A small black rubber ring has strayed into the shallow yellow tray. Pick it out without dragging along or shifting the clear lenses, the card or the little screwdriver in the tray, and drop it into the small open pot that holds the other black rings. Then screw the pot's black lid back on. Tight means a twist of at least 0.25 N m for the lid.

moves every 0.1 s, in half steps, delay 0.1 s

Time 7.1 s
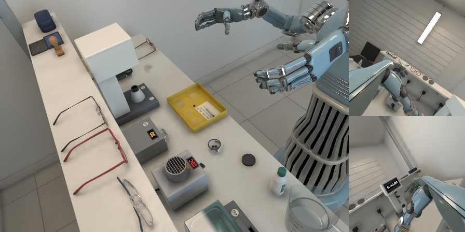C547 R517644504459529413409480536108t516523626i525655627m507655627r489656622l472656603e624688555 L544605383424532556559498581108t516477626i525345627m507345627r489344622l472344603e635625332

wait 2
Rr500488503l500497502
Rr499453501l502470515
Ri501500500r500422477l507429508
Rr502427450l509414472
Rr502460454l504444448
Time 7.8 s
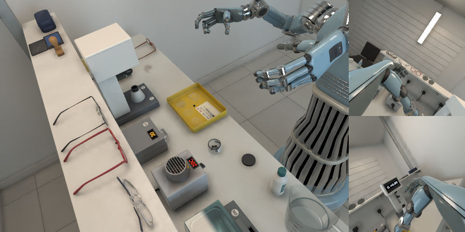C547 R517644504459528413409480536108t516523626i526655627m507655627r489575599l478581609e624688555 L544605383423532556559498581108t516477626i525345627m507345627r489344622l472344603e635625332

Rr501489478l502480459
Rr501499496l500499481
Rt500499499r501499497l501499493
Rt500500499l501500496
R501500498t500505500i500494500m500494500r500499496l501500498
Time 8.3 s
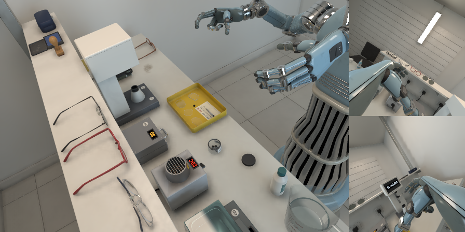C547 R517644504459529413409480536108t516524626i526655627m507655627r491563574l479561564e624688555 L544605383423532556559498581108t516477626i525345627m507345627r489344622l472344603e635625332

R496504493506496500500t500508502i500488500m500488500
R490510485515492500500t500510501i500488500m500488500
R486514477520488501500t500510500i500488500m500488500
R483518472525486501500t500512500i500488500m500488500
R480518467529484500500t500508500i500488500m500488500
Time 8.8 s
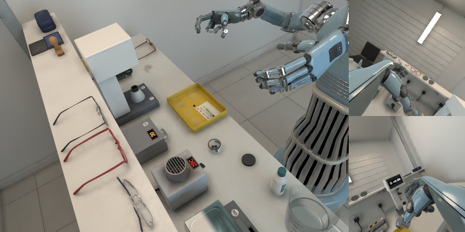C547 R514648500466541415406475525083t516537629i526636627m506637627r491563572l480561563e620682559 L544605383423532556559498581108t516477626i525345627m507345627r489344622l472344603e635625332

R479520465531482500500i500488500m500488500
R479520465531482500500t500505499i500488500m500488500
R479522465531484500500t500508500i500488500m500488500
R479522463531484500500t500512500i500488500m500488500
R479520463531482500500t500511500i500488500m500488500
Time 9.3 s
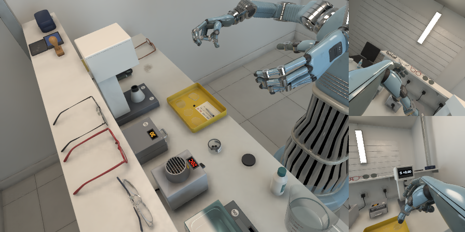C547 R508655490480565427404471500051t516549628i526616627m506617627r491563572l479561563e610668565 L544605383423532556559498581108t516477626i525345627m507345627r489344622l472344603e635625332

R479520463531482500500t500512499i500488500m500488500
R479522463531484500500t500511499i500495500m500495500
R479520463529484500500t500511499i500496500m500495500
R479520463529482500500t500510501
R480522461531482502500t500509501m500499500
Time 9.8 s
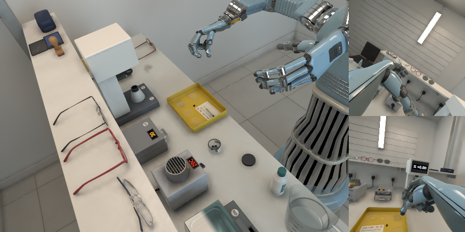C547 R503662481492584446407475475022t516567627i526605627m506605627r491563572l479561563e595652565 L544605383423532556558498581108t516477626i525345627m507345627r489344622l472344603e635625332

R480522461531484502500t500505498i499495499m500496499r500500497l501500498
R482522462531484500500t500501500i500499500m501500500r500500499l501500500e448424479
R482522460531482500500t500502500i500499500m500499500
R480524459531482500500t500505499i500498499m500498499r499500498l500500498
R480524461531482502500t499500500i500501500m499500500r499500500l500500501
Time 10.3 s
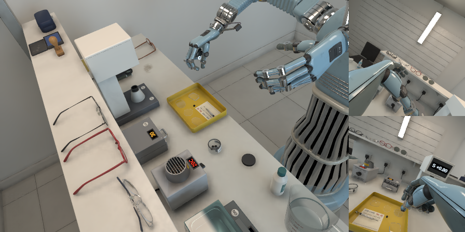C547 R497670471498596473413485453012t516574627i526602627m507603627r491563571l480561562e580631558 L544605383423532556558498581108t516477626i525345627m507345627r489344622l472344603e634625332

R480526461529484502500t500501500i500499500m500499500r500500498l500500499
R477532463527486501500t500498499i500503501m500502501r500501501l501500502
R474546466522488502500t500498500i500501500m501500500l501500500
R471558469518490501500t500503498i500499500m500499500r500500497l501500498
R473562476510494501500t500500499i500501500m500501500r500500501l501500501
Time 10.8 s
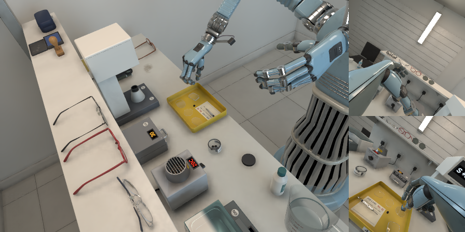C547 R490681462500600497420498440013t516574627i526603627m507603627r491563571l479561561e567606537 L544605383423532556558498581108t516477626i525345627m507345627r489344622l472344603e634625332

R478558483r500500501
R484548489l500500502
R489536495
R494518498
R498504499l501500500
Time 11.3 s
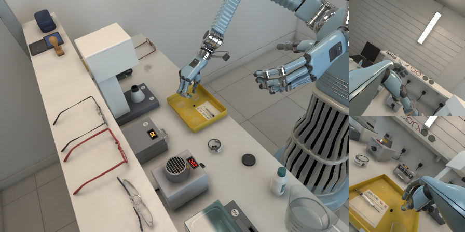C547 R486693459500600498421499439014t516574626i525604627m507604627r491563572l479561563e560608529 L544605383424532556559498581108t516477626i525345627m507345627r489344622l472344603e634625332

hold
hold
R502514499
R505530495
R508538494e487528501
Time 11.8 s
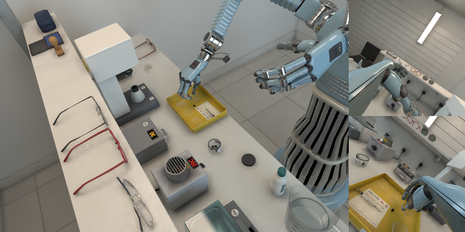C547 R487697458500600498421498439014t516574626i525604627m507604627r491563572l479561563e559612529 L544605383424532556559498581108t516477626i525345627m507345627r489344622l472344603e635625332

R506538493e488514490
R505534495e486508482
R505532495e487500478
R502526499e489498478
R502518499e494498486
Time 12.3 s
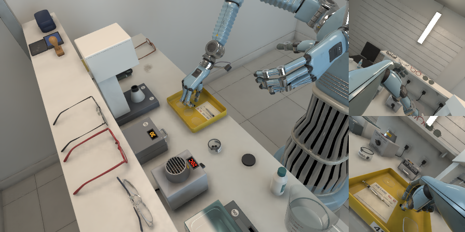C547 R488706457500600498421498439014t516574626i525604627m507604627r491563572l479561563e556614525 L544605383423532556559498581108t516477626i525345627m507345627r489344622l472344603e635625332

Re496502493
hold
hold
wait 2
R500502500
R501504498498500499500
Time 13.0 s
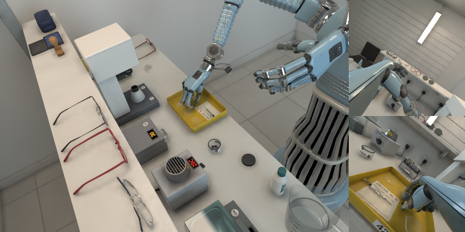C547 R488707457500600498421498439014t516574626i525604627m507604627r491563572l479561563e555614524 L544605383424532556559498581108t516477626i525345627m507345627r489344622l472344603e635625332

R502504499
hold
hold
R499500502502500501500
R499502502
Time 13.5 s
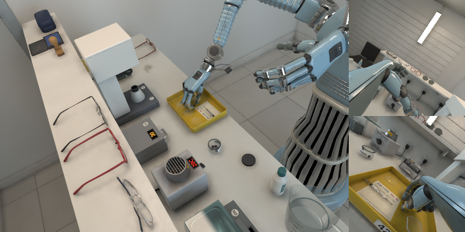C547 R488708457500600497421498439014t516574626i525604627m507604627r491563572l479561563e555614524 L544605383424532556559498581108t516477626i525345627m507345627r489344622l472344603e635625332

R500502500
Rt500499501
hold
hold
R500502500t500505500i500495500m500495500
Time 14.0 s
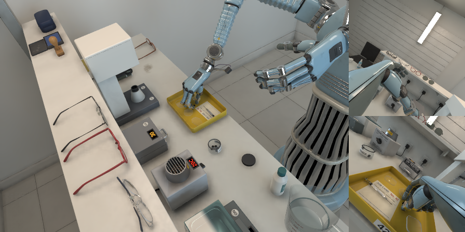C547 R488708457500600498421498439014t516574626i525604627m507604627r491563572l479561563e555614523 L544605383423532556559498581108t516477626i525345627m507345627r489344622l472344603e635625332

R500502500500498500500t500506500
Rt500504499i500495500m500495500
Rt500499499i500495500m500495500
Rt500506498i500495500m500495500
Rt500505499i500495500m500496500
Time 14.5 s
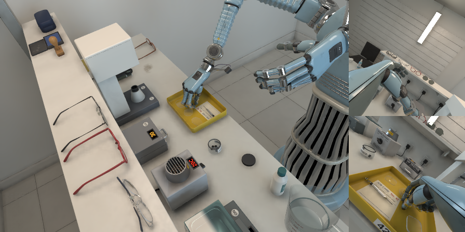C547 R488708457500600498421499438003t516578626i526597627m507597627r491563572l479561563e555614523 L544605383424532556559498581108t516477626i525345627m507345627r489344622l472344603e635625332

Rt500503500
Rt500498500i499500500m500499500r500500499l501500499
Rt500499500r500500497l501500497
Rt500502500i500498500m500498500r500499496
Rr500500496l500500497
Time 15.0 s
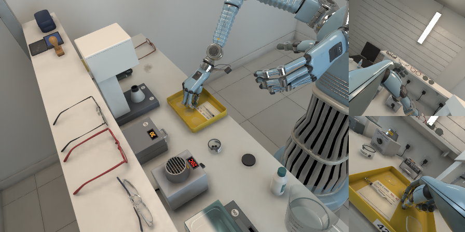C547 R488708457500600498421498438000t516580626i525595627m507594627r491563570l480561561e555614523 L544605383423532556559498581108t516477626i525345627m507345627r489344622l472344603e635625332

Rr499500497l500500497
Rr499500497
Rm500498499r499501497l501500498
hold
R500504500
hold
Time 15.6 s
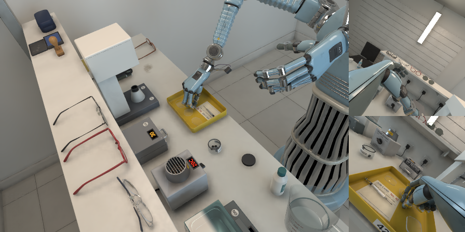C547 R488708457500600498421498438000t516581626i526594628m507594627r490562565l479562556e555614523 L544605383424532556559498581108t516477626i525345627m507345627r489344622l472344603e635625332

R502506501
L500500500
hold
R500508500
hold
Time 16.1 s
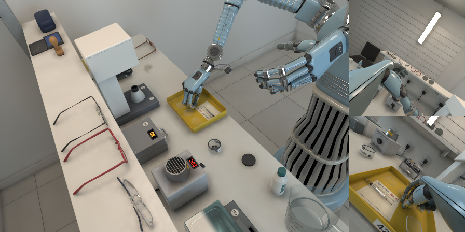C547 R488708457499600498421498438000t516581626i526594628m507593627r490562565l479562556e555614523 L544605383424532556559498581108t516477626i525345627m507345627r489344622l472344603e635625332

hold
R502494501
R502480501
R500466500500502500500
R502462501
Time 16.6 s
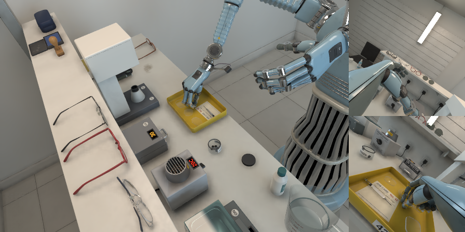C547 R488705457500600498421498439000t516581626i526593628m507593627r490562565l479562556e556610522 L544605383424532556559498581108t516477626i525345627m507345627r489344622l472344603e635625332

R501466498
R500476500
R500486500
hold
hold
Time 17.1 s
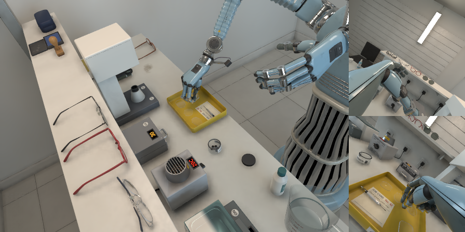C547 R488698457500600498421498439000t516581626i526593628m507593627r490562565l479562556e558605521 L544605383423532556559498581108t516477626i525345627m507345627r489344622l472344603e635625332

hold
R506494487
R510488470
R515484452
R519484439e497472445
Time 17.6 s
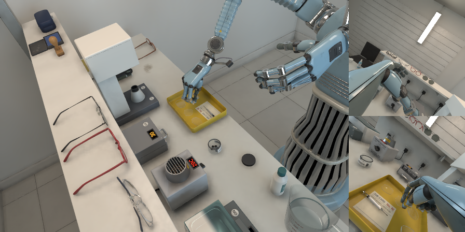C547 R490697451500600498421499439000t516581626i526593628m507593627r490562565l479562556e558603517 L544605383423532556559498581108t516477626i525345627m507345627r489344622l472344603e635625332

R523488425e493480442
R525494418e486504461
R525498416e481524480
R527500418e475540491
R527498418e472554496
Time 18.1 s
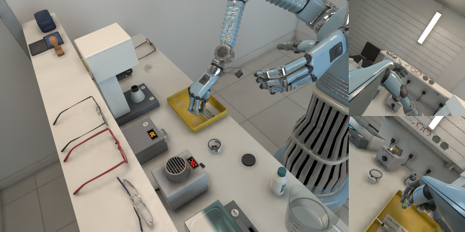C547 R496695429500600498421499439000t516581626i526593628m507593627r490562565l479562556e553605507 L544605383423532556559498581108t516477626i525345627m507345627r489344622l472344603e635625332

R521496439r500501499e479548502
R509498474
R503498497
Rm500499500
hold
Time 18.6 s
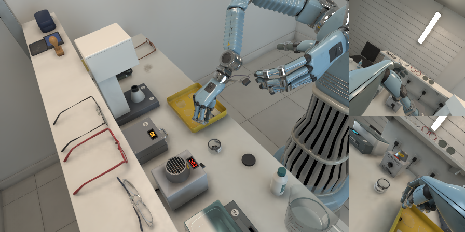C547 R499695421500600498421499439000t516581626i526593628m507593627r491563565l479562556e550611506 L544605383424532556559498581108t516477626i525345627m507345627r489344622l472344603e635625332

hold
Rt500502499
hold
hold
hold
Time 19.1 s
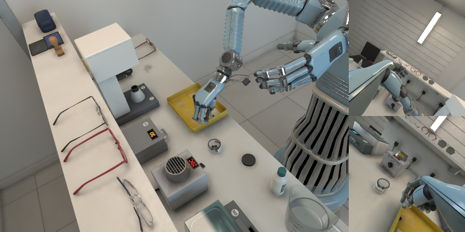C547 R499695421500600498421499439000t516582625i526593628m507593627r491563565l479562556e551611507 L544605383424532556559498581108t516477626i525345627m507345627r489344622l472344603e635625332

hold
Rt500501500m499500500
Rt500496502i500505500m500505501r500500502l501500502
Rt500492502i500511500m500511500r500500503l500500502
Rt500490502i500514500m500514500l500500502
Rr499500503l500500502
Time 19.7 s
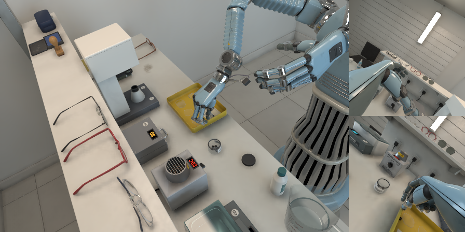C547 R499695421500600498421499439013t516574627i526603628m507603627r491563567l479562558e550611507 L544605383424532556559498581108t516477626i525345627m507345627r489344622l472344603e635625332

Rt500496501m500505500l501500502
Rr500500503l501500502
Rr500500503l501500502
hold
hold
Rl501499501
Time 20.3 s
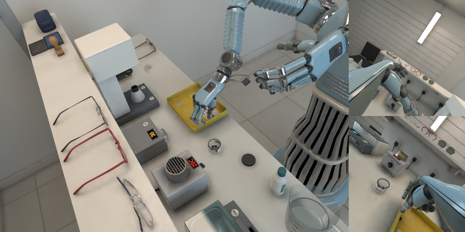C547 R499695421500600498421499439022t516570628i526608628m507608627r490562572l479561562e550611507 L544605383424532556559498581108t516477626i525345627m507345627r489344622l472344603e635625332

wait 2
R511484511
R523470523e518472526
R533458532e525466536
R537454537e528474547
R535458537e529480552
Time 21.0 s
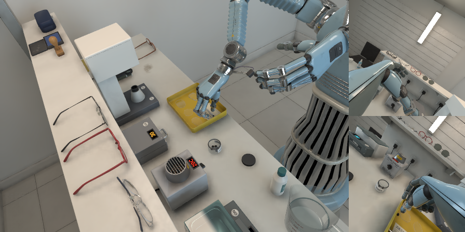C547 R505686427499600497421498439022t516570628i526608628m507608627r490562572l479561562e556605515 L544605383424532556559498581108t516477626i525345627m507345627r489344622l472344603e635625332

R530462533
R526466526
R523474521
R513486512
hold
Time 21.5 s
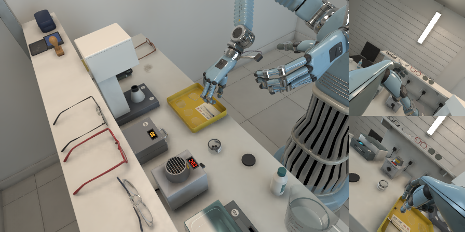C547 R512678434499600497421498439022t516570628i526608628m507608627r490562572l479561562e561603525 L544605383424532556559498581108t516477626i525345627m507345627r489344622l472344603e635625332

R500500500
hold
Ri500501500
Rt516507498i501516503m500506503r500501501
Rt541524486i503547499m501532509r500501518l501499507
Rt551540467i503570483m500569500r496541555l496515536
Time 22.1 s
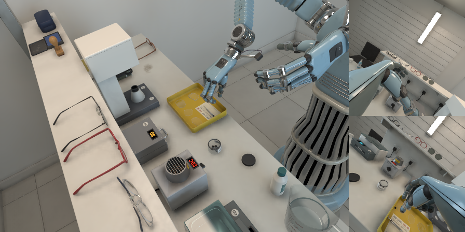C547 R512678434500600498421499439026t526574628i527619630m507613630r491562573l479560563e561603525 L544605383423532556559498581108t516477626i525345627m507345627r489344622l472344603e635625332

Rt534550449i501569464m498590470r490608545l485565548
Rt505545447i500542468m497566463r490637489l470602513
Rt486530465i499518481m498531473l479590480
Rt489512487i500507490r500528478l495549468
Rt493503500i501500500m500495507r501501499l501514486
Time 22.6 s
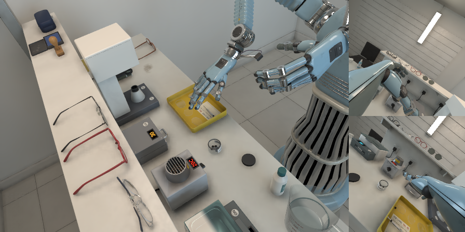C547 R512678434500600498421499439052t563637563i528699594m505711601r480701595l454665590e561603525 L544605383423532556559498581108t516477626i525345627m507345627r489344622l472344603e635625332

Rt495495511i503490513m500442538r502474524l502496505
Rt489489518i503474529m500376521r506406531l510446531
Rt480484519i502471529m501367459r509368485l521398510
Rt480488511m502418436r507397438l521402464
Rt487494503m501478456l520449445
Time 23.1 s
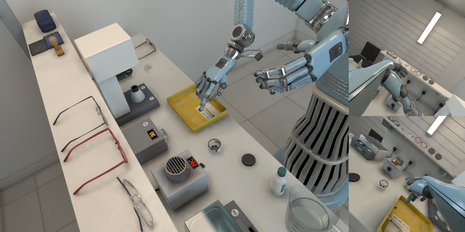C547 R512678434500600498421499439000t545625582i532673622m506569599r489575610l465584607e561603525 L544605383424532556559498581108t516477626i525345627m507345627r489344622l472344603e635625332

Rt495496503i500496503l506489468
Rt497497502m500500493r500500495
Rt498498502m500501494r500500498l500500497
R496496505t499499501
R489490518499504502500t500499500m500500498
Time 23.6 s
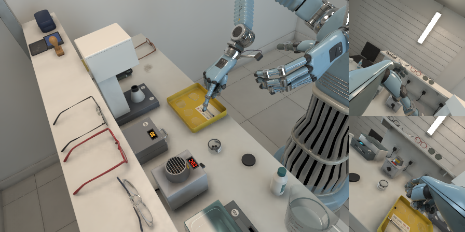C547 R512678434500600498421499439000t534619586i532667627m506563570r491558563l479558560e561603525 L544605383423532556559498581108t516477626i525345627m507345627r489344622l472344603e635625332

R477480537500508506500l501500498
R466472555502512507500l501500498
R460466570502516507500l501500498e525508544
R458466584500518506500e532516557
R462470591498518506500e534530563
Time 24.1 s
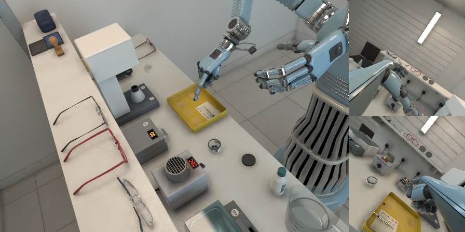C547 R503671448494600499415495448000t535618586i532667627m506562569r491558562l479558557e568606537 L544605383424532556559498581108t516477626i525345627m507345627r489344622l472344603e635625332

R469480595499518502500e532546563
R477494589499516496500
R488510573496512491500e520574553
R497522555494506490500e514588545
R504528530496498491500e502596530
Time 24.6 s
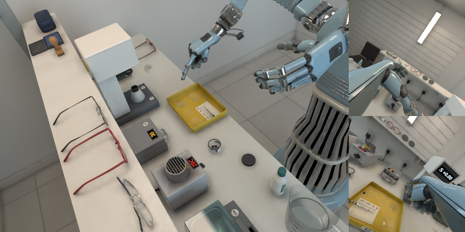C547 R497670471497600496408495460000t535618586i532667627m506562569r491558562l479558557e575625553 L544605383424532556559498581108t516477626i525345627m507345627r489344622l472344603e635625332

R508532508501492490500e490600514
R510530486502486492500e478598496 Le498500499
R513530466504480493500e470594481
R518528449504476493500e462586466
R524522436504472495500e460576458
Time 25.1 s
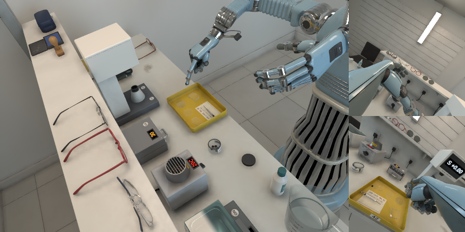C547 R500678468506600497414503449000t535618586i532667627m506562569r491558562l479558557e568651551 L544605383423532556559498581108t516477626i525345627m507345627r489344622l472344603e635625332

R527516431504470495500e460564451
R527510433503472497500e462552450
R525506439504474499500e467540454
R523504448504476499500e473526461
R519500462502482501500e481520470
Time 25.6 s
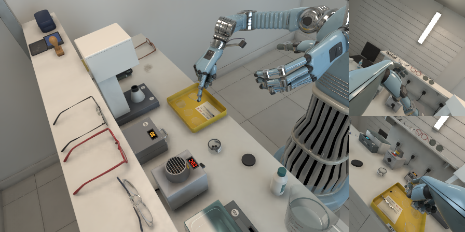C547 R507682451509600503431508428000t535618586i532667627m506562569r491558562l479558557e558664538 L544605383423532556558498581108t516477626i525345627m507345627r489344622l472344603e635625332

R512498478500490500500e490514483
R505498491
hold
hold
R496522499
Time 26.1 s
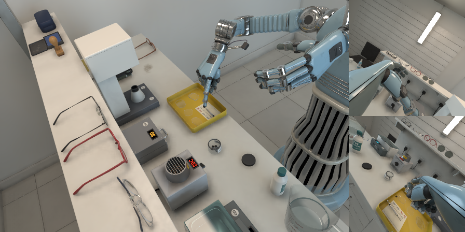C547 R509682447508600505436509424000t535618586i532667627m506562569r491558562l479558557e557666535 L544605383424532556559498581108t516477626i525345627m507345627r489344622l472344603e635625332

R493544496
R489550495
R489550495
R491542493
R493532496
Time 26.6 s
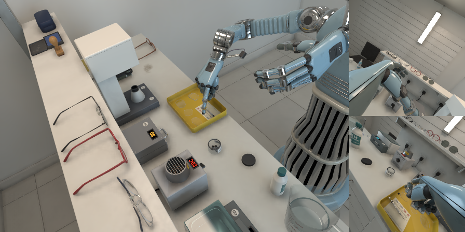C547 R507694445509599505436509424000t535618586i532667627m506562569r491558562l479558557e559672534 L544605383424532556559498581108t516477626i525345627m507345627r489344622l472344603e635625332

R496518499
hold
hold
hold
hold
R502512499
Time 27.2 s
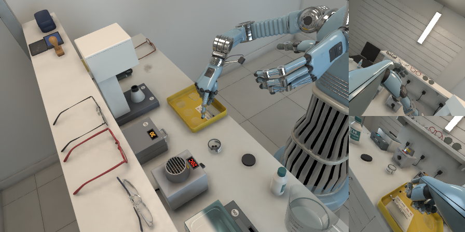C547 R506697445508600504436509424000t535618586i532667627m506562569r491558562l479558557e559673534 L544605383423532556559498581108t516477626i525345627m507345627r489344622l472344603e635625332

R502524499
R502530499
R502528499499500502500
R502522499
R502516501
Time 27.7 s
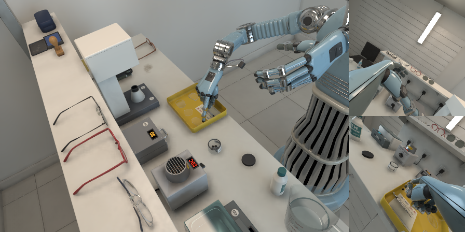C547 R506703444508600504436508424000t535618586i532667627m506562569r491558562l479558557e562677534 L544605383424532556559498581108t516477626i525345627m507345627r489344622l472344603e635625332

hold
R500502500
hold
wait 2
R502500501501500498500
hold
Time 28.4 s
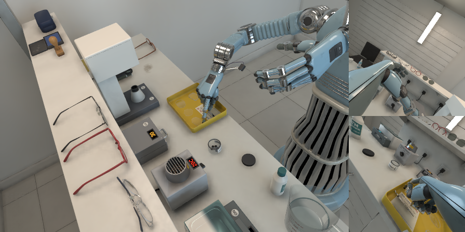C547 R506705445508600504436508424000t535618586i532667627m506562569r491558562l479558557e562677534 L544605383424532556559498581108t516477626i525345627m507345627r489344622l472344603e635625332

R500500500
hold
R500500500
hold
hold
R500502500
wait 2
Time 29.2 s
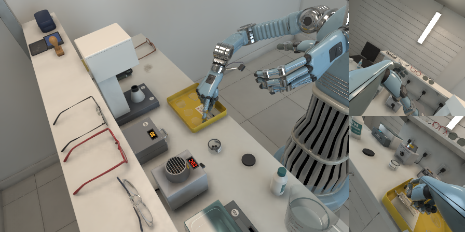C547 R506705445509600505436509424000t535618586i532667627m506562569r491558562l479558557e562677534 L544605383424532556559498581108t516477626i525345627m507345627r489344622l472344603e635625332

hold
R502500501498500501500
hold
hold
hold
R500500500502500501500
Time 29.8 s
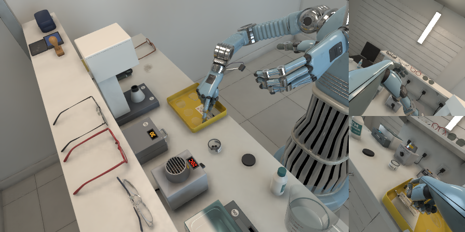C547 R506706445508600503436508424000t535618586i532667627m506562569r491558562l479558557e562678535 L544605383424532556559498581108t516477626i525345627m507345627r489344622l472344603e635625332

hold
R500500500502500499500
hold
hold
R502500501
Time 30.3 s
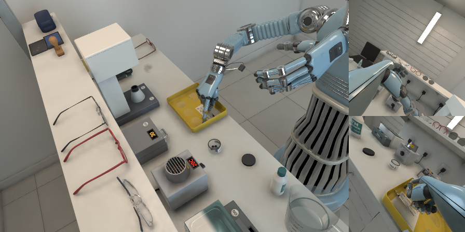C547 R506706445508600505436509424000t535618586i532667627m506562569r491558562l479558557e562677534 L544605383423532556559498581108t516477626i525345627m507345627r489344622l472344603e635625332

R502500501498500499500
hold
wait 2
R500502500
R500504500499500502500
hold
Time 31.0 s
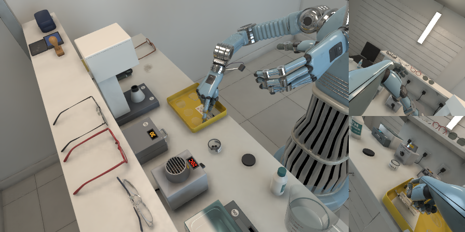C547 R506706445508600504436508424000t535618586i532667627m506562569r491558562l479558557e562678534 L544605383424532556559498581108t516477626i525345627m507345627r489344622l472344603e635625332

hold
hold
R505500504
R509500507
R508500508
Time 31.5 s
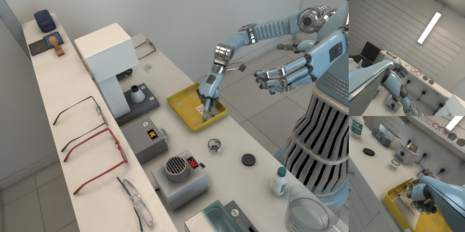C547 R507706445508600504436508424000t535618586i532667627m506562569r491558562l479558557e563678535 L544605383424532556559498581108t516477626i525345627m507345627r489344622l472344603e635625332

R509500507
R505500504
hold
hold
R499500510i499498500
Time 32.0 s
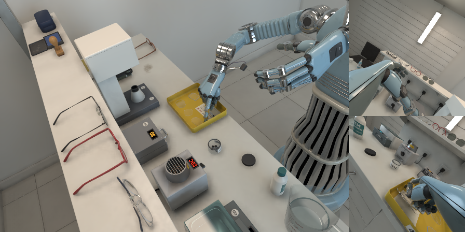C547 R508706446508600504435508424000t535618586i532668627m506562569r491558562l479558557e564678536 L544605383424532556559498581108t516477626i525345627m507345627r489344622l472344603e635625332

R499500520
R496500524
R492500521i500498501
R488500520i500497502
R488500520i500498502
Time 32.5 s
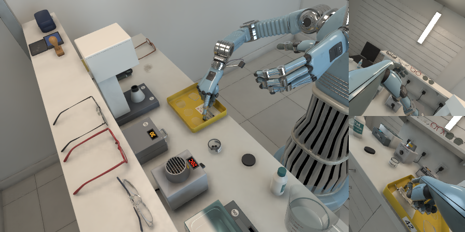C547 R506706452508600504436508424000t535618586i532665627m506562569r491558562l479558557e566676540 L544605383424532556559498581108t516477626i525345627m507345627r489344622l472344603e635625332

R490500520
R488500520i499500501
R488502520i500502499
R490500520
R491498518
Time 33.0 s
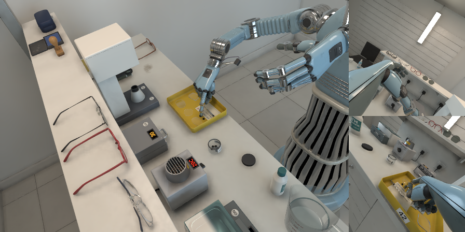C547 R503706457508600504436508424000t535618586i532666627m506562569r491558562l479558557e568674542 L544605383424532556559498581108t516477626i525345627m507345627r489344622l472344603e635625332

R491498516
R493500510
hold
hold
hold
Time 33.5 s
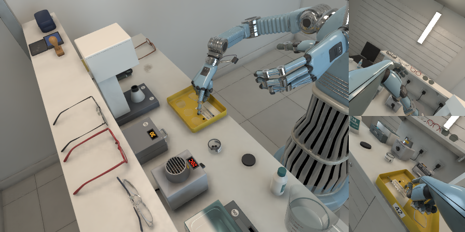C547 R502706459508600504436508424000t535618586i532667627m506562569r491558562l479558557e568674543 L544605383424532556559498581108t516477626i525345627m507345627r489344622l472344603e635625332

hold
hold
R505492495
R510486488502500499500
R512490480
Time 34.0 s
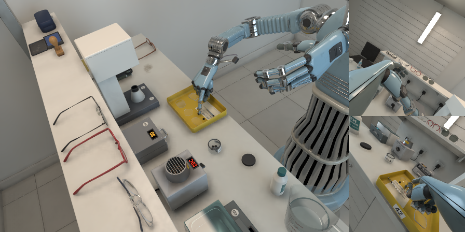C547 R503705458508600505436509424000t535618586i532667627m506562569r491558562l479558557e567673543 L544605383423532556559498581108t516477626i525345627m507345627r489344622l472344603e635625332

R515496475
R518500474
R517500476
R511506482
R507512490
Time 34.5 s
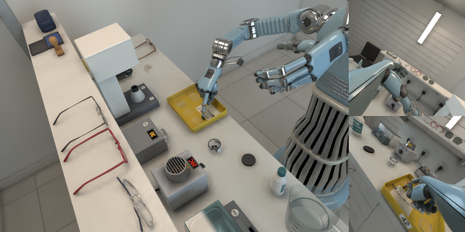C547 R506705452508600505436509424000t535618586i532667627m506562569r491558562l479558557e565674540 L544605383423532556559498581108t516477626i525345627m507345627r489344622l472344603e635625332

hold
hold
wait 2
R500502500
R499504502
R495502509
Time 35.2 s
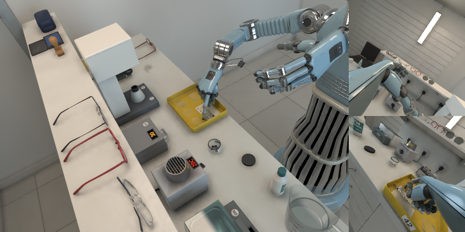C547 R507706452508600505436509424000t535618586i532667627m506562569r491558562l479558557e566675540 L544605383424532556559498581108t516477626i525345627m507345627r489344622l472344603e635625332

R491502516i500499501
R488502520
R488500520
R488500520i499497502
R488502520
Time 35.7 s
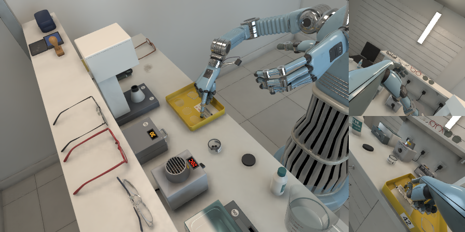C547 R504706456508600504436509424000t535618586i533668627m506562569r491558562l479558557e567674542 L544605383423532556559498581108t516477626i525345627m507345627r489344622l472344603e635625332

R488502520
R489502518
Ri498497501
R499502504
hold
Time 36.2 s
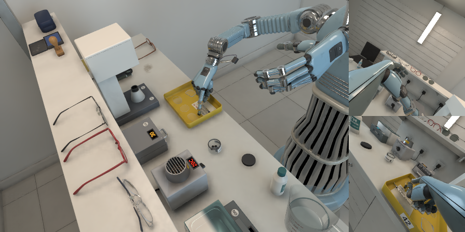C547 R502706459508600504436509424000t535618586i532667627m506562569r491558562l479558557e568673543 L544605383424532556559498581108t516477626i525345627m507345627r489344622l472344603e635625332

Ri499498502
R500502500i499497502
R504502493i499497502
R508502486
R511502482
R512502480
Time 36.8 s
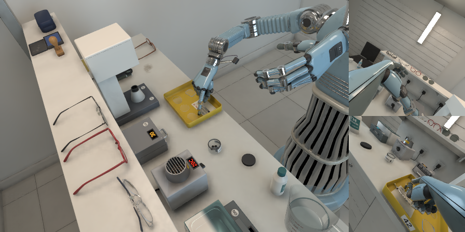C547 R503706458508600504435508424000t535618586i530666628m506562569r491558562l479558557e567674542 L544605383424532556559498581108t516477626i525345627m507345627r489344622l472344603e635625332

R512502480i501499501
R511502482
R511502482i502500501
R511502482
R508502488i502499500
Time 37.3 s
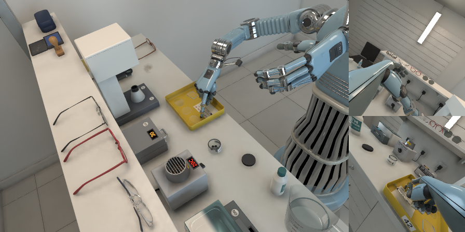C547 R505706453508600504435508424000t535618586i531667628m506562569r491558562l479558557e566675540 L544605383423532556559498581108t516477626i525345627m507345627r489344622l472344603e635625332

Ri502500499
hold
Ri501499500
R502502499i500498501
R502502499
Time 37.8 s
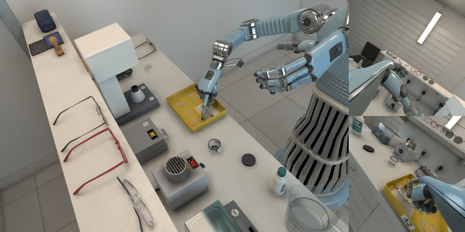C547 R506706452508600505435509424000t535618586i532667627m506562569r491558562l479558557e566675540 L544605383423532556559498581108t516477626i525345627m507345627r489344622l472344603e635625332

R505502497
R507502496
R507502496
hold
Ri500498502
hold
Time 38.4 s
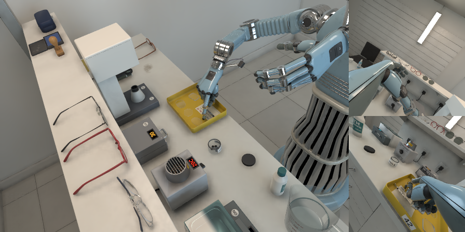C547 R507706451508600504435508424000t535618586i532667627m506562569r491558562l479558557e566675540 L544605383424532556559498581108t516477626i525345627m507345627r489344622l472344603e635625332

hold
hold
R500500500
hold
hold
R502502501i501499500
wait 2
R500500500
R499498502
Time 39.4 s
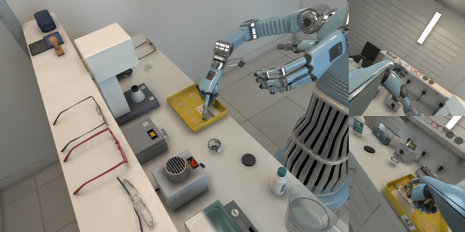C547 R507706451508600505435509424000t535618586i532667627m506562569r491558562l479558557e566675540 L544605383424532556559498581108t516477626i525345627m507345627r489344622l472344603e635625332

Ri500499501
hold
hold
R498500506
R495500509
R493500510
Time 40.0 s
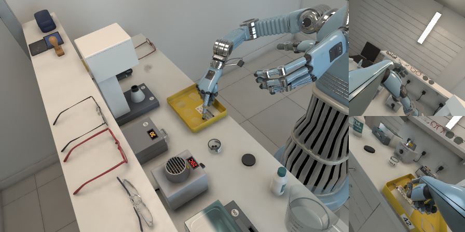C547 R506706453508600505436509424000t535618586i533667627m506562569r491558562l479558557e566674541 L544605383423532556559498581108t516477626i525345627m507345627r489344622l472344603e635625332

R492500512i499499500
R492500512
R493500510
hold
R499500502
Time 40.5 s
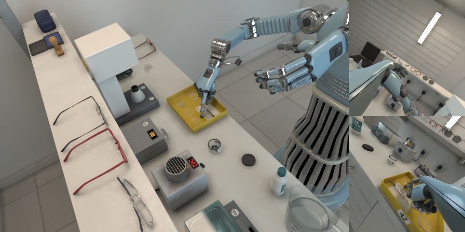C547 R504706455508600505436509424000t535618586i532666627m506562569r491558562l479558557e567674542 L544605383424532556559498581108t516477626i525345627m507345627r489344622l472344603e635625332

hold
hold
R496500507
R492500514
R489500518i499500501
R489500518
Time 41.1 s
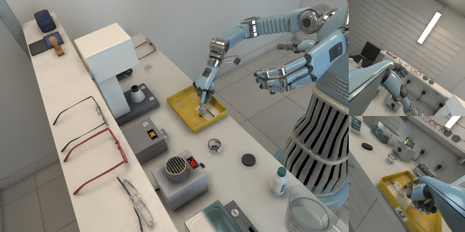C547 R503706458508600505436509424000t535618586i532667627m506562569r491558562l479558557e567673543 L544605383424532556559498581108t516477626i525345627m507345627r489344622l472344603e635625332

R489500518
R492500514
R495500509i499500500
hold
hold
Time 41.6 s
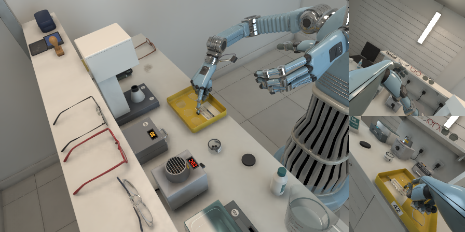C547 R501706461508600505436509424000t535618586i531668627m506562569r491558562l479558557e568672544 L544605383424532556559498581108t516477626i525345627m507345627r489344622l472344603e635625332

Ri500500499
R499500502
R496500507i501499500
R492500514
R491500518
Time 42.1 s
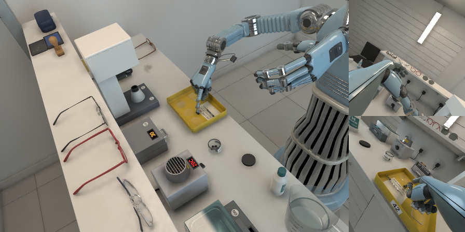C547 R500706462508600505436509424000t535618586i532667627m506562569r491558562l479558557e568672544 L544605383424532556559498581108t516477626i525345627m507345627r489344622l472344603e635625332

R491500518
R491500516
R492498514
hold
R499500502
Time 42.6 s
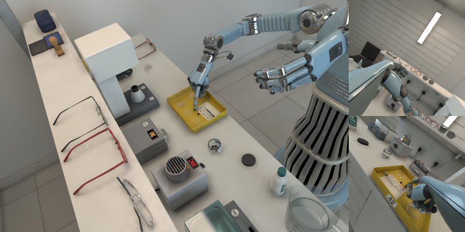C547 R498706466508600505436509424000t535618586i532667627m506562569r491558562l479558557e569671545 L544605383424532556559498581108t516477626i525345627m507345627r489344622l472344603e635625332

hold
hold
R504494495
R507488490498500501500
R509490484
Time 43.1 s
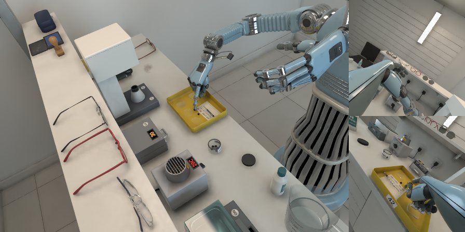C547 R498705465508600504436508424000t535618586i532667627m506562569r491558562l479558557e569671545 L544605383424532556559498581108t516477626i525345627m507345627r489344622l472344603e635625332

R512496478
R515500475
R513502477
R508506486
R504510495
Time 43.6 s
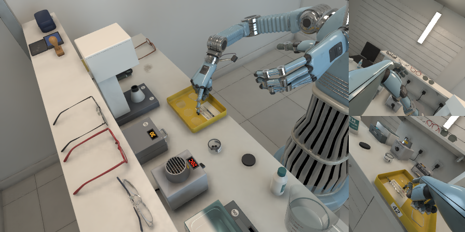C547 R501705460508600504436508424000t535618586i532667627m506562569r491558562l479558557e568672543 L544605383423532556559498581108t516477626i525345627m507345627r489344622l472344603e635625332

R502508499
hold
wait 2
R500502500
hold
hold
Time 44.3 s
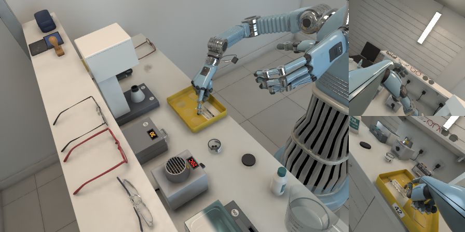C547 R501706459508600504436508424000t535618586i532667627m506562569r491558562l479558557e568673543 L544605383424532556559498581108t516477626i525345627m507345627r489344622l472344603e635625332

R498500508
R491500516i499500501
R490500520i499500501
R490500520i499499501
R490500520
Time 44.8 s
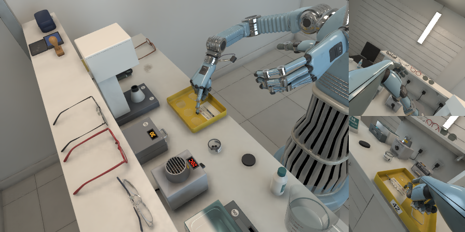C547 R500706463508600503436508424000t535618586i532668627m506562569r491558562l479558557e569672545 L544605383424532556559498581108t516477626i525345627m507345627r489344622l472344603e635625332

R491500518
R491498516
R492498514
R495500509
hold
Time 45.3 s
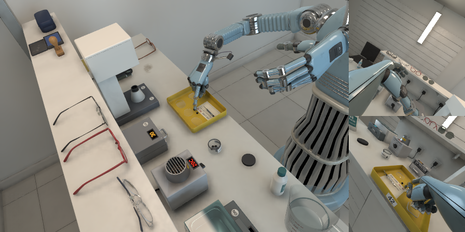C547 R497706467508600504436508424000t535618586i531667627m506562569r491558562l479558557e570671546 L544605383424532556559498581108t516477626i525345627m507345627r489344622l472344603e635625332

hold
hold
R504492495502500499500
R506486487
R510490480
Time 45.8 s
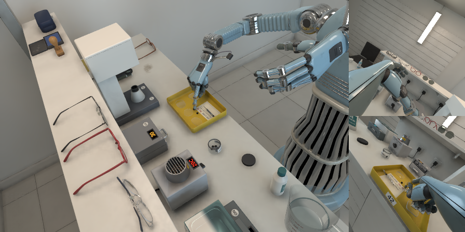C547 R498705467508600505436509424000t535618586i531667627m506562569r491558562l479558557e569670545 L544605383424532556559498581108t516477626i525345627m507345627r489344622l472344603e635625332

R513496477
R513498475
R513502475
R509506482
R507510490
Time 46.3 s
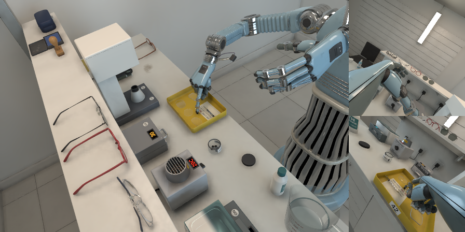C547 R501705460509600505436509424000t535618586i531667627m506562569r491558562l479558557e567671543 L544605383423532556559498581108t516477626i525345627m507345627r489344622l472344603e635625332

R503508497
hold
R500500500
Ri501500500
R499500502
R498500508
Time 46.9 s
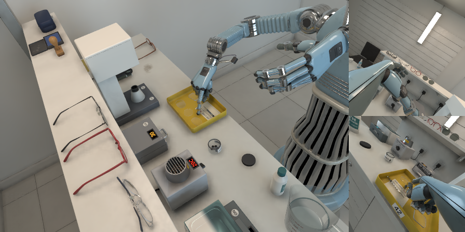C547 R501706460509600505436509424000t535618586i532667627m506562569r491558562l479558557e567672543 L544605383424532556559498581108t516477626i525345627m507345627r489344622l472344603e635625332

R495500511
R494500515
R494500515i499499500
hold
hold
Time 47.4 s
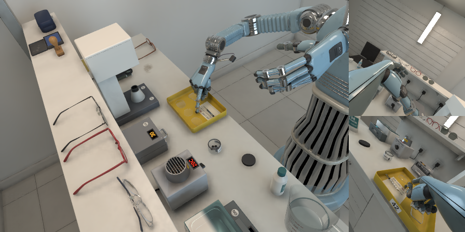C547 R500706463509600505436509424000t535618586i532666627m506562569r491558562l479558557e568671544 L544605383424532556559498581108t516477626i525345627m507345627r489344622l472344603e635625332

R500500500
hold
R499500502
R496500507
R494500513
R492500514
R492500514i499500500
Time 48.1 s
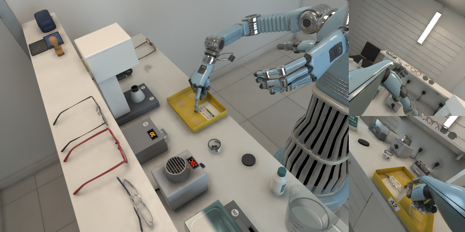C547 R499706464509600505436509424000t535618586i532667627m506562569r491558562l479558557e568671545 L544605383424532556559498581108t516477626i525345627m507345627r489344622l472344603e635625332

R492500514
R492500514
hold
hold
hold
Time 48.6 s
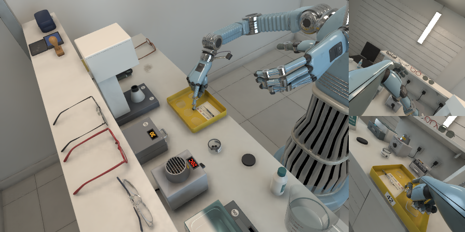C547 R497706468509600505436509424000t535618586i531667627m506562569r491558562l479558557e569670545 L544605383424532556559498581108t516477626i525345627m507345627r489344622l472344603e635625332

R500498508i501500500
R500498515
R502500517
R502500515
R502500515
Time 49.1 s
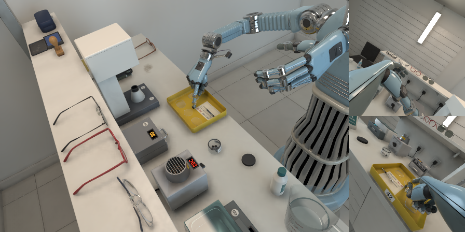C547 R497706471509600505436509424000t535618586i532667627m506562569r491558562l479558557e571670547 L544605383424532556559498581108t516477626i525345627m507345627r489344622l472344603e635625332

R502500515
hold
hold
hold
R501480496500502500500
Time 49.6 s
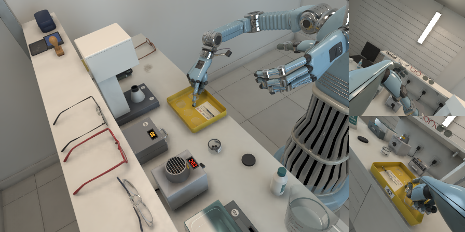C547 R497706473509600505436509424000t535618586i532667627m506562569r491558562l479558557e572669548 L544605383424532556559498581108t516477626i525345627m507345627r489344622l472344603e635625332

R501462490499504502500
R487460473496510505500
R472468457494516507500
R466476451493520509500
R467480454495520509500
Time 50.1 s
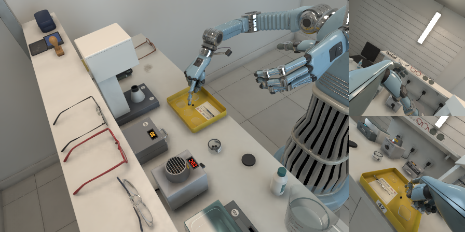C547 R492698464504600501427504432000t535618586i532667627m506562569r491558562l479558557e566668544 L544605383423532556558498581108t516477626i525345627m507345627r489344622l472344603e635625332

R473484463496516507500
R481490472496512507500
R490496485
R497498495498502501500
hold
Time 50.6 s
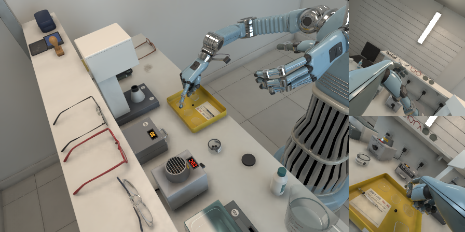C547 R487695458500600498421499439000t535618586i532667627m506562569r491558562l479558557e562671539 L544605383423532556559498581108t516477626i525345627m507345627r489344622l472344603e635625332

hold
hold
Rt500495510i499498501m500500506
Rt497477528i496495501m499508528r500501502
Rt489434542i495493501m499544555r500502504l501501501
Rt486423531i495492500m500576550r500504507l501501502
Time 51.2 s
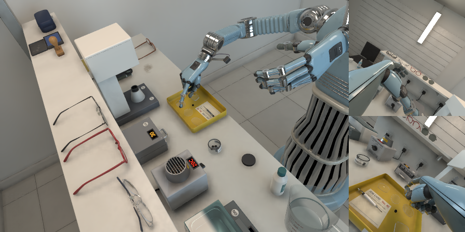C547 R487695458500600497421498439008t531592616i528661628m505573603r491559564l479558557e562671539 L544605383424532556559498581108t516477626i525345627m507345627r489344622l472344603e635625332

Rt486439512i497495499m501579525r500503506l501502505
Rt491466499i499497500
Rt495481497i500499500m501522497r500501502l500502503
Rt498490497i500499500r499501502l501501501
hold
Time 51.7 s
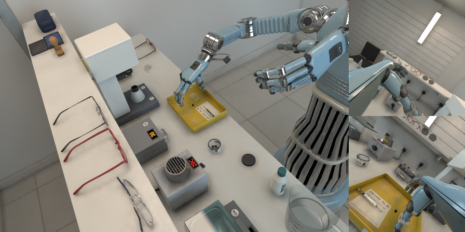C547 R487695458500600497421498439108t516524627i526655628m507654628r491562571l479560563e562671539 L544605383424532556559498581108t516477626i525345627m507345627r489344622l472344603e635625332

hold
Rt500506502i500492500m500492500
Rt500521502i500488500m500488500
Rt500520501i500489500m500489500
Rt500512499i500489500m500489500
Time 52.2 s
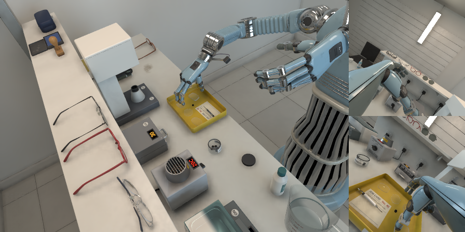C547 R487695458500600497421498439087t516540629i526643628m507644628r490563572l479560563e562671539 L544605383424532556559498581108t516477626i525345627m507345627r489344622l472344603e635625332

Ri500489500m500488500
Ri500489500m500488500
Ri500489500m500488500
Rt500503499i500488500m500488500
R500500500501500502500t500507500i500488500m500488500
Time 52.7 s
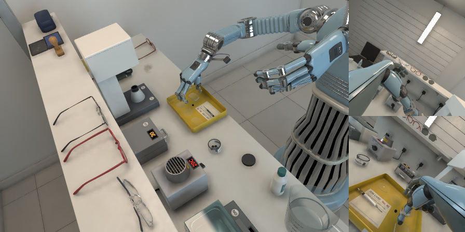C547 R487695458500600497421498439065t516543628i526625628m507625628r490563572l479560563e562671539 L544605383424532556559498581108t516477626i525345627m507345627r489344622l472344603e635625332

Rt500511500i500488500m500488500
R502500501500498500500t500511500i500488500m500488500
Rt500511499i500488500m500488500
Rt500511499i500495500m500495500
Rt500511499i500495500m500495500
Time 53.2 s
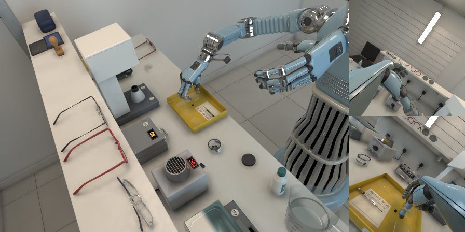C547 R487695458499600498421498438031t516559627i526607628m506607628r490563572l479560563e562671539 L544605383424532556559498581108t516477626i525345627m507345627r489344622l472344603e635625332

Rt500510501
Rt500511499
Rt500505500i500497499m500498499r500500499
Rt500499501i500500499m500500499r500501500
R500498500500502500500t500502500
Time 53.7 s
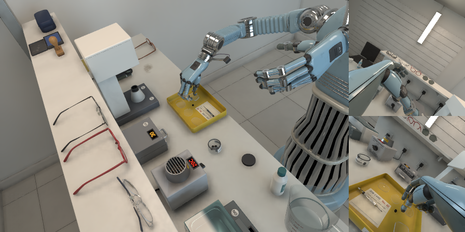C547 R487695458499600498421498438015t516572628i526603627m506603627r490563571l479560563e562671539 L544605383424532556559498581108t516477626i525345627m507345627r489344622l472344603e635625332

Rt500502500i500499500m500499500r500500499l501500499
Rt500505499i499496500m500497500r500500496l501500496
Rt500505498i499495499m500496499
Rt500498500i500502501m500502501r500500502l501500502
Ri501504501r500500503l500500502
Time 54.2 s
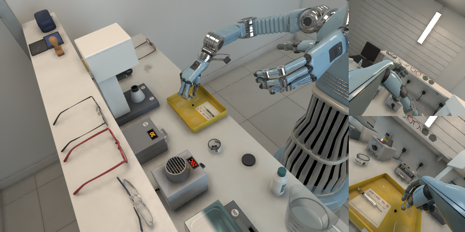C547 R487695458499600498421498439008t517577627i525601627m506601626r491563569l479560560e562671539 L544605383424532556559498581108t516477626i525345627m507345627r489344622l472344603e635625332

R501512498t500497500l501500502
R500532500l501500501
R500544500
R500544500498500499500
R502538501
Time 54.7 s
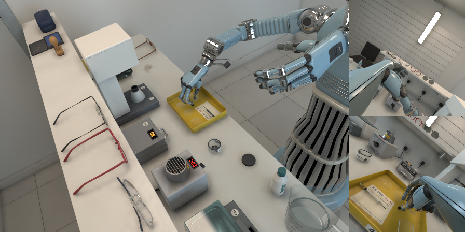C547 R487703458500600497421498439014t517574627i526604628m506604628r491563571l480560563e564675538 L544605383424532556559498581108t516477626i525345627m507345627r489344622l472344603e635625332

R502528501
R502516501
R500506500
hold
hold
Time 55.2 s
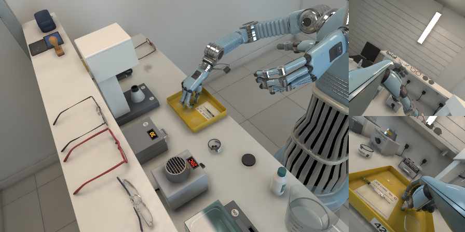C547 R487708458500600497421498439014t517574627i526604628m506604628r491563571l480560563e565677538 L544605383424532556559498581108t516477626i525345627m507345627r489344622l472344603e635625332

R500500500502498499500t500505500i500494500m500495500
Rt500506500
Ri500494500m500495500
Rt500499500i500494500m500495500
Rt500506498m500495500
Rt500502500i500499500m500500499
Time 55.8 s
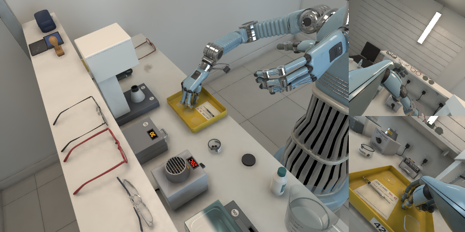C547 R487708458500600498421499438002t516578627i526595628m506597628r491563571l480560563e565676538 L544605383424532556559498581108t516477626i525345627m507345627r489344622l472344603e635625332

Rt500504499i499500499m500500499r500500498l500500498
Ri499499499r500500497l501500497
Rt500502499r500500496l501500496
Rr499500496l501500497
Rl500501497
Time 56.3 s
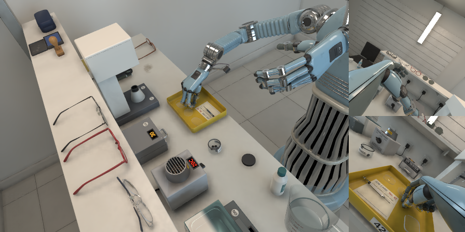C547 R487708458500600498421499438000t517583625i525595627m506596627r491562568l480560559e565676538 L544605383424532556559498581108t516477626i525345627m507345627r489344622l472344603e635625332

Rr499501497
hold
Ri500499500l501500499
hold
R500502500
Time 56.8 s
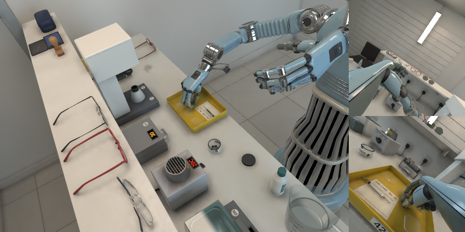C547 R487708458500600498421499438000t516583625i526595627m506596627r490563565l479562557e565676538 L544605383424532556559498581108t516477626i525345627m507345627r489344622l472344603e635625332

hold
R502504501
hold
hold
R500492500
R499478502e498498499
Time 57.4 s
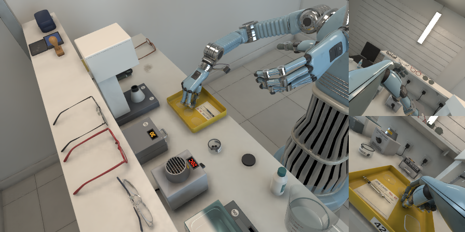C547 R487708458500600498421499438000t516583625i526595627m506596627r490563565l479561556e565676538 L544605383424532556559498581108t516477626i525345627m507345627r489344622l472344603e635625332

R499464502499502502500e496492501
R502462501
R502466501
R500474500
R500486500
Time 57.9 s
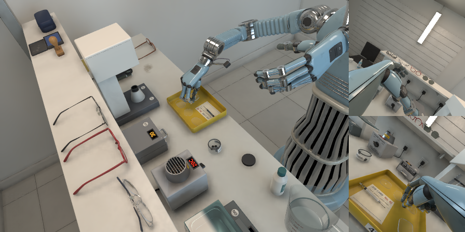C547 R487699458499600498421498439000t516583625i526595627m506596627r490563565l479561556e563673538 L544605383424532556559498581108t516477626i525345627m507345627r489344622l472344603e635625332

R500494500
hold
hold
R506496485
R510490470
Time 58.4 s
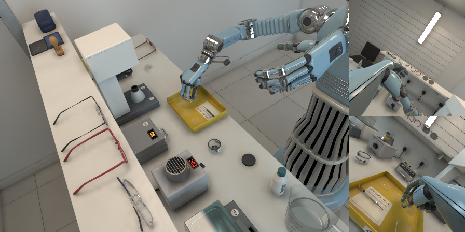C547 R487698458500600498421498439000t516583625i526595627m506596627r490563565l479561556e562673538 L544605383424532556559498581108t516477626i525345627m507345627r489344622l472344603e635625332

R516486450
R522486436
R525488426
R527492418498500499500
R528496414
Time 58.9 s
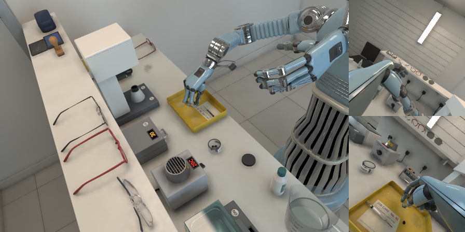C547 R492695442500600498421498439000t516583625i526595627m506596627r490563565l479561556e555676527 L544605383423532556558498581108t516477626i525345627m507345627r489344622l472344603e635625332

R528498412
R530498413
R530498415
R527498418
R526498422
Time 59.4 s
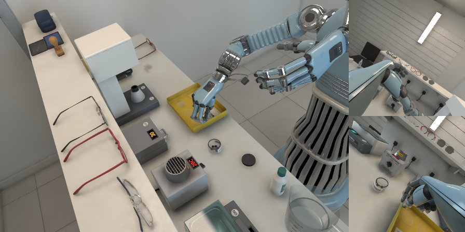C547 R500695417500600497421498439000t516583625i526595627m506596627r490563565l479561556e549680507 L544605383423532556558498581108t516477626i525345627m507345627r489344622l472344603e634625332

R524500430
R521500439
R518502449
R516502457
R512502466
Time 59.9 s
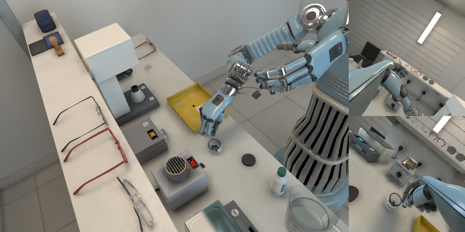C547 R505695400500600497421499439000t516583625i526595627m506596627r490563565l479561556e547681492 L544605383423532556559498581108t516477626i525345627m507345627r489344622l472344603e635625332

R509502474
R506502487
hold
hold
hold
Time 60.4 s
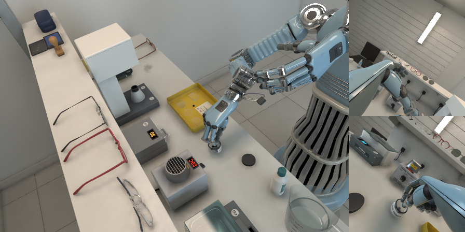C547 R507695395500600497421498439000t516583625i526595627m506596627r490563565l479561556e547681489 L544605383424532556559498581108t516477626i525345627m507345627r489344622l472344603e635625332

hold
Rt500499500i500501500m500501500l501500500
Rt500495502i500506500m500506501r500500503l501500502
Rt500490503i502511500m500510501r500501504
Rt500489503i500512500m500510500r500502504l500500502
Rr500500503l500500502
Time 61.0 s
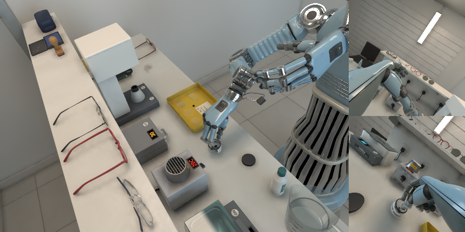C547 R507695395500600497421498439016t516573628i527605627m507605627r491564568l479562559e547681489 L544605383424532556559498581108t516477626i525345627m507345627r489344622l472344603e635625332

Rr500500503l501500502
Rl501500502
hold
Rr500500501l501500501
hold
Rl501499501
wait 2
R493492525t500503499
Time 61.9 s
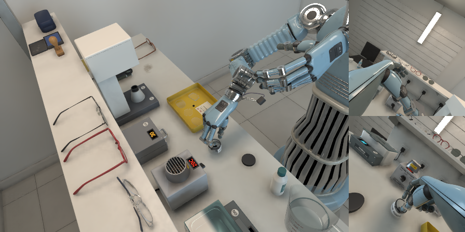C547 R507695395500600497421498439022t516570629i526608627m507608627r491563572l479561562e547681489 L544605383424532556559498581108t516477626i525345627m507345627r489344622l472344603e635625332

R486484552t500504499i500498500m500498500r500500498l501500499
R479486577t500502499i500496500m500496500r499500500l501500500
R472492592t500502500i500498500m500498500r500500499
R468498599t501507496i499495499m500496499r500500496l500500497
R468502601t500499499i500499500m500499500r500500501l500500501
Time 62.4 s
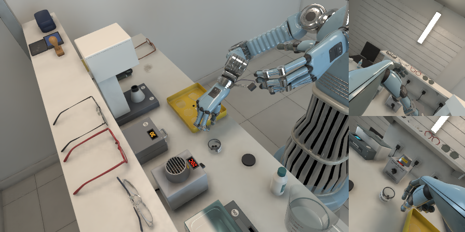C547 R500693417500600497421498439012t517576627i525605627m507604627r491563570l479561561e549680508 L544605383424532556559498581108t516477626i525345627m507345627r489344622l472344603e635625332

R467504603r500500501
R468504601502500501500t499496501l501500502
R469504595
R471504590
R474504578
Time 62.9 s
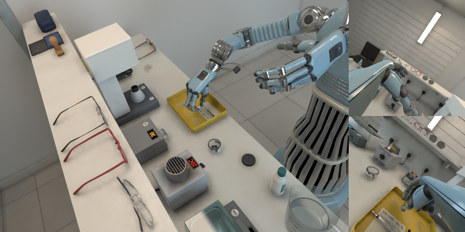C547 R492694444499600498421498439014t516573627i526604627m507604627r491563572l479561562e557675530 L544605383424532556559498581108t516477626i525345627m507345627r489344622l472344603e635625332

R478504564
R484502551
R487502540
R494500523
hold
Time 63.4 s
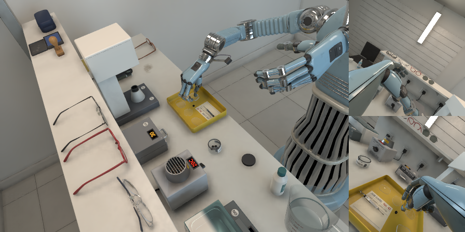C547 R488695457500600498421498439014t516573627i526604627m507604627r491563572l479561562e562673537 L544605383424532556559498581108t516477626i525345627m507345627r489344622l472344603e635625332

R500500500
hold
R500502500
R499520502
R501538502
R501546502
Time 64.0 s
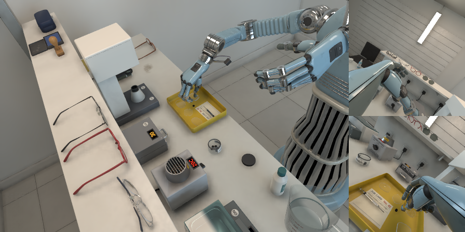C547 R487699457500600498421498439014t516573627i526604627m507604627r491563572l479561562e563675537 L544605383424532556559498581108t516477626i525345627m507345627r489344622l472344603e635625332

R499544504
R499534502
R502524501
R502514501
hold
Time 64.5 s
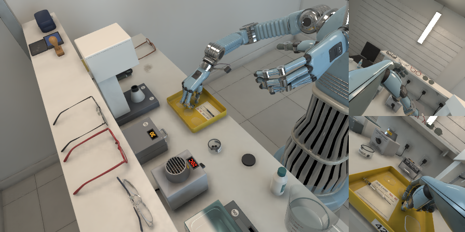C547 R487708457500600498421498439014t516573627i526604627m507604627r491563572l479561562e565678537 L544605383424532556559498581108t516477626i525345627m507345627r489344622l472344603e635625332

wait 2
R500500500500498500500t500506499i500495500m500496500
hold
Ri500495500m500496500
R500500500498500499500t500501500i500495500m500496500
Rt500496500i500495500m500496500
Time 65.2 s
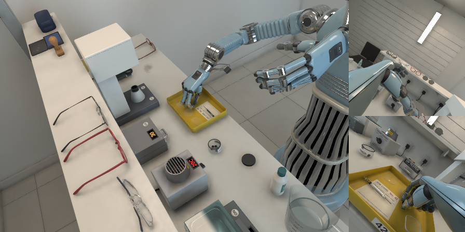C547 R487708457500600498421498438004t516579626i526599627m507599627r491563572l479561562e565678537 L544605383424532556559498581108t516477626i525345627m507345627r489344622l472344603e635625332

Ri500495500m500496500
Rt500503500m500496500
Rt500504500i500499500
hold
Rt500499500
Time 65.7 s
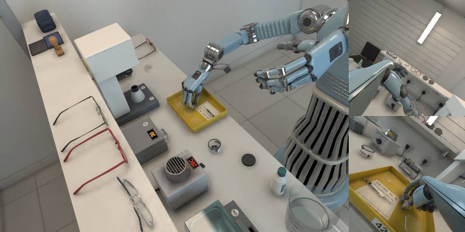C547 R487708457500600497421498438000t516579626i526593627m507593627r491563572l479561562e565678537 L544605383423532556559498581108t516477626i525345627m507345627r489344622l472344603e635625332

Rt500501500i500499500
Rt500502500r499500497l501500498
Rr500499496l501500496
Rt500503499i499498500
Rm500499500r500500496l501500497
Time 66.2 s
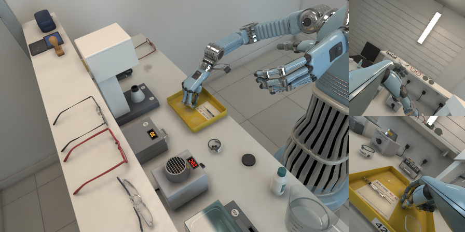C547 R487708457500600497421498438000t516580626i526593627m507593627r491562569l480561559e565678537 L544605383423532556559498581108t516477626i525345627m507345627r489344622l472344603e635625332

R500502500
R500504500l500501498
Ri500499499r499501498
R502506501
hold
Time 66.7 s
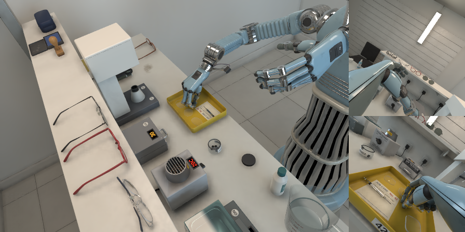C547 R487708457500600497421498438000t516581626i526593627m506593627r491563565l479562556e566679537 L544605383423532556559498581108t516477626i525345627m507345627r489344622l472344603e635625332

hold
R502492501
R502480501
R500466500
R500460500502500501500
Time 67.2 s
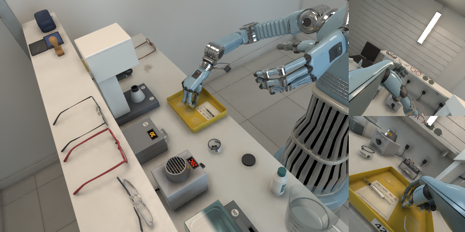C547 R487705457500600497421498438000t516581626i526593627m507593627r490563565l479562556e565677538 L544605383424532556559498581108t516477626i525345627m507345627r489344622l472344603e635625332

R500466500
R500476500
R502486501
hold
hold
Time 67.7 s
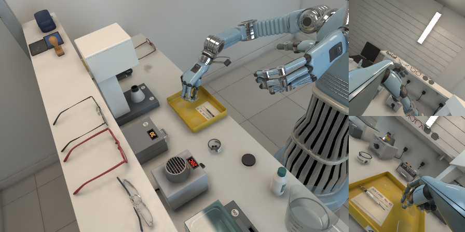C547 R487698458500600498421499438000t516581626i526593627m507593627r490563565l479562556e563674538 L544605383424532556559498581108t516477626i525345627m507345627r489344622l472344603e635625332

R500500500
R501500498
R504494487
R510488472
R515486452
R520484437
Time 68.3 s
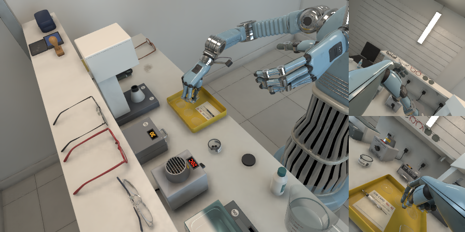C547 R489697452500600498421499439000t516581626i526593627m507593627r490563565l479562556e560674535 L544605383423532556559498581108t516477626i525345627m507345627r489344622l472344603e635625332

R523488423
R527494416
R528496414
R528498414
R528500414
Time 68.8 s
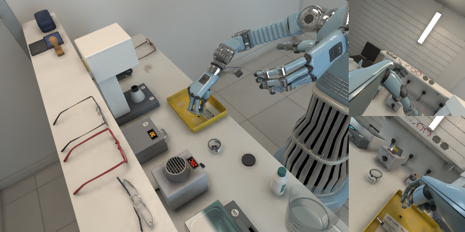C547 R496695429500600498421499439000t516581626i526592627m507593627r490563565l479562556e552678518 L544605383423532556558498581108t516477626i525345627m507345627r489344622l472344603e635625332

R525498416
R525498418
R526500422
R524500430
R519500439
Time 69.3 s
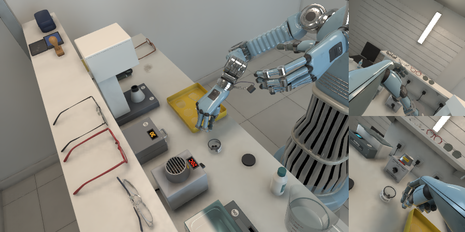C547 R503695407500600498421499439000t516581626i526592627m507593627r490563565l479562556e547681499 L544605383423532556558498581108t516477626i525345627m507345627r489344622l472344603e634625332

R516500449
R514502456
R513504466
R509502475
R506500487
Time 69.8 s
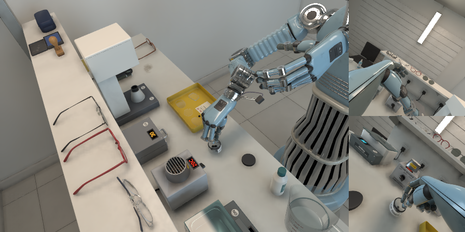C547 R506696395500600498421499439000t516581626i526592627m507593627r490563565l479562556e547681488 L544605383423532556559498581108t516477626i525345627m507345627r489344622l472344603e635625332

hold
hold
hold
R500494516
R501486535
R501480548
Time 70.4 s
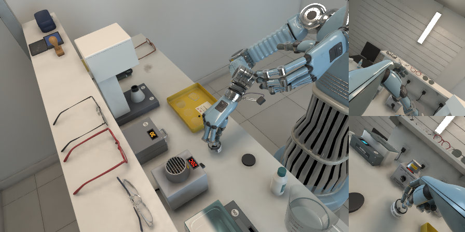C547 R506695397500600498421499438000t516581626i526592627m507593627r490563565l479562556e547681491 L544605383424532556559498581108t516477626i525345627m507345627r489344622l472344603e635625332

R503478551e498486545
R502480546
R502482538
R500490523
hold
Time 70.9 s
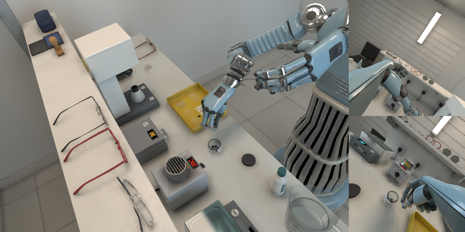C547 R507689409499600498421498438000t516581626i526592627m507593627r490563565l479562556e547679501 L544605383424532556559498581108t516477626i525345627m507345627r489344622l472344603e635625332

hold
R502500499
Rt501501500i500500501
Rt512506498i502510503m501506504r500500501
Rt537519487i508552504m502535512r500501523l502498508
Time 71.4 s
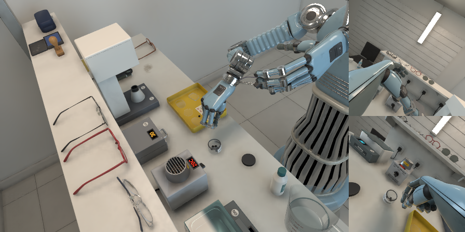C547 R507689410500600498421499438000t517581626i526593628m507593627r490563565l479562556e547679501 L544605383423532556559498581108t516477626i525345627m507345627r489344622l472344603e635625332

Rt548532469i509588483m502582502r496537561l499509538
Rt535540453i504587462m498601474r490605552l486555555
Rt505540449i496555459m496581455r490637496l477610514
Ri494523475m496540464r494600461l478596486
Rt492511487i496505494m498509489r500531477l488549471
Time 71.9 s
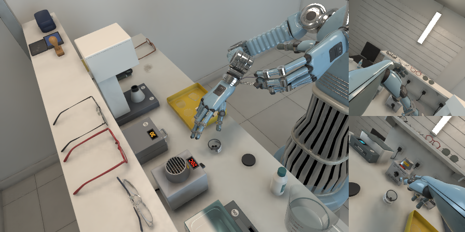C547 R507689409500600498421499438056t567632569i532699594m506710604r480685613l462646606e547679501 L544605383423532556559498581108t516477626i525345627m507345627r489344622l472344603e635625332

Rt497501501i499495506m499491511r501502497
Rt496495511i501484520m500436541r503467528l500496504
Rt488490517i503479524m501373519r507401528l507449529
Rt479485518i503477523m501370462r509369479l519400508
Rt479487511m500422436r506403438l520402463
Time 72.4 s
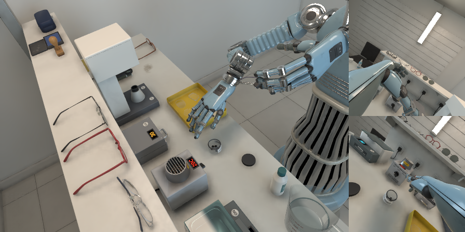C547 R507690409500600498421499438000t553631577i532683613m506608633r486624632l460636610e547679501 L544605383423532556559498581108t516477626i525345627m507345627r489344622l472344603e635625332

Rt487492504i500491507r503464444l520449448
Rt495495503i499493506l506489469
Rt498498503m500500492r500500496l501499491
R501500504r500500497l500500497
R498504522501498498500t499500499l500500497
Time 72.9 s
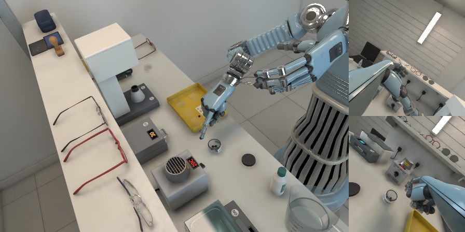C547 R507689410500600498421499438000t535619587i532668627m506562571r491558567l479558562e547679501 L544605383423532556559498581108t516477626i525345627m507345627r489344622l472344603e635625332

R496506545501494496500r499500497
R495510563503492497500r499500497l500500498
R495512569503492497500l500500498
R495512571503492497500l501500498
R493512571503490497500l501500498
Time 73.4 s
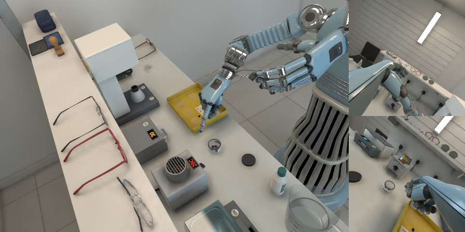C547 R506692424503600500425502434000t535619585i532667627m506563569r490558563l478558558e552678518 L544605383424532556559498581108t516477626i525345627m507345627r489344622l472344603e635625332

R493512571504490495500
R492512573502492494500
R494512573502492494500
R495514569504490495500
R494518565503492497500
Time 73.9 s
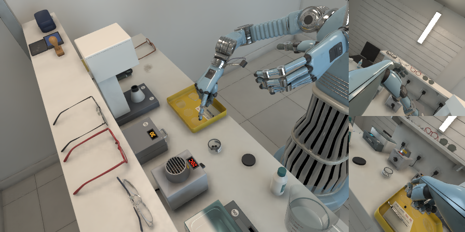C547 R504695444507600502432506427000t535619585i532667627m506563569r490558562l479558557e560673535 L544605383424532556559498581108t516477626i525345627m507345627r489344622l472344603e635625332

R495524557503494497500
R497532534
R499538512
R499534502
R500524500
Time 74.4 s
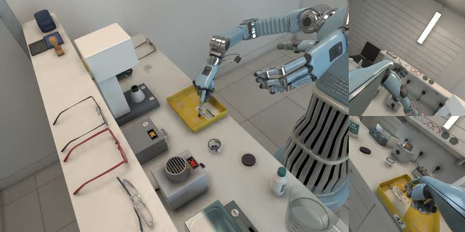C547 R503704454509600504435509425000t535619585i532667627m506563569r490558562l479558557e566675540 L544605383424532556559498581108t516477626i525345627m507345627r489344622l472344603e635625332

R502514501
R502504501500498500500
hold
hold
R496500505
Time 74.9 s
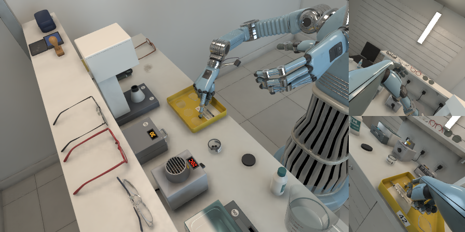C547 R503706454508600504436509424000t535619585i532667627m506563569r490558562l479558557e566676540 L544605383423532556559498581108t516477626i525345627m507345627r489344622l472344603e635625332

R494500513
R494500515
R494498515
R494498513
R495500511
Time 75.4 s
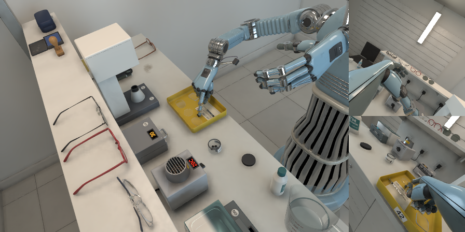C547 R502706458508600504435509424000t535619585i532667627m506563569r490558562l479558557e567675541 L544605383424532556559498581108t516477626i525345627m507345627r489344622l472344603e635625332

hold
R499500502
hold
hold
R500498506
R498498514
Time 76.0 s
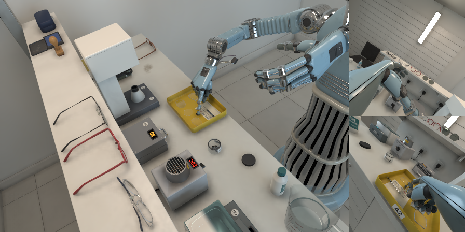C547 R501706459508600504435509424000t535619585i532667627m506563569r490558562l479558557e568674542 L544605383424532556559498581108t516477626i525345627m507345627r489344622l472344603e635625332

R498500516
R496500515
R496500515
R498500514
Ri500500499
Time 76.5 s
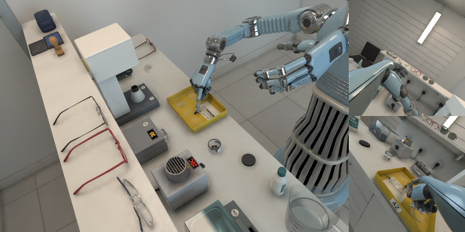C547 R500706463508600504436509424000t535619585i532667627m506563569r490558562l479558557e569673544 L544605383424532556559498581108t516477626i525345627m507345627r489344622l472344603e635625332

hold
hold
R500498500
hold
Ri500500501
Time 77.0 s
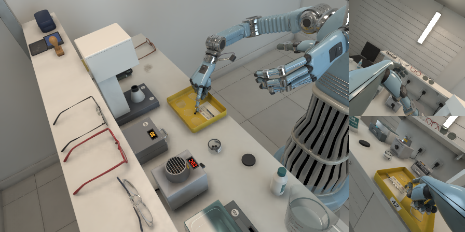C547 R500706464508600504435509424000t535619585i532667626m506563569r490558562l479558557e569673544 L544605383423532556559498581108t516477626i525345627m507345627r489344622l472344603e635625332

hold
hold
hold
hold
R499494496
R496488491
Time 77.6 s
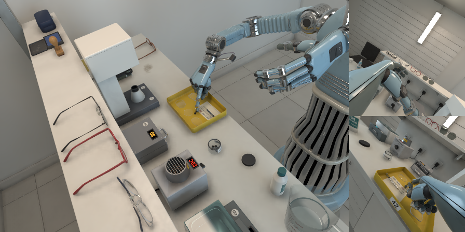C547 R500706464509600504435509424000t535619585i532667627m506563569r490558562l479558557e569673544 L544605383424532556559498581108t516477626i525345627m507345627r489344622l472344603e635625332

R492490483502500501500
R489496480
R492506485
R498510493
R501508498
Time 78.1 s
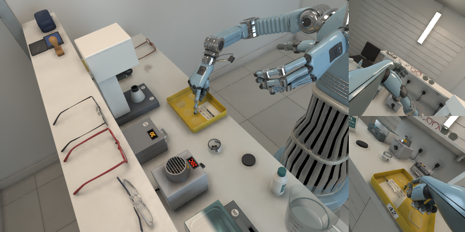C547 R498706460509599505436509424000t535619585i532667627m506563569r490558562l479558557e566674541 L544605383423532556559498581108t516477626i525345627m507345627r489344622l472344603e635625332

Ri500500499
Ri500501499
Ri500499500
hold
hold
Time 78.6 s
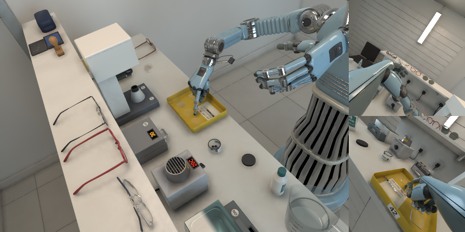C547 R498706460508600505435509424000t535619585i532667627m506563569r490558562l479558557e566674541 L544605383424532556559498581108t516477626i525345627m507345627r489344622l472344603e635625332

hold
R500500506
R502500515
R503500519i500499501
R502500517
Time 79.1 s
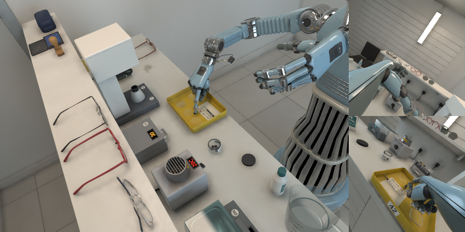C547 R498706462508600505435509424000t535619585i532667626m506563569r490558562l479558557e567673542 L544605383424532556559498581108t516477626i525345627m507345627r489344622l472344603e635625332

R502500509
hold
hold
R498500508
R496500513i499498501
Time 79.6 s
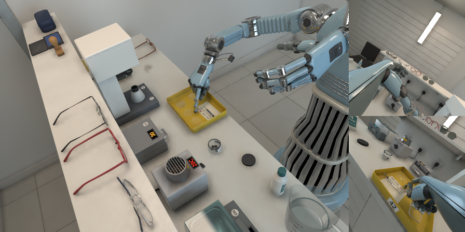C547 R498706464508600505435509424000t535619585i532667627m506563569r490558562l479558557e568673543 L544605383424532556559498581108t516477626i525345627m507345627r489344622l472344603e635625332

R495500517
R495500517
R494500515
R494500513
hold
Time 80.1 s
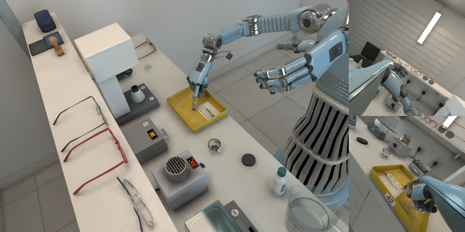C547 R497706468508600505436509424000t535619585i532666627m506563569r490558562l479558557e569672545 L544605383424532556559498581108t516477626i525345627m507345627r489344622l472344603e635625332

hold
hold
hold
hold
Ri500500501
hold
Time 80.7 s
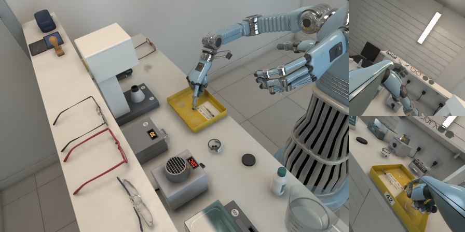C547 R497706468508600505436509424000t535619585i532666627m506563569r490558562l479558557e569672545 L544605383423532556559498581108t516477626i525345627m507345627r489344622l472344603e635625332

hold
Ri499500500
Ri499499500
hold
hold
R496500507
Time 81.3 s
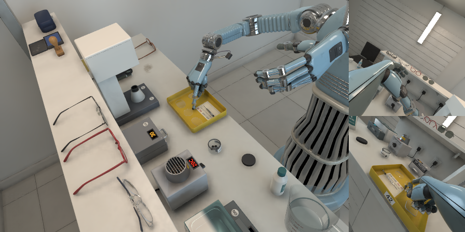C547 R496706468508600505435509424000t535619585i532667627m506563569r490558562l479558557e569672545 L544605383424532556559498581108t516477626i525345627m507345627r489344622l472344603e635625332

R494500513
R496500515
R496500513
R496500513
R498500514
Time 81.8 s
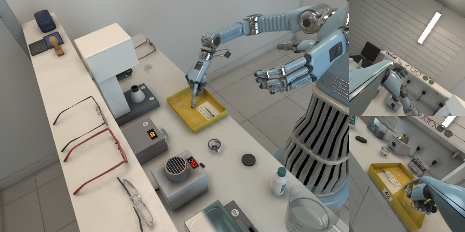C547 R495706471508600505436509424000t535619585i532667627m506563569r490558562l479558557e570671546 L544605383424532556559498581108t516477626i525345627m507345627r489344622l472344603e635625332

Ri500498500
hold
hold
Ri500498501
R500496500i500497502
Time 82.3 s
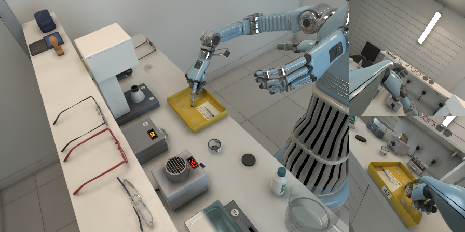C547 R495706473508600505435509424000t535619585i532666627m506563569r490558562l479558557e571671546 L544605383424532556559498581108t516477626i525345627m507345627r489344622l472344603e635625332

R501482498
R496466491499502502500i500501500
R487462473497510503500i500503499
R476468458494518507500i500503499
R474476453493520509500
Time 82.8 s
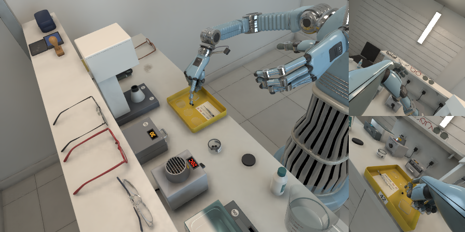C547 R493699469507600503431507428000t535619585i532666627m506563569r490558562l479558557e567669544 L544605383423532556559498581108t516477626i525345627m507345627r489344622l472344603e635625332

R475482456493520509500
R478486461493516509500
R483490470496512507500
R492494483
hold
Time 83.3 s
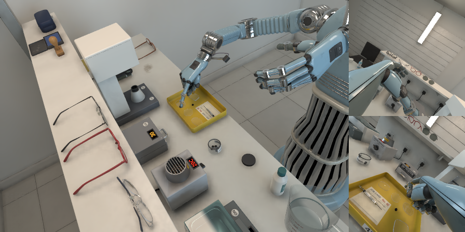C547 R486695458500600498421499439000t535619585i532667627m506563569r490558562l479558557e562672538 L544605383423532556558498581108t516477626i525345627m507345627r489344622l472344603e635625332

hold
hold
Rt500498503i499499500
Rt499487518i495497501m500501502r500501501
Rt493455539i490493501m501503506r500501502l501500501
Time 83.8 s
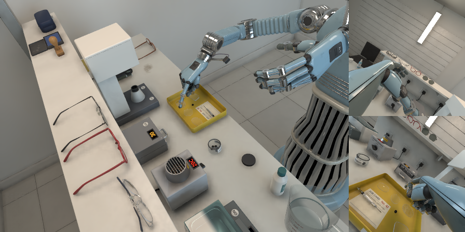C547 R486695458500600498421499439000t535616591i530665628m506563570r490558563l479558557e562672538 L544605383424532556559498581108t516477626i525345627m507345627r489344622l472344603e635625332

Rt487420538i490492500m501502507r500503506l501500502
Rt486426522i492496499m501504509r500502505l501502505
Rt488450503i494496499r500501504
Rt493477497m500503504r500501502l501502503
Rt496489497m500502502r500501502
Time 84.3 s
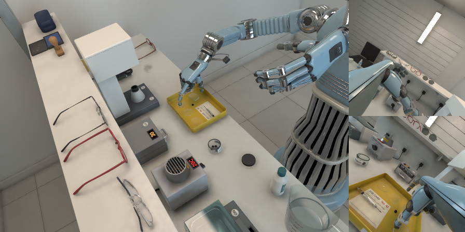C547 R486695458500600498421499439068t517527628i516655628m507568581r491561569l479560562e562672538 L544605383424532556559498581108t516477626i525345627m507345627r489344622l472344603e635625332

Rt499495498l501501501
Rr500501501
Rt500501500i500497500r500502502
R500498500498502499500t500510500i500488500
Rt500511500i500488500
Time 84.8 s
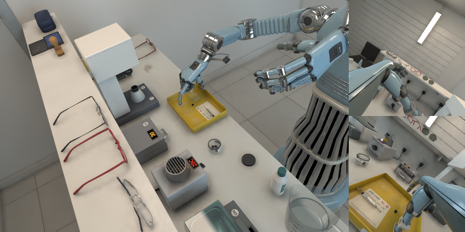C547 R486695458500600497421498439066t516526627i516650628m507569582r491563572l479561563e562672538 L544605383424532556559498581108t516477626i525345627m507345627r489344622l472344603e635625332

Rt500510500i500489500
R500500500t500511501i500488500
Ri500488500
Rt500507499i500489500
Rt500505499i500488500
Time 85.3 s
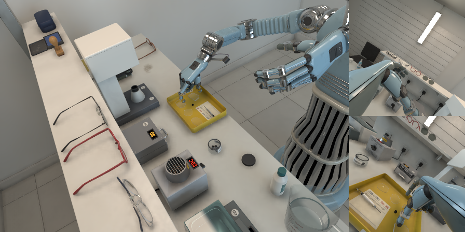C547 R486695458500600497420498439042t516541628i516630628m507569582r491563572l479561563e562672538 L544605383424532556559498581108t516477626i525345627m507345627r489344622l472344603e635625332

Rt500506500i500488500
Rt500511500i500488500
R502500501501498502500t500511500i500488500
Rt500511500i500488500
Rt499511499i500495500
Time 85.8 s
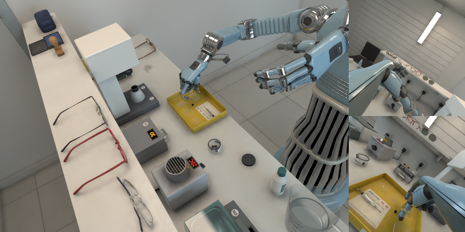C547 R486695458499600498421498439020t517553628i516610628m507570582r491563572l479561563e562672538 L544605383424532556559498581108t516477626i525345627m507345627r489344622l472344603e635625332

Rt499511499i500495500
Rt499510499i500496500
Rt499510501
Rt499510499
Rt499509499i500499500
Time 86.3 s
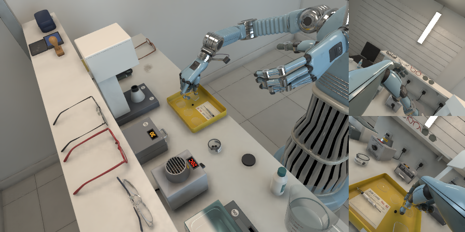C547 R486695458499600498421498439004t518568628i516606628m507570582r491563572l479561563e562672538 L544605383424532556559498581108t516477626i525345627m507345627r489344622l472344603e635625332

Rt498504499i500497499m500499498r499500498l501500498
R502498501501500498500t498501501i500499500m500499500r499500500l501500500
Rt498501500i500499500
Ri500497500m500499497r500500498l501500499
Rt498501498i500499500m500500499r500501500l501500500
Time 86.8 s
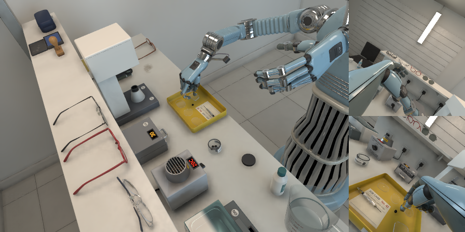C547 R486695458500600498421499439000t518574628i517604628m507568582r490563571l479561562e562672538 L544605383424532556559498581108t516477626i525345627m507345627r489344622l472344603e635625332

Rr500500501
Rr500500501
R500510500
R498528499
R500542500
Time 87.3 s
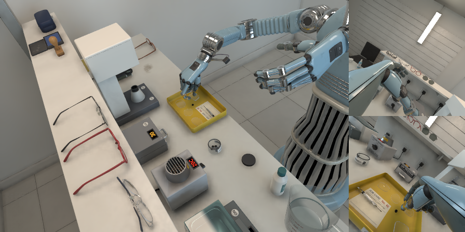C547 R486698458500600498421499439000t517574626i517604628m507568581r491563572l480561563e563673538 L544605383424532556559498581108t516477626i525345627m507345627r489344622l472344603e635625332

R500544500
R500538500
R501530498
R502520501
hold
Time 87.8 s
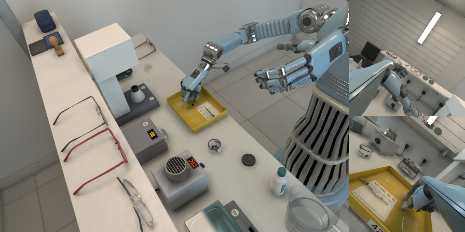C547 R486707458500600498421499439000t517574626i517604628m507568581r491563572l480561563e565678537 L544605383424532556559498581108t516477626i525345627m507345627r489344622l472344603e635625332

hold
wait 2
Rt499506500i500495500
R500500500498502501500
Ri501495500
R500500500500500500500t499501499i501495500
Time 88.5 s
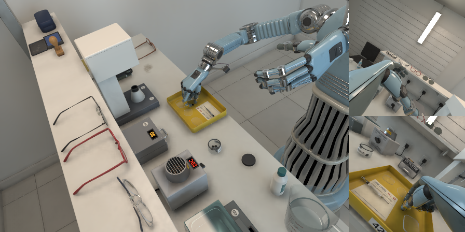C547 R486707458499600497421498439000t517575628i517602628m507571581r491563572l480561563e566678537 L544605383424532556559498581108t516477626i525345627m507345627r489344622l472344603e635625332

Rt499509497i501495500
Ri500495500
Rt498499500i500495500
Rt498501499i499499499
Rt498503499i500498499m500498498r500500497l501500498
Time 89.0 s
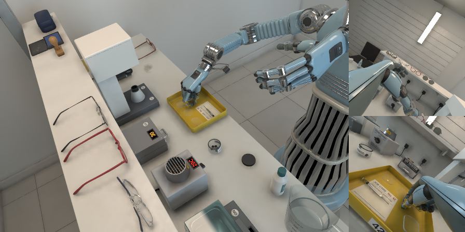C547 R486708458499600497421498439000t518577627i518596628m507570581r491563572l480561563e565678537 L544605383424532556559498581108t516477626i525345627m507345627r489344622l472344603e635625332

Rm500499496r500500496l501500496
hold
Ri500498500m501499496r500500496l500500497
Rm501499496l500500497
Rr499501497
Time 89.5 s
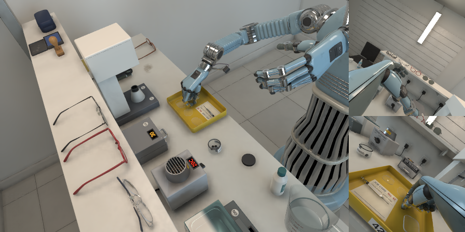C547 R486708458499600497421498439000t518579627i518596627m507572580r491562567l479561558e565678537 L544605383424532556559498581108t516477626i525345627m507345627r489344622l472344603e635625332

hold
R500502500
R500504500
Rt498503499
R502504501
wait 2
R500498500
R500492500
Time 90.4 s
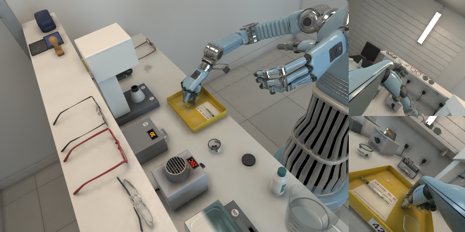C547 R486707458499600497421498439000t518579626i518596627m507572580r490563565l479561557e565678537 L544605383424532556559498581108t516477626i525345627m507345627r489344622l472344603e635625332

R502488501
R502486501i500498499
Rm500498496
R500496500
hold
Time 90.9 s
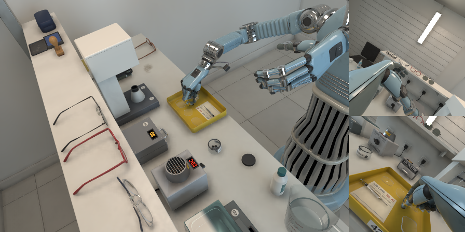C547 R486705458500600497421498439000t518580626i518595627m507572579r490563565l479561557e565677537 L544605383424532556559498581108t516477626i525345627m507345627r489344622l472344603e635625332

hold
R500496500
R500494500
hold
Ri501498500m500498496
Rm499498496
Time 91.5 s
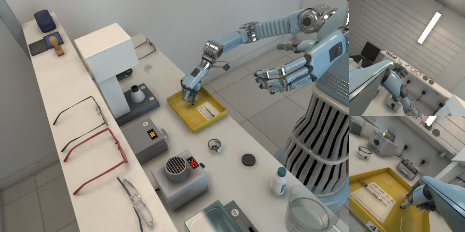C547 R486705458499600497421498439000t518580626i518595627m507572579r490563565l479561557e565677538 L544605383424532556559498581108t516477626i525345627m507345627r489344622l472344603e635625332

hold
Ri501499500m500499497
Rt499501500i500502500m499498499r500500501l501500501
R502500501502498499500t499497500i500506500m499498500r500500503l501499503
R503506503t499494500i499509500r500499505l501499504
R503512503t499495500i499508500m500498502r500499504l501499504
R504512501m500498502r500500503l501500502
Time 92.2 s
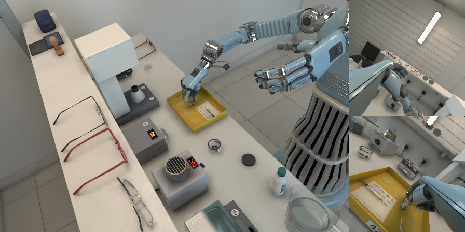C547 R486706459500600498421499438000t516574627i519602627m505571579r491562569l479560560e565677538 L544605383424532556559498581108t516477626i525345627m507345627r489344622l472344603e635625332

R502508501m500498501r500501502l501501502
R500506500t500500501m500498501
Rt500499500m500499501
Rt499498500
Rt499499499i499500500
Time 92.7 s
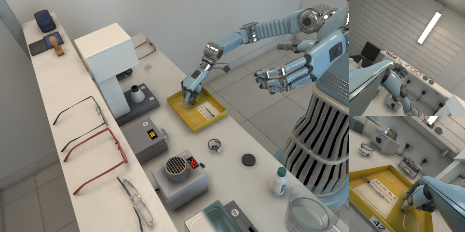C547 R487708459500600498421499438000t517573627i519605627m505569581r491563571l479561563e565678538 L544605383424532556559498581108t516477626i525345627m507345627r489344622l472344603e635625332

Rt500501499
Rm501500500
R500500500t500504500i499497500m502500500
Rt500504500
R501500498498502501500i499497500
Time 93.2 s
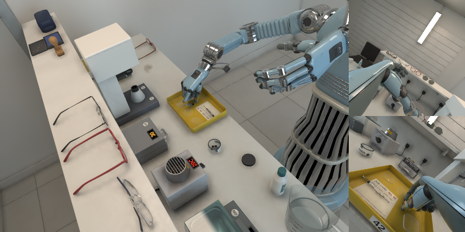C547 R487708459500600498421499438000t517575627i517603627m507570581r491563571l479561563e565678538 L544605383424532556559498581108t516477626i525345627m507345627r489344622l472344603e635625332

Rt499502499
Rt499502499m500498497r500500497l501500497
Rm500499496r500499496
Rt499502499i500498499m500499496l501500497
Rt499500500i500499500m500499501r499500502l500500502
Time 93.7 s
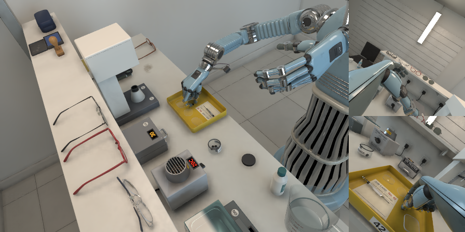C547 R487708458499600497421498439000t517576626i517602627m507570580r491562570l479561561e566678538 L544605383424532556559498581108t516477626i525345627m507345627r489344622l472344603e635625332

Rt499501500i500498500m500498499r499501501l500500501
Ri500498500m500498497r499501498l501500499
R500502500m500499496l501500497
R500504500t499503499i500498500m500499496r500500497l501500497
Rm501499496r500501497l501500498
R500506500l501500498
hold
Ri500498500m500498497
hold
hold
Rm500498497
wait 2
Rm501498497r500500499
Rt499503499m500498497
hold
Rm500498497
Rt499503499i500498499
Rt499505499i500495499m501499496r499501498l501500498
Rr499500497l500500497
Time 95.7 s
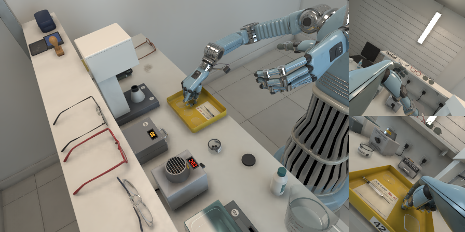C547 R486708458499600497421498439000t517577626i517599627m507570576r491563564l479561556e566678538 L544605383423532556559498581108t516477626i525345627m507345627r489344622l472344603e635625332

Rm500499496r499500496l500500497
Rt499503499i500499500m500499496r500501497l500501497
Rr500502499l501501499
Rm500498497r500501501l501500501
Rm500497498
hold
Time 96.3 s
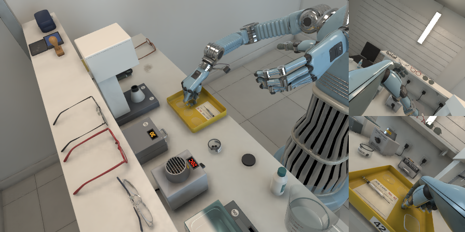C547 R487708458499600497421498439000t518579626i518598627m507571574r491564561l479562554e566678538 L544605383423532556559498581108t516477626i525345627m507345627r489344622l472344603e635625332

hold
R502502501
R502498501
R500490500t499502499m501498497r500500499l501500499
R500482500t499501499i500501500m501498498r499500500l501500500
R502484501m500497498r500500501l501500501
Ri499500500m500497499r500500502l501500502
Rt498501501i500496501m500498508r500500510l501499509
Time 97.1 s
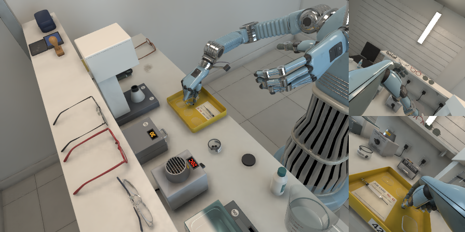C547 R487705459500600497421498439000t518579626i518598627m507570574r491563562l479562554e565677538 L544605383423532556559498581108t516477626i525345627m507345627r489344622l472344603e635625332

Rl501499508
Rt499500500i501495500
Rt498495500i499507499m500499502
R500496500t498496500
R498496499501500496500t497496500m500500502
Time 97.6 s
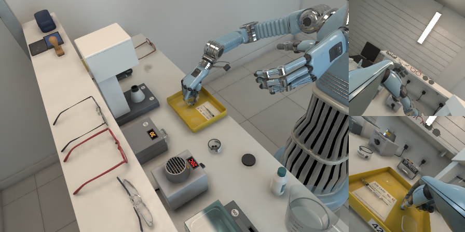C547 R487705459500600497421498439000t518574627i518600627m507570577r491563571l479560563e565677538 L544605383424532556559498581108t516477626i525345627m507345627r489344622l472344603e635625332

R494504498505500483500t498501499
R492514498507500475500t499501499m500500502
R496512499504500485500m500499502
R500508500
R502506501
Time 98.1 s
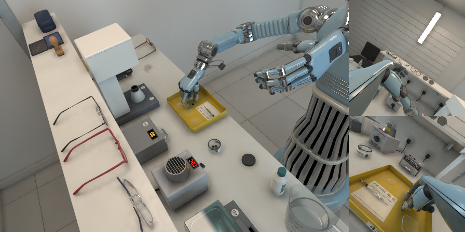C547 R486707458512599501421510439000t516573626i517604627m507570580r491563571l479560563e560675534 L544605383423532556559498581108t516477626i525345627m507345627r489344622l472344603e635625332

R500506500m500499502
R500504500
hold
hold
Rt500506500i500496501
hold
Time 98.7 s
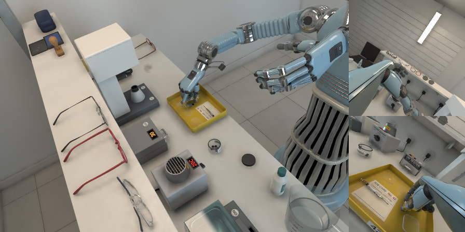C547 R486708458512599500421510439000t516573627i517604627m507569581r491563571l479560563e561675534 L544605383424532556559498581108t516477626i525345627m507345627r489344622l472344603e635625332

Rt500507499i500496500
Rt499501499i500495500
Rt499507498
Rt499507498i500495500
Rt499499499i501495500
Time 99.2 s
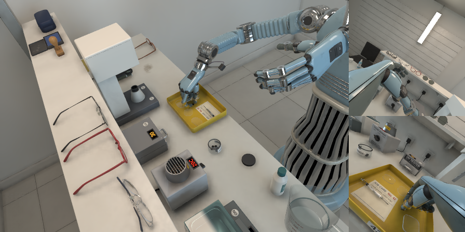C547 R486708458512599500421510439000t518576627i517600627m507570581r491563571l479560563e561675534 L544605383423532556559498581108t516477626i525345627m507345627r489344622l472344603e635625332

Rt498505498
Rt498506498i501495500m499499500
Rt498498500
Rt499493502i500499500m500499500
Rt499495501i500498499m501498498r500500498l501500498
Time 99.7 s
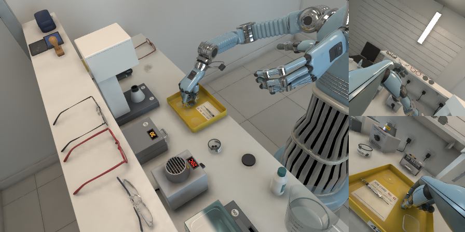C547 R486708458512599500421510439000t517577627i519596627m506570581r491563571l479560563e561675534 L544605383423532556559498581108t516477626i525345627m507345627r489344622l472344603e635625332

Rm501499496r500500496l501500496
Rt499500499m501499496
Rm501499496r500500496l501500496
Rt499503498i500496500m501499496r500500496l501500497
Rm501499496l500501497
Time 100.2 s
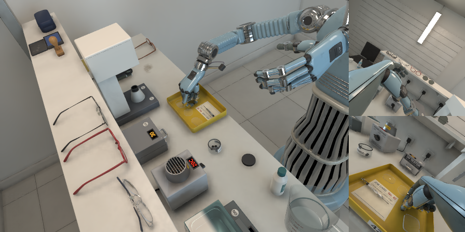C547 R486708458512599501421510439000t518574627i519595626m507568580r491563566l479561558e561675534 L544605383424532556559498581108t516477626i525345627m507345627r489344622l472344603e635625332

Rr499501498
Ri500497500m500499496
Rm500499496
Rm500499496r500500499
Rm501500496
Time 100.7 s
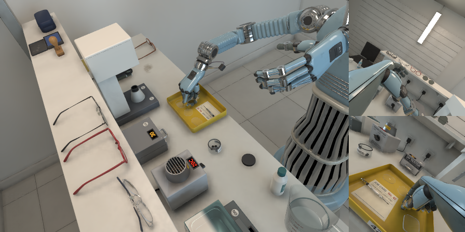C547 R486708458512599501421510439000t518575626i518592627m507568577r490563564l479562556e561675534 L544605383424532556559498581108t516477626i525345627m507345627r489344622l472344603e635625332

R502502501
Rm500500497
hold
R500504500
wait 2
R499500502
R499496502
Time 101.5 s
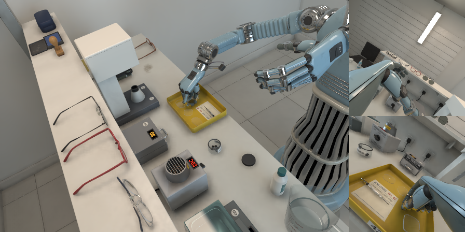C547 R486708458512599501421510439000t517575626i518592627m507568573r491563563l479562556e561675534 L544605383423532556559498581108t516477626i525345627m507345627r489344622l472344603e635625332

R500490500
R500486500
R500488500t499502500
hold
hold
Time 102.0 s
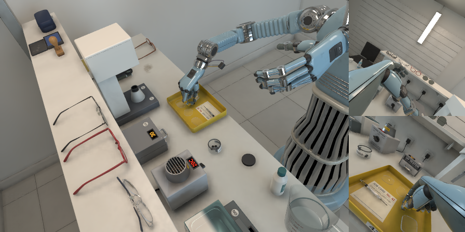C547 R486706459512599501421510439000t517576626i519591627m507569573r491563563l479562556e560674534 L544605383424532556559498581108t516477626i525345627m507345627r489344622l472344603e635625332

Rm500499499
hold
R500498500
R500494500t499500500i499502501m500500509r500500508l501499507
R502488501
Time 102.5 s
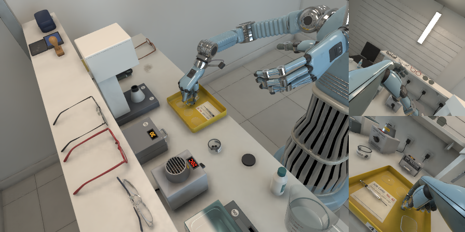C547 R486705459512599501421510439000t517576626i518592627m507569574r491563565l479561557e560674534 L544605383424532556559498581108t516477626i525345627m507345627r489344622l472344603e635625332

R502484501m500500507
R500484500t499500500i501500500m499500505
R500490500
R500496500
Rt499506499l501500500
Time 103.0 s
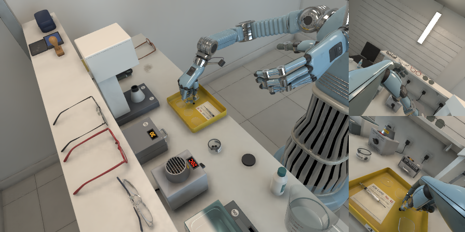C547 R486703459512599501421510439000t517574627i519595628m506569580r491563571l479561563e559672535 L544605383424532556559498581108t516477626i525345627m507345627r489344622l472344603e635625332

hold
R500502500t499501500i499510500
R501508502t499497499
R503516505t500498499m499498501
R501518504t499498499i500502499
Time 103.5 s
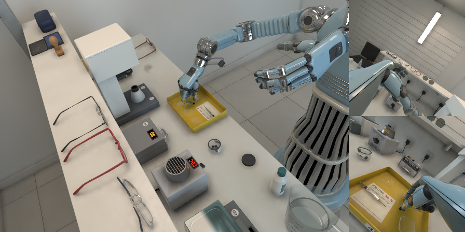C547 R486704459512599501421510439000t517575626i518604628m506569581r491563571l479561563e560673535 L544605383424532556559498581108t516477626i525345627m507345627r489344622l472344603e635625332

R501518502t499499500
R502516501m501500500
R500512500
R500506500
Ri499500501
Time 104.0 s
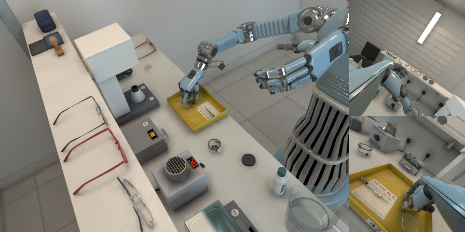C547 R486708459512599500421510439000t517574626i518604627m506569581r491563571l479561563e561675535 L544605383423532556559498581108t516477626i525345627m507345627r489344622l472344603e635625332

Ri498501501m501500500
hold
Rt500505500i499496500
Rt499506500
Ri500495500
Rt499496500
Ri501495500
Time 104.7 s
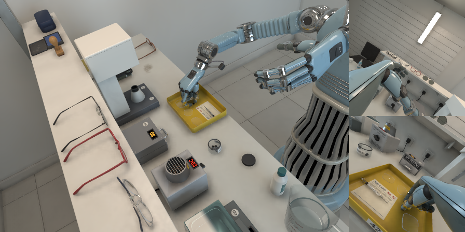C547 R486708459512599500421510439000t517574628i517601627m507571582r491563571l479561563e561675535 L544605383423532556559498581108t516477626i525345627m507345627r489344622l472344603e635625332

Rt499496500
Ri501496500m499499500
Ri501496501
Rt499506498i500499500
Rt499508498i500499500m500500497r500500498l501500498
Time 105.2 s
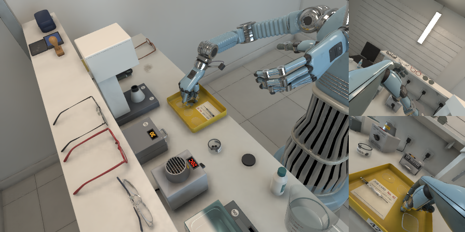C547 R486708459512599500421510439000t517572627i519596627m506568582r491563571l479561563e561675535 L544605383424532556559498581108t516477626i525345627m507345627r489344622l472344603e635625332

Ri500499499m500499496r500500496l501500496
Ri500498500m500498496
Rm501498496r499500496l501500497
Rm501499496r499500497l500500497
Ri499499500m501499496r499500497
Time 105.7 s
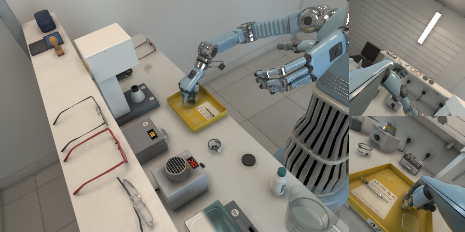C547 R486708459512599501421510439000t517576627i519595627m506569580r491563566l479561558e561675535 L544605383424532556559498581108t516477626i525345627m507345627r489344622l472344603e635625332

Rt499503499m501499496l501501498
Rm501499496r500501498
Rl501500499
Rm500499496
hold
Rm500499496
hold
Rm501499496
Ri500498500
hold
Rm500499496
R500502500t498502499
hold
R502504501t499502500i500499500
Rm500498497
hold
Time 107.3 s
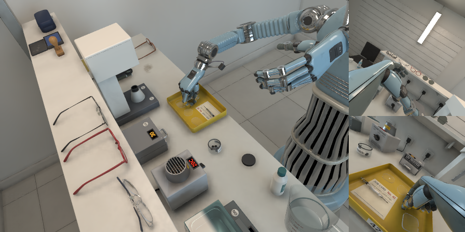C547 R486708459512599500421510439000t517577627i518595627m507571575r491563563l479561555e561675535 L544605383423532556559498581108t516477626i525345627m507345627r489344622l472344603e635625332

Rt499503499
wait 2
R500502500
R500498500
R500492500
R498486499t499502499
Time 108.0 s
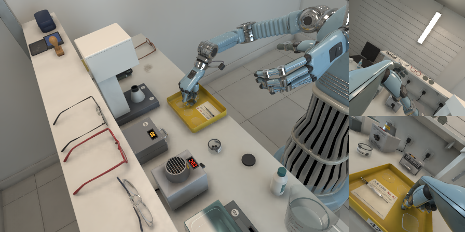C547 R486707459512599501421510439000t517577627i518595627m507571574r491563563l479561555e561675535 L544605383424532556559498581108t516477626i525345627m507345627r489344622l472344603e635625332

R500488500
Rr500500501
Rt499500500i500499500m500498507r500500508l501499507
Rt499503500
Rt499499500
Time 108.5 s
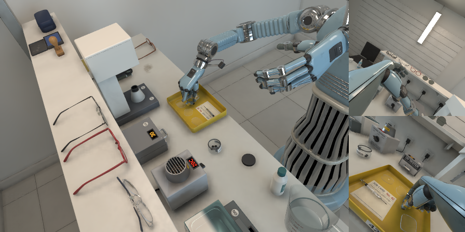C547 R486706459512599501421510439000t518576627i518595627m506570577r491563570l479560561e561674535 L544605383424532556559498581108t516477626i525345627m507345627r489344622l472344603e635625332

Rt499499499
Rt498504499
R502494501t498499500
R502486501
R502482501t499503499i501499500m500499502
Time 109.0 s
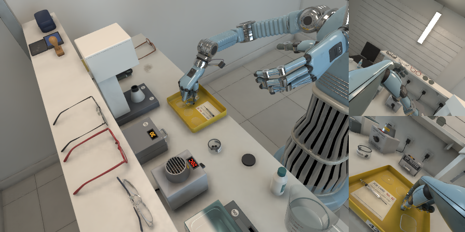C547 R486705459512599501421510439000t518573628i518595627m506571579r491563571l479560562e560673535 L544605383424532556559498581108t516477626i525345627m507345627r489344622l472344603e635625332

R500482500t499503498m499498502
R500488500t499504499
R500494500t498507498
Rt498504499
Rt499502499
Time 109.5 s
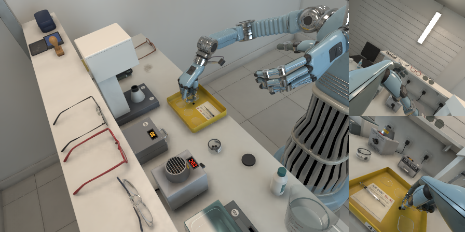C547 R486702460512599501421510439000t517578626i519594627m505570580r491563571l479560562e560672535 L544605383424532556559498581108t516477626i525345627m507345627r489344622l472344603e635625332

Rt499496500
hold
Rt499497500i501499500
Rt499503500
R504488499499500504500
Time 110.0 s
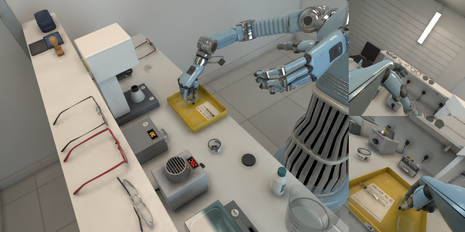C547 R486702460512599501421510439000t517576626i520593627m505569581r491563571l479560562e560672535 L544605383424532556559498581108t516477626i525345627m507345627r489344622l472344603e635625332

R510472503497500512500t499502500
R511468505497498518500t499499499i499500500
R510472503498498516500
R504482501497500510500
Rt499504500
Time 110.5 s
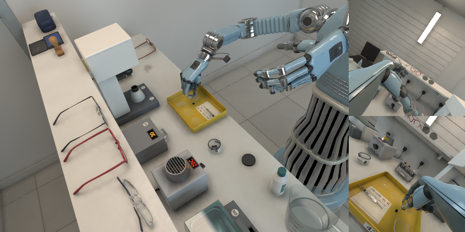C547 R487695460500600498421499439000t517576626i520593627m505568581r491563571l479560563e563672539 L544605383424532556559498581108t516477626i525345627m507345627r489344622l472344603e635625332

hold
Rt500502500
R502498501t500501499i501500500m499499500
Rt500501499i500505502m499499502
Rt499485503i500512504m499506516
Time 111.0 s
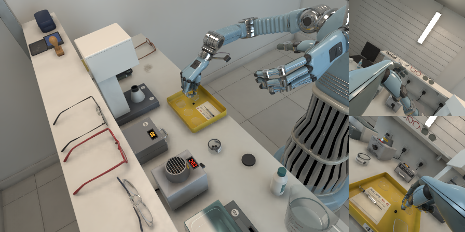C547 R487695460500600498421499439000t517577626i520595628m505569582r491563571l479560563e563671540 L544605383424532556559498581108t516477626i525345627m507345627r489344622l472344603e635625332

Rt499464504i502538505m499528538
Rt498457501i505550499m500563543
Rt500463497i504536497m500569527
Rt501483497i505521495
Rt501491498i503511497m502520499
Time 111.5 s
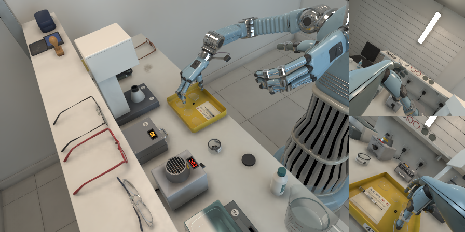C547 R487695460500600498421499439100t516528628i525648629m505641630r491563571l479560563e563671540 L544605383423532556559498581108t516477626i525345627m507345627r489344622l472344603e635625332

Rt500495499m501514498
Rt500495499i500503499m501510498
hold
Rt500504501i499493500m501493500
R500500500t500520501i499488500m501488500
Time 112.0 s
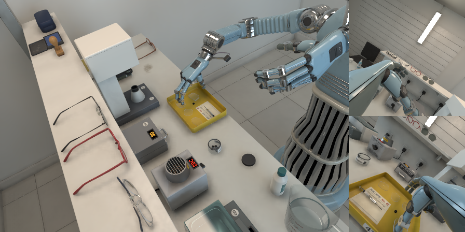C547 R487695460500600498421499439108t516524627i526653628m506653627r491563571l479560563e563671540 L544605383424532556559498581108t516477626i525345627m507345627r489344622l472344603e635625332

Ri499488500m500488500
Ri500489500m500489500
Ri500488500m500488500
Ri500488500m500488500
Ri500488500m500488500
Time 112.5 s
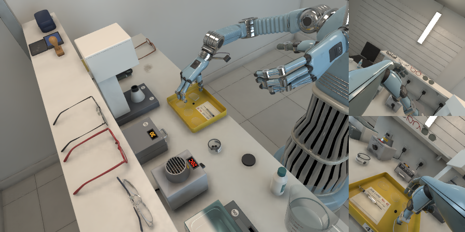C547 R487695460500600498421499439074t516541629i525632628m507632627r491563571l479560563e563672540 L544605383424532556559498581108t516477626i525345627m507345627r489344622l472344603e635625332

Rt500503499i500488500m500488500
Rt500507500i500488500m500488500
Rt500510500i500488500m500488500
Rt500510500i500488500m500488500
R502500501t500511499i500488500m500488500
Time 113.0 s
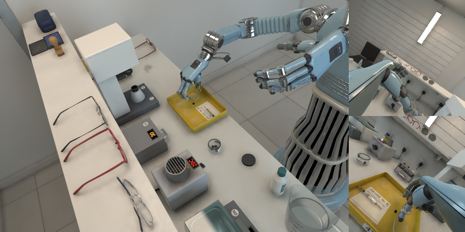C547 R487695460500600498421499439044t516552628i526612628m507612627r491563571l479560563e563672540 L544605383424532556559498581108t516477626i525345627m507345627r489344622l472344603e635625332

Rt500511499i500495500m500495500
Rt500511499i500496500m500496500
Rt500511501
Rt500511499
Rt500506501i500498500m500499500
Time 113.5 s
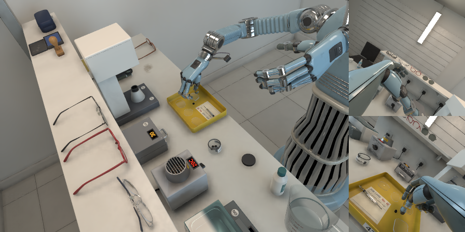C547 R487695460500600498421499439019t516569628i526605628m507604627r491563571l479560563e563672540 L544605383424532556559498581108t516477626i525345627m507345627r489344622l472344603e635625332

Rt500498500i500499500
R500498500498500501500t500502499
Rt499500499
R500500500t500502499
Rt500501499
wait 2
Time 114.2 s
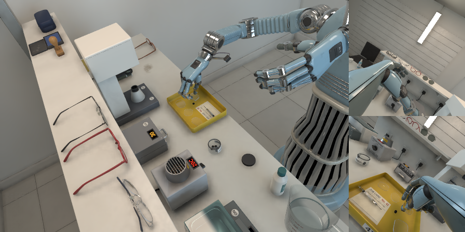C547 R487695460499600497421498439014t516574626i526604628m507604627r491563571l479560563e564672540 L544605383424532556559498581108t516477626i525345627m507345627r489344622l472344603e635625332

R500518500
R500536500502502499500
R499544502
R500542500500500500500
R500534500
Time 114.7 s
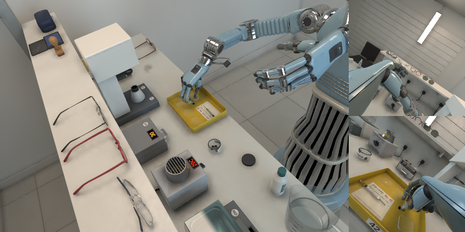C547 R487704460500600498421499439014t516574626i526604628m507604627r491563571l479560563e566676539 L544605383424532556559498581108t516477626i525345627m507345627r489344622l472344603e635625332

R502526501
R502514501
hold
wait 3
R500500500t500505500i500495500m500495500
hold
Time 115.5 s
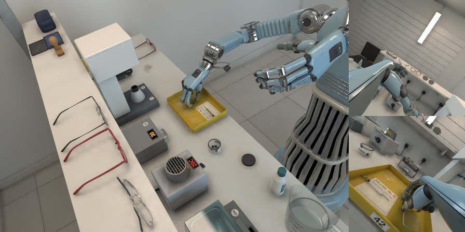C547 R487708460500600498421498439012t516574626i526603628m507603627r491563571l479560563e567678539 L544605383424532556559498581108t516477626i525345627m507345627r489344622l472344603e635625332

R500500500t500505500i500495500m500495500
Rt500501500i500495500m500495500
Rt500497500i500495500m500495500
R500500500t500498500i500496500m500496500
Rt500498500
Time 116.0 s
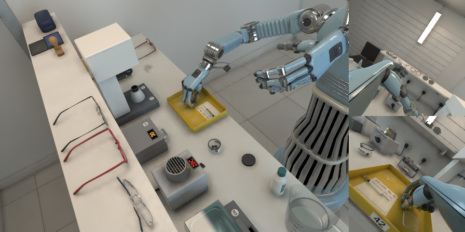C547 R487708460500600498421498439001t516576626i526594628m507594627r491563571l479560563e567678539 L544605383424532556559498581108t516477626i525345627m507345627r489344622l472344603e635625332

Rt500504500
hold
Rt500499500
Rt500501500
Rt500504499i500499500m500499500l501500499
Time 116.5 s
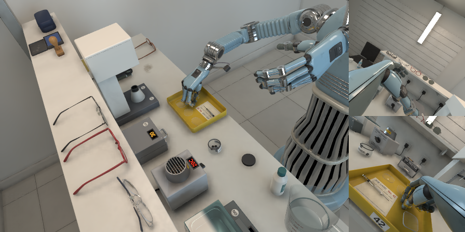C547 R487708460500600498421498439000t516578627i526593628m507594627r491563571l479560562e567678539 L544605383424532556559498581108t516477626i525345627m507345627r489344622l472344603e635625332

Rr500500497l501500497
Ri500498499r500500496
Rm500499499l501500497
R500502500t500502499i499499499r499500497l501500497
R502504501r499500497l500501497
R502504501
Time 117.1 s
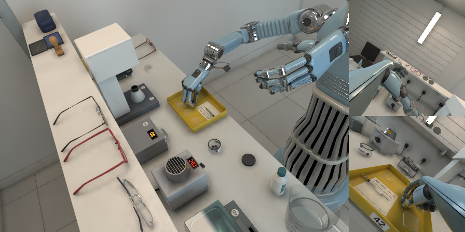C547 R487708460500600498421498439000t516581626i526593627m507593627r491563566l479561558e567678539 L544605383424532556559498581108t516477626i525345627m507345627r489344622l472344603e635625332

R500506500
hold
hold
hold
R500500500
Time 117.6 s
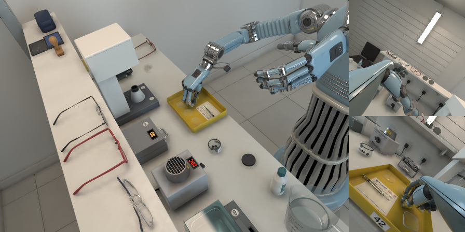C547 R487708460500600497421498439000t516581626i525593627m507593626r490563565l479561557e567678539 L544605383423532556559498581108t516477626i525345627m507345627r489344622l472344603e635625332

R500494500
R500488500
R502482501
R502488501
R500496500500498500500
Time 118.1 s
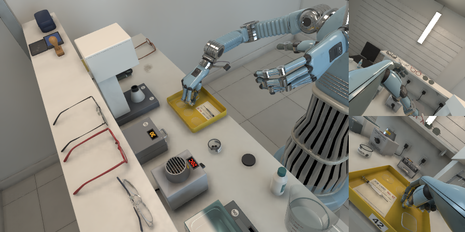C547 R487705460500600498421498439000t516581625i525594627m507593626r490563565l479561557e566676539 L544605383423532556559498581108t516477626i525345627m507345627r489344622l472344603e635625332

hold
hold
hold
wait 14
R502484494
R506468487
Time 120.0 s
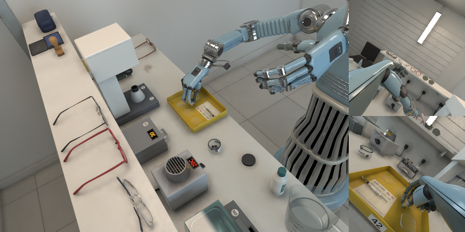C547 R487704460500600498421498439000t516581625i525594627m507593626r490563565l479561557e566676539 L544605383424532556559498581108t516477626i525345627m507345627r489344622l472344603e635625332

R509454475
R511452460
R517466440
R522486427
R524496420
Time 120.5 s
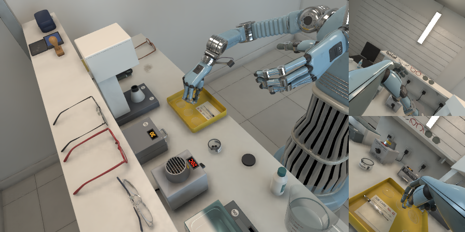C547 R491695447500600498421499439000t516581625i525594627m507593626r490563565l479561557e558674532 L544605383423532556558498581108t516477626i525345627m507345627r489344622l472344603e635625332

R524500420r500501499
R524500420
R524500420
R524500420
R524500422
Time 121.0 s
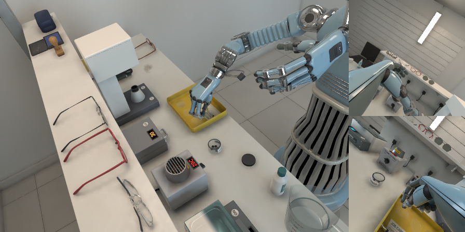C547 R497695424500600498421499439000t516581625i525594627m507593626r491563564l479562557e551679515 L544605383423532556558498581108t516477626i525345627m507345627r489344622l472344603e635625332

R522500421
R524500422
R522500427
R520500437
R517500447
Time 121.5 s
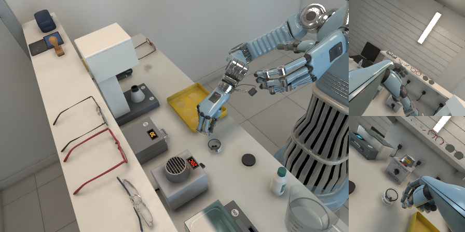C547 R503695404500600498421499439000t516581625i525594627m507593626r491563564l479562557e547681496 L544605383423532556558498581108t516477626i525345627m507345627r489344622l472344603e635625332

R514502456
R512500464
R507500473
R504498485
hold
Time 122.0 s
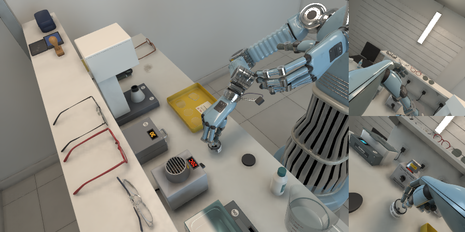C547 R506696395500600498421499439000t516581625i525594627m507593626r491563564l479562557e547681488 L544605383423532556559498581108t516477626i525345627m507345627r489344622l472344603e635625332

hold
R501500502
hold
R503500503t500499500i500502500m500503500r500500502l501499501
R507500506t500494501i501508500m500509501r500500503l501499504
R509500507t500492501i501511500m500512501l501499505
R509500507t500491501i500510500m500511501r500500503
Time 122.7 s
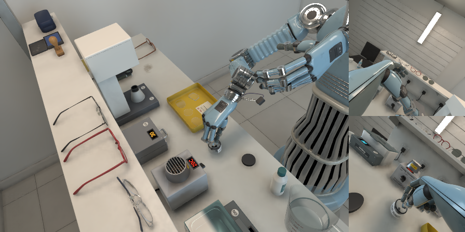C547 R507696396500600498421498439004t516578626i526599627m507599627r491563567l479561559e547682489 L544605383424532556559498581108t516477626i525345627m507345627r489344622l472344603e635625332

Rt500495500m500506500r500500503l501500502
Ri499502500m500502500l501500502
Rr500500502
hold
hold
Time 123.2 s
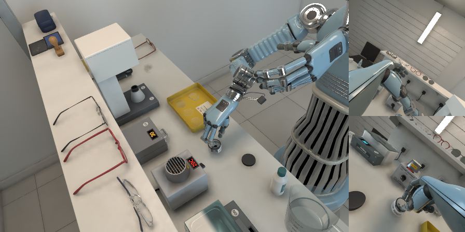C547 R507696396500600498421498439018t516572626i525606627m507607627r491563571l479560563e547682489 L544605383424532556559498581108t516477626i525345627m507345627r489344622l472344603e635625332

hold
hold
hold
Lt501492502i501505501m500511502r498489495l497497498
Li501511503l496497498
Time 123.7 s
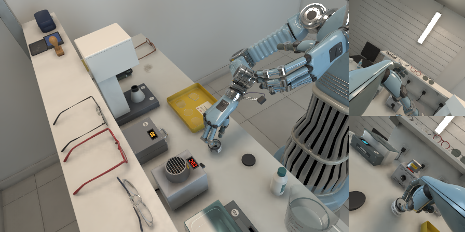C547 R507696396500600498421498439018t516572626i525606627m507606627r491563571l479560563e547682489 L544605383423532556559498581108t516476627i525346628m506348628r488341621l471344603e635625332

Lt501493502i501511503m500511502r498490495
Lt501494501i500509502m500511501r499493497l498497497
Lt501495501i500506501m500511501r499495498l499496496
Lt501495501i500505500m500509500r499496499l499496495
Lt500495501i500504500m500506499r500496499l499496495
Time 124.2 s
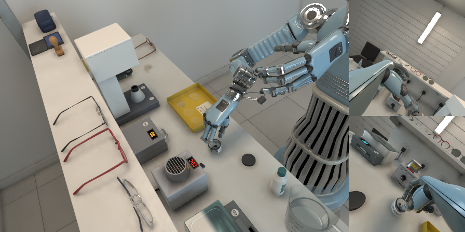C547 R507696396500600498421498439018t516572626i525606627m507606627r491563571l479560563e547682489 L544605383424532556559498581085t518465629i526360631m506366630r486328616l467339598e635625332

Li500503499m500504498r500496499l498495494
Lt500497500i499503499m500503498r500496498
Lt500497500i499503499m500503498r500496498l499497497
Lt501497500i500504499r500496498l499498498
Lt501496501i500504499r500497499
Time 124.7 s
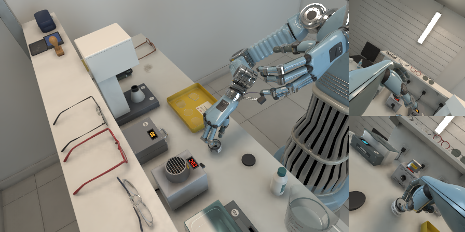C547 R507696396500600498421498439018t516572626i525606627m507606627r491563571l479560563e547682489 L544605383424532556559498581074t518460630i525366629m506372627r486321613l465332591e635625332

R502498501t500499502i500505500m500505500 L502500499t501496500i500504499r500497499
R507494498500496500500t500482502i500517500m500517500 L508506492492506498500t500497500i500504499r500497499
R513490491500490500500t500481501i500520500m500520500 L515514483485512496500t500498500i500503499r500497498l500500499
R520486487500484500500t500484500 L522520473477516494500t500497500i500502499
R523484486502480501500t500492500 L526524468472518494500l500500499
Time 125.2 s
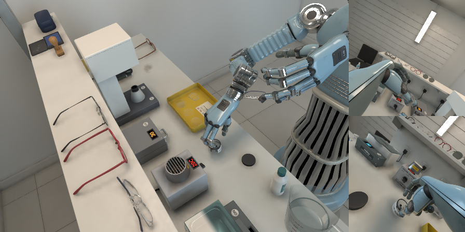C547 R510694394500600498426499433057t516553630i525626627m507626628r491563571l479560563e547681489 L547608380429540558565505576066t519455630i525372627m506373627r486316611l465333590e644627329

R525486486502478501500t500497499 L526526466471520494500t500497500l500500501
R528492483500476500500t501501498 L526528466471522492500t500496500l501501502
R528496481500476500500 L526526466471522492500l500500501
R528498483500476500500 L528526466469522491500t501496500l500500499
R528500483500476500500 L528528466469520491500t501496500l499498497e587476514
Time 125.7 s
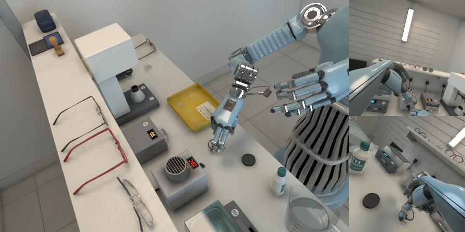C547 R517692390500600499443499418059t516551628i525627627m507627627r491563571l479560563e546679489 L555617370445561556580519557061t519450630i525372627m506373627r486316610l465333591e669628328

R528502483500476500500 L528528466471520494500t501496500l500499499
R530502483500476500500 L526528466471520492500
R530502483500476500500 L526528466469520491500
R528502483500476500500 L528528468469522491500t500501500l500501501
R526502482500476500500 L528528468469522493500t499506499
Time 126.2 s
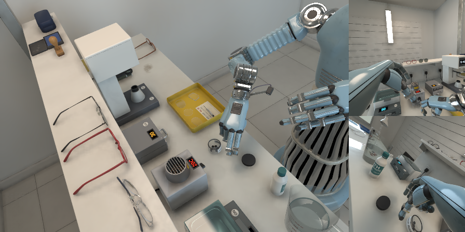C547 R525693385499600499463499407059t516552628i525627627m507627627r491563571l479560563e545679488 L563626360460580546591526533057t520446630i525372627m506373627r486316610l465332590e687620334

R525502484501478498500 L528528468469520493500t499507499
R523502486501480498500 L528528468469520491500t499506499
R520502487500482500500 L527528470469522491500t499505499
R520502489500484500500 L527528470469522491500
R517500490500486500500 L527530470469522491500t500503499
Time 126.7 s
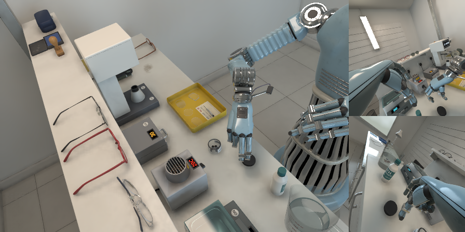C547 R531693381500600500482500402059t516552628i525627627m507627627r491563571l479560563e545678486 L571634351474593527596526506067t518456629i525372627m506373627r486316610l465333591e694611340

R513500491500488500500 L529530471469522491500t500502499
R512500493500490500500 L529530471469520491500t501498499
R510500494500492500500 L526530472471520492500t501493500
R505500497 L517518484483512495500t501494501
R502500499500498500500 L505506495494504498500t500495500
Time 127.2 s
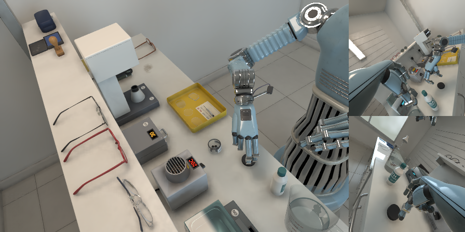C547 R534693379500600500490500401059t516552628i525627627m507627627r491563571l479560563e545677484 L578642342482598507597518483062t519451629i525372627m506373627r486316610l465333591e695609342

Lt500496500
hold
R500504500
R502524501 Lt500498500
R502544501 Lt500506499
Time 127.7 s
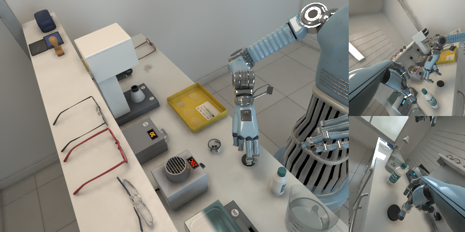C547 R534696379500600500491500400059t516552628i525627627m507627627r491563571l479560563e545678484 L578642342483598506597518483058t519447630i525372627m506373627r486316610l465333591e695610342

R500552500 Lt499508499
R500552500
R502542501 Lt500505499
R502530501498500499500 Lt500504499
hold
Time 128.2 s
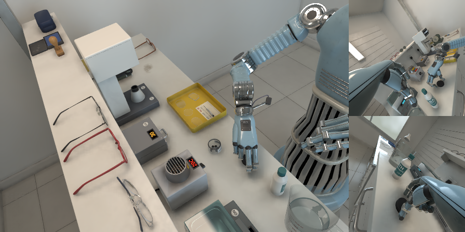C547 R535708378500600500491500400059t516552628i525627627m507627627r491563571l479560563e549684486 L578642342483598506597518483067t519456630i525372627m506373627r486316610l465333591e695610342

R500504500 Lt500498499
Lt501492500
Lt501494501
Rt500505500i500495500m500495500 Lt500495500
Lt500497500
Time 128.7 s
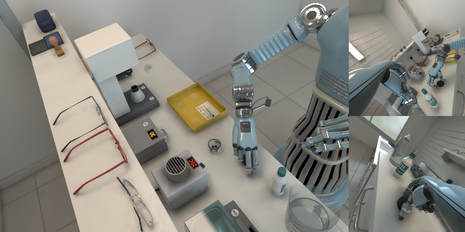C547 R535709378500600500491500400057t516553628i525626627m507626627r491563571l479560563e549685486 L578642342483598506597518483061t519450630i525372627m506373627r486316610l465333591e695610342

R499498502502500501500t500505500i500495500m500495500
Rt500504500i500495500m500495500 Lt500498500
Rt500504499i500495500m500495500 Lt500498500
Rt500499500i500495500m500500499 Lt500505499
Rt500501500i500499500m500499500l501501499 Lt499508499
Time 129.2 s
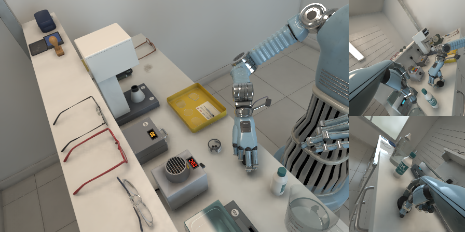C547 R535709379500600501491500400045t517558627i525619627m507620627r491563571l479560563e549684486 L578642342483598506597518483060t519449630i525372627m506373627r486316610l465333591e695610342

Rt500506500i500497500m500495499r499500497l501500497
Rt500513499i499494499m500492499r499499496l501500496 Lt500504499
Rt500513499i499493499m500492499 Lt500503499
Rt500514499i499491500m500490499r500500496l501500496 Lt500503499
Rt501513499i499491500r500500496 Lt500498499
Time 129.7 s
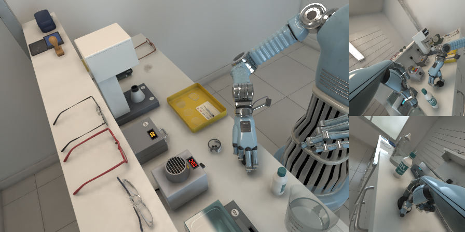C547 R535708379500600500491500400042t516560627i525618627m507619627r491562567l479560559e549684486 L578642342483598506597518483067t519456629i525372627m506373627r486316610l465333591e695610342

Rr500500496l501500497 Lt501492500
R500496500r500500496l501500497 L499500502t501494501
R500474500 L490506514493504504500t500495500
R500446500i499492499r499500497l500500497 L480514526486510506500t500497500
R497422503500496500500 L473522538481514509500
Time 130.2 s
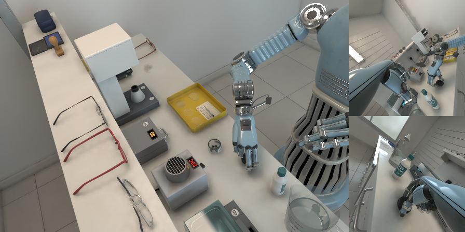C547 R535702378500600500491500400042t516560628i525617628m507619627r491562561l479561554e547682485 L576643345481598502596519478060t519449629i525372627m506373627r486316610l465333591e694612340

R487414509500492500500r499501498l500501498 L466526547476518512500t500497500
R466434519500482500500 L461528551473520515500t500498500
R446462529501470498500 L461528551473520515500t500506499
R436484536501464498500r500502499l500501498 L461528551473520513500t499509499
R436494536498464499500 L461528551473520513500
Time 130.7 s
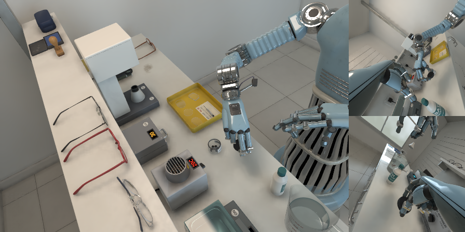C547 R524688384500600501512501401042t516560628i525617628m507619627r490563559l478562552e541670485 L565651357467593483587523456064t519453629i525372627m506373627r486316610l465333591e684625332

R437498534500466500500 L461530551473520515500t500504499
R441500533500466500500r499502499 L461530551473520515500t500503499
R449500527499470502500 L461530549475520516500
R456500523499476502500 L464530548475520516500t500498499
R466500519502482501500 L464530548473520513500t501492500
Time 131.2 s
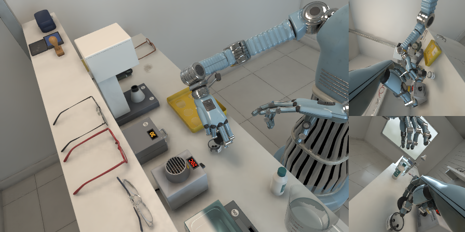C547 R509688393501600499541499409042t516560628i525617628m507619627r490565557l478563550e539661477 L553659371450581468573520435067t519456629i525372627m506373627r486316610l465333591e669639327

R475500514502486501500 L463530550473520513500t501494501
R488500507 L463532550473520513500t500495500
L464532548473520515500t500497500
R499500502501500502500 L464530548473520515500
R499500502 L463532550473520513500t500498500
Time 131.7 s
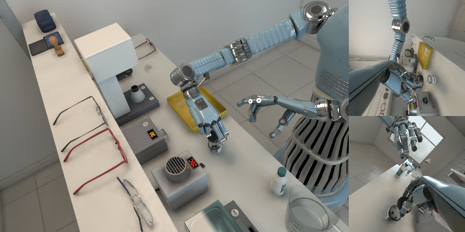C547 R505688395500600500547500412042t516560628i525617628m507619627r490565557l478563550e539657472 L542667384434563460557509419060t519449630i525372627m506373627r486316610l465333591e652651328

L462532548473520513500t500498500
L461534545473520513500t500506499
L458542546475520514500t499508499
L455552543478518513500
L455564533485512508500t500504499
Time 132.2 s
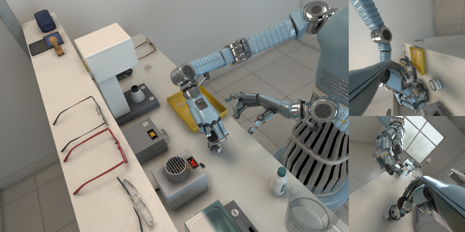C547 R505688395500600500547500412042t516560628i525617628m507619627r490565557l478563550e539657473 L529678397419544461541494409066t519455629i525372627m506373627r486316610l465333591e637660333

L459568522492506506500t500503499
L467566514t500503499
L473558507t500498499
L478546504500500500500t501492500
L484536504t501494501
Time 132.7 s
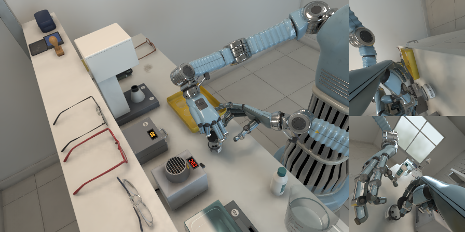C547 R505688395500600500547500412042t516560628i525617628m507619627r490565557l478563550e538657473 L520694401417540461539492408065t519454629i525372627m506373627r486316610l465333591e630671339

L493520502t500495500
Lt500497500
hold
Lt500497500
L498502499t500498500
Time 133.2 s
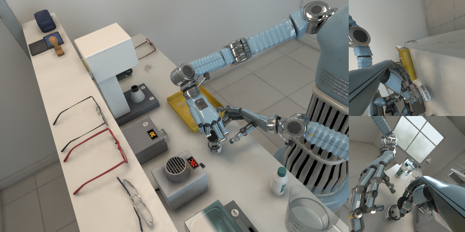C547 R505688395500600500547500412042t516560628i525617628m507619627r490565557l478563550e539657472 L519696401417540461539492408060t519449630i525372627m506373627r486316610l465333591e630672340

R500508500 L487512494t500506499
R500516500 L474522489t499509499
R500520500 L468528487t499507499
R499518502 L468528487t500504499
R500516500 L469526485t500503499
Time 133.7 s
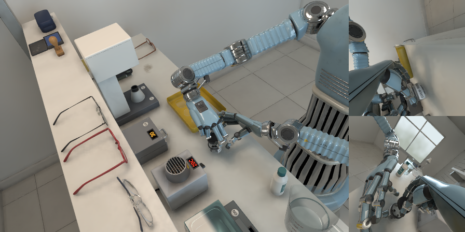C547 R505692395500600500547500412042t516560628i525617628m507619627r490565557l478563550e539659472 L512702399417540461539492408067t519455629i525372627m506373627r486316610l465333591e626672342

R500514500 L469520485
R500512500 L475516487499502498500t500498499
R502508501 L482510491t501492500
R502504501 L491504495500500500500t501494501
Lt500495500
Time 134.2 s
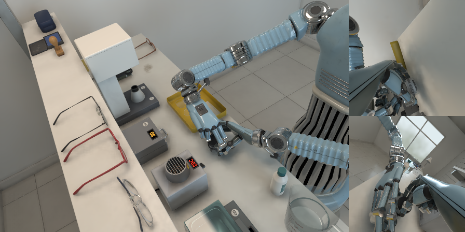C547 R505695395500600500547500412042t516560628i525617628m507619627r490565557l478563550e539660472 L506706396417541462538491408062t519450629i525372627m506373627r486316610l465333591e621668343

L500498500t500497500
hold
Rt502513499m500490498l501500500 Lt500498500
Lt500498500
R500500500 Lt500506499
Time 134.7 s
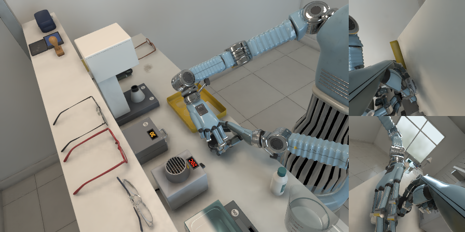C547 R505695395500600500547500412042t517560628i525617628m507619627r490565557l478563551e539660472 L506706396417541462538491408059t519447630i525372627m506373627r486316610l465333591e621668343

R500504500 Lt499508499
R502508501501502498500
R501508502 Lt500504499
R499504502500500500500 Lt500503499
R500502500 Lt500503499
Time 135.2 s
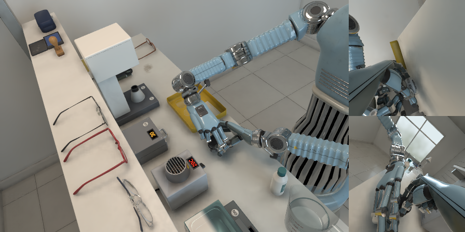C547 R505696395501600500546500411042t517560628i525617628m507619627r490565557l478563551e540661472 L506706396417541462538491408067t519456630i525372627m506373627r486316610l465333591e621668343

R502504499 Lt500498499
R500504500 Lt501492500
R499504502 Lt501494501
Lt500495500
Lt500497500
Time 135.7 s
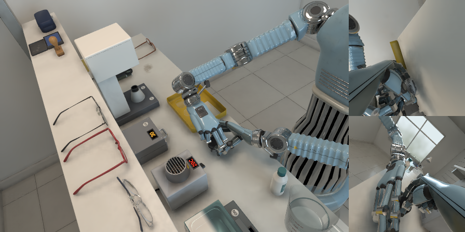C547 R505697395501600500546500411042t517560628i525617628m507619627r490565557l478563551e540661472 L506706396417541462538491408061t519450629i525372627m506373627r486316610l465333591e621668343

R500500500
Lt500497500
Lt500498500
Lt499510499i500504500m500504500
Lt501496499i501511500m501509500
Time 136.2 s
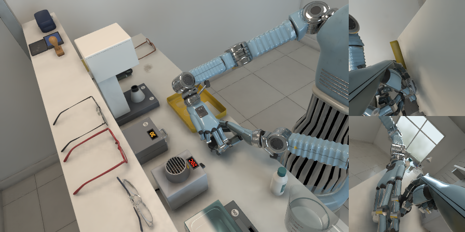C547 R505697395501600500546500411042t517560628i525617628m507619627r490565557l478563551e540661472 L506706396417541462538491408060t519449630i525373627m506374627r486316610l465333591e621668343

Lt501494500i502511500m501510499
Lt502482499i501511499m499510498
Lt502482499i500511499m499510498
Lt502482498m499510497
Lt502482498i500511499m500510498
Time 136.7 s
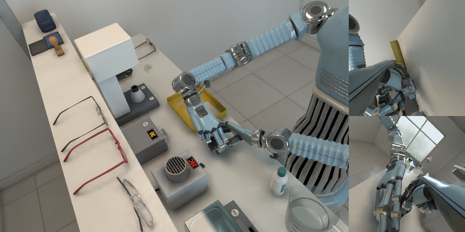C547 R505697395500600500546500411042t517560628i525617628m507619627r490565557l478563551e540661472 L506706395417541462538491408041t521441630i527382627m506386625r486316610l465333591e621667343

Lt502482497
hold
hold
R503502497
R504502495
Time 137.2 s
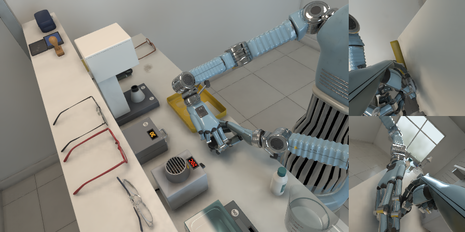C547 R505697395500600500546500411042t517559628i525617628m507619627r490565557l478563551e540661472 L506706395417541462538491408041t522442630i528382627m506386625r486316610l465333591e621667343

R504502495
hold
hold
R501502496500506500500t500515498
R499504498500540500500t500516498i499491498
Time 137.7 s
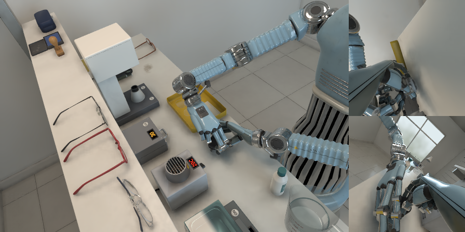C547 R505698394500600501545501411042t517559628i525617627m507618627r490565557l478563551e540662473 L506706395417541462538491408041t522442630i528382627m506386625r486316610l465333591e621667343

R499504498500576500500t500517498m499490498
R501504502500592500500
R502504501498594501500
R502506499498594501500
R502506499498594499500
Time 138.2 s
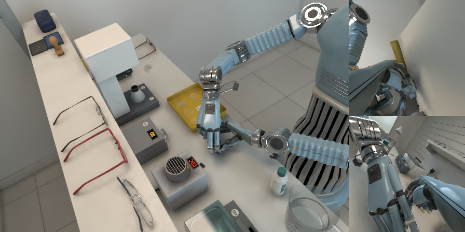C547 R505698394500600502465502406041t516559627i525616627m506618627r490565557l478563551e543674495 L506706396417541462538491408041t522441630i528382627m506386626r486316610l465333591e621667343

R502506501498594501500
R500506500498594501500
R500506500500594500500
R500506500500588500500
R502506501501556502500
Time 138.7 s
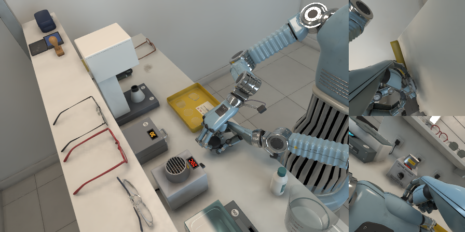C547 R505698394501600499406501466041t515560627i525616627m506619627r490565557l478563551e547680478 L506706396417541462538491408041t522441630i528382627m506386626r486316610l465333591e621667343

hold
R502504501
hold
R500500500500500500500
Rt503516499
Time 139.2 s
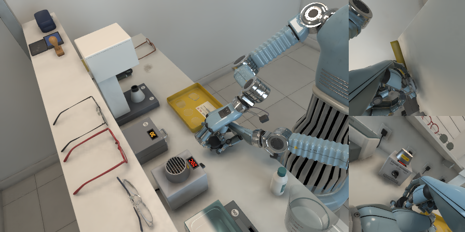C547 R505698394500600500403500474041t515560627i525616627m506619627r490565557l478563551e547680475 L506706396417541462538492408041t522441630i528382627m506386626r486316610l465333591e621668343

hold
hold
Rt502513499i499493500m500491499
Rt500505500i500497500m500496500
Rt500499500i500501500m500501500l500500501
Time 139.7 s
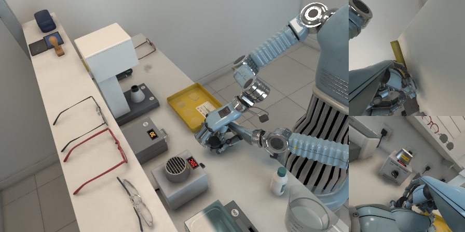C547 R505698394500600500403500474042t516560628i525617627m506619627r490565557l478563551e547680475 L506706396417541462538491408041t522441630i528382627m506386626r486316610l465333591e621667343

Rt500497500i500502500m500502500l500500501
Rt500496500i500504500m500504500r501500500l499500500
Rt500493500i500508500m500507500r501498504l501498503
Rr501499504l501500504
Rt500497500i500504500m501503500r500499509l502499507
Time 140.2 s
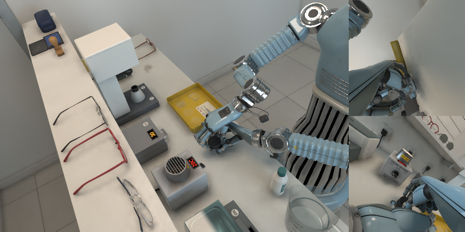C547 R505698394500600500403500474057t516552628i526626627m506627627r491564561l478561554e547680475 L506706396417541462538491408041t522441630i528382627m506386626r486316610l465333591e621668343

R500500500500498500500m501500500r500500506l501500503
R500502500500468500500r500500503l500500502
R502504501500430500500r500500503l500500502
R501504504501410498500r499500503l501500502
R501502502499406498500l501500502
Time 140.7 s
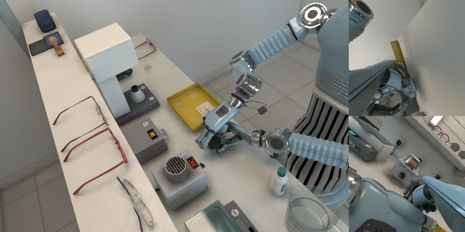C547 R506699394500600502424502436059t516552628i526626627m507627627r491563568l478561559e546679488 L506706396417541462538491408041t522441630i528382627m506386626r486316610l465333591e621668343

R499498502498406499500r500500503l501500502 L501502498
R497496503496406499500l501500502
R495496503497408497500r500500502
R496496501496410499500l501500501
R499496498496416499500
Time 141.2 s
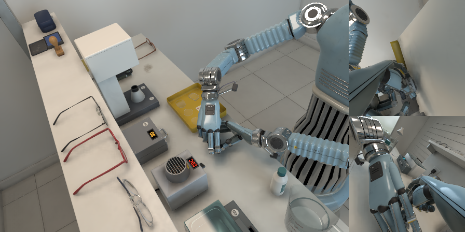C547 R505699395500600502502502400059t516552628i526626627m507627627r491563572l479561562e541670491 L506706396417541462538491408041t522441630i528382627m506386626r486316610l465333591e621668343

R501496498498426499500
R501496498498436499500
R502498499500462500500
R502500499500488500500
hold
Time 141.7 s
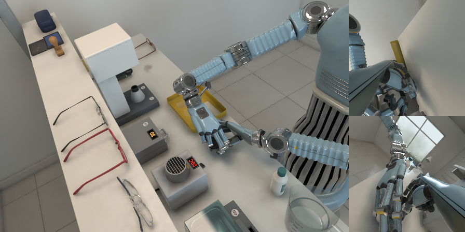C547 R506699394500600500546500411059t516551628i526626627m507627627r491563572l480561562e539661473 L506706396417541462538492408041t522441630i528382627m506386626r486316610l465333591e621668343

hold
hold
Ri500495500m500495500
hold
Ri500495500m500495500
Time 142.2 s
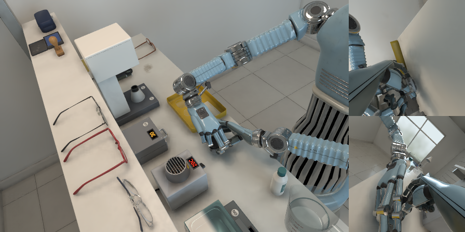C547 R505699394500600500546500411055t516551628i526623627m507623627r491563572l480561562e539661473 L506706396417541462538491408041t522441630i528382627m506386626r486316610l465333591e621668343

Ri500495500m500495500
Ri500495500m500495500
Ri500495500m500495500
Ri500495500m500495500
Ri500495500m500495500
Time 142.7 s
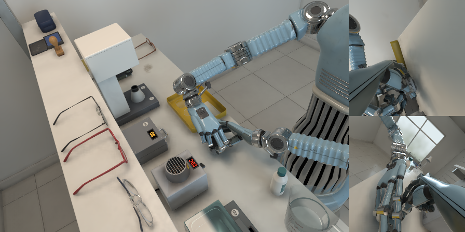C547 R505699394500600500546500411048t516551628i526615627m507616628r491563572l480561562e539661473 L506706396417541462538491408041t522441630i528382627m506386626r486316610l465333591e621668343

R500502500i500499500m500501500
Rt500506500i500498500m500497499r500500498l501500499
Rt500512500i499495499m500494498r500499496l500500497
Rt500517500i499491499m499490498l501500497
Rr500500496l501500497
Rt500516499i499490498m499489498r500500496l501500497
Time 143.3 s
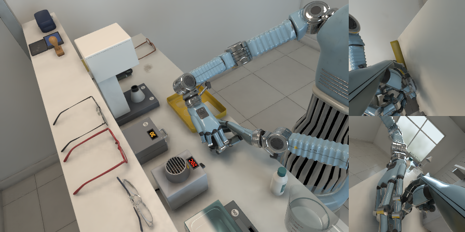C547 R505699394500600500546500411044t516554628i526614627m507615627r491562568l480561559e539661473 L506706396417541462538491408041t522441630i528382627m506386626r486316610l465333591e621667343

R499502498500514500500r500500496l501500497
R499502498500542500500t501515499r500500496l500500497
R499502502500562500500r499500496l500500497
R499502502500574500500
R500504500498584499500r499500497l500500497
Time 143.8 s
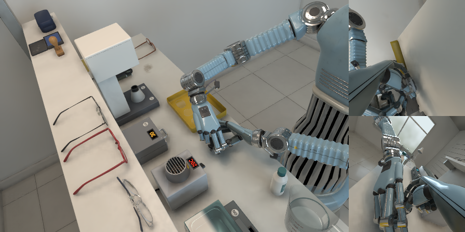C547 R505699394500600502513502401043t516554628i526613627m506615627r491562562l479561554e541669490 L506706396417541462538491408041t522441630i528382627m506385626r486316610l465333591e621667343

R502504501498588499500
R504502501498588499500r500501498l500501498e514528523
R504504501498590499500
R502502501498594501500
R502502499499594502500r499502499
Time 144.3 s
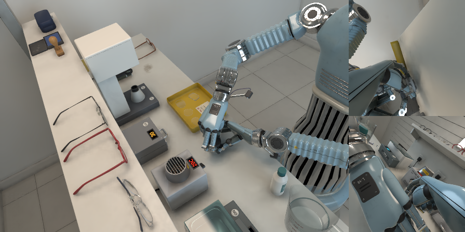C547 R505699394501600501435501424043t516555628i526613627m506615627r491562560l478562551e544676492 L506706396417541462538491408041t522441630i528382627m506385626r486316610l465333591e621668343

R502502499500594500500
R504500499500572500500
R506500500502534501500r500502499
R504500499
hold
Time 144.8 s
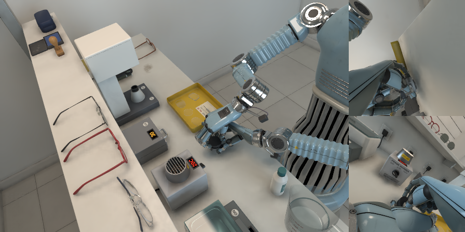C547 R505699394500600500403500474043t515555628i526613627m506616627r490564558l478563551e546679476 L506706396417541462538492408041t522441630i528382627m506386625r486316610l465333591e621668343

R504500499500500500500
R504500499
hold
R500500500
hold
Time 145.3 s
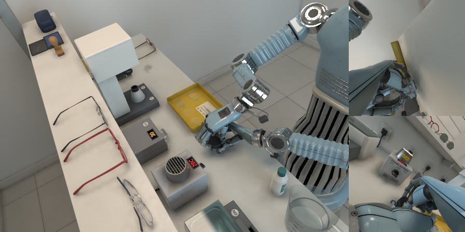C547 R505699394500600500403500474043t515555628i526613627m506616627r490565558l478563551e546679476 L506706396417541462538491408041t522441630i528382627m506386625r486316610l465333591e621668343

hold
hold
R500500500
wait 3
Rt501510500i499493500m500492499
Rt500503500i500498500m500498500l499500500
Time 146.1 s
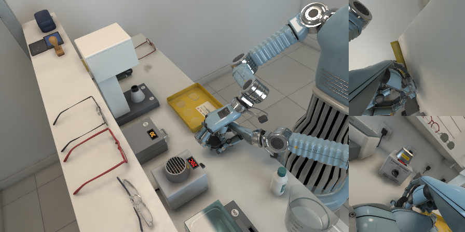C547 R505699394500600500403500474043t516555628i526613627m506616627r490565558l478563551e546679476 L506706396417541462538491408041t522441630i528382627m506386625r486316610l465333591e621667343

Rt500499500i500501500m500501500r501500500
Rt500496500i500503499m500503499
Rt500494500i500506500m500506500r501500501l500500501
Rt500493500i499512500m500510500r500501504l501498504
Rt501498500i499511500r500500505l502497506
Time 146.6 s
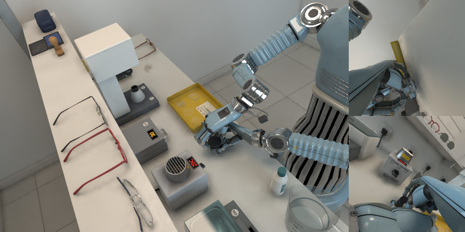C547 R505699394500600500403500474058t515549628i526622627m506623628r491565559l477562553e546679476 L506706396417541462538491408041t522441630i528382627m506385626r486316610l465333591e621668343

Rt501503500i500505500m501503500r499499506l502500505
R500500500500492500500l501501504
R502500499500456500500i500499500r500497506l501501504
R504500499500422500500r500498505l501500502
R503502503501408498500r500499504l501500502
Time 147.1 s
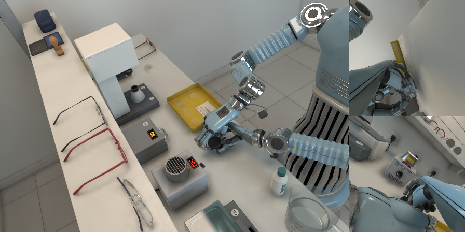C547 R505699394500600501416501446059t516551628i526627627m507627628r491562569l479561560e545678486 L506706396417541462538492408041t522441630i528382627m506385626r486316610l465333591e621668343

R501500502499406498500r499501502l501500502
R500498500496408499500r499501502
R498496501496412499500
R495496503496412499500
R496496501498412499500
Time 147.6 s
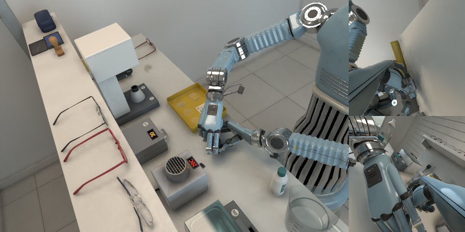C547 R505699395500600502488502401059t516551628i525627627m507627628r490563571l479561562e541670495 L506706396417541462538491408041t522441630i529382627m506385626r486316610l465333591e621668343

R499496498498420499500
R501496498499428498500
R501498498499440498500
R502498499498464499500
Rt499501499
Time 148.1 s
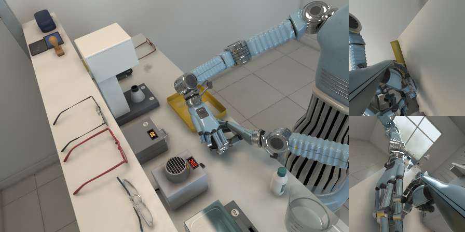C547 R505699394501600500546499411059t517551628i525627627m507627628r490563571l479561562e539660474 L506706395417541462538492408041t522441630i528381627m506385626r486316610l465333591e621668343

hold
Rt498501500
Rt499500500i500495500m500495500
hold
Ri500495500m500495500
Ri500495500m500495500
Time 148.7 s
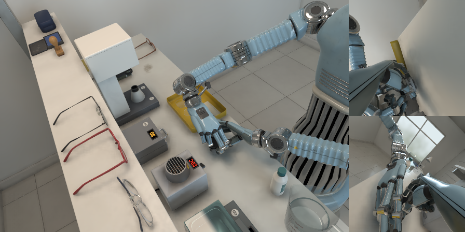C547 R505699394500600500546500411054t516552628i525622627m507622628r490563571l479561562e539660473 L506706396417541462538491408041t522441630i528382627m506385626r486316610l465333591e621668343

Ri500495500m500495500
Ri500495500m500495500
Ri500495500m500495500
Ri500495500m500500499
Ri500495500
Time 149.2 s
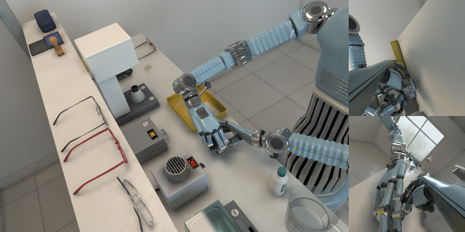C547 R506699394500600500546500411047t516552628i525614627m507616628r490563571l479561562e539660473 L506706396417541462538491408041t522441630i528382627m506385626r486316610l465333591e621668343

Rt500503500i500499500m500497499
Rt500510500i499496499m500493499r500500497l501500497
Rt500515500i499492499m499490499r500500496
Rt500516499i499491498m499490498r500500496l501500496
Rt500516499i499490499m500489498r500500496l501500497
R498502499500506500500r500500496l501500497
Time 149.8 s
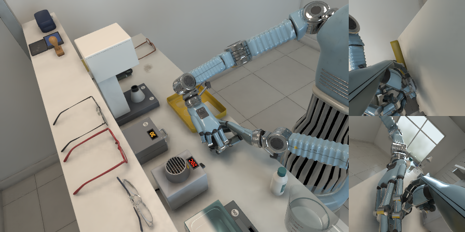C547 R506699394500600500546500411043t517554628i525613627m507615627r491562567l479561558e539660473 L506706396417541462538491408041t522441630i528382627m506385626r486316610l465333591e621668343

R498502499502532501500r500500496l500500497
R498502499502556501500r500500496l500500497
R499502502498560499500
R500502500496548499500m499489498r499500496l500500497
R500502500498538499500
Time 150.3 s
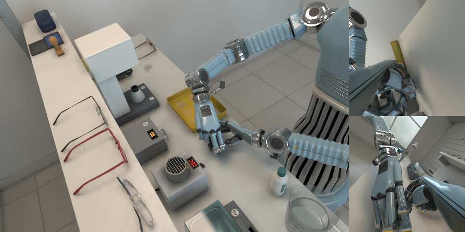C547 R505699394500600501506501400043t516555628i526612627m507615627r491562561l479562554e540668490 L506706396417541462538491408041t522441630i529382627m506385626r486316610l465333591e621667343

R502502501500536500500r499501498l500501497
R502502501500534500500
R500502500498532499500r500502499
R500502500498532499500
R502502501500534500500
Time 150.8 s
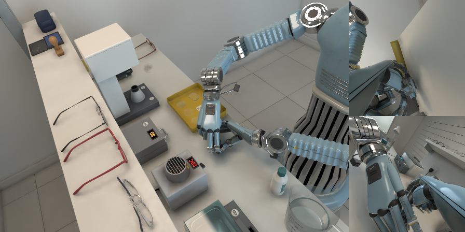C547 R505699394501600500474500403043t516555628i526612627m507615627r491563558l478563551e542670497 L506706396417541462538491408041t522441630i529382627m506385626r486316610l465333591e621667343

R502502501500534500500r499502499
R502502501500534500500
R502502501500534500500
R502502501502534501500
R500502500502534501500
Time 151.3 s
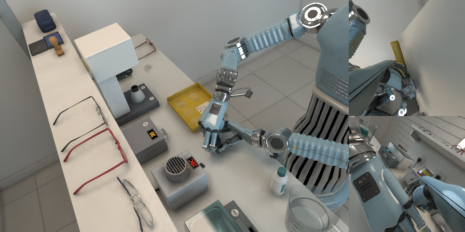C547 R505699394500600500444500417042t514555627i526612627m507615627r490565558l478563551e543672497 L506706396417541462537491408041t521441629i529382627m507385626r486316610l465333591e621667343

R500502500500534500500t504515500
R499502502500534500500
R499502502502536501500
R500504500502536501500
R500504500502536501500
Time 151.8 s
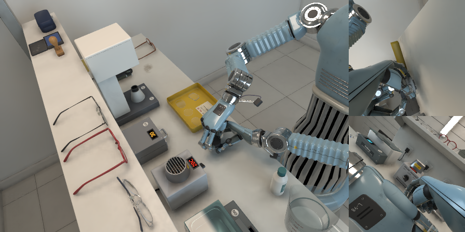C547 R506698394500600500421500438040t515556628i525610627m507616627r490565558l478563551e544675490 L506706396416541463537491407041t521441629i529382627m507385625r486316610l465333591e620667343

R499504504502536501500
R499504504502536501500e502502463
R498504506502534501500
R498504506502524501500t502511499i499497499m499487497
R498506508502516499500
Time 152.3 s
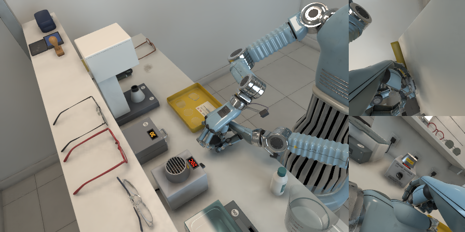C547 R506698393500600499407499462034t517560628i525606627m507616627r490565558l478563551e544676481 L506706397416540463537491407041t520440629i529381628m507384625r486316610l465333591e620667343

R496506507502514499500
R498504508504514499500t501512498i500495499m499484497
R498504508504514499500
R498506508502514499500
R498506508m499484497
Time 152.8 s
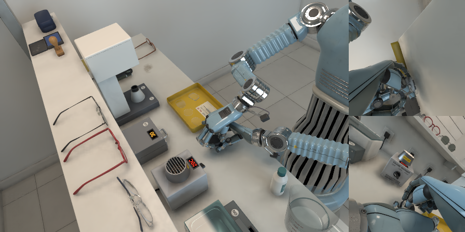C547 R506698393500600499404500472031t517561627i525604626m508615627r490565558l478563551e545676477 L506706397416540463537491407041t519440629i529381628m507383625r486316610l465333591e620667343

hold
hold
R500500500500500500500
hold
Rt501514498i500496500m498482496
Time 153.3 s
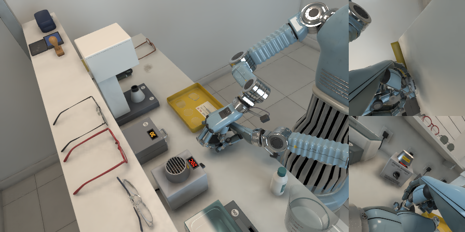C547 R506698393500600498404499472028t518563627i525602626m508613627r490565558l478563551e545676477 L506706397416540463537491407041t520439629i529381628m507383625r486316610l465333591e620667343

Ri500495499
Rt500509499i500497500m499488498
Rt500501500i500501500m500496500
Rt500497500i500504500m501501500
Rt499495500i500506500m500503499
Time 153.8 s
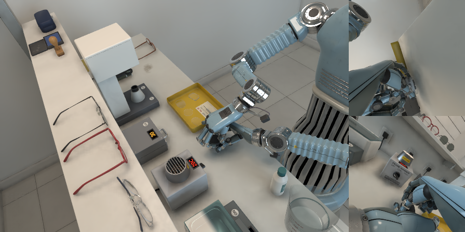C547 R506698393500600498404499473028t519563627i525601626m508615628r490565558l478563551e545676476 L506706397416540463537491408041t520439629i529381628m507383625r486316610l465333591e620667343

Rt499494500i500508500m500504499r501500501l500500501
Rt498484501i500523501m499512499r501500502l499501503
Rt498482500i501526500m499512499r501498508l501498507
Rt498484500i500524500m499508500r500499505l502496506
Rt498489499i500505500m499500500r500499508l502498505
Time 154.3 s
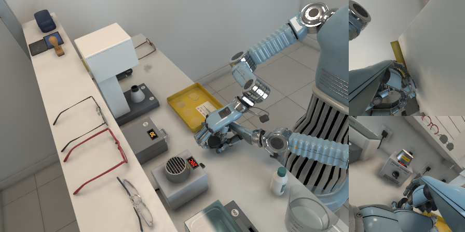C547 R505698394500600499404500473068t516546628i526631626m507629627r491563564l478560557e545676477 L506706396417541462538492408041t522440629i529381628m506384626r486316610l465333591e621668343

R502500499i500496501r500500506l501499504
Rt500497499r499500506l501500502
Rt501500499i500497500r499500503l501501502
Rt501502500r499500502l501501502
Rt501502500i500499500
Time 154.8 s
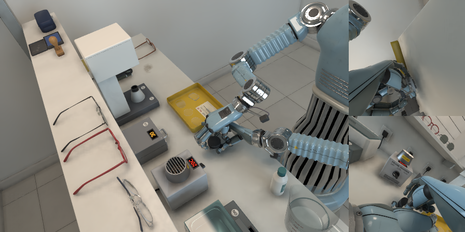C547 R506698393500600499404500473067t515544627i526627627m506627627r490563571l479560562e545676477 L506706396417541462538492408041t522440629i529381628m506384626r486316610l465333591e621668343

Rt501501500
Rt501502500
hold
Rt501502500
Rt502502500
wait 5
R500502500500494500500
R499504502502462501500
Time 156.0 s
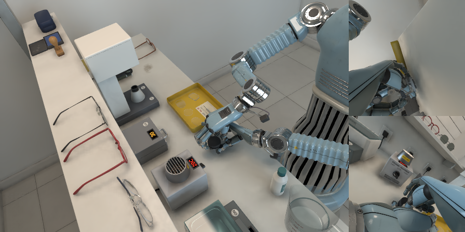C547 R506698393500600499404500471062t517548628i526626627m506627627r490563572l479560563e545676477 L506706396417541462538492408041t522440629i529381628m506384626r486316610l465333591e621667343

R498506506502426501500
R498506508501410498500t499500500
R499502504499408498500t499503500
R499498502498410499500
R497498503498414499500
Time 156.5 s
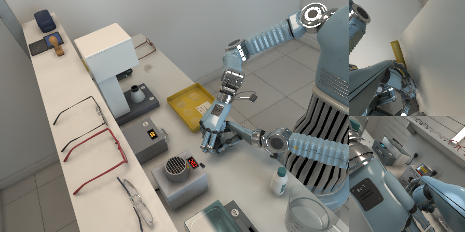C547 R506699394500600502454502411060t516550628i526626627m506627627r490563572l479560563e542671497 L506706396417541462538491408041t522440629i529381628m506384626r486316610l465333591e621667343

R495498503498418499500
R496496501496418499500
R498496499497420497500
R501498498499426498500t500501500
R502498499500434500500
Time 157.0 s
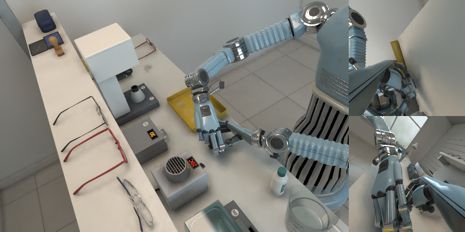C547 R505699394500600500528500404059t516551628i526626627m506627627r490563572l479560563e539664483 L506706396417541462538491408041t522440629i529381628m506384626r486316610l465333591e621668343

R502500499500460500500
R502504499t499501500
hold
hold
hold
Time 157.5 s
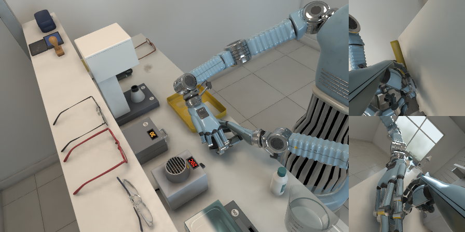C547 R505699394500600500544500410059t516551628i526626627m506627627r490563572l479560563e539660475 L506706395417541462538491408041t522440629i529381628m506385626r486316610l465333591e621668343

Ri500495500m501495500
Rt499500500
Ri500495500m500495500
Ri500495500m500495500
Ri500495500m500495500
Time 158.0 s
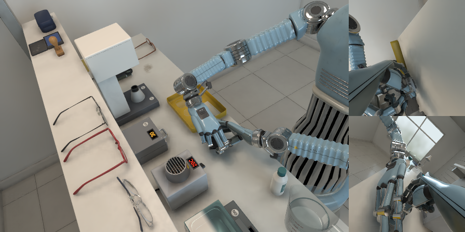C547 R506699394500600501544500410053t516551628i526620627m507621627r490563572l479560563e539660475 L506706395417541462538491408041t522440629i529381628m506385626r486316610l465333591e621668343

Ri500495500m500495500
Ri500495500m500495500
Ri500495500m500495500
Ri500495500m500495500
Ri500499500m500501500
Rt500506500i500498499m500497499r500500498l501500499
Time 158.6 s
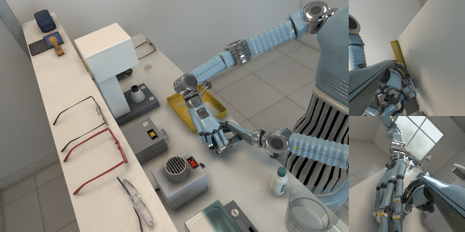C547 R506699394500600500544500410047t516550628i526613627m507614627r490563572l479560563e539660475 L506706396417541462538491408041t522440629i529381628m506385626r486316610l465333591e621668343

Rt500512500i499494499m500494498r500500496l501500496
Rt500517500i499491499m499490498
Rt500515500r500500496l501500496
R500504500500502500500t501516499i499490499m500489498r500500496l501500497
R498504499500514500500m500489498r500500496l501500497
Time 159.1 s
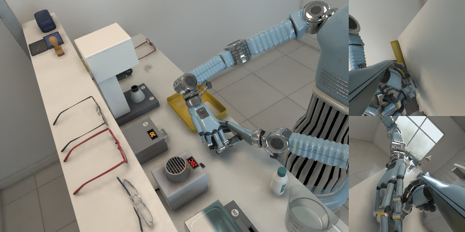C547 R505699394500600501544501410043t516553628i526612627m507614627r491563566l479561557e539660475 L506706395417541462538491408041t522440629i529381628m506385626r486316610l465333591e621667343

R498504499500526500500r500500496l501500497
R499504502498532499500r500500496l500500497
R499504502498536499500
R500506500498536499500r499500497l500501497
R498506499498536499500
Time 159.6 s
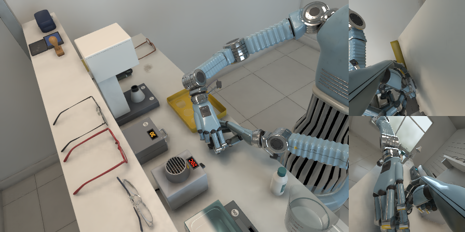C547 R506699394500600501517501401042t513554627i526610627m507614627r491562561l479561553e540666488 L506706396417541462537491408041t521440629i529381627m506385626r486316610l465333591e620666343

R498506501500536500500t504515500r499501498l500501498
R498506501500536500500
R498506501498536499500
R498506501498538499500t505515500r500502499
R499506502500538500500
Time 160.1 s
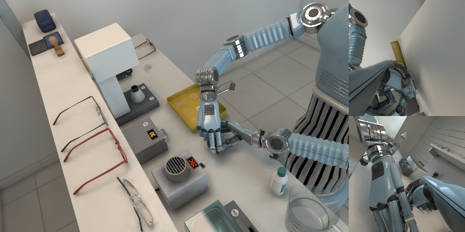C547 R505699394500600500485500401042t513554628i526610627m507615627r490563559l478562551e541667497 L506706396417541463537491407041t521441629i529382627m507385625r486316610l465333591e620666343

R499506502500536500500
R499506502501536498500
R501508502501536498500e502504507
R501508504500536500500
R498508506500536500500
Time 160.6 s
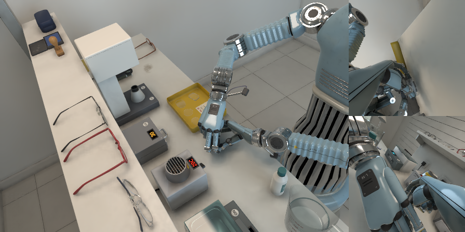C547 R506698394500600500454500411038t516557628i526607627m507615627r491564558l478562551e541668499 L506706397417541463537491408039t520440629i529384627m507385625r486316610l465333591e620667343

R496508505500538500500t503511499m499486497r499501499
R496508505502538501500
R496508507502536501500
R496506507502536501500t500507499i499498499
R495506509502538499500t499506500m499486497l501500499
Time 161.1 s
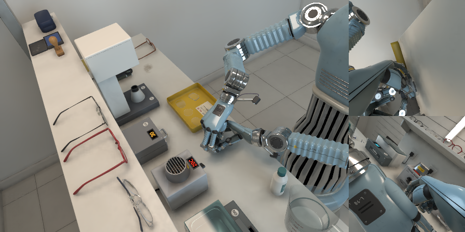C547 R506699393500600499429499430030t519563628i525603626m507615627r490565558l478562551e542672493 L506706397416541463537491407039t520439629i529383627m507383625r486316610l465333591e620667343

R495506509502538499500t499511499i500494500m499480497
R497506512504538501500t499510499i500494500m499481497
R497506512504538501500
R497508512504538499500m499484497
R497510512504538499500m499485497
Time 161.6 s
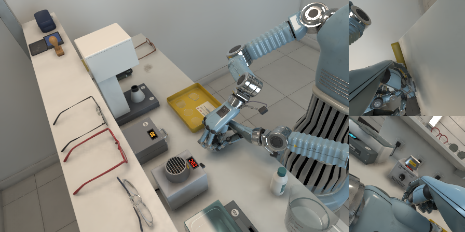C547 R506698392500600499410499456019t518569627i524597626m507611627r490565557l478562551e543674483 L506706398416541463536491407039t519437629i529382627m507382625r486316610l465333591e620667343

R496510513504534499500m499486497
R498510516504528499500t499504498e503498476
R498512516505518497500m499488498
hold
hold
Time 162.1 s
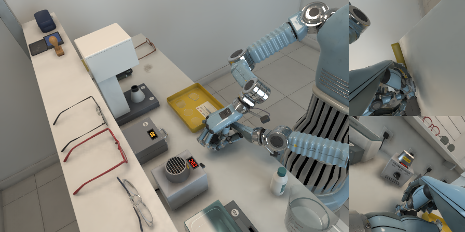C547 R506698392500600499404499472014t518573626i524597626m508610626r490565557l478562551e544674477 L507706398416541464536491407039t519437629i529382628m507381625r486316610l465333591e620667343

R500500500500500500500
hold
Rt500510497i499491499m498481497
hold
Rt499509498m499486497
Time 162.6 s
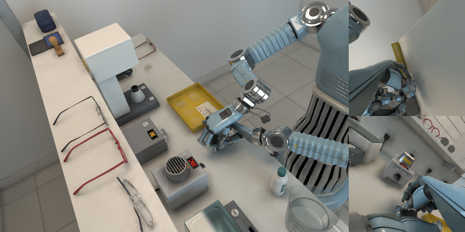C547 R506697391499600498404498471002t518579625i524591625m507604627r490565557l478562551e544674477 L507705398416540463537491407039t520437629i529382628m507382624r486316610l465333591e621668343

Rt499499500i501503501m499492498r500500502l501500502
Rt498483503i502518503m500509501r500499506l502497504
Rt499474503i504532502m500516501r500498511l501499509
Rt499476503i500526502m500523500r501499506l500499506
Rt500484501i499520499m499519498r501500503
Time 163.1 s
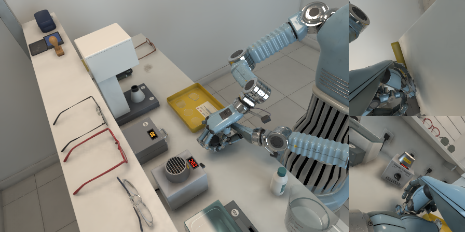C547 R505697392499600498404499471044t518560628i527620629m508621629r490563567l479560559e544674477 L506706397417540462537491408038t522438629i529383627m506383625r486316610l465333591e621668343

Rt499487499m499515498r501500503l501500502
Rt499493497m499504499r499500503
Rt500501495m500498500r499500503l501501502
R502504501t500500497r499500503l501500502
Rt500495497m500497501r500500502l501500502
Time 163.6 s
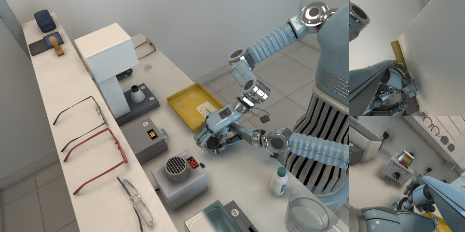C547 R506698392500600499404499472053t518561627i525629628m507631627r490563571l479561562e544674477 L506706396417541462538492408038t522439629i529383627m506384626r486316610l465333591e621668343

Rt499488498
Rt498485497m500499500
Rt498483498
Rt498483497
Rt498483497
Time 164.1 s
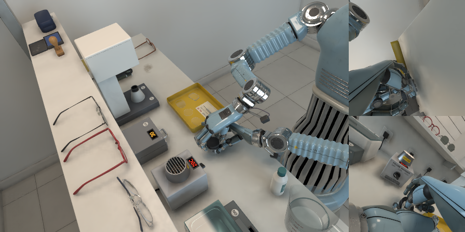C547 R505698392500600499404499472058t516554628i525629628m507629627r491563572l479560563e544674477 L506706396417541462538492408038t522439629i529383627m506384626r486316610l465333591e621668343

Rt499484496
Rt499484496
hold
Rt499485496
Rt500485496
Rt500485496
hold
Rt500486496
hold
Rt500493498i500498500m500498500
R505506505502492499500t501500500i500499500r500500499l501500499
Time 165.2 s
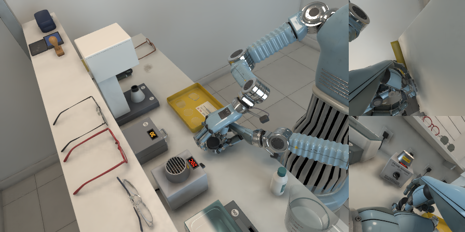C547 R505698392499600499404499472065t515548628i525629628m507629627r491563572l479560563e544674477 L506706396417540462538492408038t522439629i529383627m506384626r486316610l465333591e621668343

R503512513503480497500t501502500i500498500r499500500l501500500
R500508515501470498500t501503500m500499500r500500499l501500499
R499504510500466500500t500505500i500497500m500497500r500500497l501500497
R498502506500466500500t500501500i501500500m500499500r500500501l501500500
R499502504501466498500i500501500r500500501
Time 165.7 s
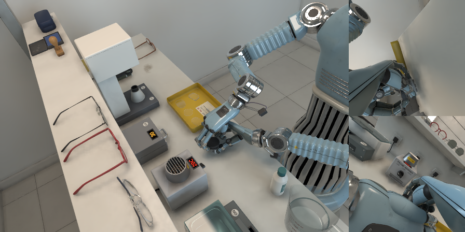C547 R505700395500600501413501450058t516552628i525626628m507627627r491563570l480560561e543673489 L506706396417541462538491408038t522439629i529383627m506385626r486316610l465333591e621667343

R501502504501466498500
R501502504498466499500m501500500
R501502504498466499500
R499502504501466498500
R499500504501470498500i500499500
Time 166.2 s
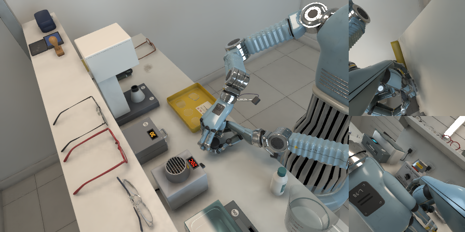C547 R505700396500600501434501425061t516551628i525628628m507628627r491563571l480560562e542671498 L506706396417541462538491408038t522439629i529383627m506385626r486316610l465333591e621667343

R499500502498474499500
R501500502498484499500m500498501
Ri500498500e498490508
hold
R500502500
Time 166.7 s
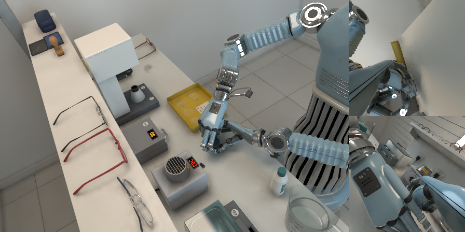C547 R505700397500600501447501415061t516551628i525628627m507628628r491563571l480560562e542668501 L506706396417541462538491408038t522439629i529384627m506385626r486316610l465333591e621668343

Rt500504500i500499500m500499500
Rt500505500i501500500m500500499
Rt500505500i500501500
Rt500504500i499500500
Rt500504499i499500500
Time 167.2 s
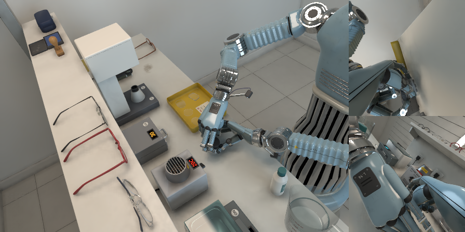C547 R505700397501600501447501415056t516556628i526629627m507629627r491563571l480560562e542668501 L506706396417541462538491408038t522439629i529384627m506385626r486316610l465333591e621667343

Rt500504499
Rt500504499
Rt500505499
Rt500505499
Rt500505499
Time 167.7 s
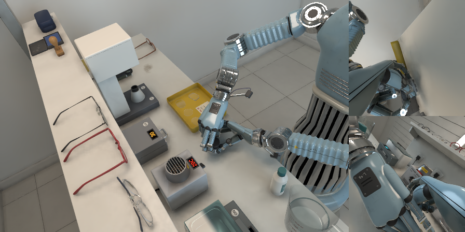C547 R505700397501600501447501415048t517564627i525629627m507629627r491563571l480560562e542668501 L506706396417541462538491408038t522439629i529384627m506385626r486316610l465333591e621667343

Ri500497500m500496500r500500499
Rt500509499i500492500m500491500r500500497l500500497
Rt500514498i499487500m500487499r500499496l501500496
Rt501515498r500500496
Rt501516497i499487500m500486499r499500496l501500496
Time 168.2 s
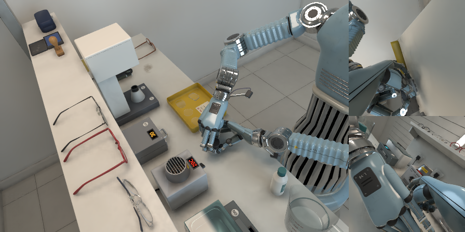C547 R505700397501600501447501415043t516568626i526628627m506628627r491562568l480560559e542668501 L506706396417541462538491408038t522439629i529384627m506385626r486316610l465333591e621667343

Rr499500496
Rr499500496l501500497
Rr500500496l500500497
hold
Rr500501497l500501497
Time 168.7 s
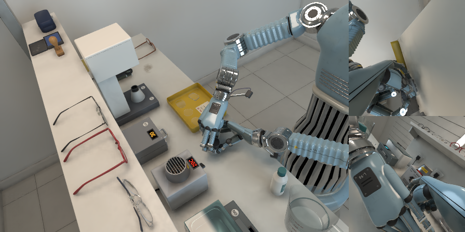C547 R505700397501600501447501415043t516568627i526627628m506628627r491562562l479561554e542668501 L506706396417541462538491408038t522439629i529384627m506385626r486316610l465333591e621667343

hold
Rm500486498r499501498l500501498
R502500501502506501500
R502500501502514501500r499502498
R500500500501520498500
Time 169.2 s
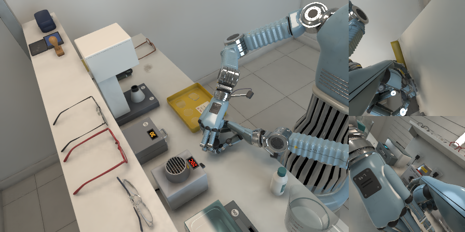C547 R505700397500600501443501418043t516568627i526627628m506628627r490563559l478562552e542669500 L506706396417541462538492408038t522439629i529384627m506385626r486316610l465333591e621667343

R500500500500520500500
R499500502502522501500
R499500502502522501500
R500500500502522501500
R499500502500522500500t505516497l501501499
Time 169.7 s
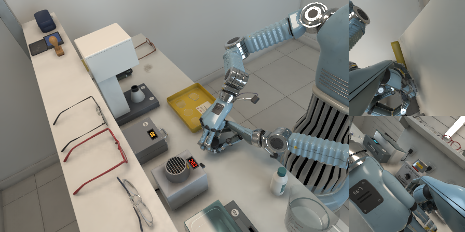C547 R505700396501600501428501431043t514568626i527627628m507628627r490564558l478562551e542671496 L506706396417541463537492407038t521439629i529384627m506385626r486316610l465333591e620667343

R499500502500516500500
hold
hold
Rt504514498i497489500m500488499
Rt502506499i499495500m500495500
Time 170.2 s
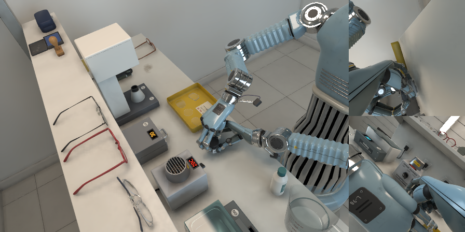C547 R505700397501600500424501435043t515568627i527627628m507628627r490564558l478563551e542672495 L506706397416541463537492407038t521439629i529385627m506385625r486316610l465333591e620666343

Rt500499500i500501500m500501500l500500501
Rt500497500i500503500m500502500l500500501
Rt500496500i500504500m500504500l501500500
Rt501481501i499511500m500510500r500500503l501498503
Rt501481501i498510500m499511500r500499505l501499503
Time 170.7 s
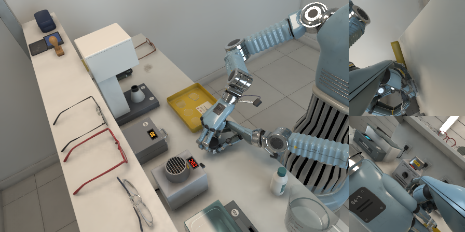C547 R505700397501600501423501436058t515561627i527634628m507635628r490564559l478562552e542672495 L506706396417541462537491408038t521439629i529385627m506385626r486316610l465333591e621667343

Rt501487501m499505500r500499509l501499507
Ri499497500m500496500r500499507l501500504
Ri500492500m500491500r500501505l501501503
Ri500491500m500491500r500500503l501500502
Ri500494500r500500503l501500502
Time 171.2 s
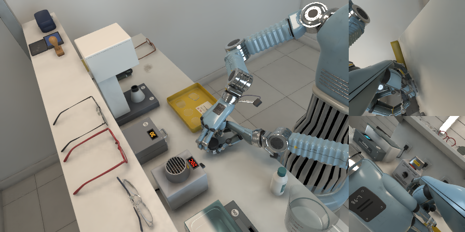C547 R505700397501600501423501436069t516548628i526634628m507633627r490563568l479562559e542672494 L506706396417541462538491408038t521439629i529385627m506385626r486316610l465333591e621667343

Rm500497500l501500502
Ri500497500m500498500r500500502l501500502 Lt500496499i501494500m500496500
Ri500497500m500498500 Lt497518499i500489500m500490501
Ri500497500 Li499489500m499490501
Rl501499501 Lt498517499i499489500m499489501
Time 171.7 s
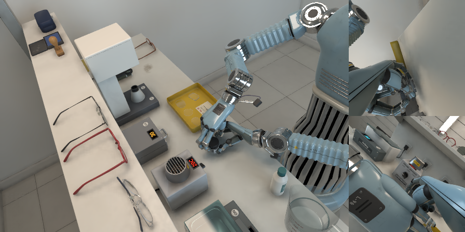C547 R505700397501600501423501436066t516548628i526629627m507630627r490563571l479561562e542672494 L506706395417541462538491408059t519451629i528375627m506376627r486316610l465333591e621667343

Ri500501500 Lt498514498m500490500
Ri500501500 Lt499507499i498497500m501495500
Lt500503499m501499500
Lt501496499i498501500
Lt501493501m500501500
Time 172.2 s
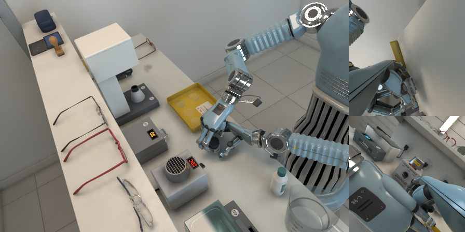C547 R505700397501600501423501436066t516548628i526630627m507630627r491563572l480560562e542672494 L506706396417541462538491408075t518460628i526369627m506368627r486316610l465333591e621667343

Lt500495501
Lt500495501i499500500
Lt500496500
Lt501496500
L502498501t501496500
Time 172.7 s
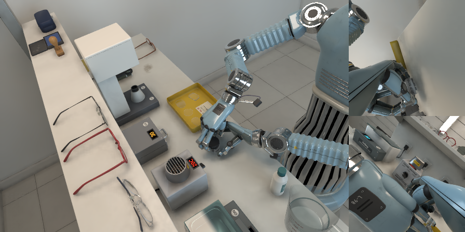C547 R505700397501600501423501436066t516548628i526630627m507630627r491563572l480560562e542672494 L506706396417541462538491408067t519452629i525369627m506369627r486316610l465333591e621667343

R502480499 L514488508t501496500
R502452501 L531474515
R499430510497498497500 L545460519500502500500t500497500
R493420525493498494500 L549452520
R485424548488500490500 L546446515t500498500
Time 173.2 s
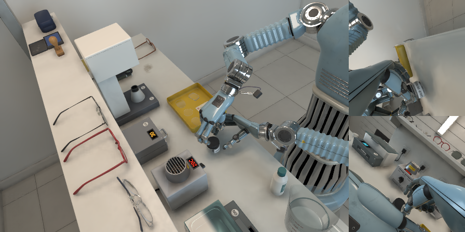C547 R505686399503600498424501435066t516548628i526630627m507630627r491563572l480560562e540666496 L514698399417541463537491408062t520447629i525369627m506369627r486316610l465333591e627668340

R479434567485500487500 L542440507t500498500
R479444577481500484500 L537436500t500498500
R478448581480500482500 L535432495t500498500
R476450580480500482500 L533432493t500498500
R477452577481500484500 L531432492
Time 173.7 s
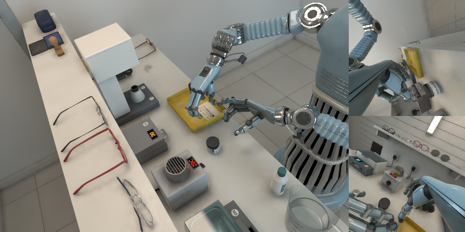C547 R499670419517597481424501435066t516548628i526630627m507630627r491563572l480560562e544660516 L525680399417541463537491408059t520445629i525369627m506369627r486316610l465333591e633659334

R481458569483500487500 L529436493
R483464560487500488500 L527442493
R485470548491500489500 L522454494
R488478536492502492500 L518462497
R494488521 L511476497
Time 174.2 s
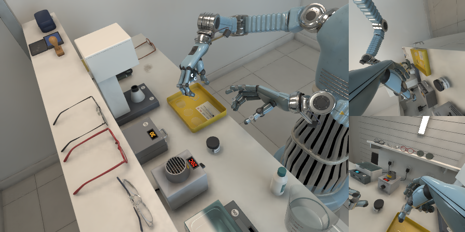C547 R495661433527591469424500435066t516548628i526630627m507630627r491563572l480560562e548658526 L532666398417541463537491408058t520444629i525369627m506369627r486316610l465333591e637648331

R498494508498500499500
R500498500
hold
hold
hold
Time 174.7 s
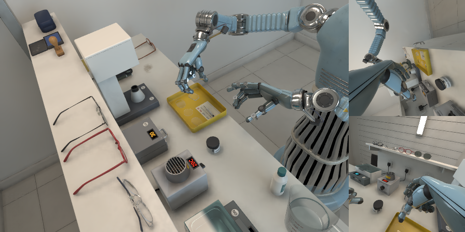C547 R495660434527591468424500435066t516548628i526630627m507630627r491563572l480560562e548658526 L532665398417541463537491408058t520444629i525369627m506369627r486316610l465333591e638647330

hold
hold
hold
hold
hold
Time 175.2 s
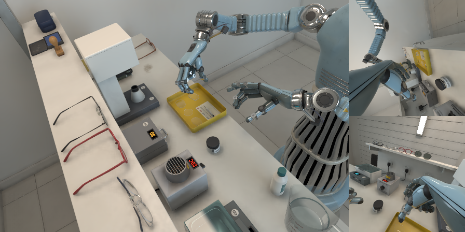C547 R495660434527591468424500435066t516548628i526630627m507630627r491563572l480560562e548658526 L532665398417541463537491408058t520444629i525369627m506369627r486316610l465333591e638647330

done
